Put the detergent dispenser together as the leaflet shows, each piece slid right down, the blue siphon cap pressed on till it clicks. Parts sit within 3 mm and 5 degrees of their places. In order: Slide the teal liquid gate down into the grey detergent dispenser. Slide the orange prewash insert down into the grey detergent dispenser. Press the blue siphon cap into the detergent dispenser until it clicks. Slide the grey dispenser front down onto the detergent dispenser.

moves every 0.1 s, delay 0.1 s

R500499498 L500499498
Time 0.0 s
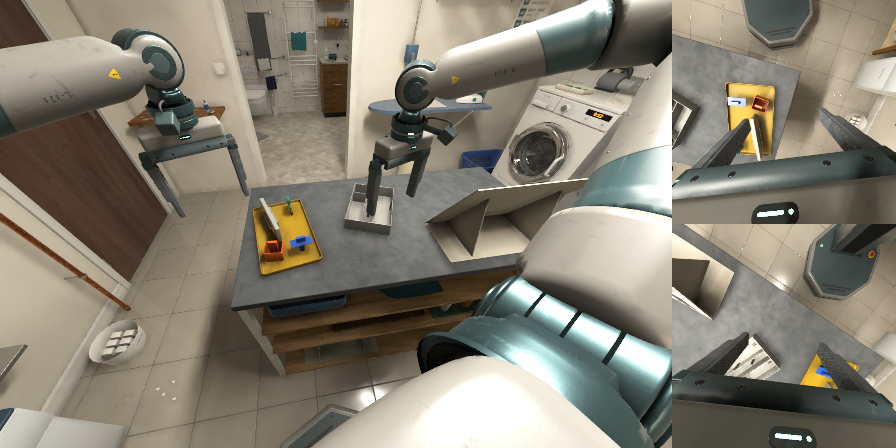C544 R537590365500600500416500446128e612497331 L432579353500600500415500447128e384521283

B502499506
B507495520
B514491537
B519488550
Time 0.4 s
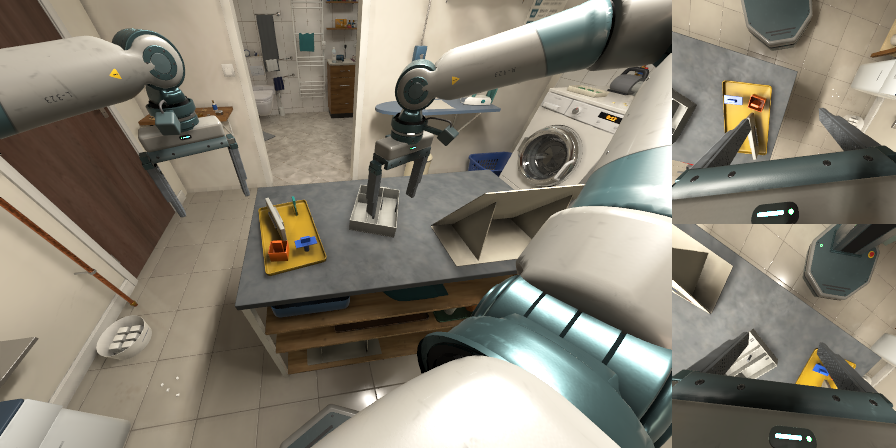C544 R537589365500600500416500446128e613497330 L431578353500600500415500447128e385521285

B522487557
B522486559
B519488553
B514491540
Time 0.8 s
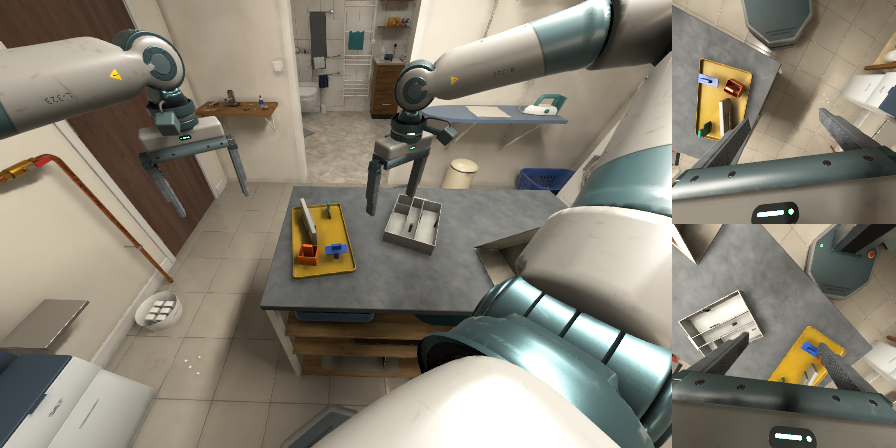C544 R537590365500600499416500446128e614497327 L431579353500600499416500446128e386521283

B508495522
hold
hold
hold
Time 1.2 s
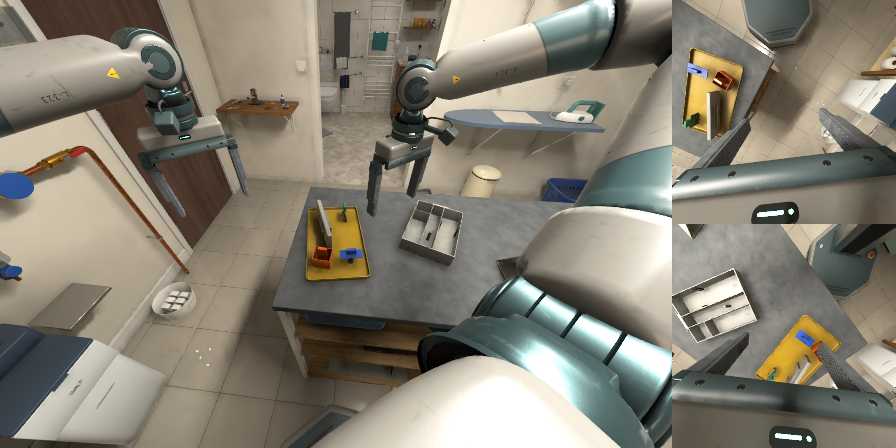C544 R538590364500600500416500446128e612497331 L432579352500600500415500447128e384521282

hold
hold
hold
hold
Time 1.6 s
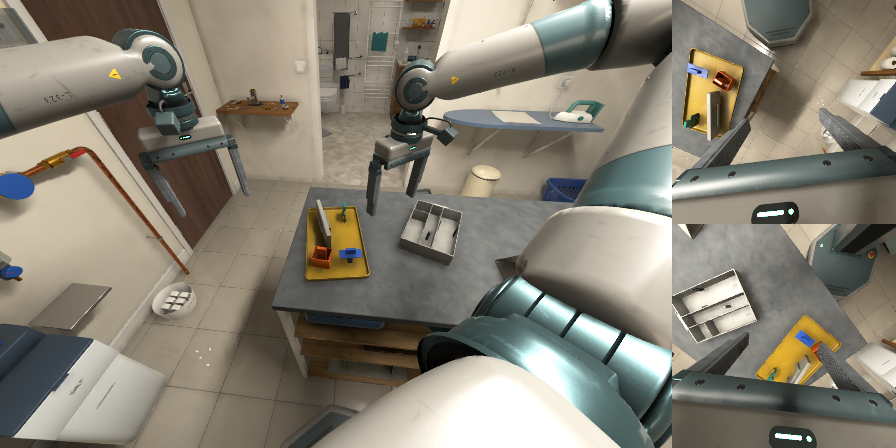C544 R537590365500600500416500446128e612497331 L432579353500600500415500447128e384521283

hold
R495499508501502500460 L494499492
R488499519501504500460 L488499487
R479499535501507500460 L482500482
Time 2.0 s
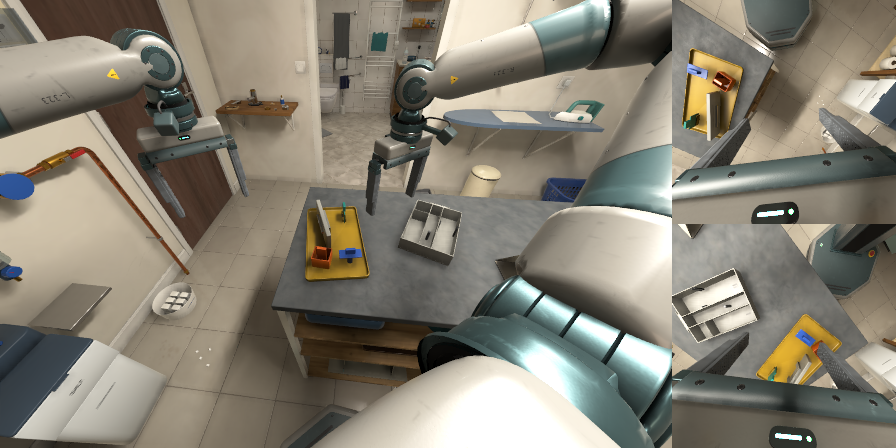C544 R536590366500600500415500447128e611497332 L431579352500600500415500447128e383521282

R473499546500510500500 L480500481
R469499555500512500500 L483500483
R467499560501513500460 L488499488
R466500562501513500460 L494499492500500500500
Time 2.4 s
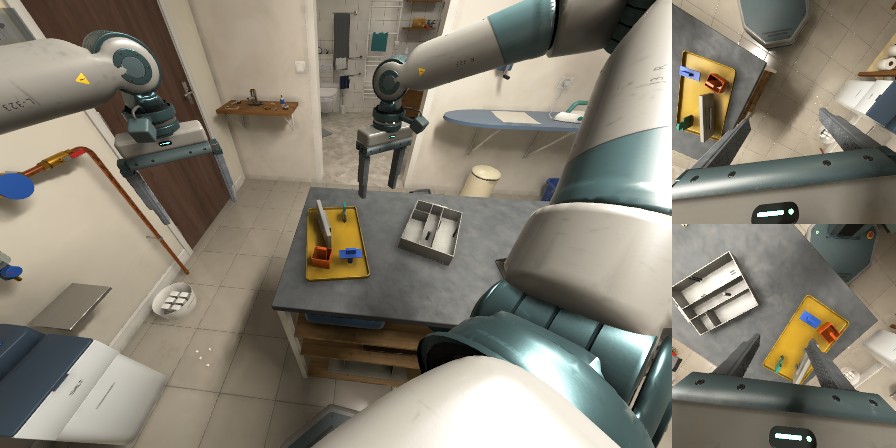C544 R529590381501600499410500457076e600494339 L425579347500600500415500447128e378521277

R465504561501513501460
R466513559501513501500e448520535
R468524555502513501500e451528535 L500499498
R473538548502513500500e455533533
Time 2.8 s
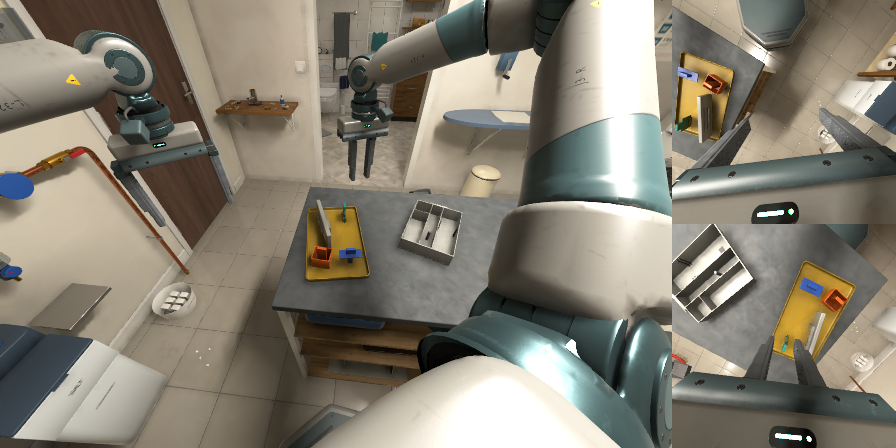C544 R518592401500600499404500470036e582495349 L424579346500600500416500446128e376521276

R478549539502513500500
R484559529501513501500
R489564520501514501500
R493562512501513501500
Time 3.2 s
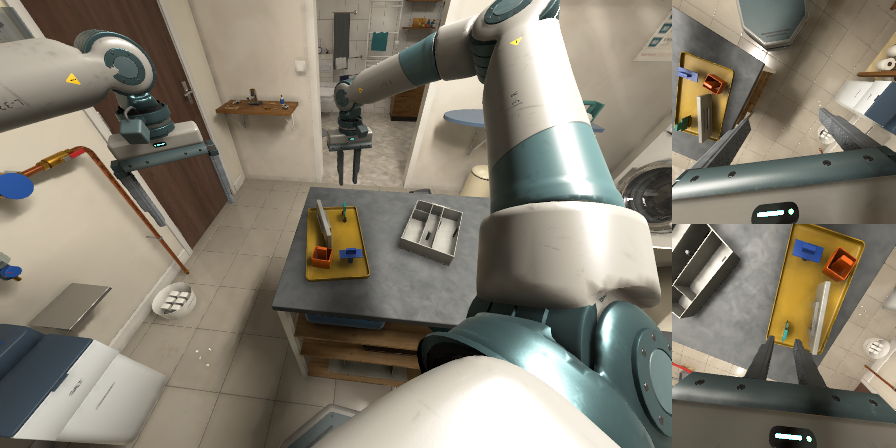C544 R511608414501600499401500485036e569505359 L425579346500600500416500446128e377521276

R497556506502511500500
R499541502502508500500
R500526499
R500513499
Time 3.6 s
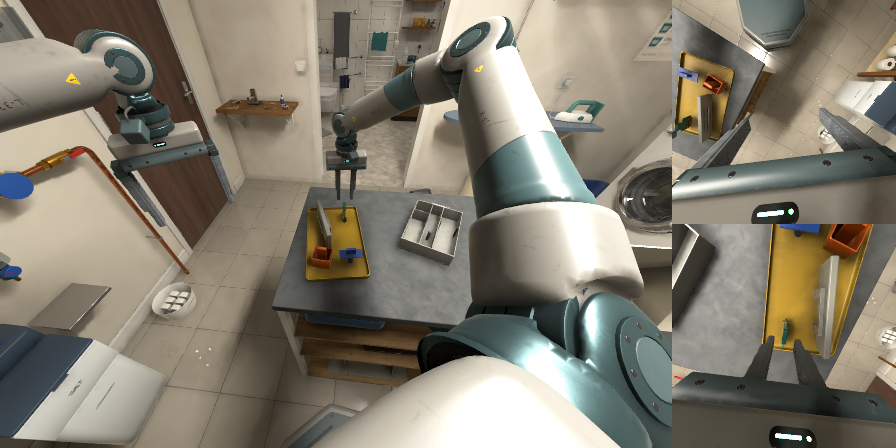C544 R510625417501600500400501496036e563514364 L425579346500600500416500446128e377521276

hold
hold
hold
R500499498
hold
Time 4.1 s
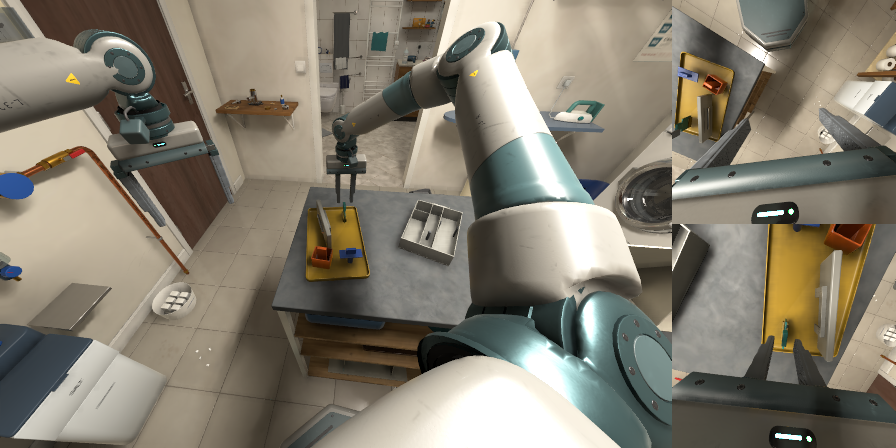C544 R510628417500600501400500497036e562516364 L424579346500600500416500446128e376521276

hold
hold
R500497498 L500498497
R499497497 L499498496
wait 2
R500498498
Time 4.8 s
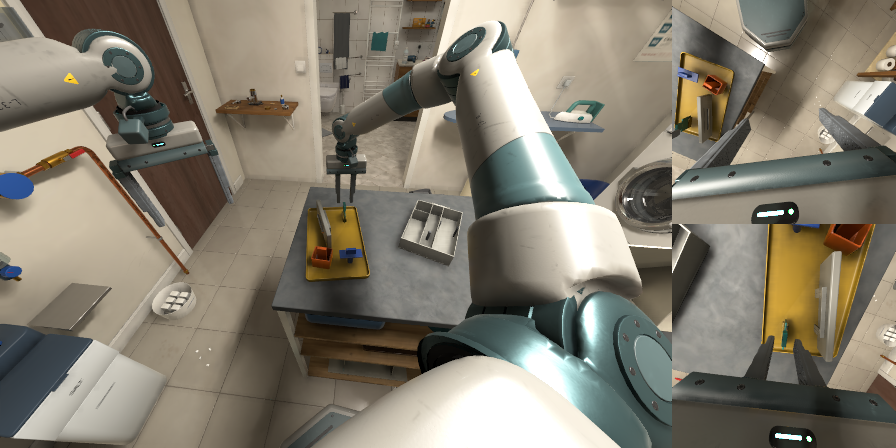C544 R510628417500600501400500497036e562516364 L424579345500600500416500446128e376521275

hold
hold
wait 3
R499506499500498500500
R499514499500497500500
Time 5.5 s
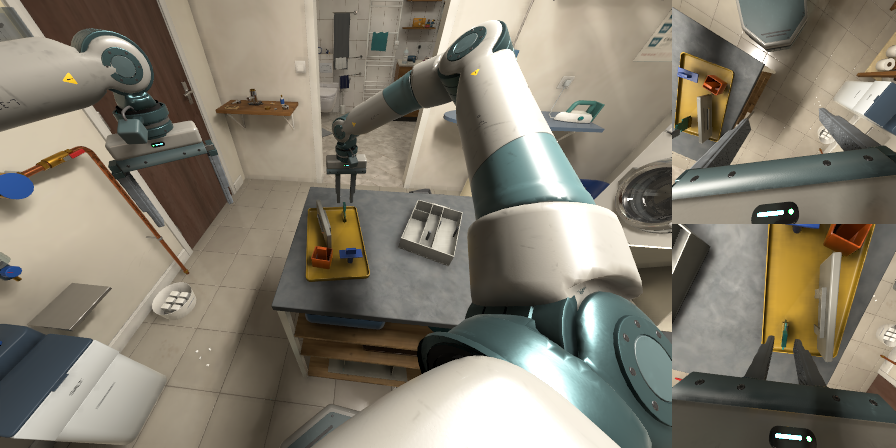C544 R510628416500600501400500497036e562515364 L424579345500600500416500446128e376521275

R500520499500496500500
R500522499 L500499499
R500517499500498500500
R500512498
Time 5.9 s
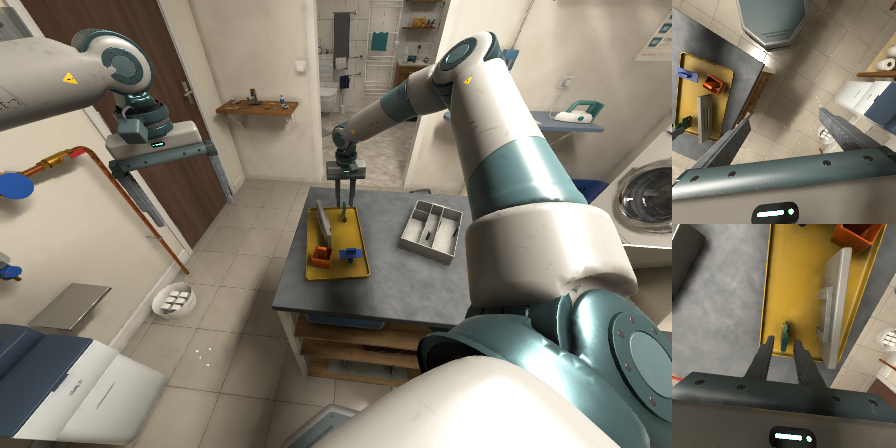C544 R510634417500600500400500494036e561519366 L424579345500600500416500446128e376521275

hold
hold
R500500498
R500499498500500500464
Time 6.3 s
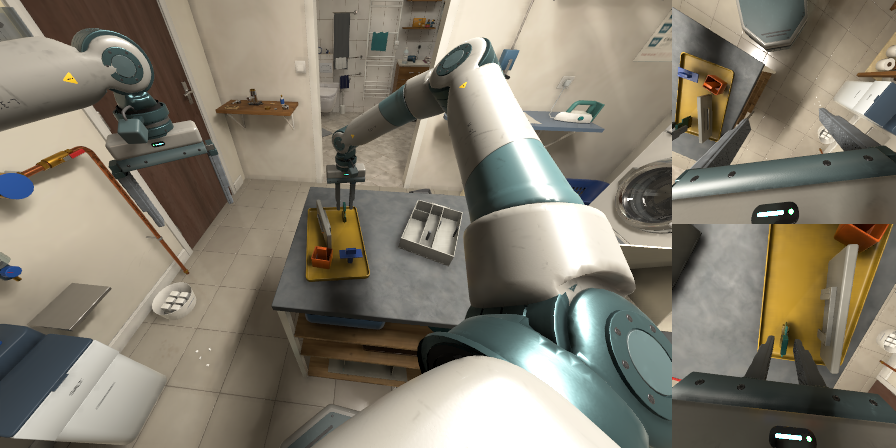C544 R510636417500600500400500493036e560521366 L424579345500600500416500446128e376521275

hold
hold
hold
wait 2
R500488499
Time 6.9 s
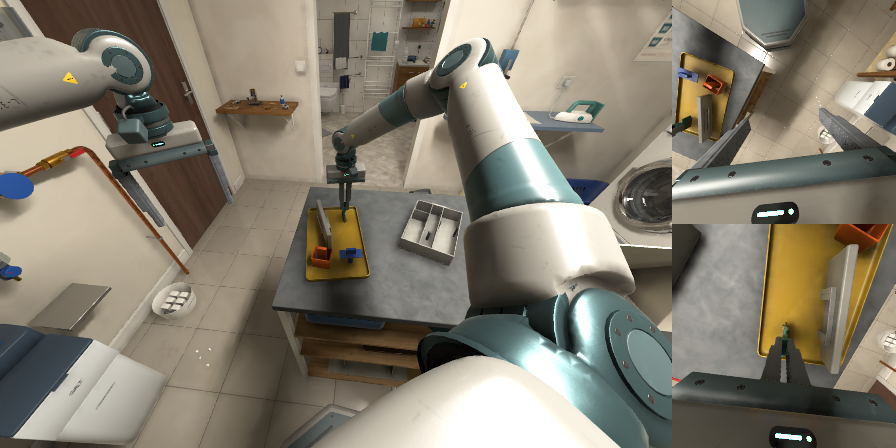C544 R510636417500600500400500493009e561521366 L424579345500600500416500446128e376521275

R501476498
R506465497500505500500
R513462495500511500500
R522466493500517500500
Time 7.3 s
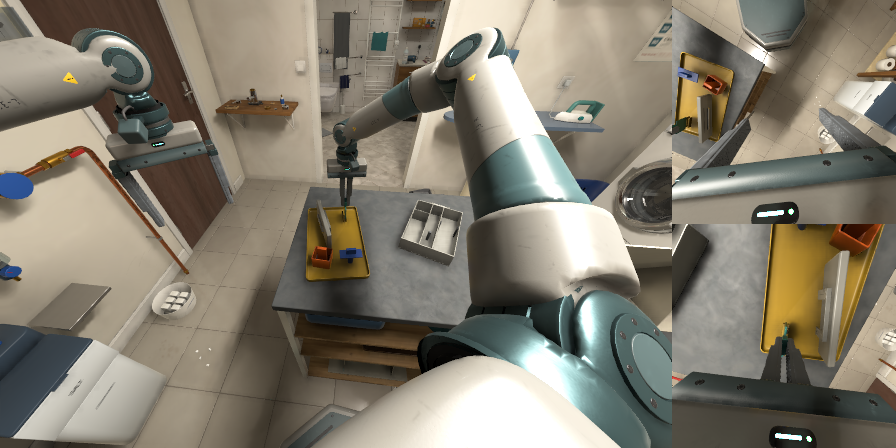C544 R511630416500600500400500496009e562518365 L424579345500600500416500446128e376521275

R529473492500521500500
R534481491500524500500
R536486490500525500500
R537490490500525500500
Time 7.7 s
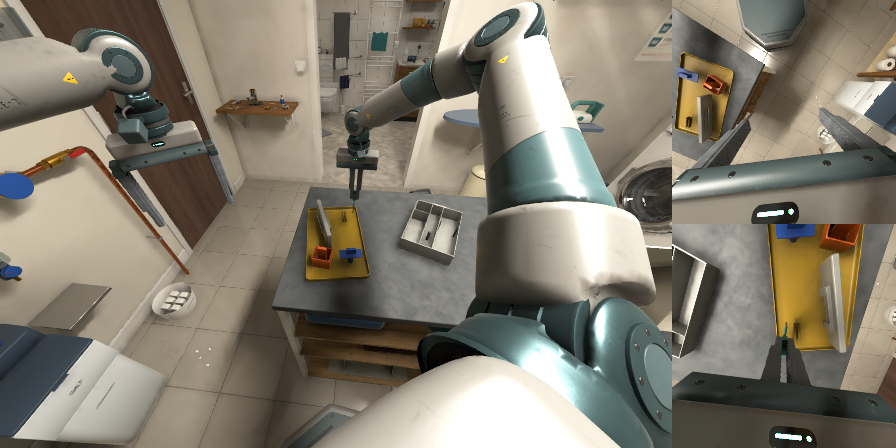C544 R520621414500600500402500519009e570511361 L424579345500600500416500446128e376521275

R538492490500525499500
R539493490500525499500
R539494490500526499500
R539495489500526500500
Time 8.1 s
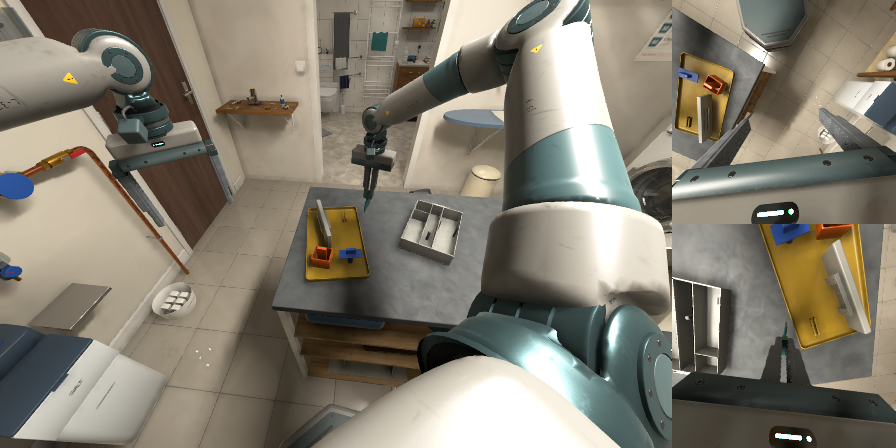C544 R532619411500600501411500545009e579507357 L424579345500600500416500446128e376521275

R539496489499526500500
R539497489499525500500
R539498489500525500500
R539498490500525499500
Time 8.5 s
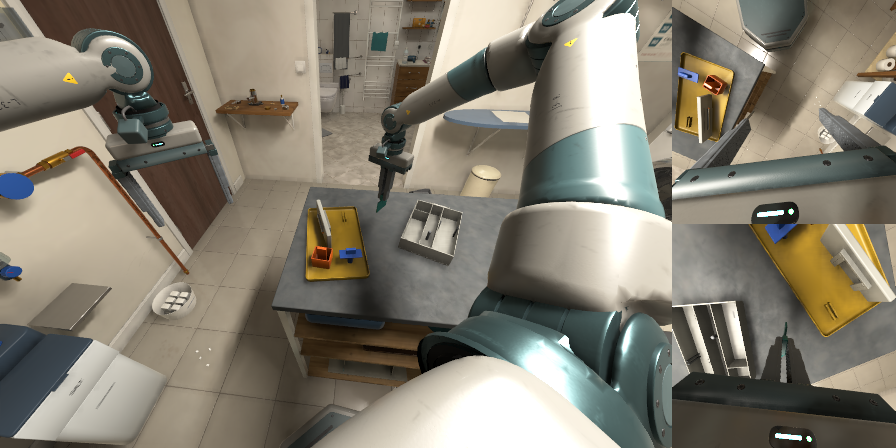C544 R545618409500600500428500569009e588504352 L424579345500600500416500446128e376521275

R539498490500526499500
R538498490500526500500
R538499489500526500500
R539499489500525500500
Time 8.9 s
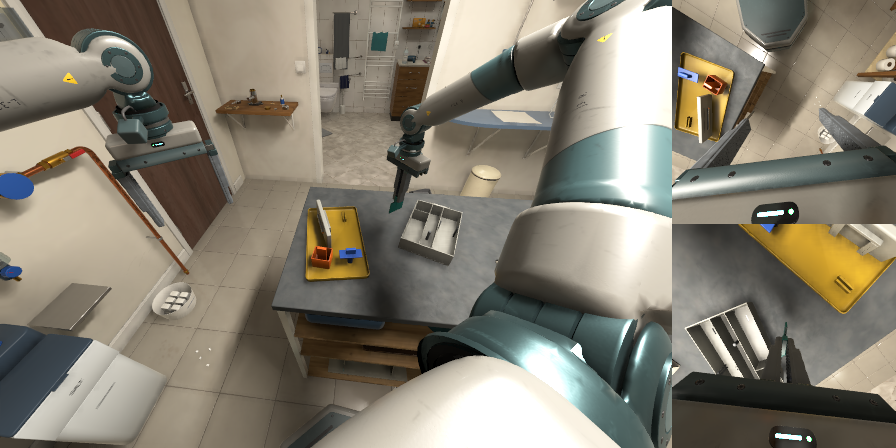C544 R557618406500600500450499587009e596503347 L424579345500600500416500446128e376521275

R539498489500525499500
R539498489500525499500
R539498490500525499500e512495488
R539499490500526500500e512495488
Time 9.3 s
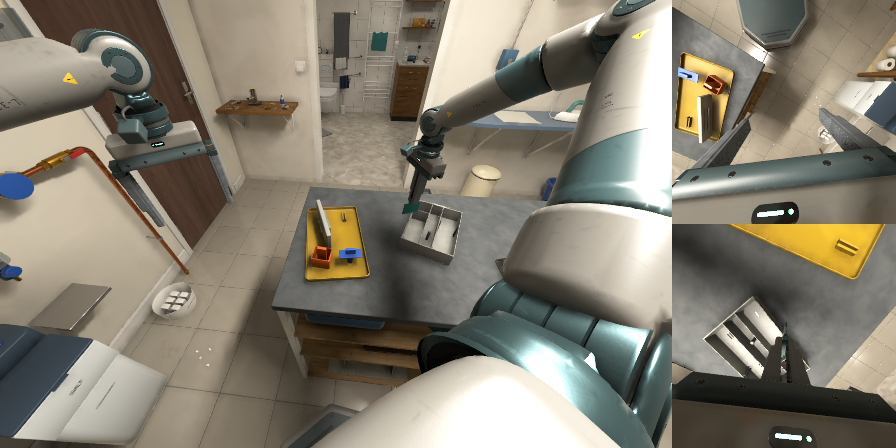C544 R570618403500600501477499597009e603501341 L424579345500600500416500446128e376521275

R539499490500526500500
R539499490500526500500
R539498490500525499500
R539498490500525499500
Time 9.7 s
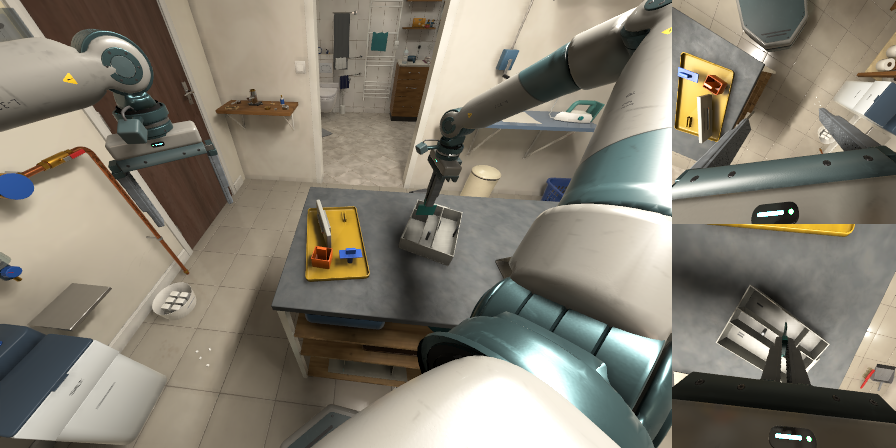C544 R582618400499600501505500600009e608499336 L424579346500600500416500446128e376521276

R539498489500525499500
R539498489500526500500
R538500490500525500500
R533504491500520500500
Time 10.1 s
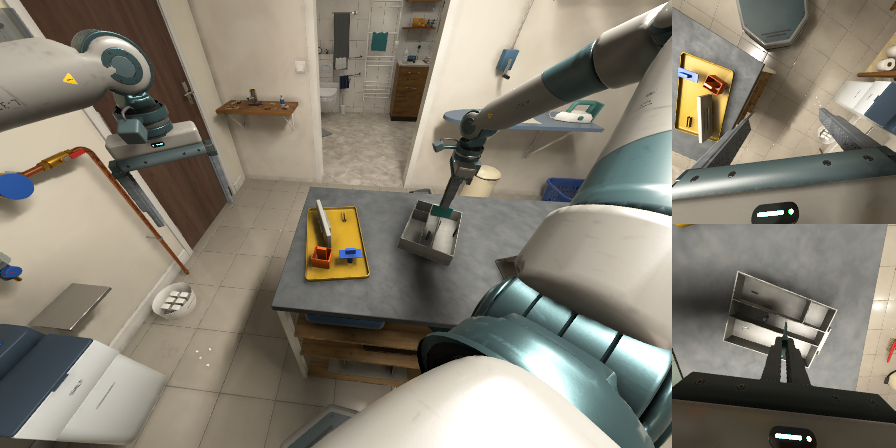C544 R595618397500600501533500594009e612498332 L424579346500600500416500446128e376521276

R526509493500514499500
R516511495500508499500
R508510497
R503507497
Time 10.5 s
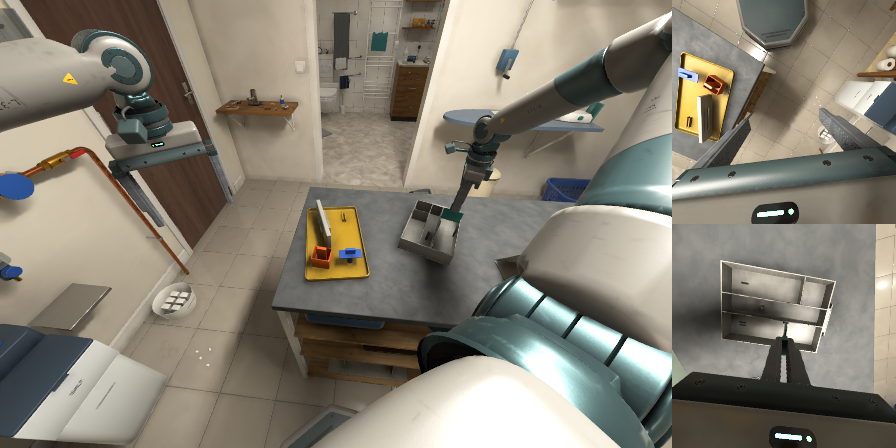C544 R603621395500600500548500588009e614498330 L424579346500600500416500446128e376521276

hold
R500500498
hold
hold
hold
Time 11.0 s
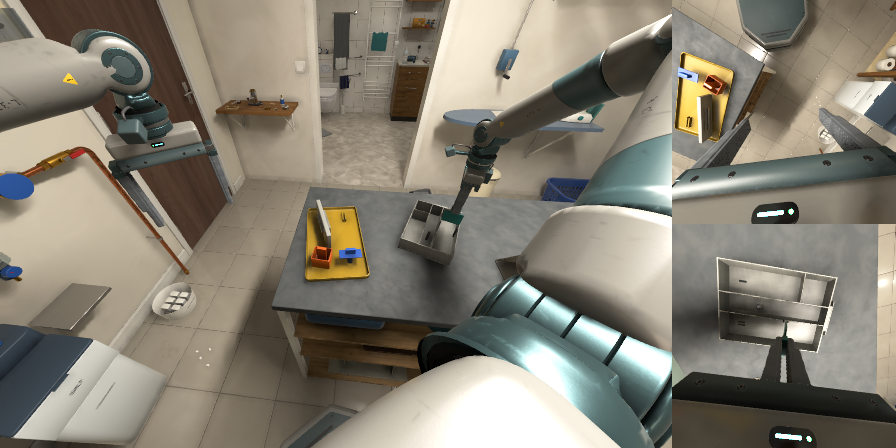C544 R603623395500600500548499588009e614499330 L424579346500600500416500446128e376521276

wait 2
R500500498
R500502498
R500504498
R499505498
R499505498
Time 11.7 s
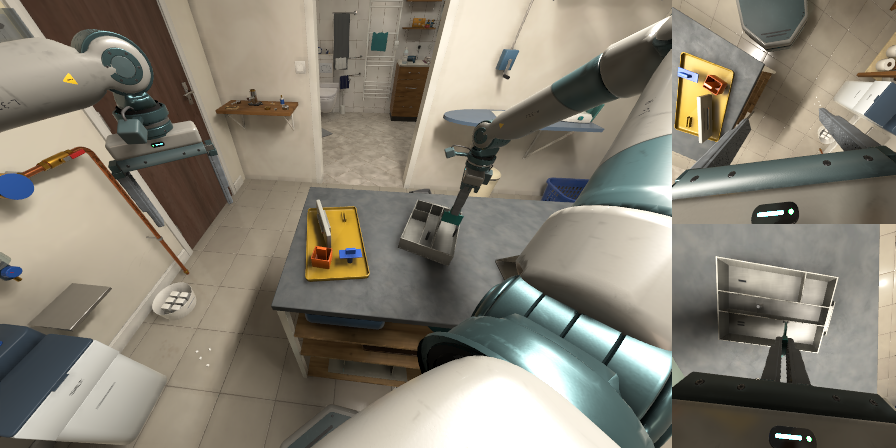C544 R603624395500600500548499588009e614500331 L424579346500600500416500446128e376521276

R499506498
R500506499
R500506499
R500506499
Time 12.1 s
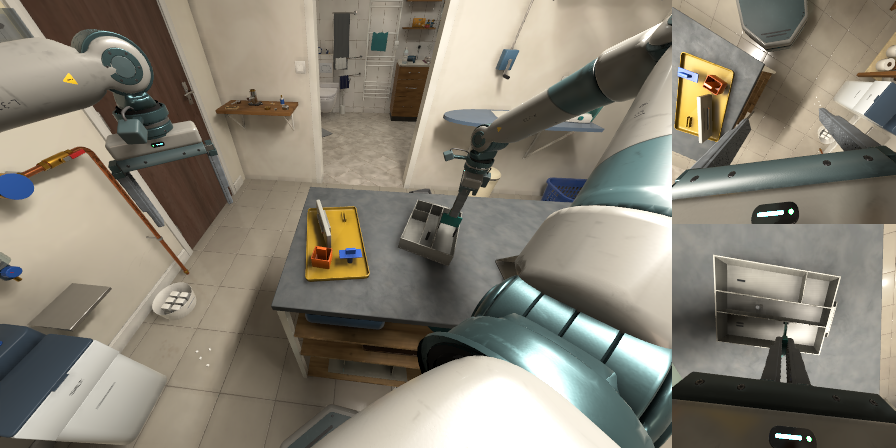C544 R603626395500600500548500588009e614501331 L424579346500600500416500446128e376521276

R500506498
R500506498
R500505498e498506506
R499505499e498506506
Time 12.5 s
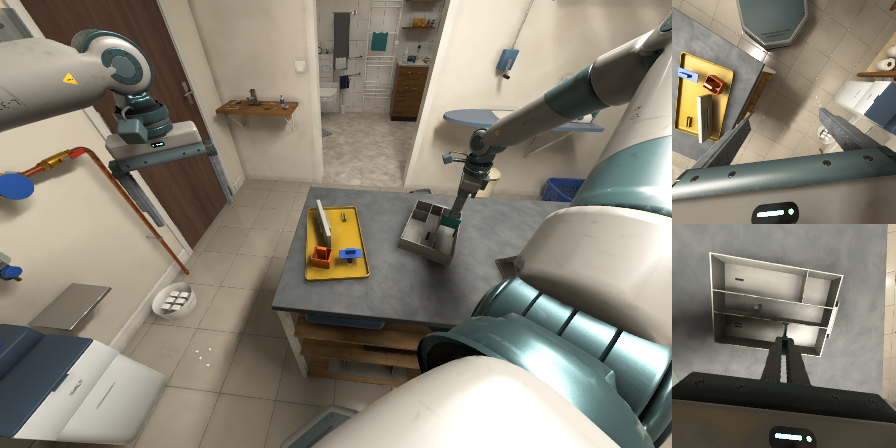C544 R603629395500600500548499588009e614502332 L424579346500600500416500446128e376521276

R499505499e498506506
R499506499e499507506
R500506498e500507505
R500506498e500507505
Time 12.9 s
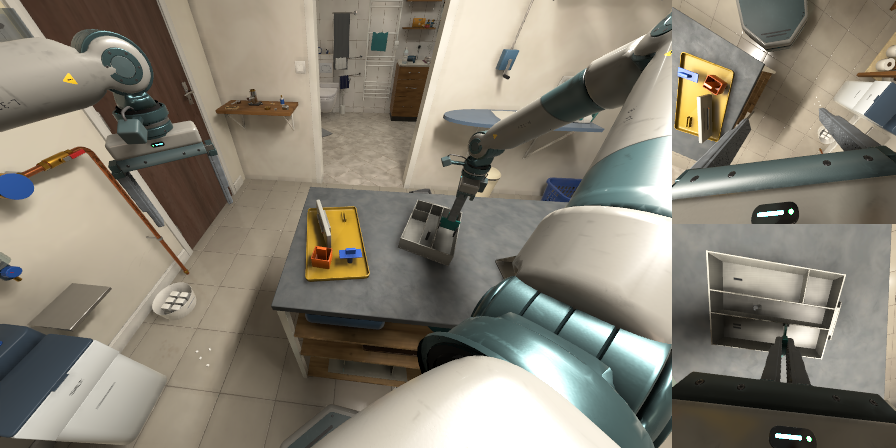C544 R603631395500600500548500588009e614504334 L424579346500600500416500446128e376521276

R500505498e500507505
R500505499e500508505
R500505499e500508505
R500506498e500508505
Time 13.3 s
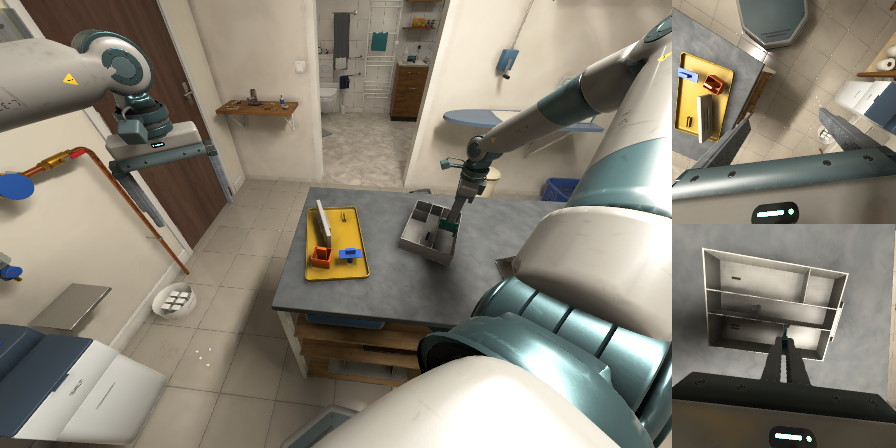C544 R603633395500600500548499588009e614505334 L424579346500600500416500446128e376521276

R500506498e499508506
R500506498e500508505
R500506498e500508505
R499504499e500507504
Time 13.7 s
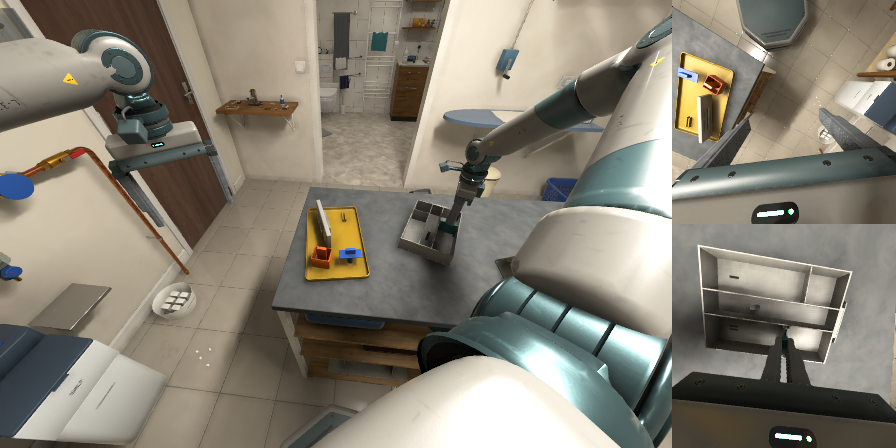C544 R603636395500600500548500588009e614507335 L424579346500600500416500446128e376521276

R499502499e499505504
Re499504503
hold
R500500498
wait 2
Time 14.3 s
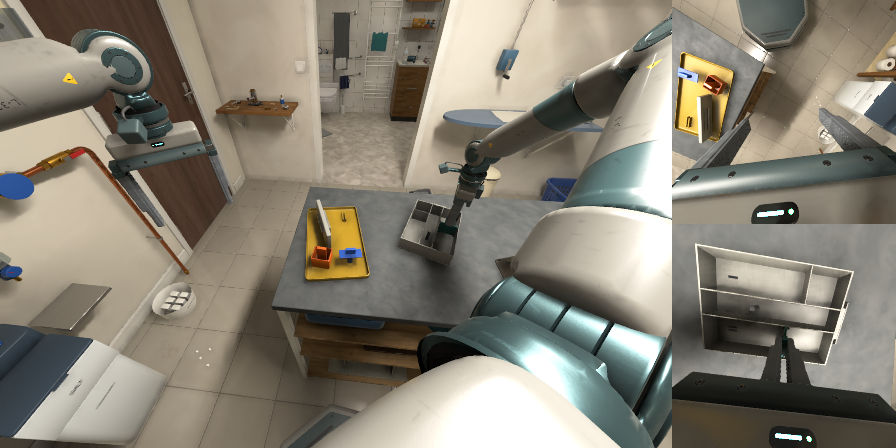C544 R603637395500600501548499588009e614507336 L424579346500600500416500446128e376521276

R500500498500500500520
hold
hold
R500498499
R500491498
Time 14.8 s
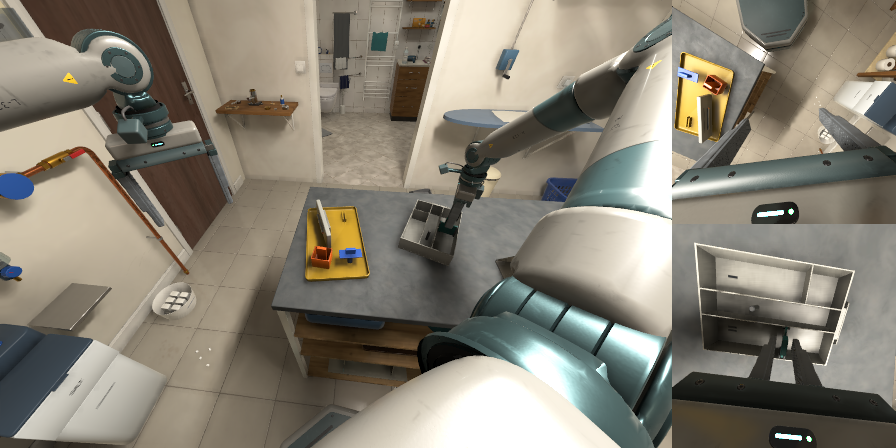C544 R603637395500600500548500588029e614508336 L424579346500600500416500446128e376521276

R500480498
R489473495500499500500
R470472490500498500500
R450477484499497500500e473473505
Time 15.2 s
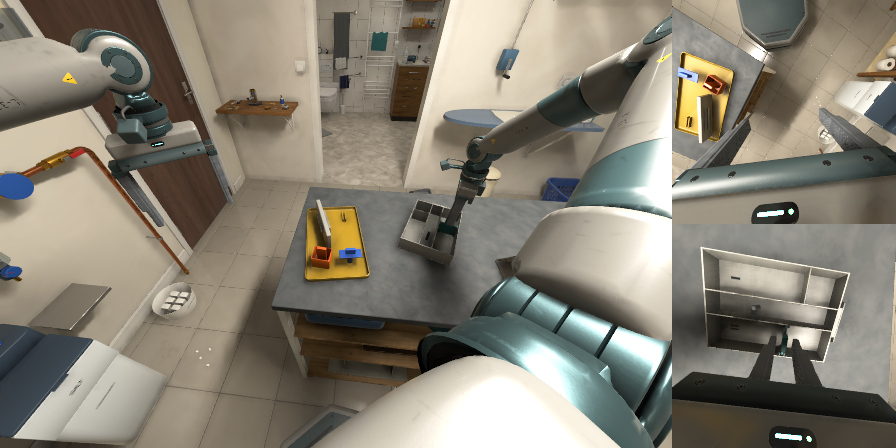C544 R603633394500600501548499588029e614505334 L424579345500600500416500446128e376521275

R437484480500496500500e464472511
R431490478500495500507e458475515
R429494477500494500500e455478516
R428496477499494501500e452482517
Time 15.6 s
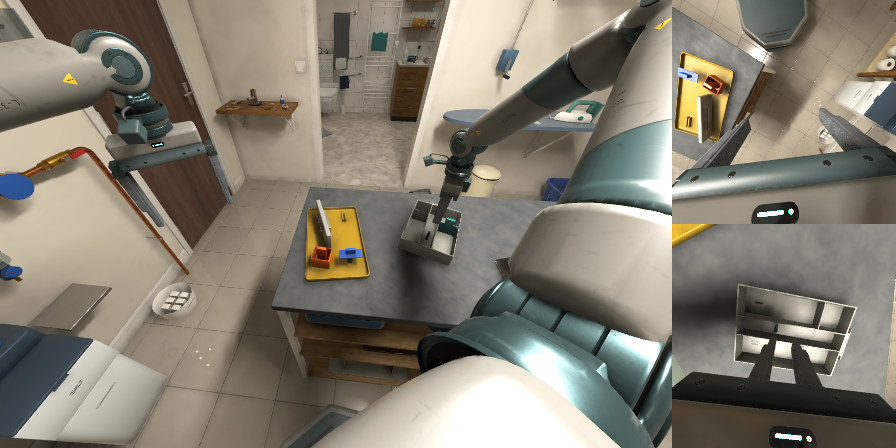C544 R585627390501600501545499590034e604495336 L424579346500600500416500446128e376521276

R428497476499494501500e455487517
R427498476499494501500e465495516
R427498476500494501500e476503515
R427499476500494501500e482511517
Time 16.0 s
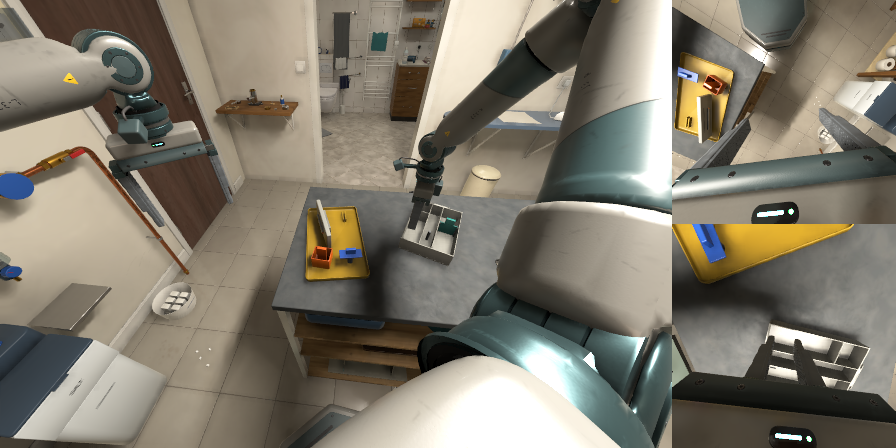C544 R562626383501600500538500592036e589489341 L424579346500600500416500446128e376521276

R428499477500494501500e485517519
R427499477500494501500e485520521
R427498477500495501500e483524523
R427498477500495501500e480527525
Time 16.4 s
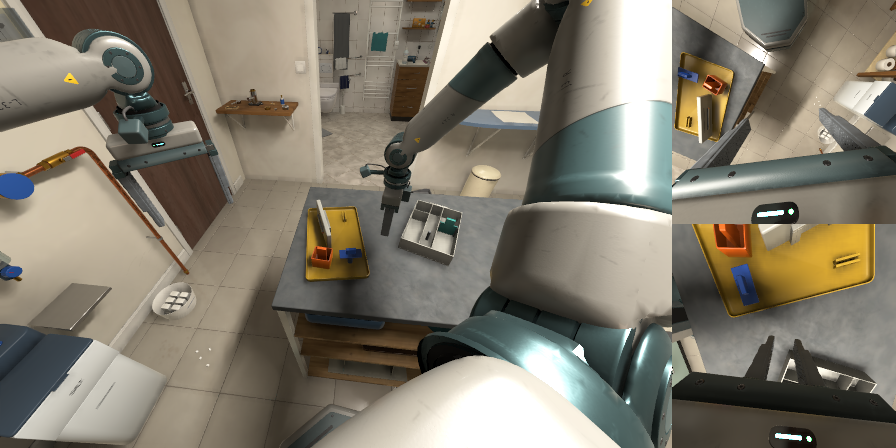C544 R539626376501600500532500595036e582492347 L424579346500600500416500446128e376521276

R427498477500494501500e477530526
R428499477500494501500e472532527
R428499478500494501500e462527525
R430499479500495502500e457524522
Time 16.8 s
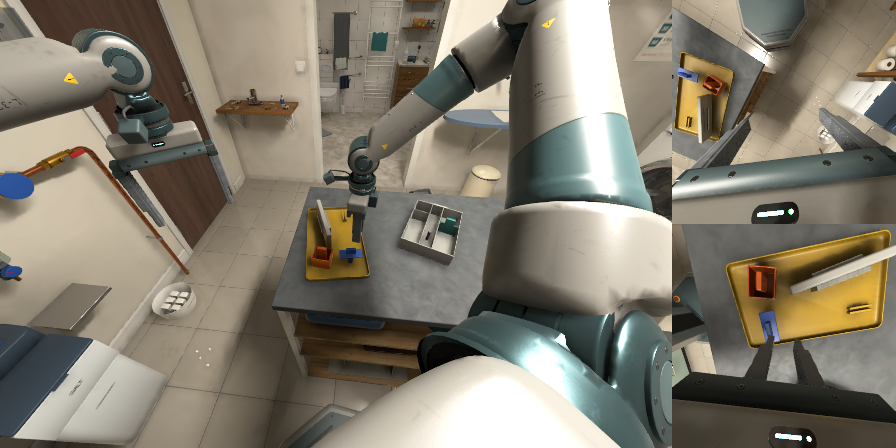C544 R515626370501600500526500597036e575500355 L424579346500600500416500446128e376521276

R434499480500495502500e454520518
R448500483500496501500e460515513
R467503488
R484504493
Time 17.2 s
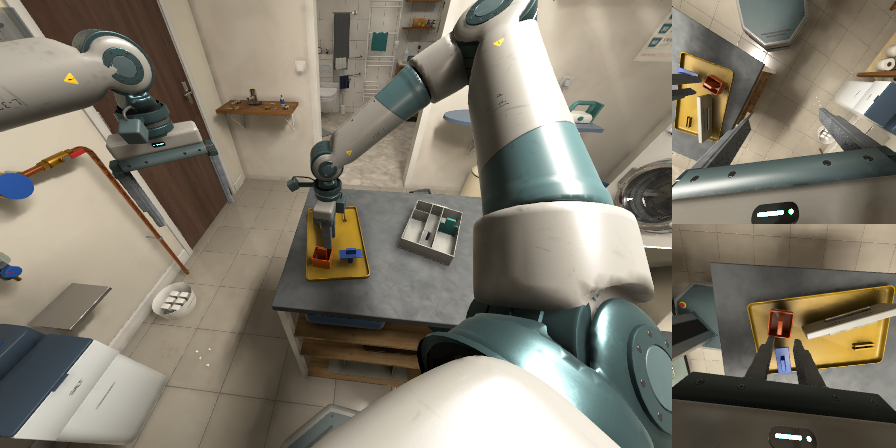C544 R494626364501600500520500598036e561506361 L424579345500600500416500446128e376521276

R494503496
hold
hold
hold
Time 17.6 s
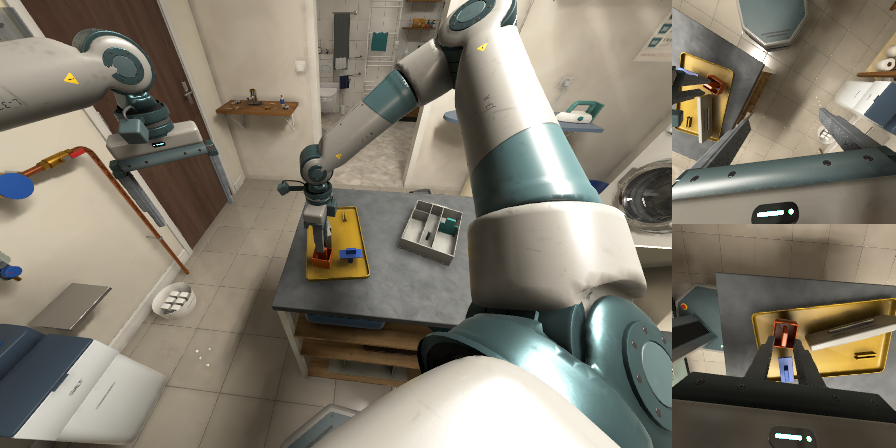C544 R490627363500600500519500598036e557507362 L424579345500600500416500446128e376521276

hold
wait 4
R500507499
R500515500
R500521500500501500500
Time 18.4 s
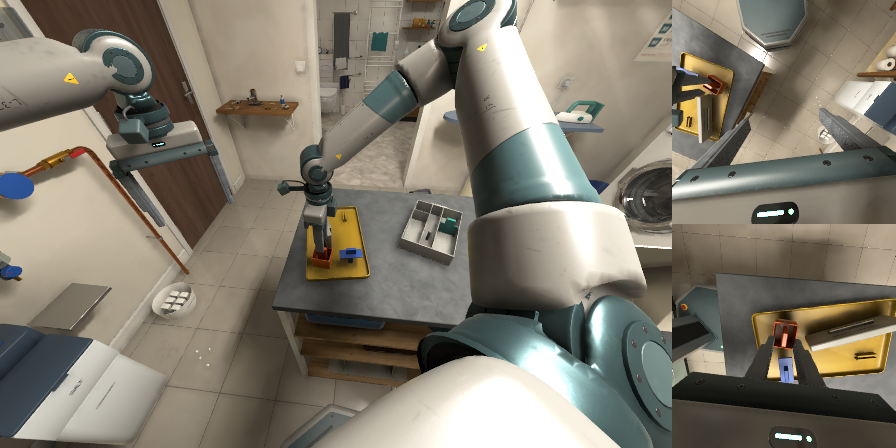C544 R490628363500600500519500598036e557507362 L424579346500600500416500446128e376521276

R500522500
R500518499
R500512499
R500506498
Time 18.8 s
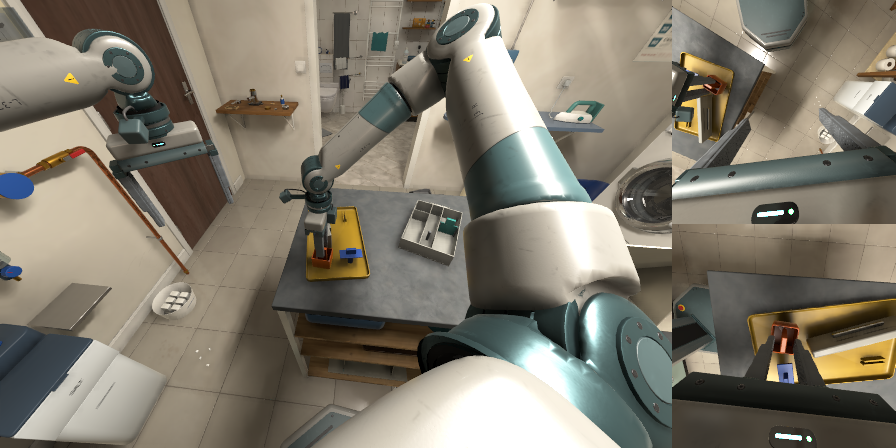C544 R490635363500600500520500598036e554511364 L424579346500600500416500446128e376521276

hold
hold
R500499498500500500464
hold
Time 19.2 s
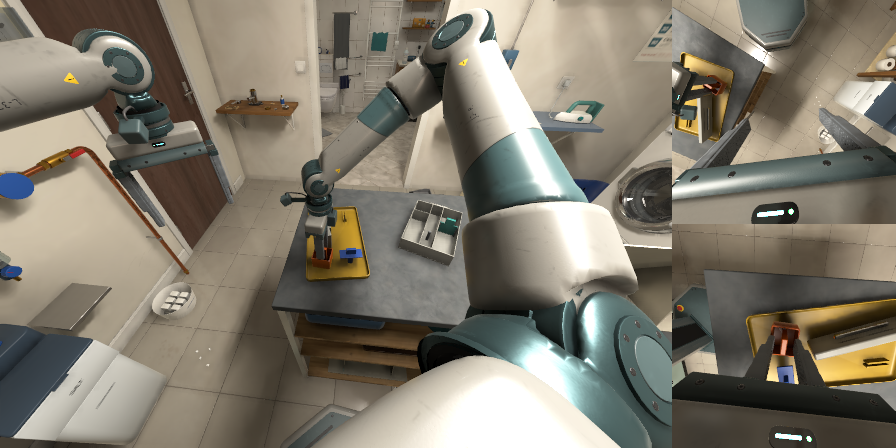C544 R490637363500600500520500598036e554512364 L424579345500600500416500446128e376521276

R500499499
hold
hold
hold
R500489498
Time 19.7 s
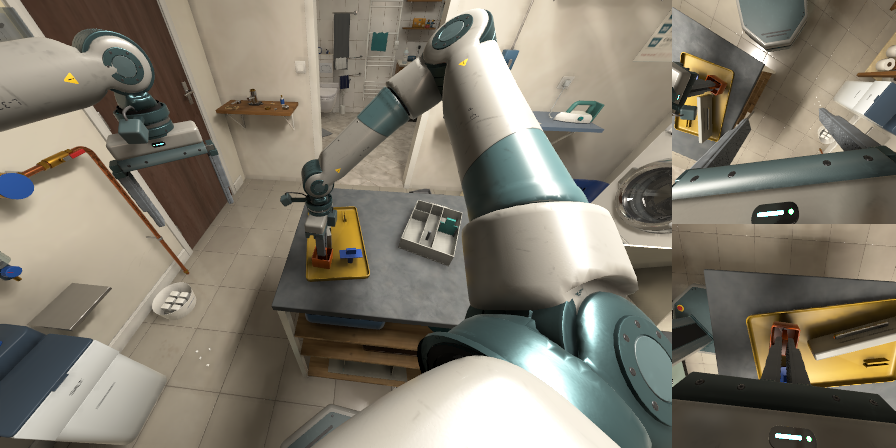C544 R490637363500600500520500598009e554512364 L424579345500600500416500446128e376521276

R500477498
R500459499
R503448500500499500500e520477488
R516448508500494500500e535482487
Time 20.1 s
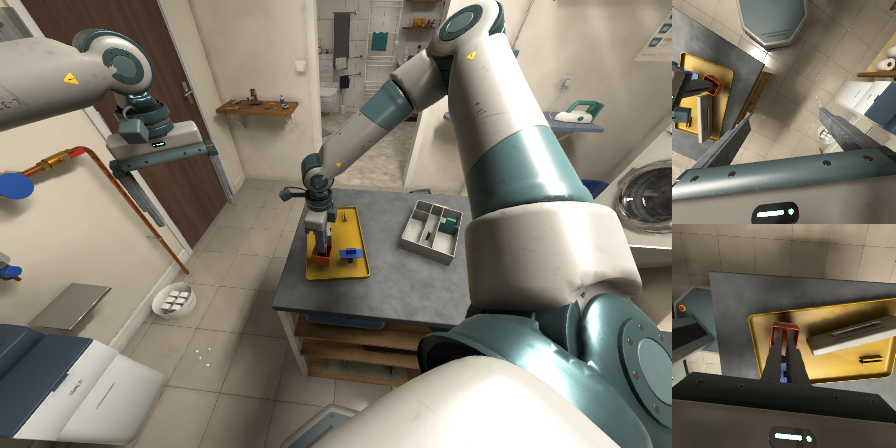C544 R490631363500600500520500598009e556509362 L424579345500600500416500446128e376521275

R531455516500488499500e549491488
R546468525500483499500
R554478530500480500500
R558486533500478500500
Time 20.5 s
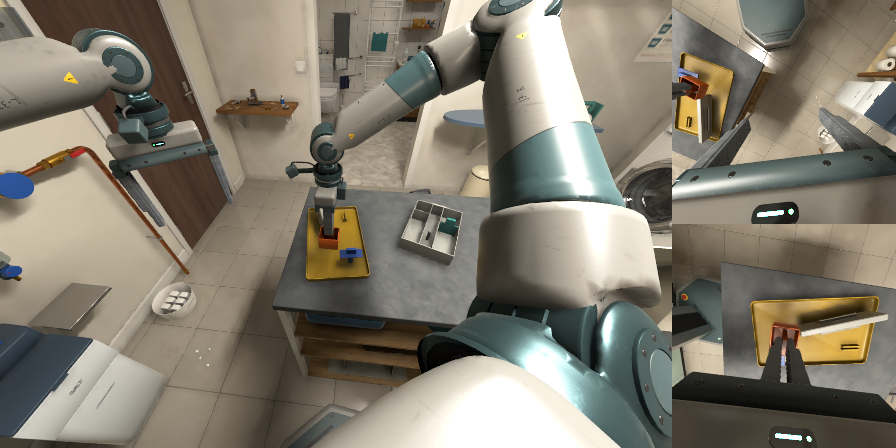C544 R498616368500600500510500600009e571504358 L424579346500600500416500446128e377521276

R559491534500478499500
R559494534500478499500
R560496534501478499500
R560497534501477499500e548527486
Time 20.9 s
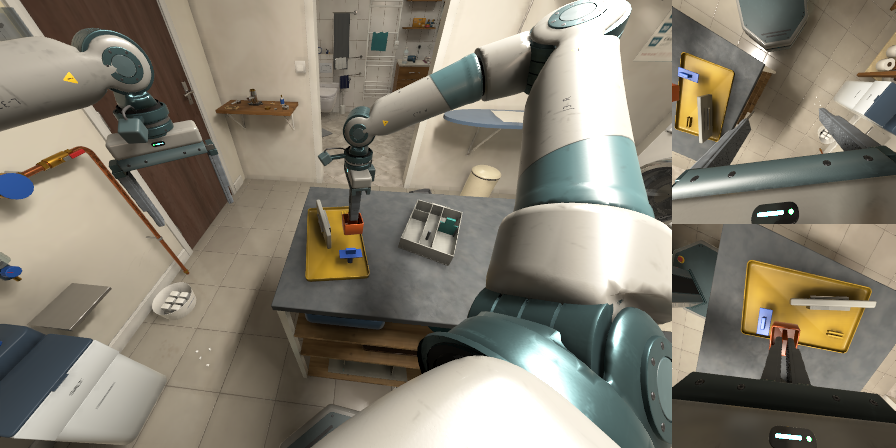C544 R517612379499600500486500599009e591509353 L424579346500600500416500446128e376521276

R561498534501477499500
R561498534500477499500
R561499534500478499500
R560499534501478499500
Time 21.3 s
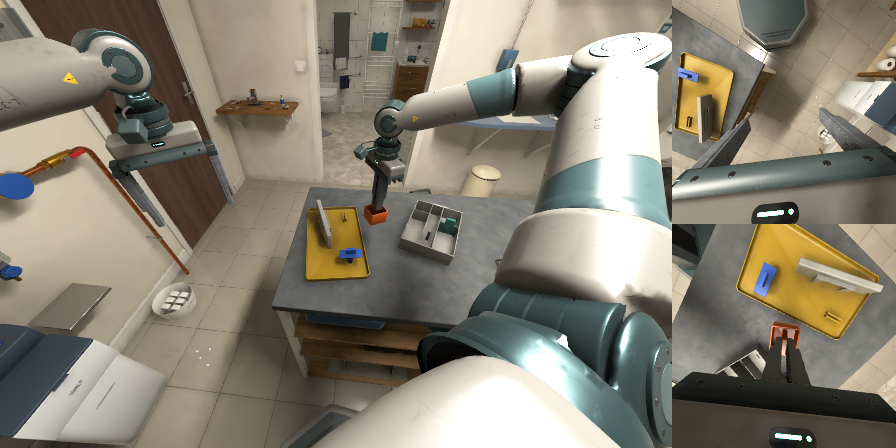C544 R536612390499600500461500592009e606518348 L424579346500600500416500446128e376521276

R560499534501478499500
R561500535501477499500e520522491
R561501535501477499500e515521494
R561502535501477499500
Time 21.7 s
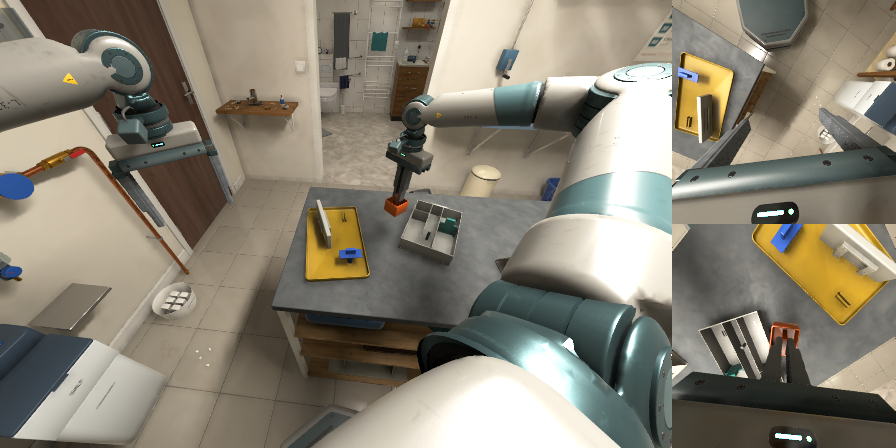C544 R556612401499600500440500580009e616526343 L424579345500600500416500446128e376521276

R561504535501478498500
R560507534501478499500
R557511533501479498500
R545517525501483499500
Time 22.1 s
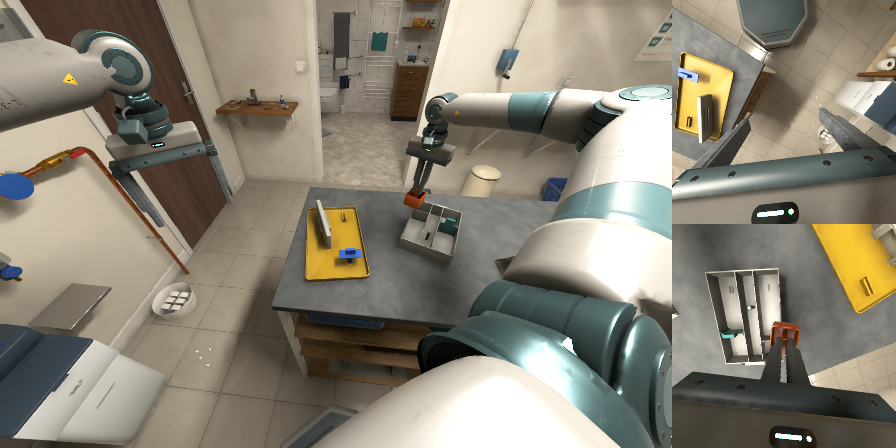C544 R575614412499600499422500562009e620532341 L424579345500600500416500446128e376521275

R530522517501488499500
R516521509
R507515504
R502508501
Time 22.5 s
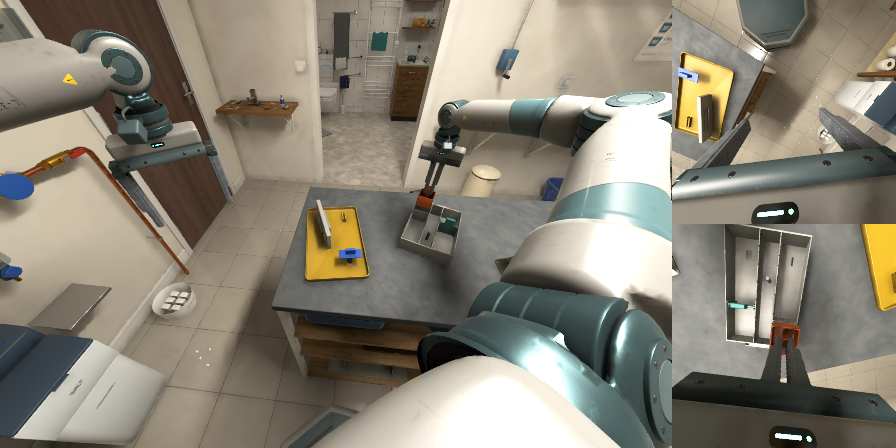C544 R587621419500600499413500549009e619534342 L424579345500600500416500446128e375521275

hold
hold
hold
hold
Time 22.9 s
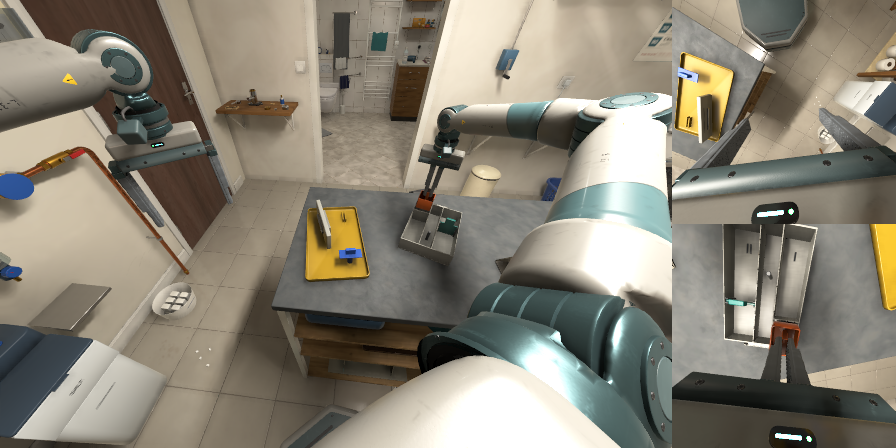C544 R588623420500600500412500548009e619534342 L424579345500600500416500446128e376521275

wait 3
R500499498
R499501497
R499504497
R500505497
R500506498
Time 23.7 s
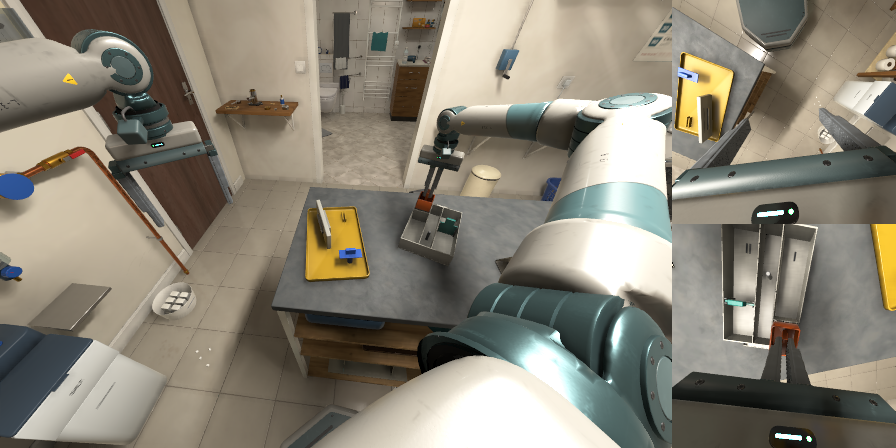C544 R587624419500600500412500548009e619534342 L424579345500600500416500446128e376521275

R500505498
R500505498
R500505498
R500505498
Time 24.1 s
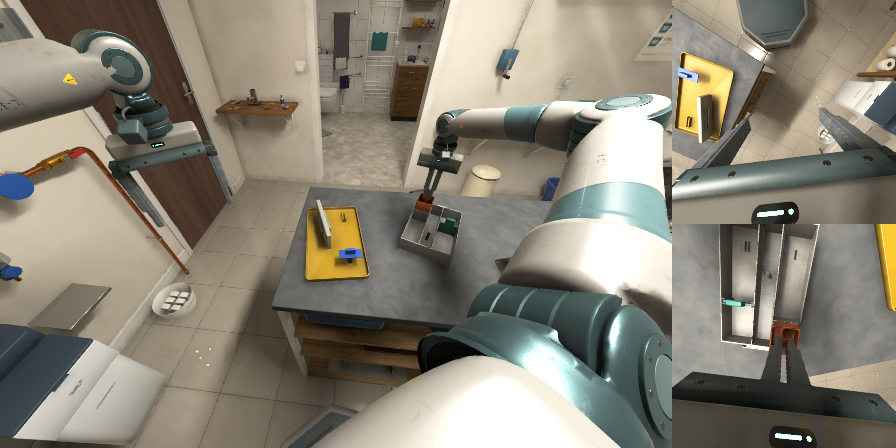C544 R587626419500600500412500548009e619535343 L424579345500600500416500446128e376521275

R500506498
R500506498
R500506498
R499505498
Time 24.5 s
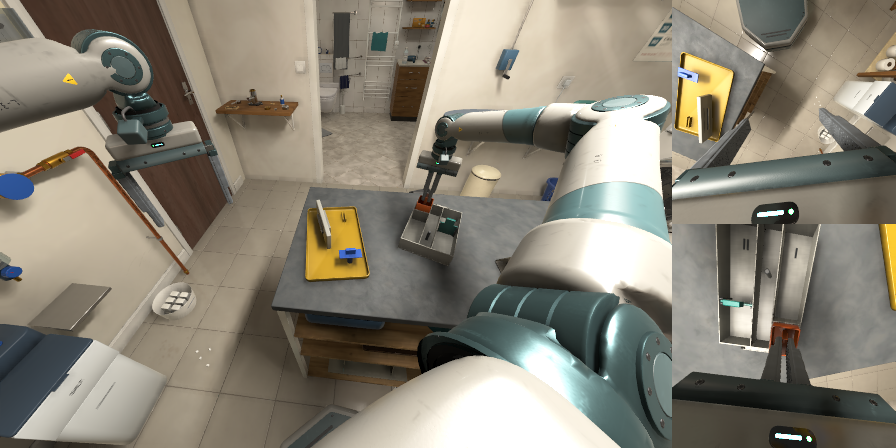C544 R588629419500600500412500548009e618535343 L424579345500600500416500446128e376521275

R499505498
R499505498
R500505498e496503504
R500506498
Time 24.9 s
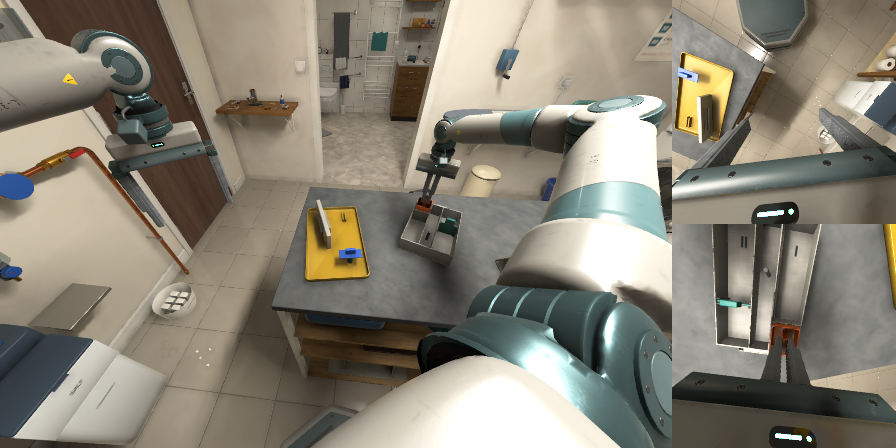C544 R587631419500600500412500548009e618536344 L424579345500600500416500446128e376521275

R500506498
R500505498
R500505498e492495506
R500505498
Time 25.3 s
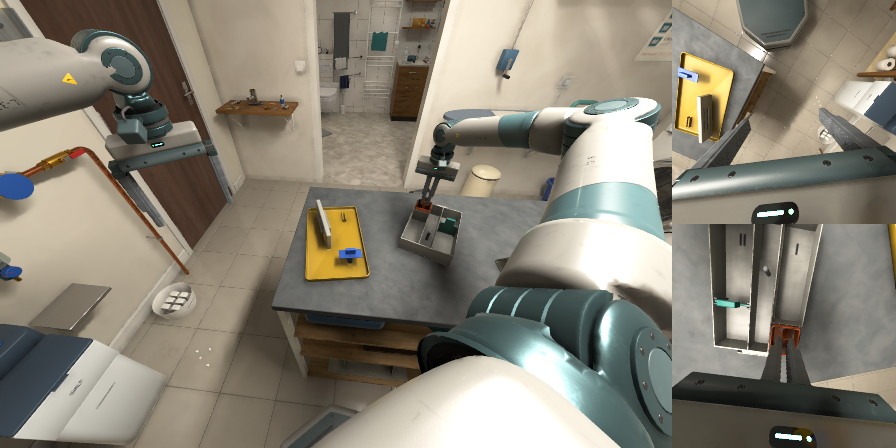C544 R587633419500600500412500548009e617537344 L424579345500600500416500446128e376521275

R500505498
R500505498
R500505498
R500504498
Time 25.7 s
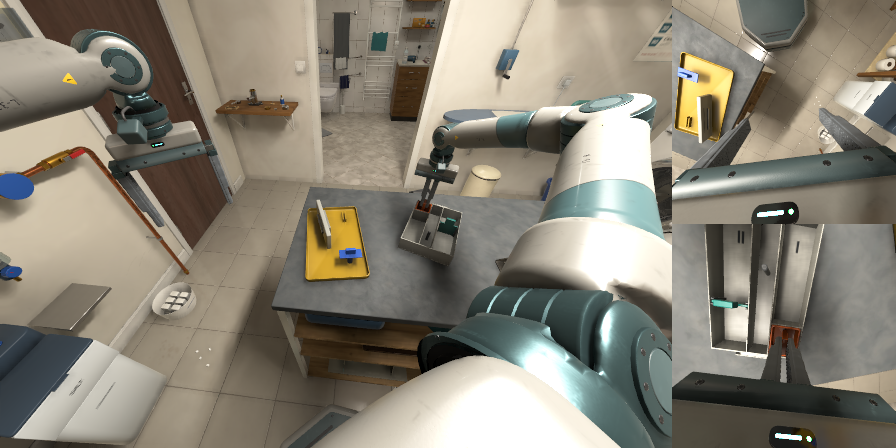C544 R588636419500600500412500548009e616536345 L424579345500600500416500446128e376521275

hold
hold
hold
R499500499500500500520
hold
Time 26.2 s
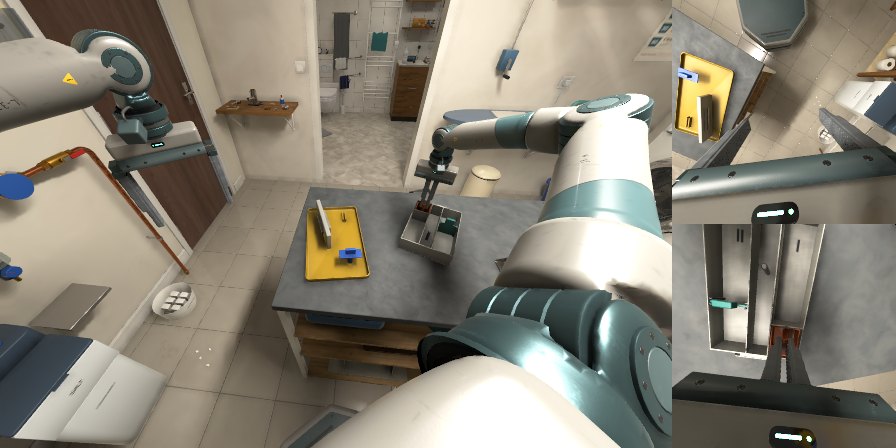C544 R588637419500600500412500548009e616536345 L424579345500600500416500446128e376521276

hold
R500498498
R500492498
R500483498
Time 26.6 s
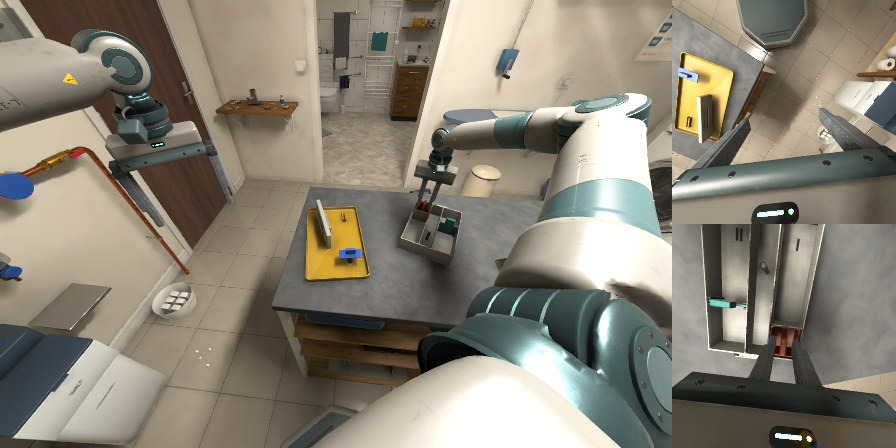C544 R587637419500600500412500548029e616536345 L424579345500600500416500446128e376521275

R493475493500502500500
R480472483500506500500
R467475472500512500500
R456482463500516500500
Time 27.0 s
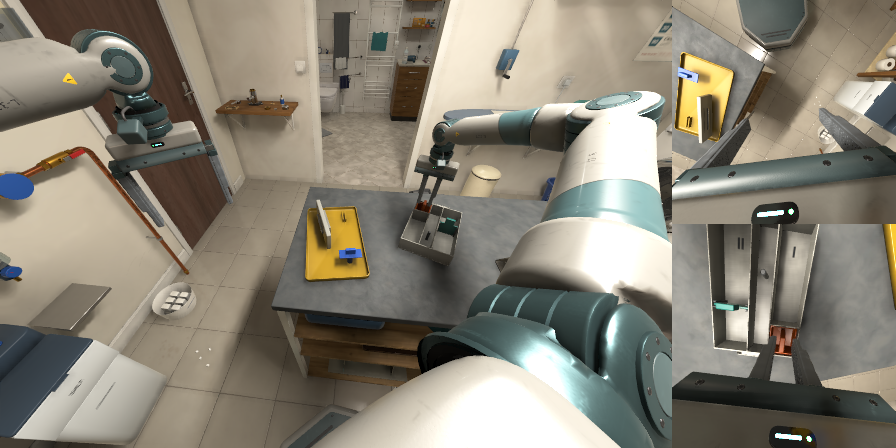C544 R585631418500600500414500550029e617534344 L424579345500600500416500446128e376521275

R450488459500519500507e500491498
R447493457500521500500e495490502
R446495457500522500500e491488505
R446497456499522500500
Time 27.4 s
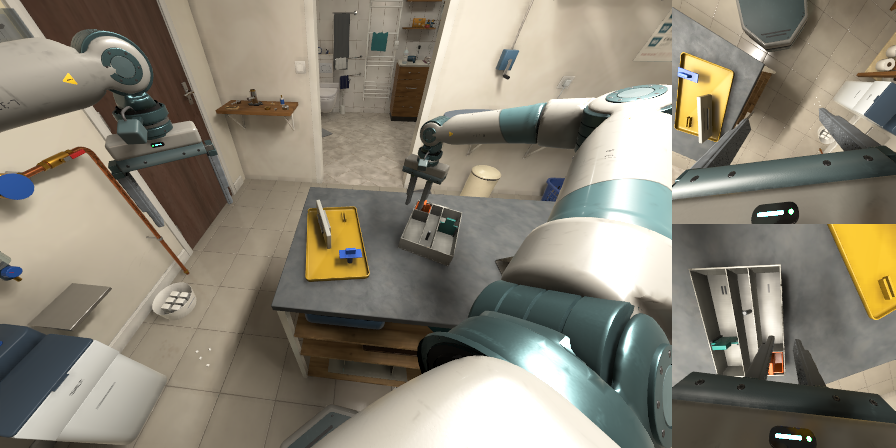C544 R570627407500600501425500566036e619531342 L424579345500600500416500446128e376521276

R446498456499521501500
R445498456499521501500
R445499455500522501500
R445499455500522501500e469479516
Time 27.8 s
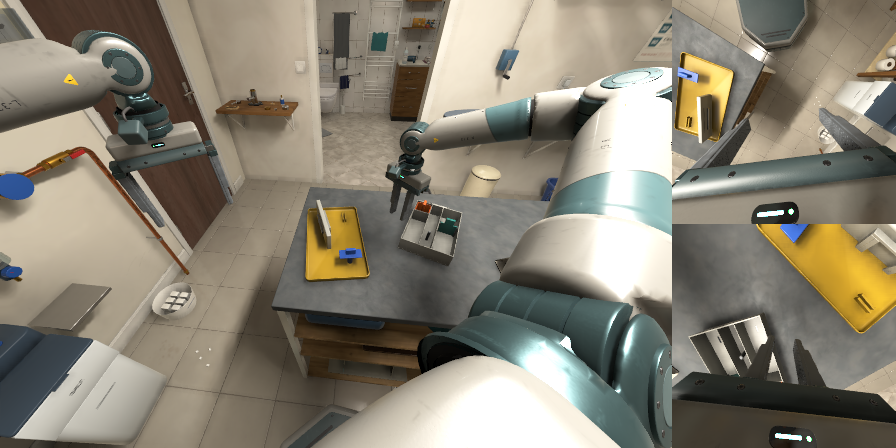C544 R553627394501600500443500582036e614526344 L424579346500600500416500446128e376521276

R445499456500522501500e464480518
R445499456499521501500
R446499456499521501500
R445499456499521501500
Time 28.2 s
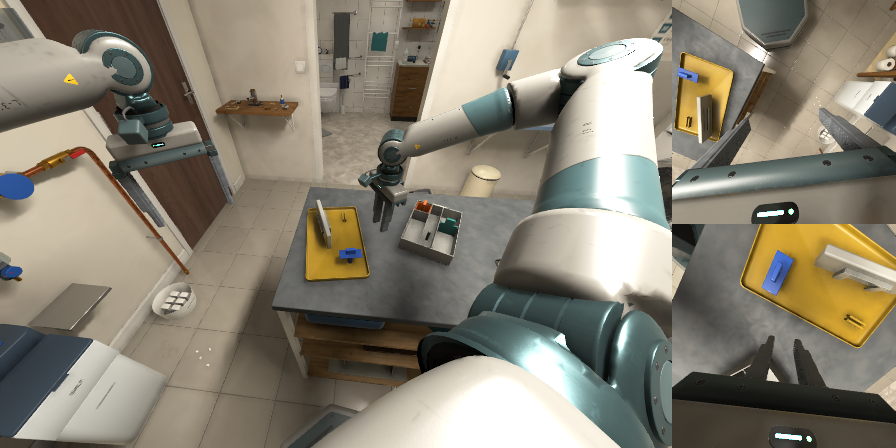C544 R535627380501600501464500593036e603518350 L424579346500600500416500446128e376521276

R448500458500521501500
R452499462500519501500
R464501470500515501500
R478503481
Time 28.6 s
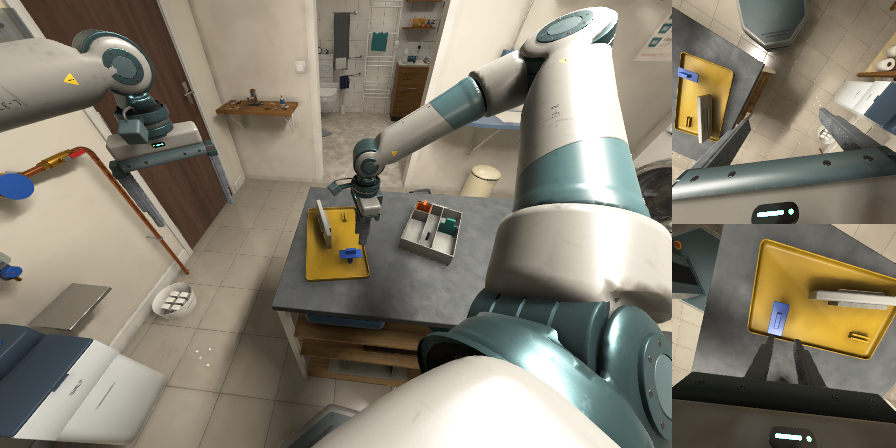C544 R519627367501600501487499599036e587511355 L424579346500600500416500446128e376521276

R490505490
hold
hold
hold
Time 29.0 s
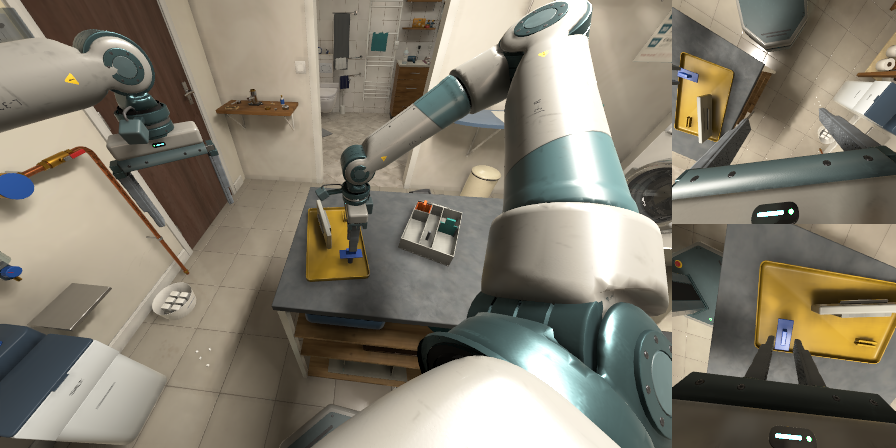C544 R513628363500600501494499600036e581509357 L424579346500600500416500446128e376521276

hold
hold
hold
hold
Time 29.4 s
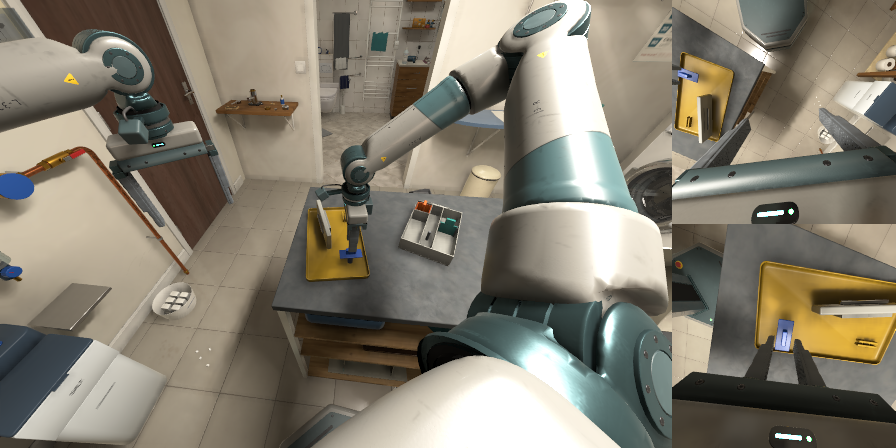C544 R513628363500600500494500600036e581510357 L424579346500600500416500446128e376521276

R499500499
hold
hold
hold
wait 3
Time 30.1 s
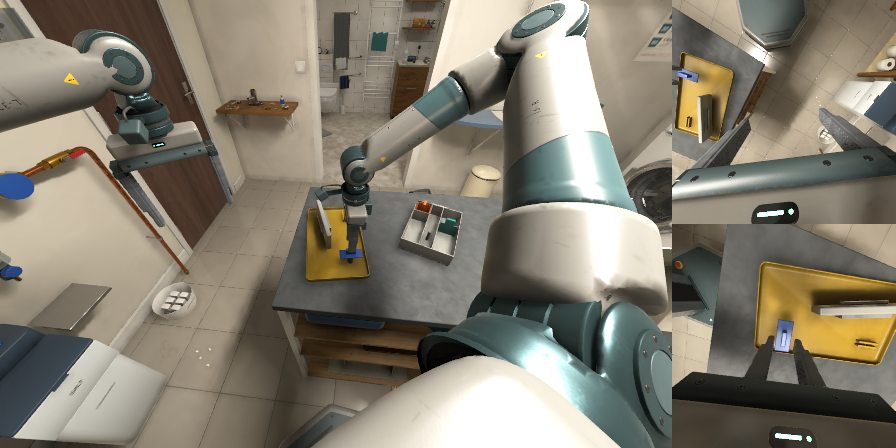C544 R513628363500600500494500600036e581510358 L424579346500600500416500446128e376521276

hold
R501506499500501500500
R501515499
R501521499e493517509
R501523499500501500500e492517509
R500519499
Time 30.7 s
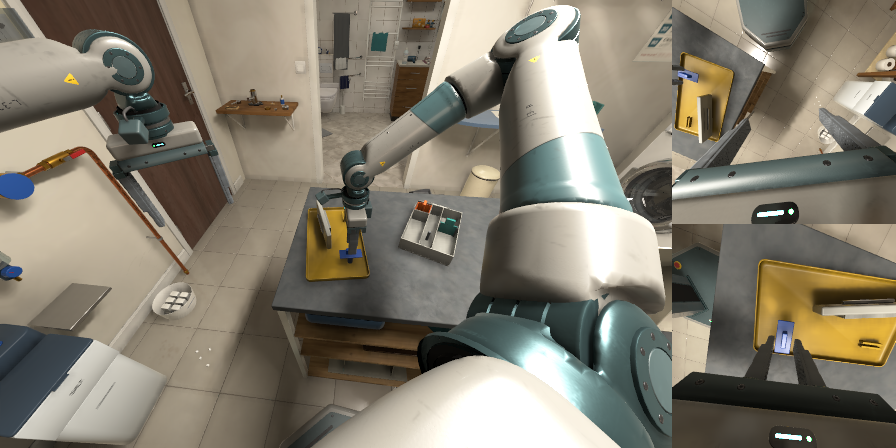C544 R513632363500600500495500600036e580512359 L424579346500600500416500446128e376521276

R500513499
hold
R500502498
hold
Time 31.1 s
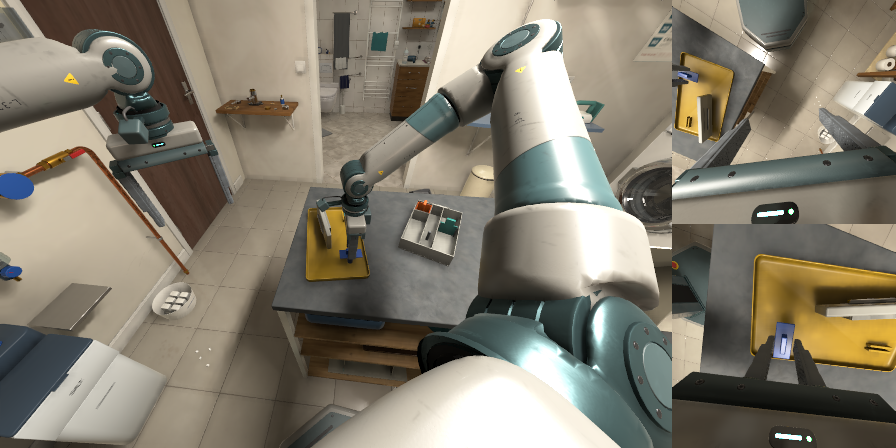C544 R513637363500600500496500600036e578515361 L424579345500600500416500446128e376521276

R500500498500500500464
hold
hold
hold
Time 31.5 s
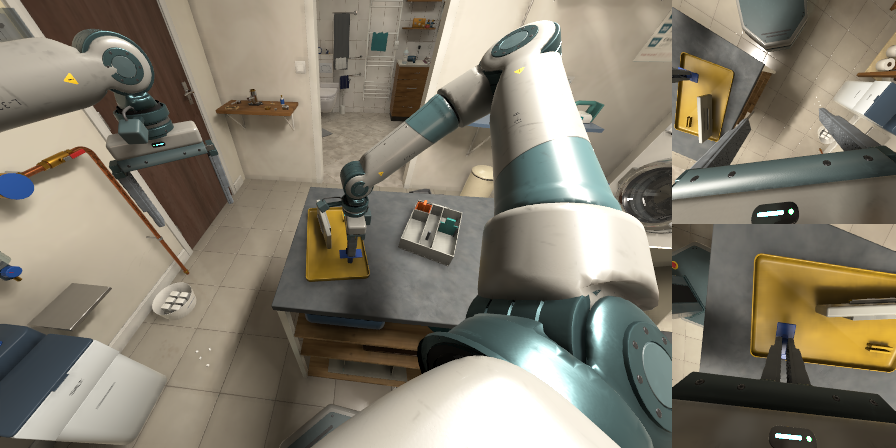C544 R513638363500600500496500600009e578515361 L424579346500600500416500446128e376521276

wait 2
R500488499
R501476499
R504461500500499500500
R511454502500497500500
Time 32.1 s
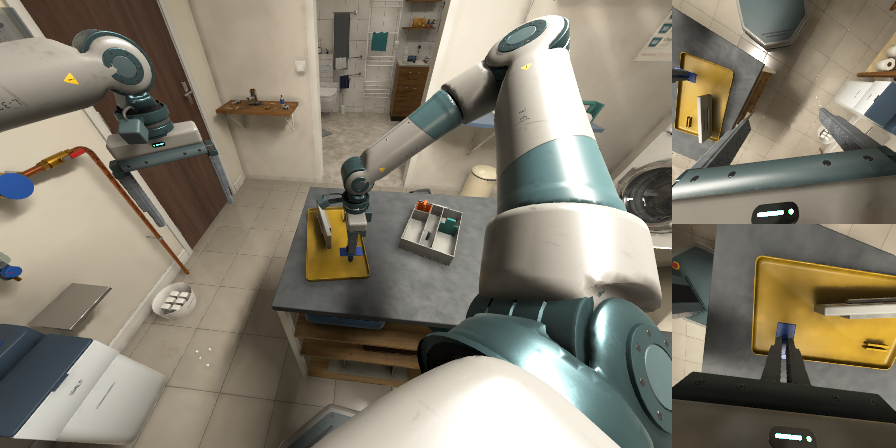C544 R513634363500600500496500600009e580514360 L424579345500600500416500446128e376521275

R526459507500490500500
R540471512500484499500
R550483516500479499500e557516478
R555490518500476499500
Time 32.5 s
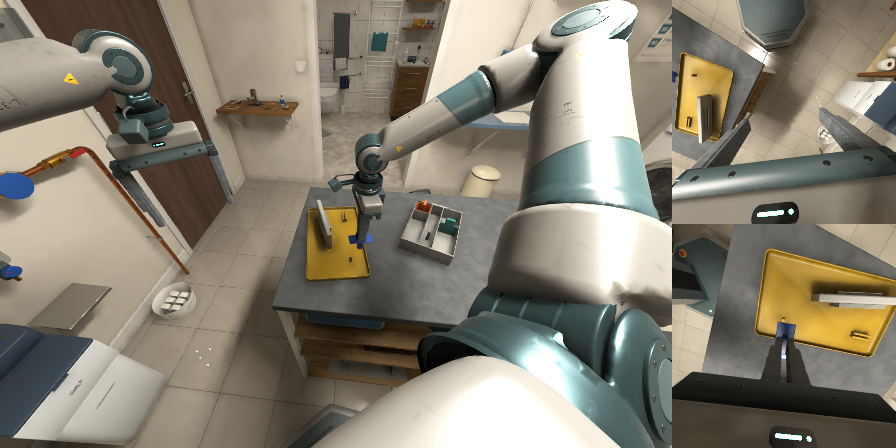C544 R522622366499600500484500599009e592510353 L424579346500600500416500446128e376521276

R557494518500475499500
R557496518500475499500
R557498518500475499500
R557499518500476499500
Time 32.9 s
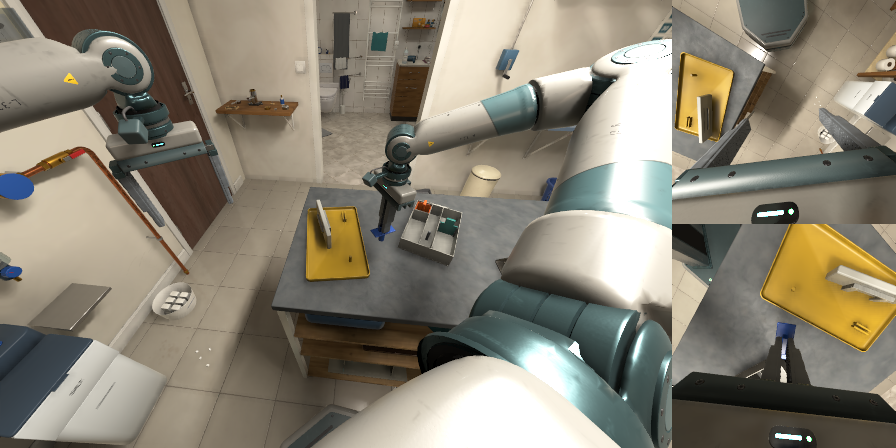C544 R540620372499600500458500591009e612519344 L424579346500600500416500446128e376521276

R558499518500476499500
R559499519501475499500e541561471
R559500519501475498500e537576472
R558500518501475498500e526588474
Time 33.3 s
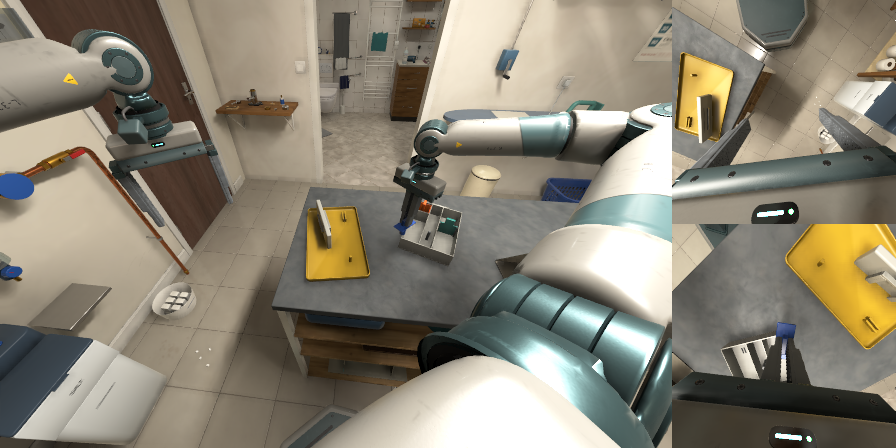C544 R558620379499600500435499576009e628535334 L424579346500600500416500446128e376521276

R558500518500475498500e516584477
R557501517500477498500e508569480
R548506513500482498500e504544485
R537510509500487498500e502528489
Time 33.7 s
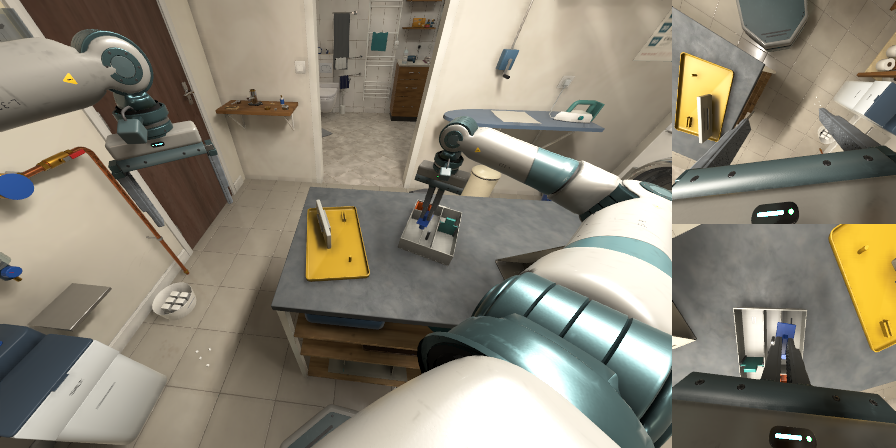C544 R576620385498600500417499556009e635565325 L424579346500600500416500446128e375521276

R523512505e501514494
R512514501e501509496
R506512500
R503509500
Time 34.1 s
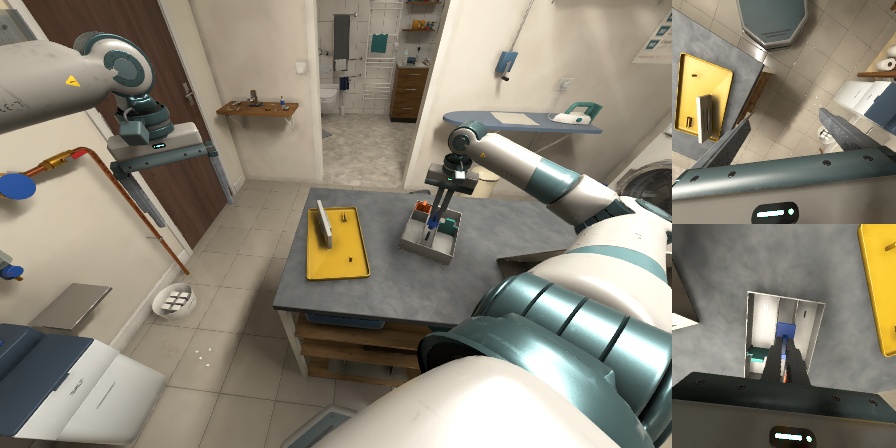C544 R584623388501600500412501548009e637572323 L424579346500600500416500446128e377521277

hold
hold
hold
hold
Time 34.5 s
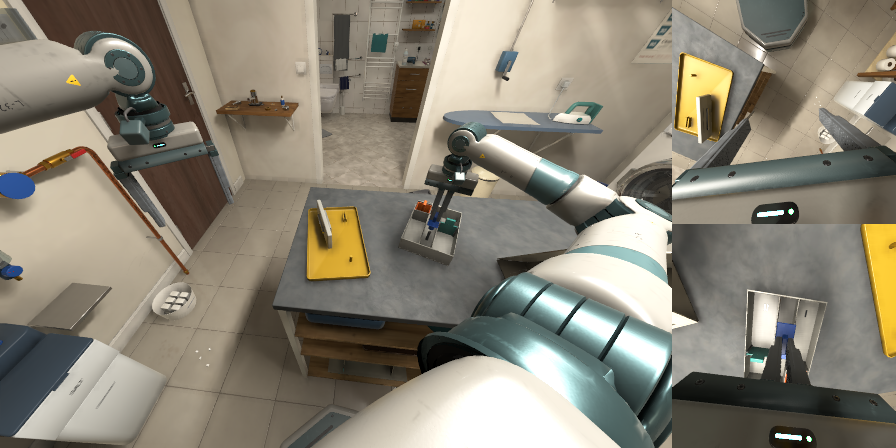C544 R585623388501600500412501548009e637572323 L424579346500600500416500446128e377521277

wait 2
R501505498
R501507497
R501510497499501502500
R501511497
R501513498
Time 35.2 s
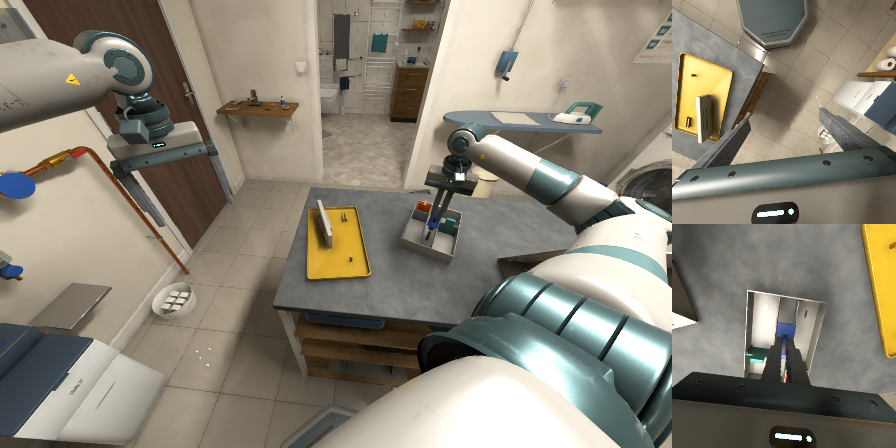C544 R585624388501600500412501548009e637572323 L424579346500600500416500446128e377521277

R503502501500500500500
hold
hold
hold
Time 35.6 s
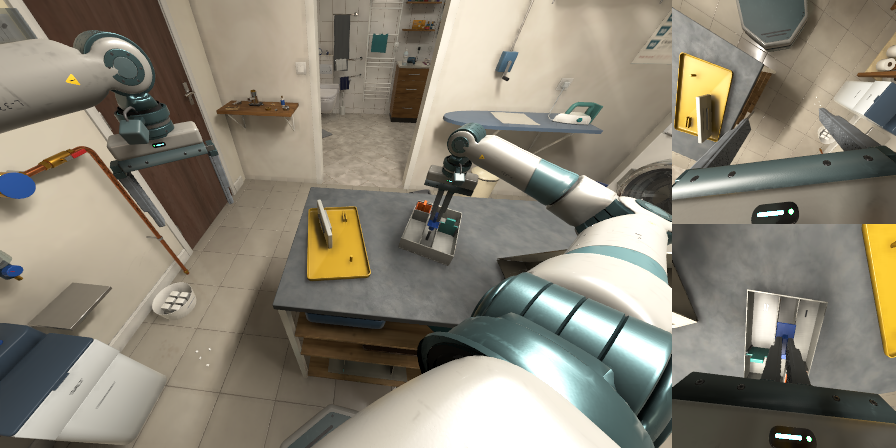C544 R585624388502600501412501548009e637572323 L424579346500600500416500446128e377521277

hold
hold
R501504498
Re500498500 L503496501e500498501
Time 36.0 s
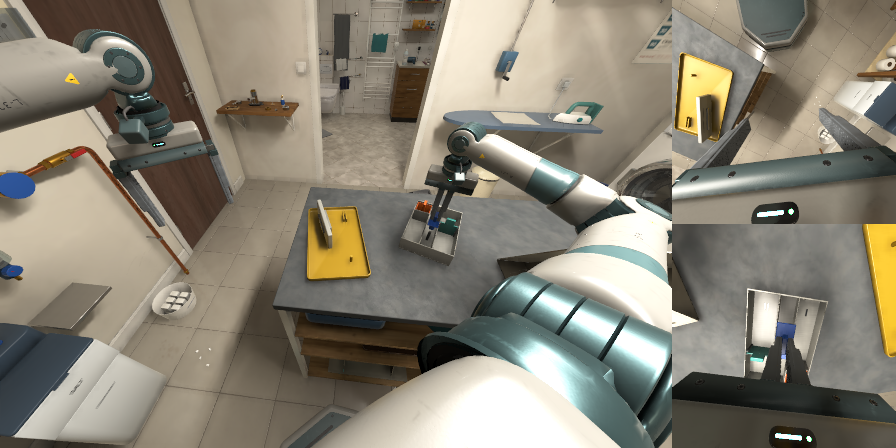C544 R585623388502600501412501548009e637572323 L424579346500600500416500446128e377521277

Re500495499 L503493501e500494501
Re500493499 L503488500e500490501
R502504498e500490498 L502485499e500487501
Re500488498 L502482499e500484501
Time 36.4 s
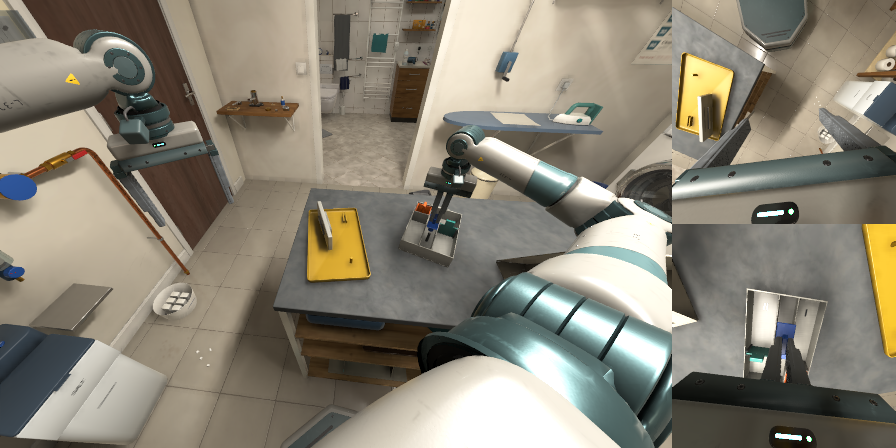C544 R585626388502600501412501548009e637573322 L425579346500600500416500446128e377522276

Re500485498 L502479499e501481501
Re500482499 L502477499e501479501
Re499480499 L501475498e501477501
R499499498e499478500 L498474498e500476501
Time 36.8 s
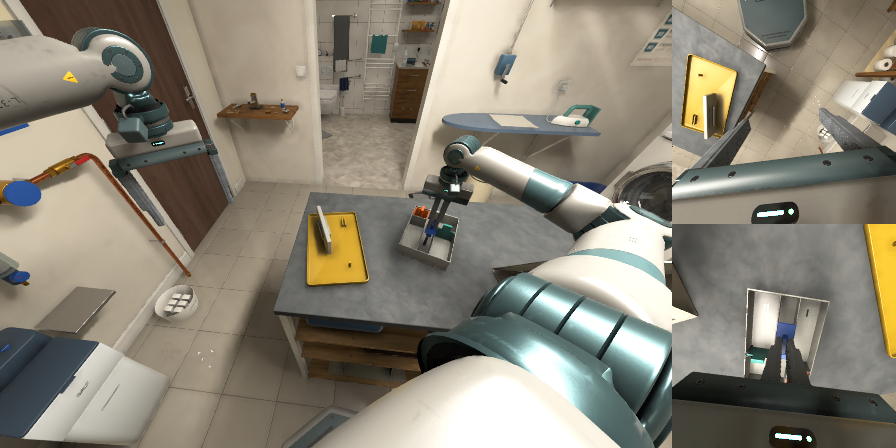C544 R584633387501600500412501548009e635576320 L424578346500600500416500447128e376522276

Re499478499 L497473498e501475502
Re498479499 L498472498e501474502
Re498480499 L500471498e502473502
Re498481499 L501470498e502473502
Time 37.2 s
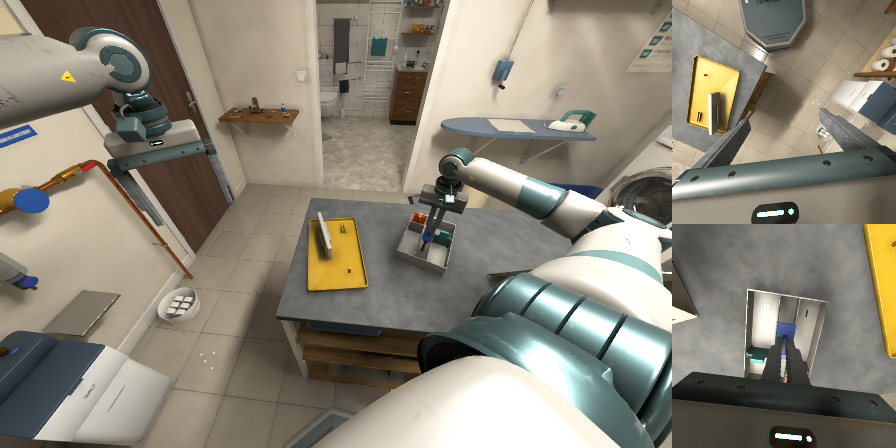C544 R584642387501600500412501548009e636578320 L424578346500600500416500446128e376522276

Re497482500 L501471498e502473502
Re497482500 L500472498e502474502
Re497484500 L499474498e501475502
Re496485500 L499476498e501476502
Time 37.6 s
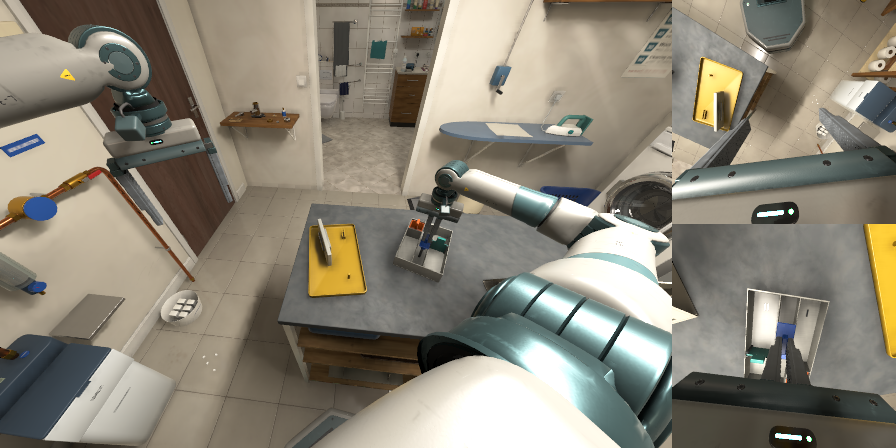C544 R584651387501600500412501548009e635581319 L424578346500600500416500446128e376521275

R500498498e496487499 L499478498e501477503
Re496490499 L500480498e501480503
Re496492500 L500483498e501484503
L500486498e502488503
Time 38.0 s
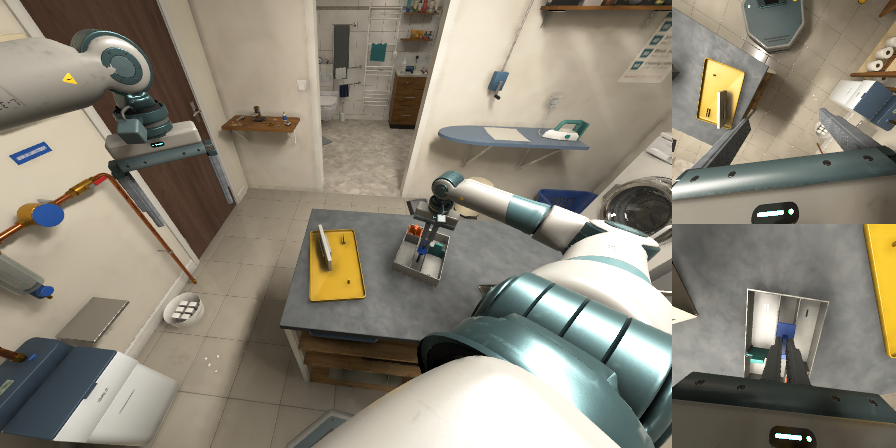C544 R584659387501600500412501548009e634584319 L424579345500600500416500446128e376522275

L500489498e502491502
hold
hold
hold
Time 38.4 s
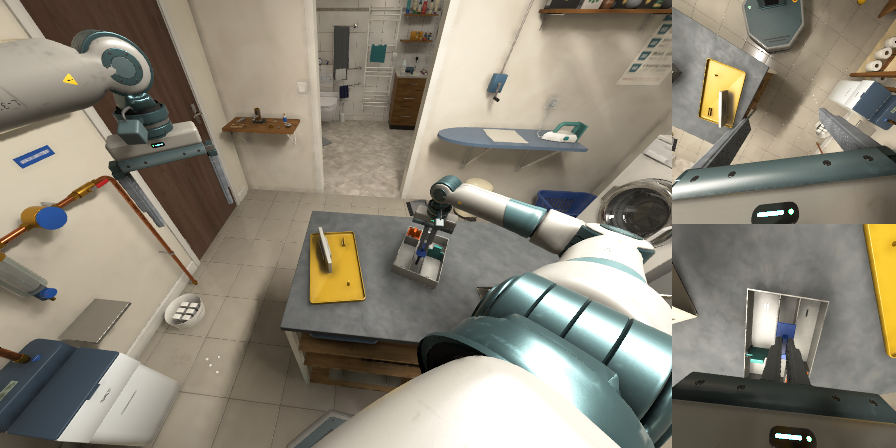C544 R584662387501600500412501548009e634585318 L424579345500600500416500446128e376521275

R500498498
hold
hold
R499500498500500501500
R498501497
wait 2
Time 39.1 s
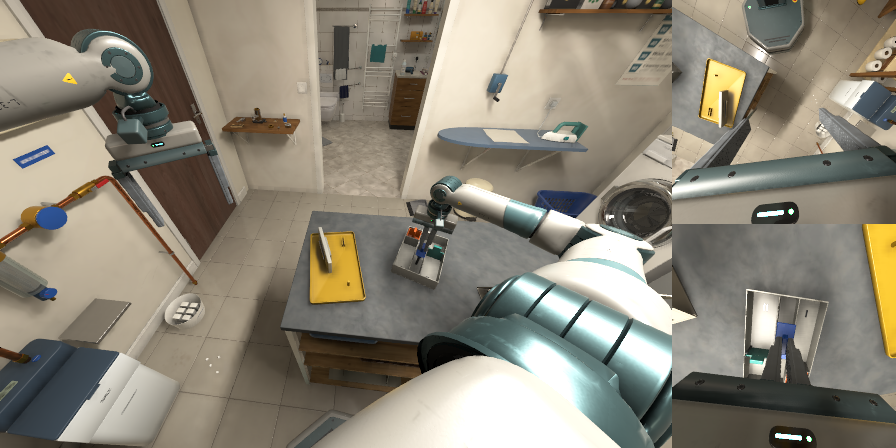C544 R584662387500600500412500548009e634585318 L424579345500600500416500446128e376521275

hold
hold
hold
R501498498
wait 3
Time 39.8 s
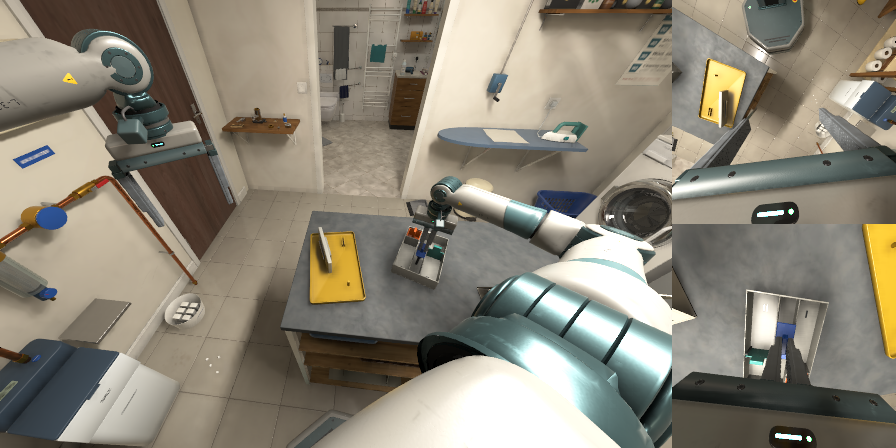C544 R584663387500600500412500548009e634586318 L424579345500600500416500446128e376521275

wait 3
R500500498
R500502498
R500504498
R500506498
R500506498
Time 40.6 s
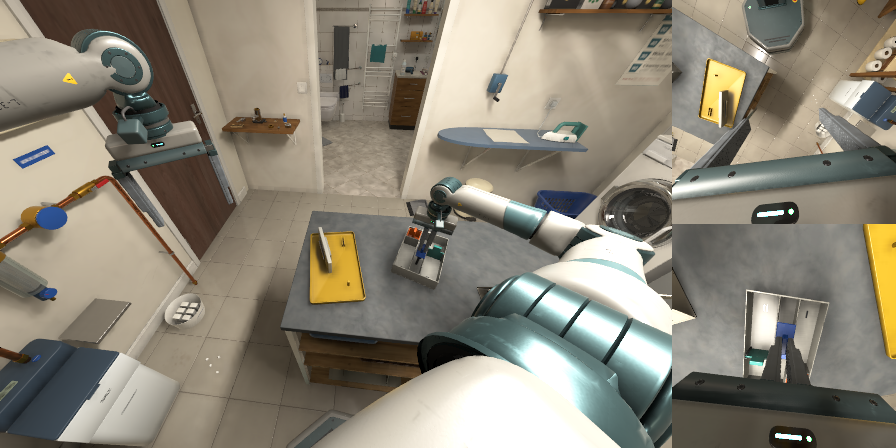C544 R584663387500600500412500548009e634586318 L424579345500600500416500446128e376521275

R500506498
R500506498
R500507498
R500509497
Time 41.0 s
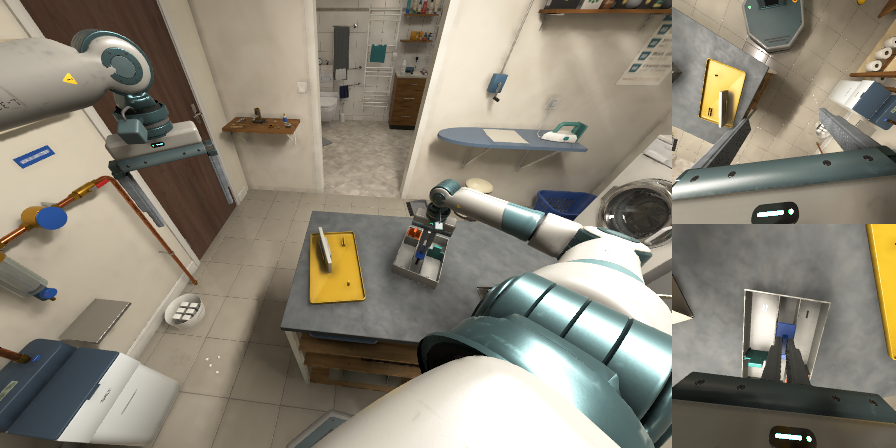C544 R584665387500600501412500548009e633587318 L424579345500600500416500446128e376521276

R500507498
R500506498
R499505498 L499499498
R499505498
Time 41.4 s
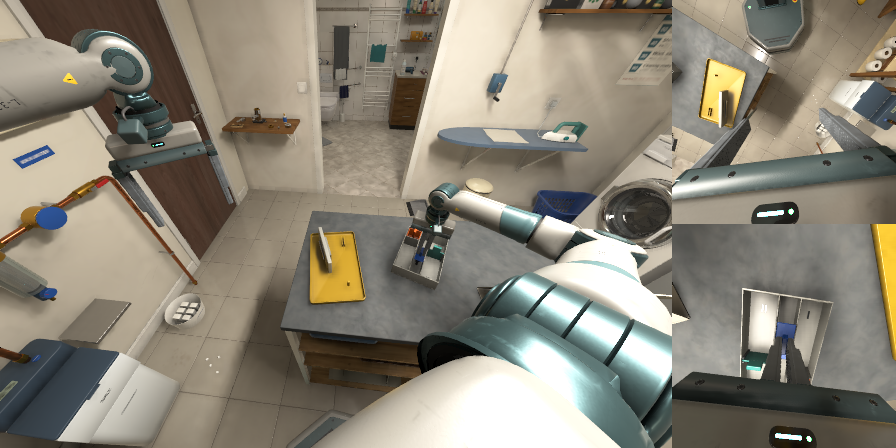C544 R584668387500600500412500548009e633588317 L424579345500600500416500446128e376521275

R500506498
R500506498
R500506499
R500506499
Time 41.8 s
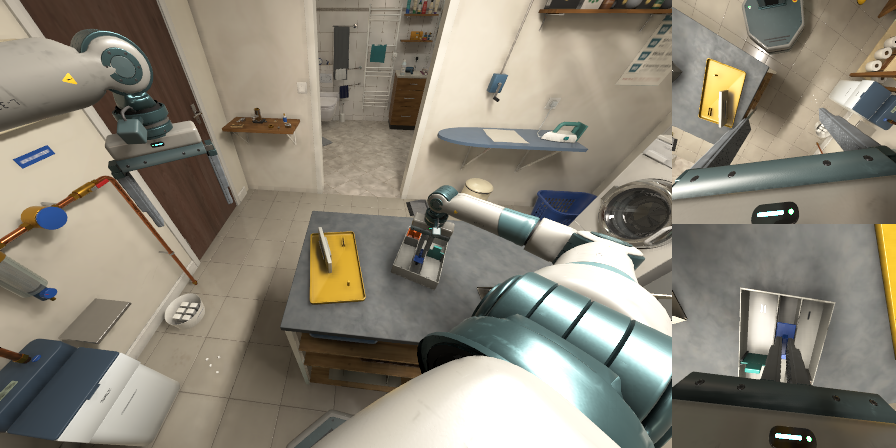C544 R584671387500600500412500548009e632590317 L424579346500600500416500446128e376521275

R500506499
R500506498
R500506498
R500506498
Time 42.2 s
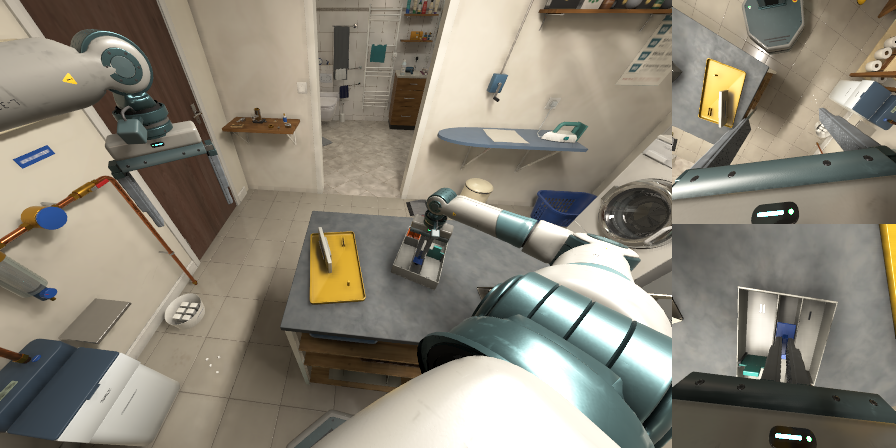C544 R584673387500600500412500548009e632591317 L424579346500600500416500446128e376521275

R500506498
hold
R500504498
R500501498
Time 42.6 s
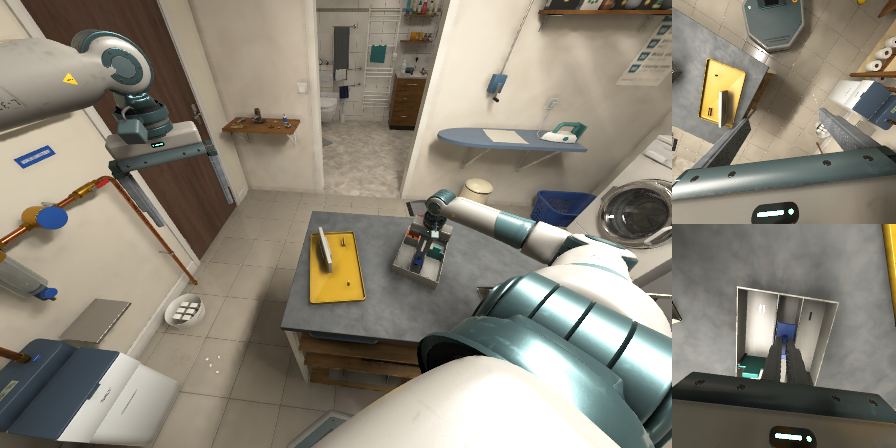C544 R584674387500600500412500548009e631592318 L424579346500600500416500446128e376521276

R500499498
R500498498
hold
hold
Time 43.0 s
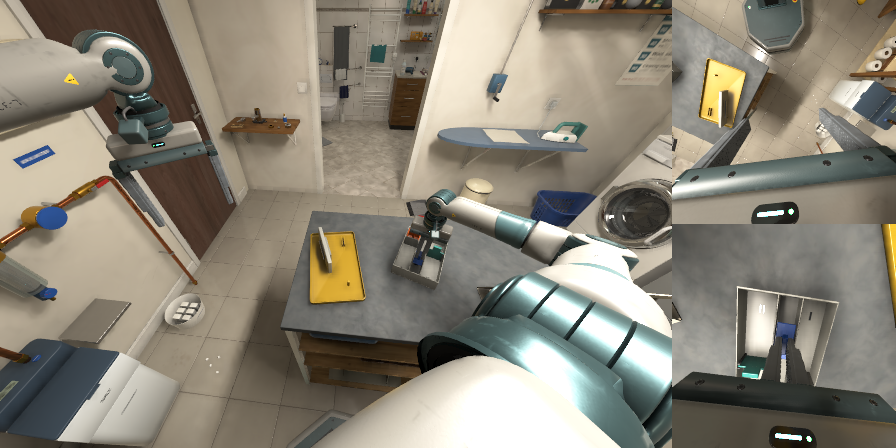C544 R584674387500600500412500548009e632591317 L424579346500600500416500446128e376521276

R500498498500500500520
hold
hold
hold
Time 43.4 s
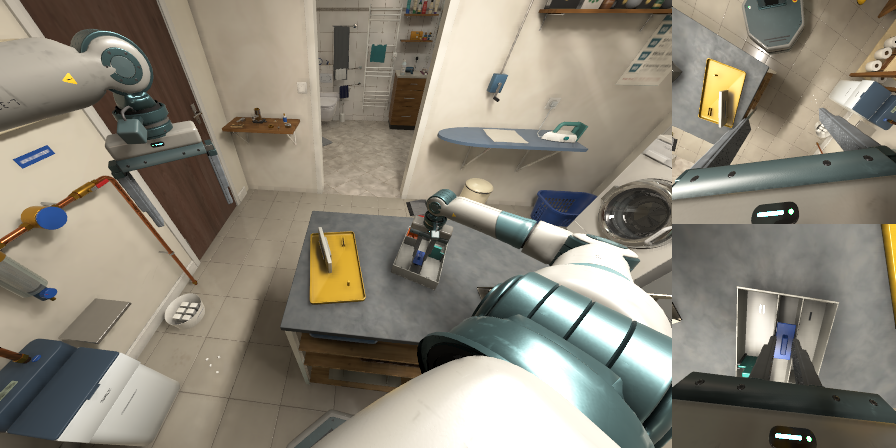C544 R584674387500600500412500548029e632591317 L424579346500600500416500446128e376521275

R500498499
R500490499e499500501
R499480499
R486474500500498500500
R469473502500494500500
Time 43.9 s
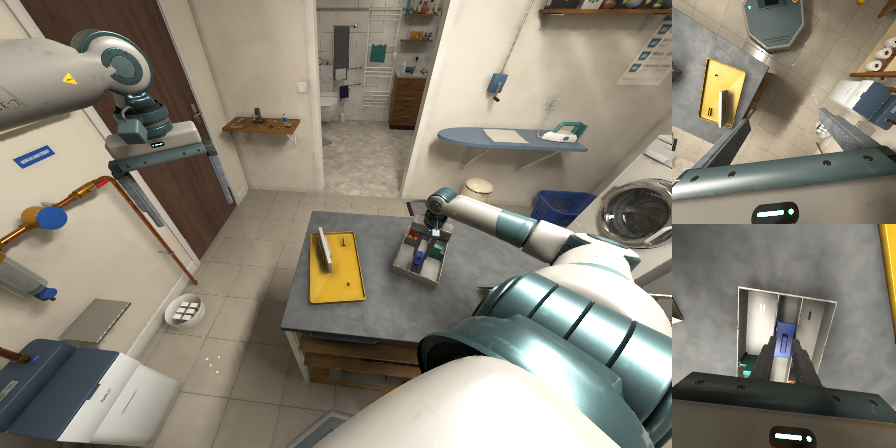C544 R584672387500600500412500548029e632591317 L424579346500600500416500446128e376521275

R452479505500491500500
R441485507500487500507e465526528
R435491508500486500500e456534529
R432494508500485500500e450536530
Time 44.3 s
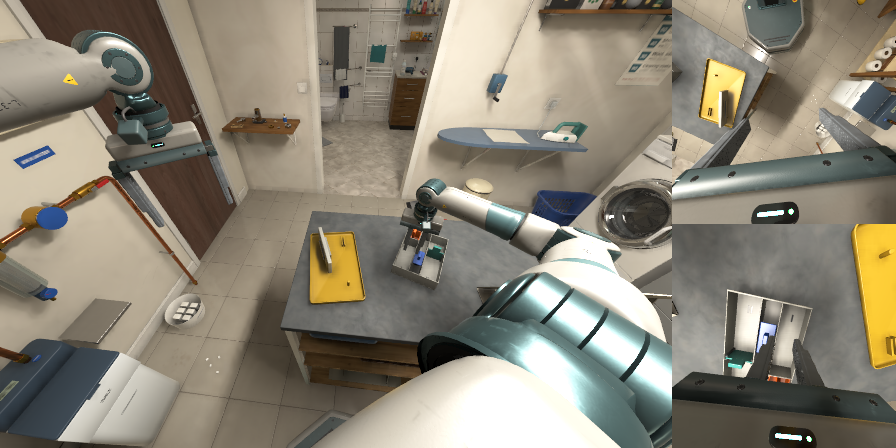C544 R571665389500600500409500541036e626593324 L424579346500600500416500446128e376521276

R431495508500484500500e447533530
R430496508501484500500e445529530
R430497508501484501500e443526529
R430497508501484501500e443519529
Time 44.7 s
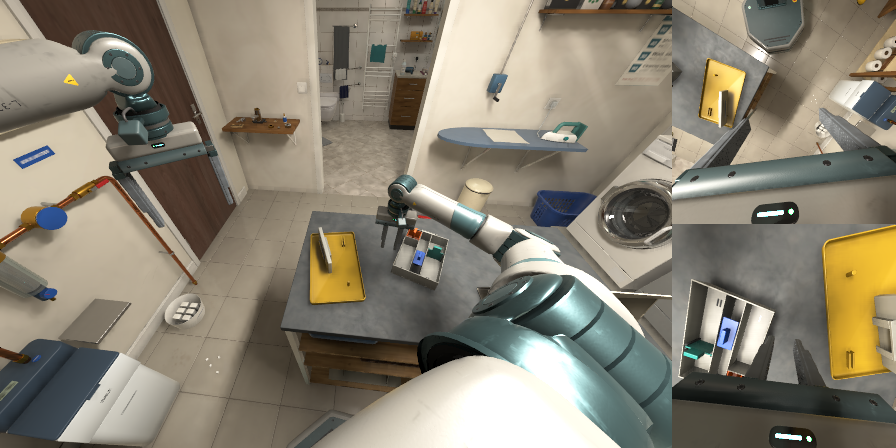C544 R550664392501600499403501524036e611604333 L424579345500600500416500446128e376521275

R430498508500484501500e445509531
R431498508500485500500
R431498508501485500500
R431498508501485500500
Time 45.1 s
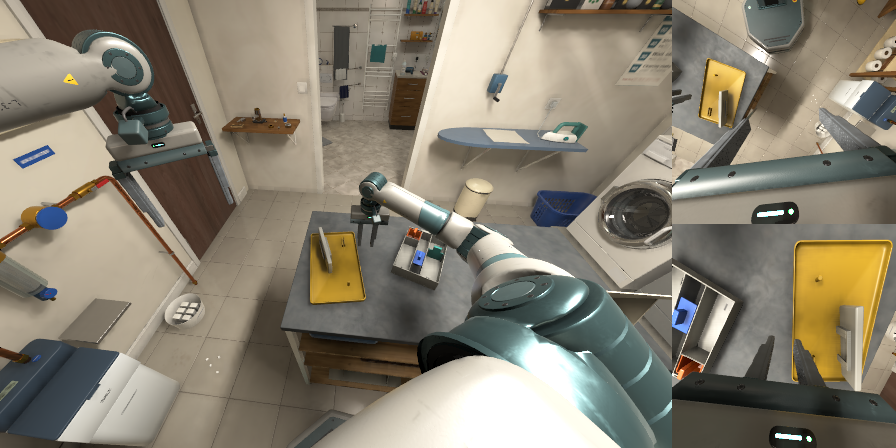C544 R528664395500600499400500507036e594608343 L424579345500600500416500446128e376521275

R431498507501484500500
R432498507501484500500
R436498507500485501500
R443498506500487501500e445500512
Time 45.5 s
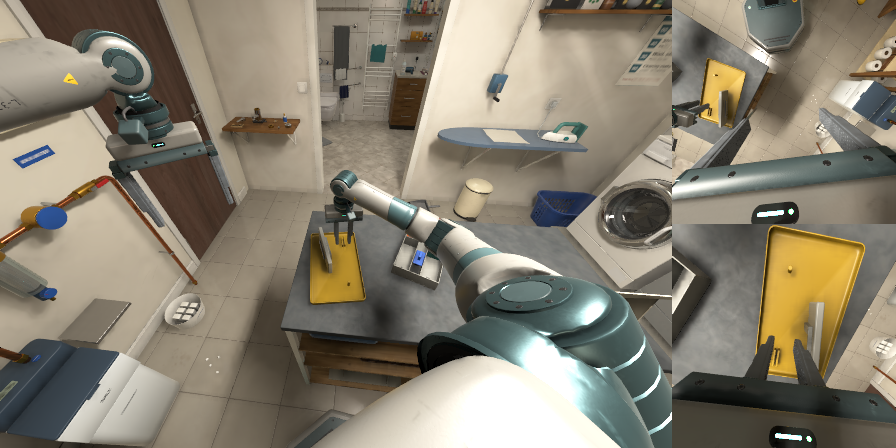C544 R506664398501600500401501490036e575609350 L424579345500600500416500446128e376521275

R460500504501491501500
R477503501
R490504500501498500500
R497502499
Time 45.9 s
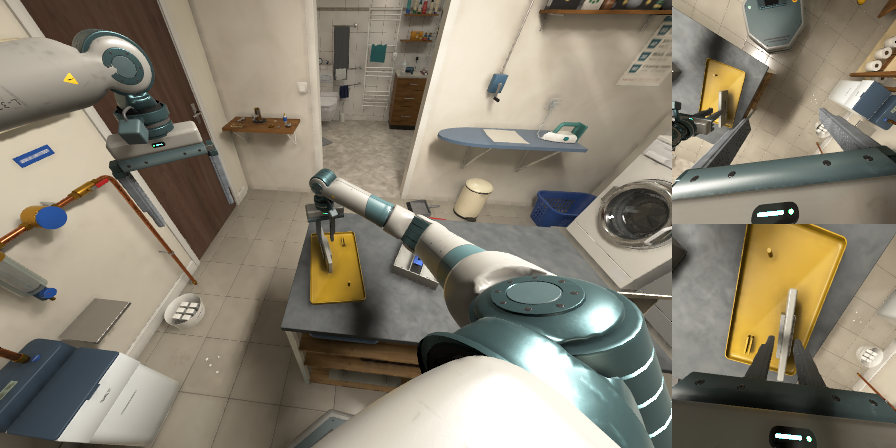C544 R491664400500600500402500478036e562609353 L425579345500600500416500446128e377521275

hold
hold
hold
hold
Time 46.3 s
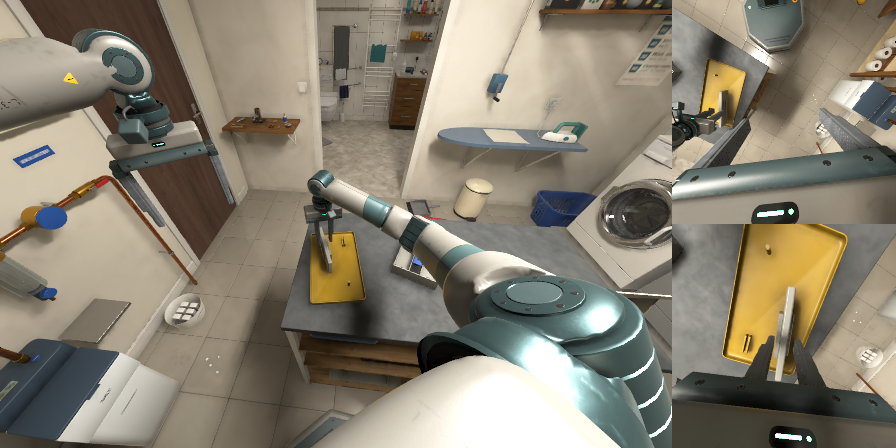C544 R490665400500600500403500478036e560610353 L424579345500600500416500446128e376521275

hold
hold
R500505499
R500512499
R500517498
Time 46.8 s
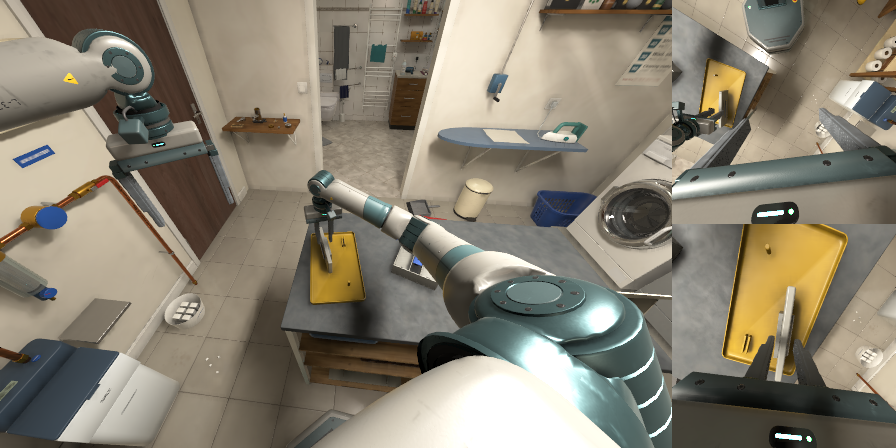C544 R490666401500600500403500478036e560610353 L424579345500600500416500446128e376521275

R500517498
R500513498
R500509499
hold
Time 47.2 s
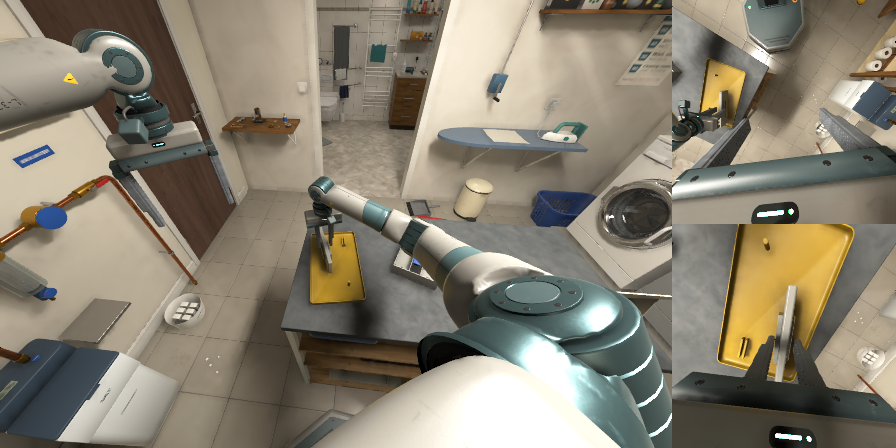C544 R490671400500600500403500478036e560611352 L424579345500600500416500446128e376521275

hold
hold
R500499498500500500464
hold
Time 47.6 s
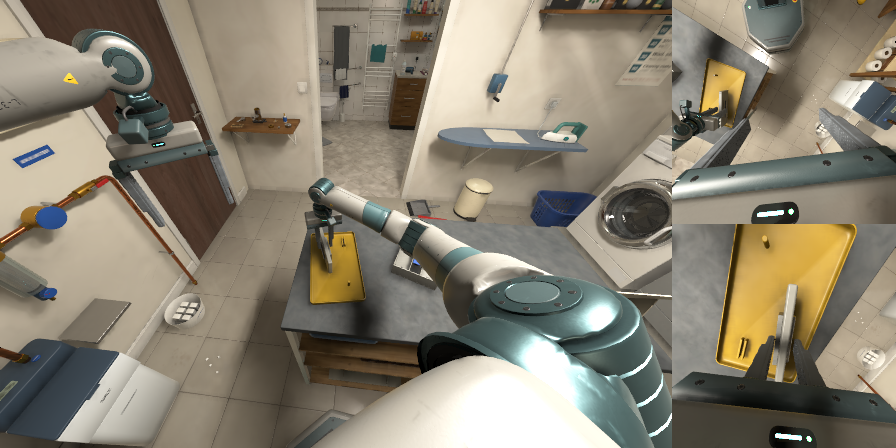C544 R490672400500600500403500478036e560612352 L424579345500600500416500446128e376521275

hold
hold
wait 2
R500487499
R501476499500501500500
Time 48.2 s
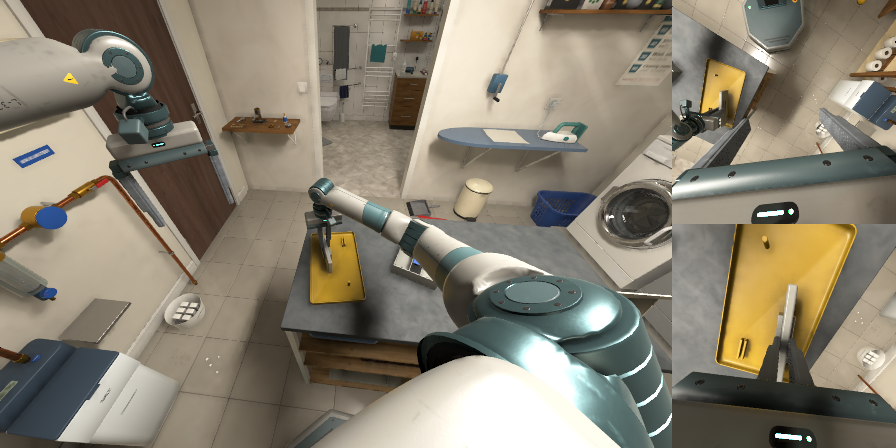C544 R490672400500600500403500478015e560612352 L424579345500600500416500446128e376521275

R506464501501507500500
R512460501500515500500e511481510
R522461503500520500500e521474512
R530464505500523500500e527472511
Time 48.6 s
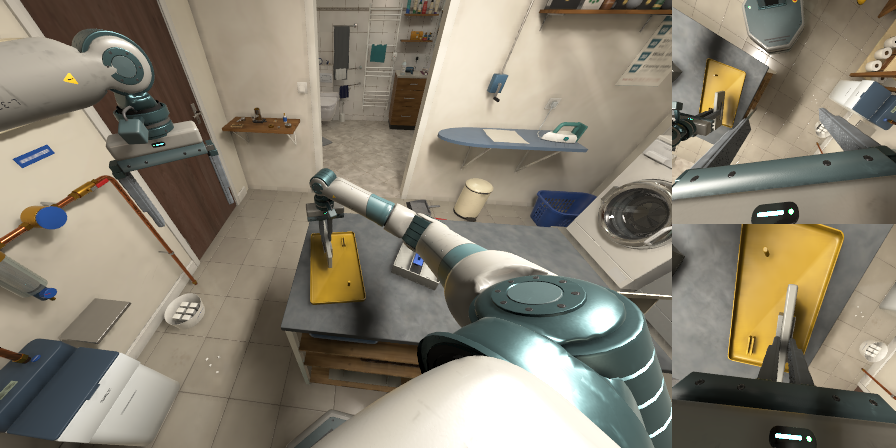C544 R493662401500600500401500487015e563608354 L425579345500600500416500446128e376521275

R536470506500525500500e533471509
R539476507500525500500e534475505
R542481507499525500500
R544484507499525500500
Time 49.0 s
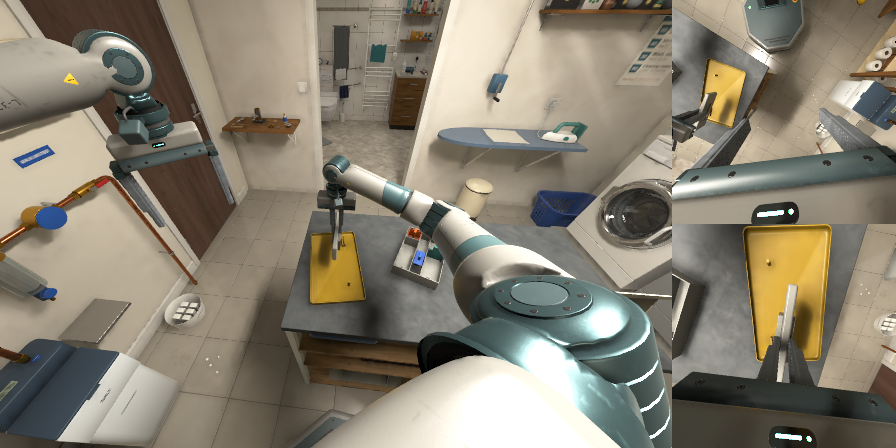C544 R504653403500600501401500514015e573600356 L424579345500600500416500446128e376521275

R545487508500525500500
R545489508500525500500
R546492508500525500500
R546493509500525500500
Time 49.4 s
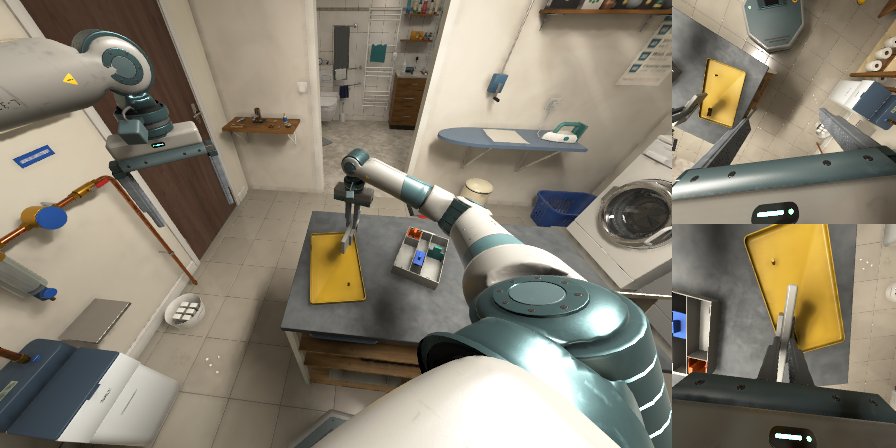C544 R518649406500600500409500541015e584595355 L424579345500600500416500446128e376521275

R546495508500525500500
R546495509500525500500
R546496508500525499500
R546497508500525499500
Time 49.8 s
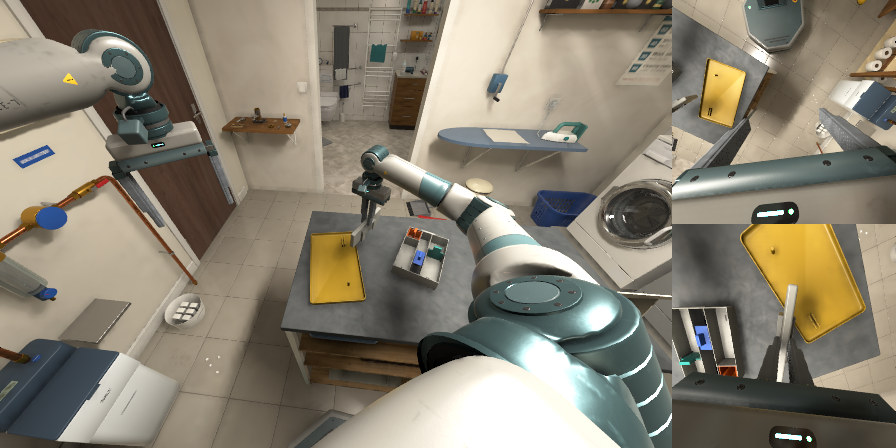C544 R533648409500600500424500565015e594592351 L424579345500600500416500446128e376521275

R547497508501525500500e522496489
R547498509501526500500e521495489
R547498509501526500500
R547498509500525499500
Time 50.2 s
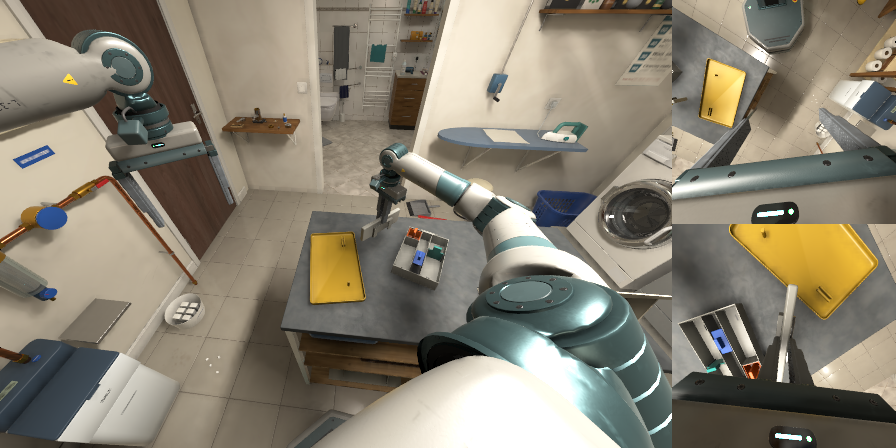C544 R548648412500600500445500584015e603590348 L424579345500600500416500446128e376521275

R546498508500525499500
R546499508500525500500
R546499508501525500500
R547499508501525500500
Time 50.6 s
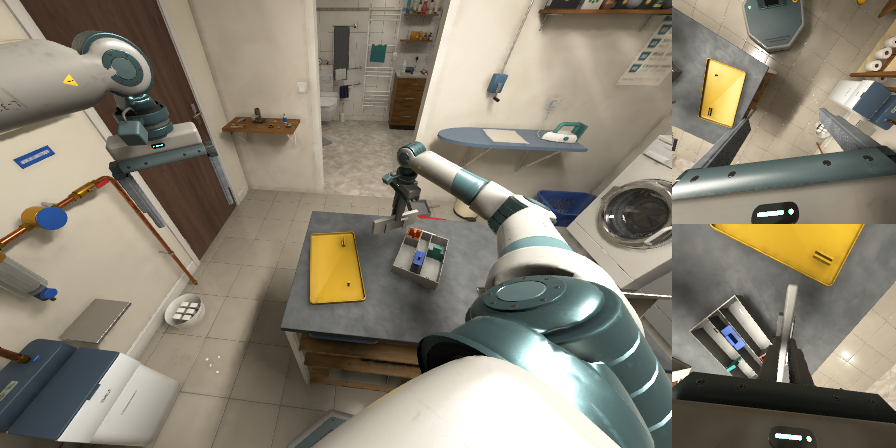C544 R563648415500600500471500596015e609587344 L424579345500600500416500446128e376521275

R547499508501525500500
R546500508500525500500
R546500509500525499500
R546502508500525499500
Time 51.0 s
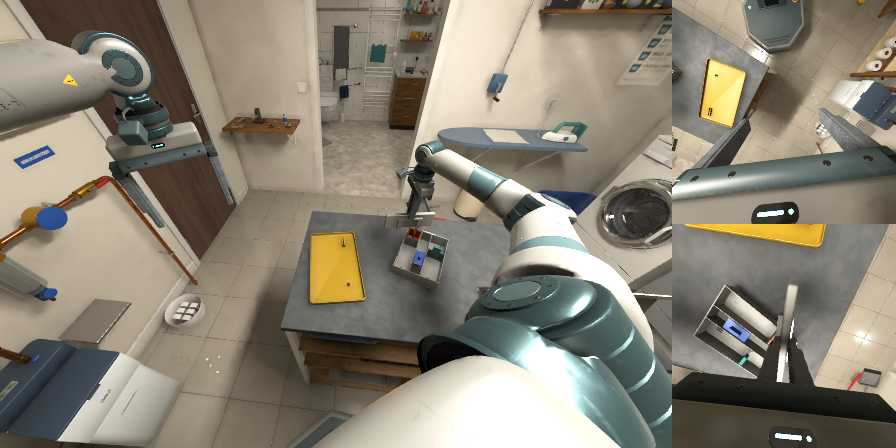C544 R578649418500600500499500600015e615583341 L424579345500600500416500446128e375521275

R546502509501525499500
R546503508501525500500
R546505508501525500500
R544509507500524500500
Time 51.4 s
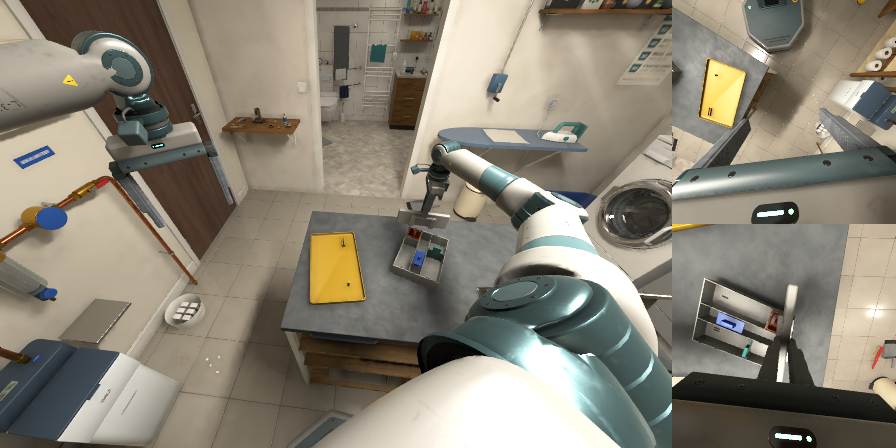C544 R593650421500600500527500596015e618581339 L424579345500600500416500446128e375521275

R536515506500520499500
R525521503500514499500
R514521501501508499500
R506516500
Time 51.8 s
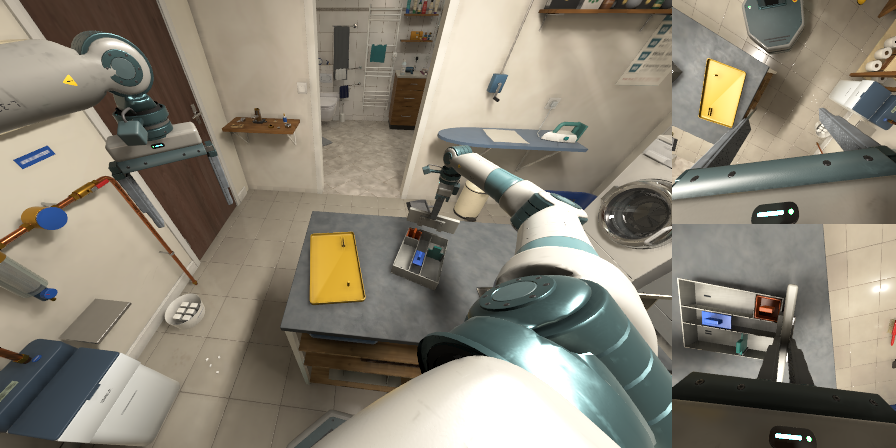C544 R604656424500600500546500589015e618581339 L424579345500600500416500446128e375521275

hold
hold
hold
hold
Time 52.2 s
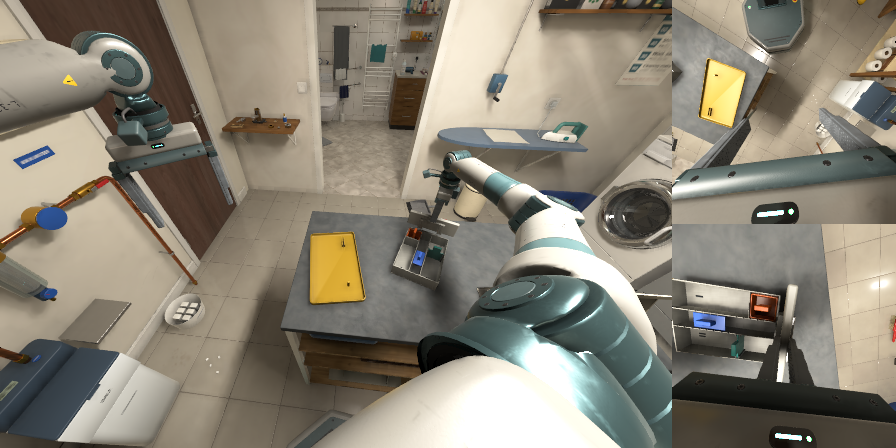C544 R605659424500600500548500588015e617583339 L424579345500600500416500446128e375521275

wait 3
R500498497
R500499496e496506503
R500500496
R499503497
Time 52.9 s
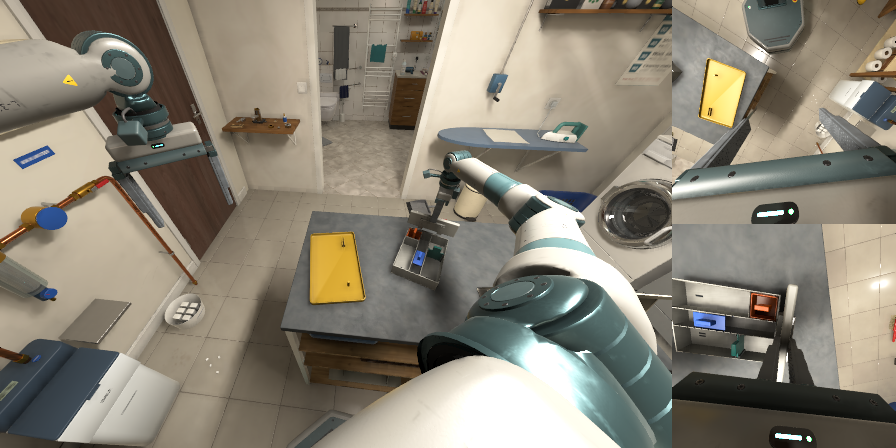C544 R605659424500600500548500588015e617583339 L424579345500600500416500446128e375521275

R499504498500500500500
R500505498
R500505498
R500505498
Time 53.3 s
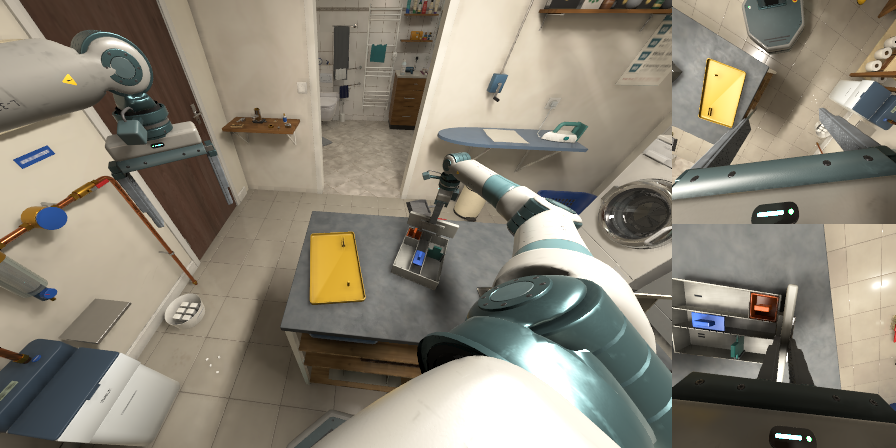C544 R605661424500600500548500588015e617584339 L424579345500600500416500446128e375521275

R500506498
R500506498
R499506498
R499506498
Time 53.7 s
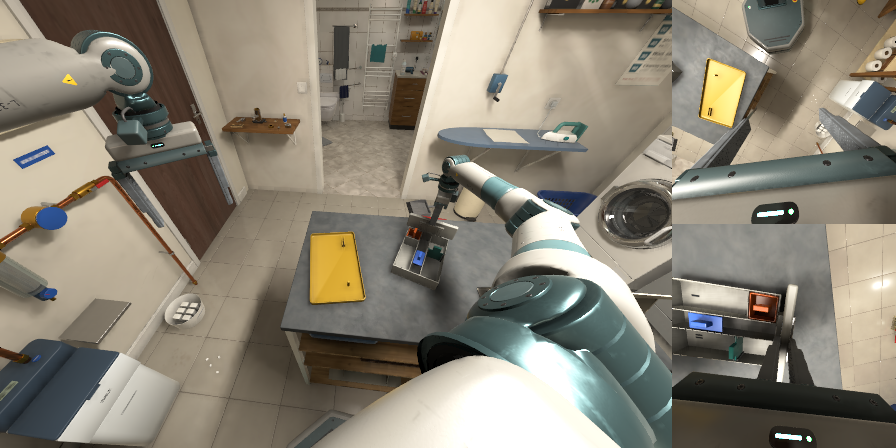C544 R605664424500600500548500588015e616585339 L424579345500600500416500446128e375521275

R499506498
R500505498
R500505498
R500505498
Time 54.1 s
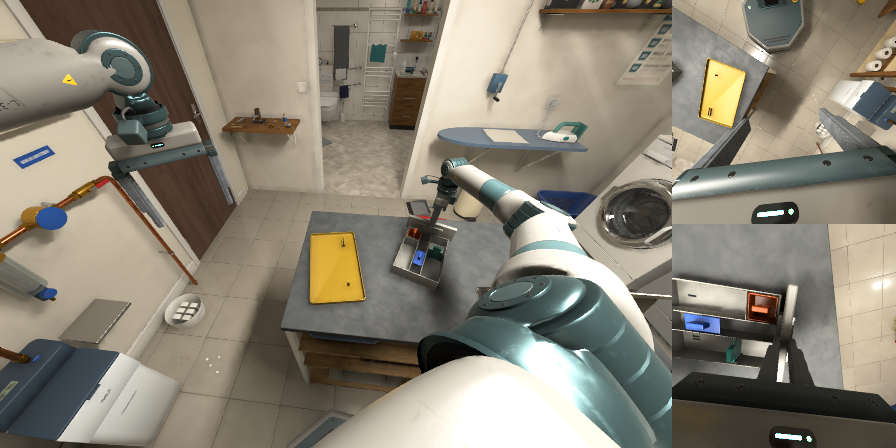C544 R605666424500600500548500588015e616587339 L424579345500600500416500446128e375521275

R500506498
R500506498
R500506498
R500505498
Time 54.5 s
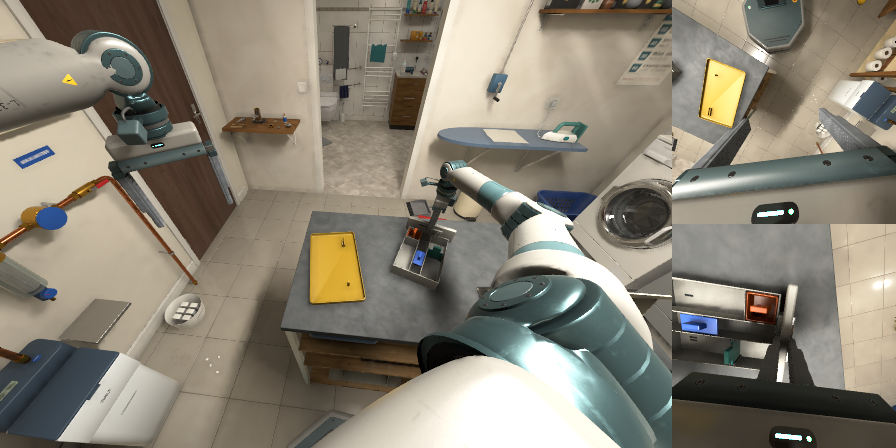C544 R605668424500600500548500588015e615588339 L424579345500600500416500446128e375521275

R499505498
R499505498
R499506498
R500506498
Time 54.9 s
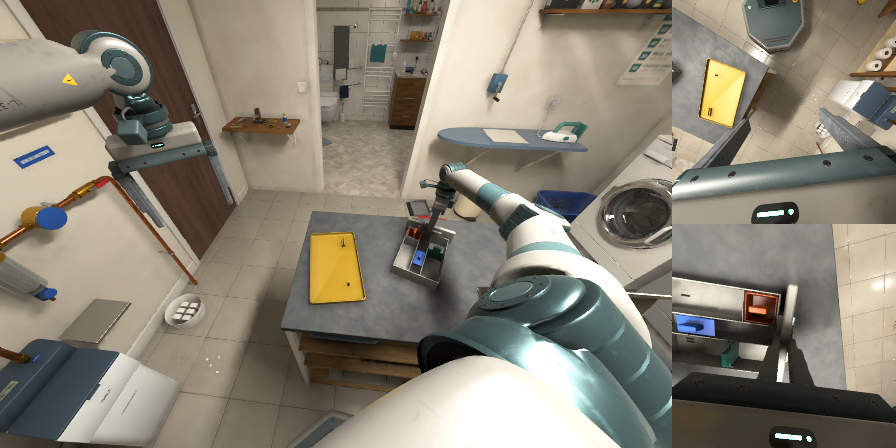C544 R605671424500600500548500588015e614589339 L424579345500600500416500446128e375521275

R500505498
R500505498
R500504498
hold
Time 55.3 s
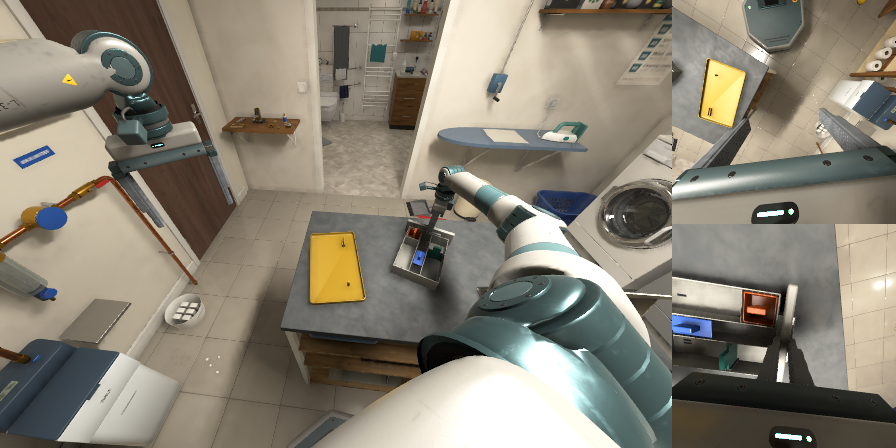C544 R605673423500600500548500588015e613590339 L424579345500600500416500446128e375521275

hold
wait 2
R500499499
hold
hold
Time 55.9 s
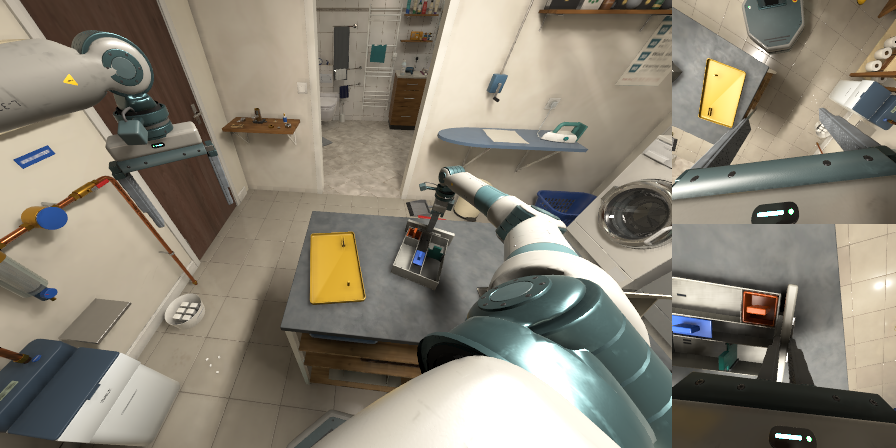C544 R605673424500600500548500588015e613590340 L424579345500600500416500446128e376521275

hold
R500498498
hold
R500498498500500500500
hold
R499498498500500500521
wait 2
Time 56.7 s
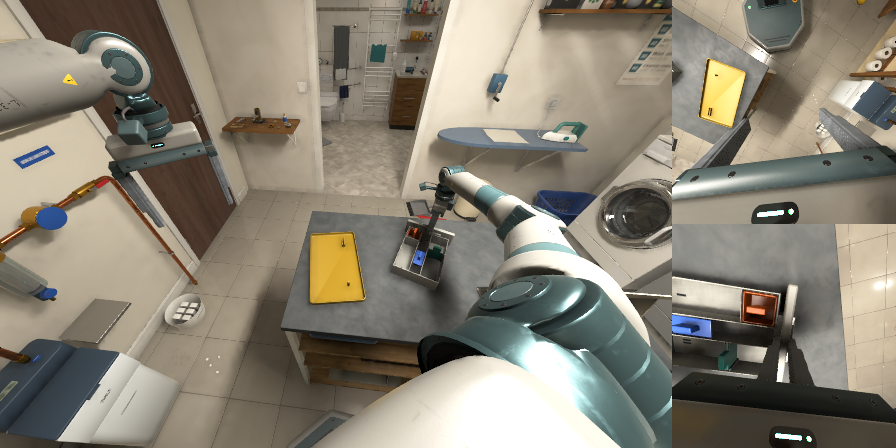C544 R605673424500600500548500588027e613590339 L424579345500600500416500446128e375521275

hold
R500496498
R500488498
R501476498
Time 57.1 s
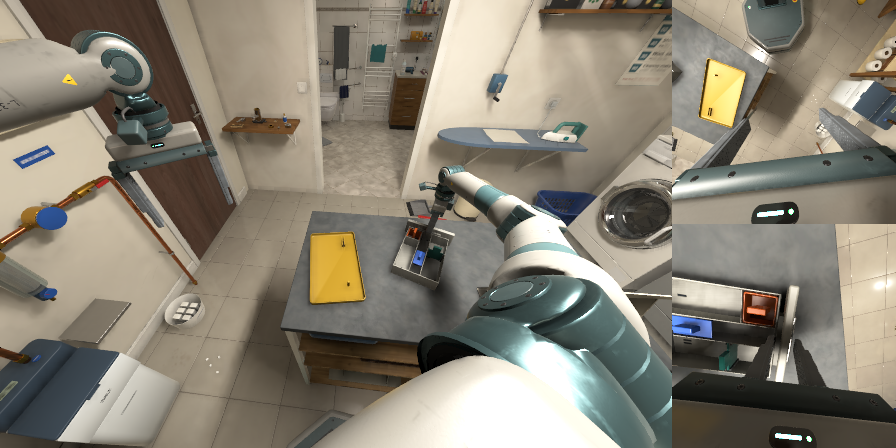C544 R605673424500600500548500588036e613590339 L424579345500600500416500446128e375521275

R502459498
R505445498500500500534
R514438500
R526440501
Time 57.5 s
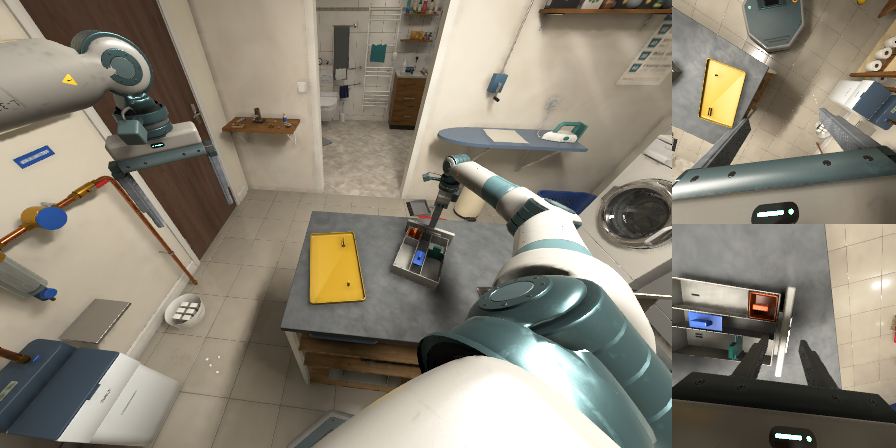C544 R606660424500600500548500588069e617585339 L424579345500600500416500446128e375521275

R537453502
R542469502
R535483501
R524492500
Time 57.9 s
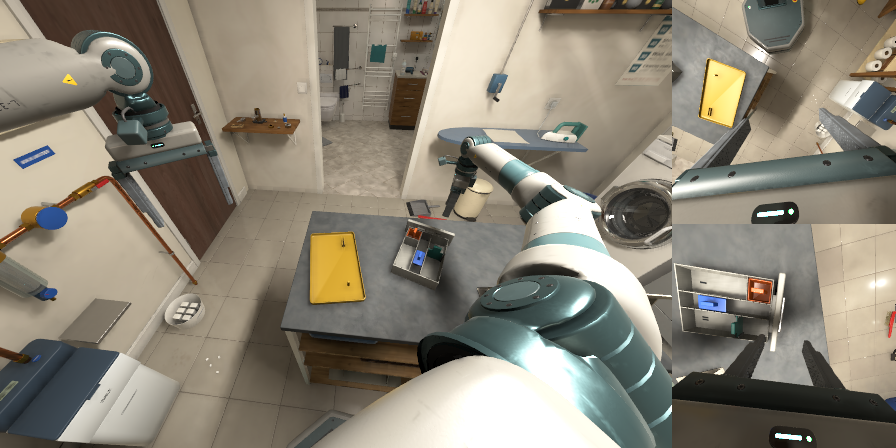C544 R618646425500600500548500588070e620576339 L424579345500600500416500446128e375521275

R512496499
hold
hold
hold
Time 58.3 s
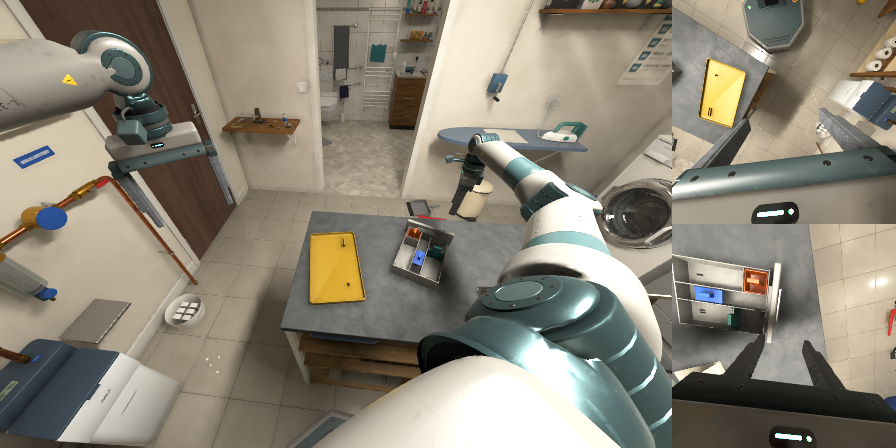C544 R622645425500600500548500588070e620575339 L424579345500600500416500446128e375521275

hold
hold
R500499498
hold
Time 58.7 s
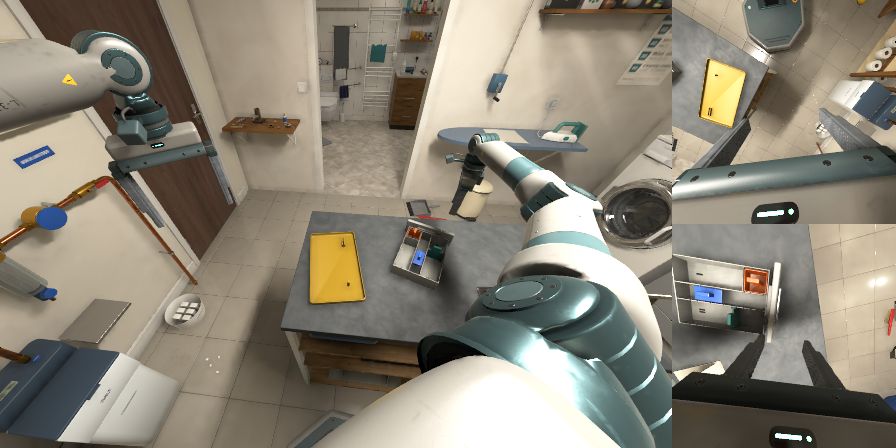C544 R622645425500600500548500588070e620575339 L424579345500600500416500446128e375521275

hold
hold
hold
hold
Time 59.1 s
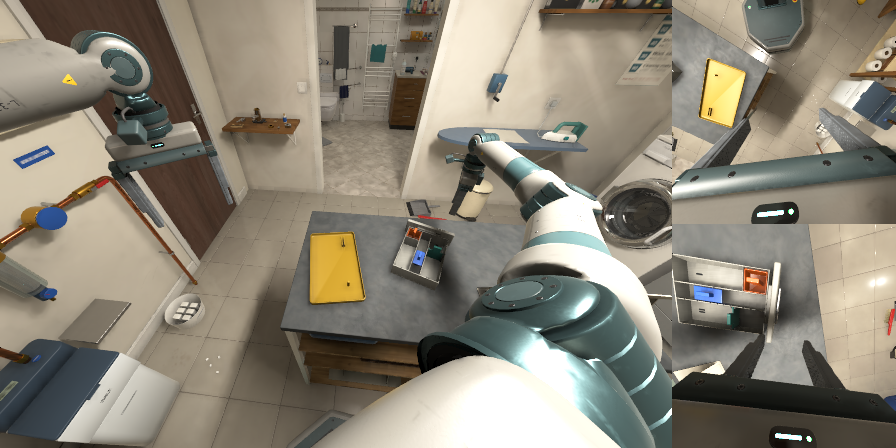C544 R622645425500600500548500588070e620575339 L424579345500600500416500446128e375521275

done
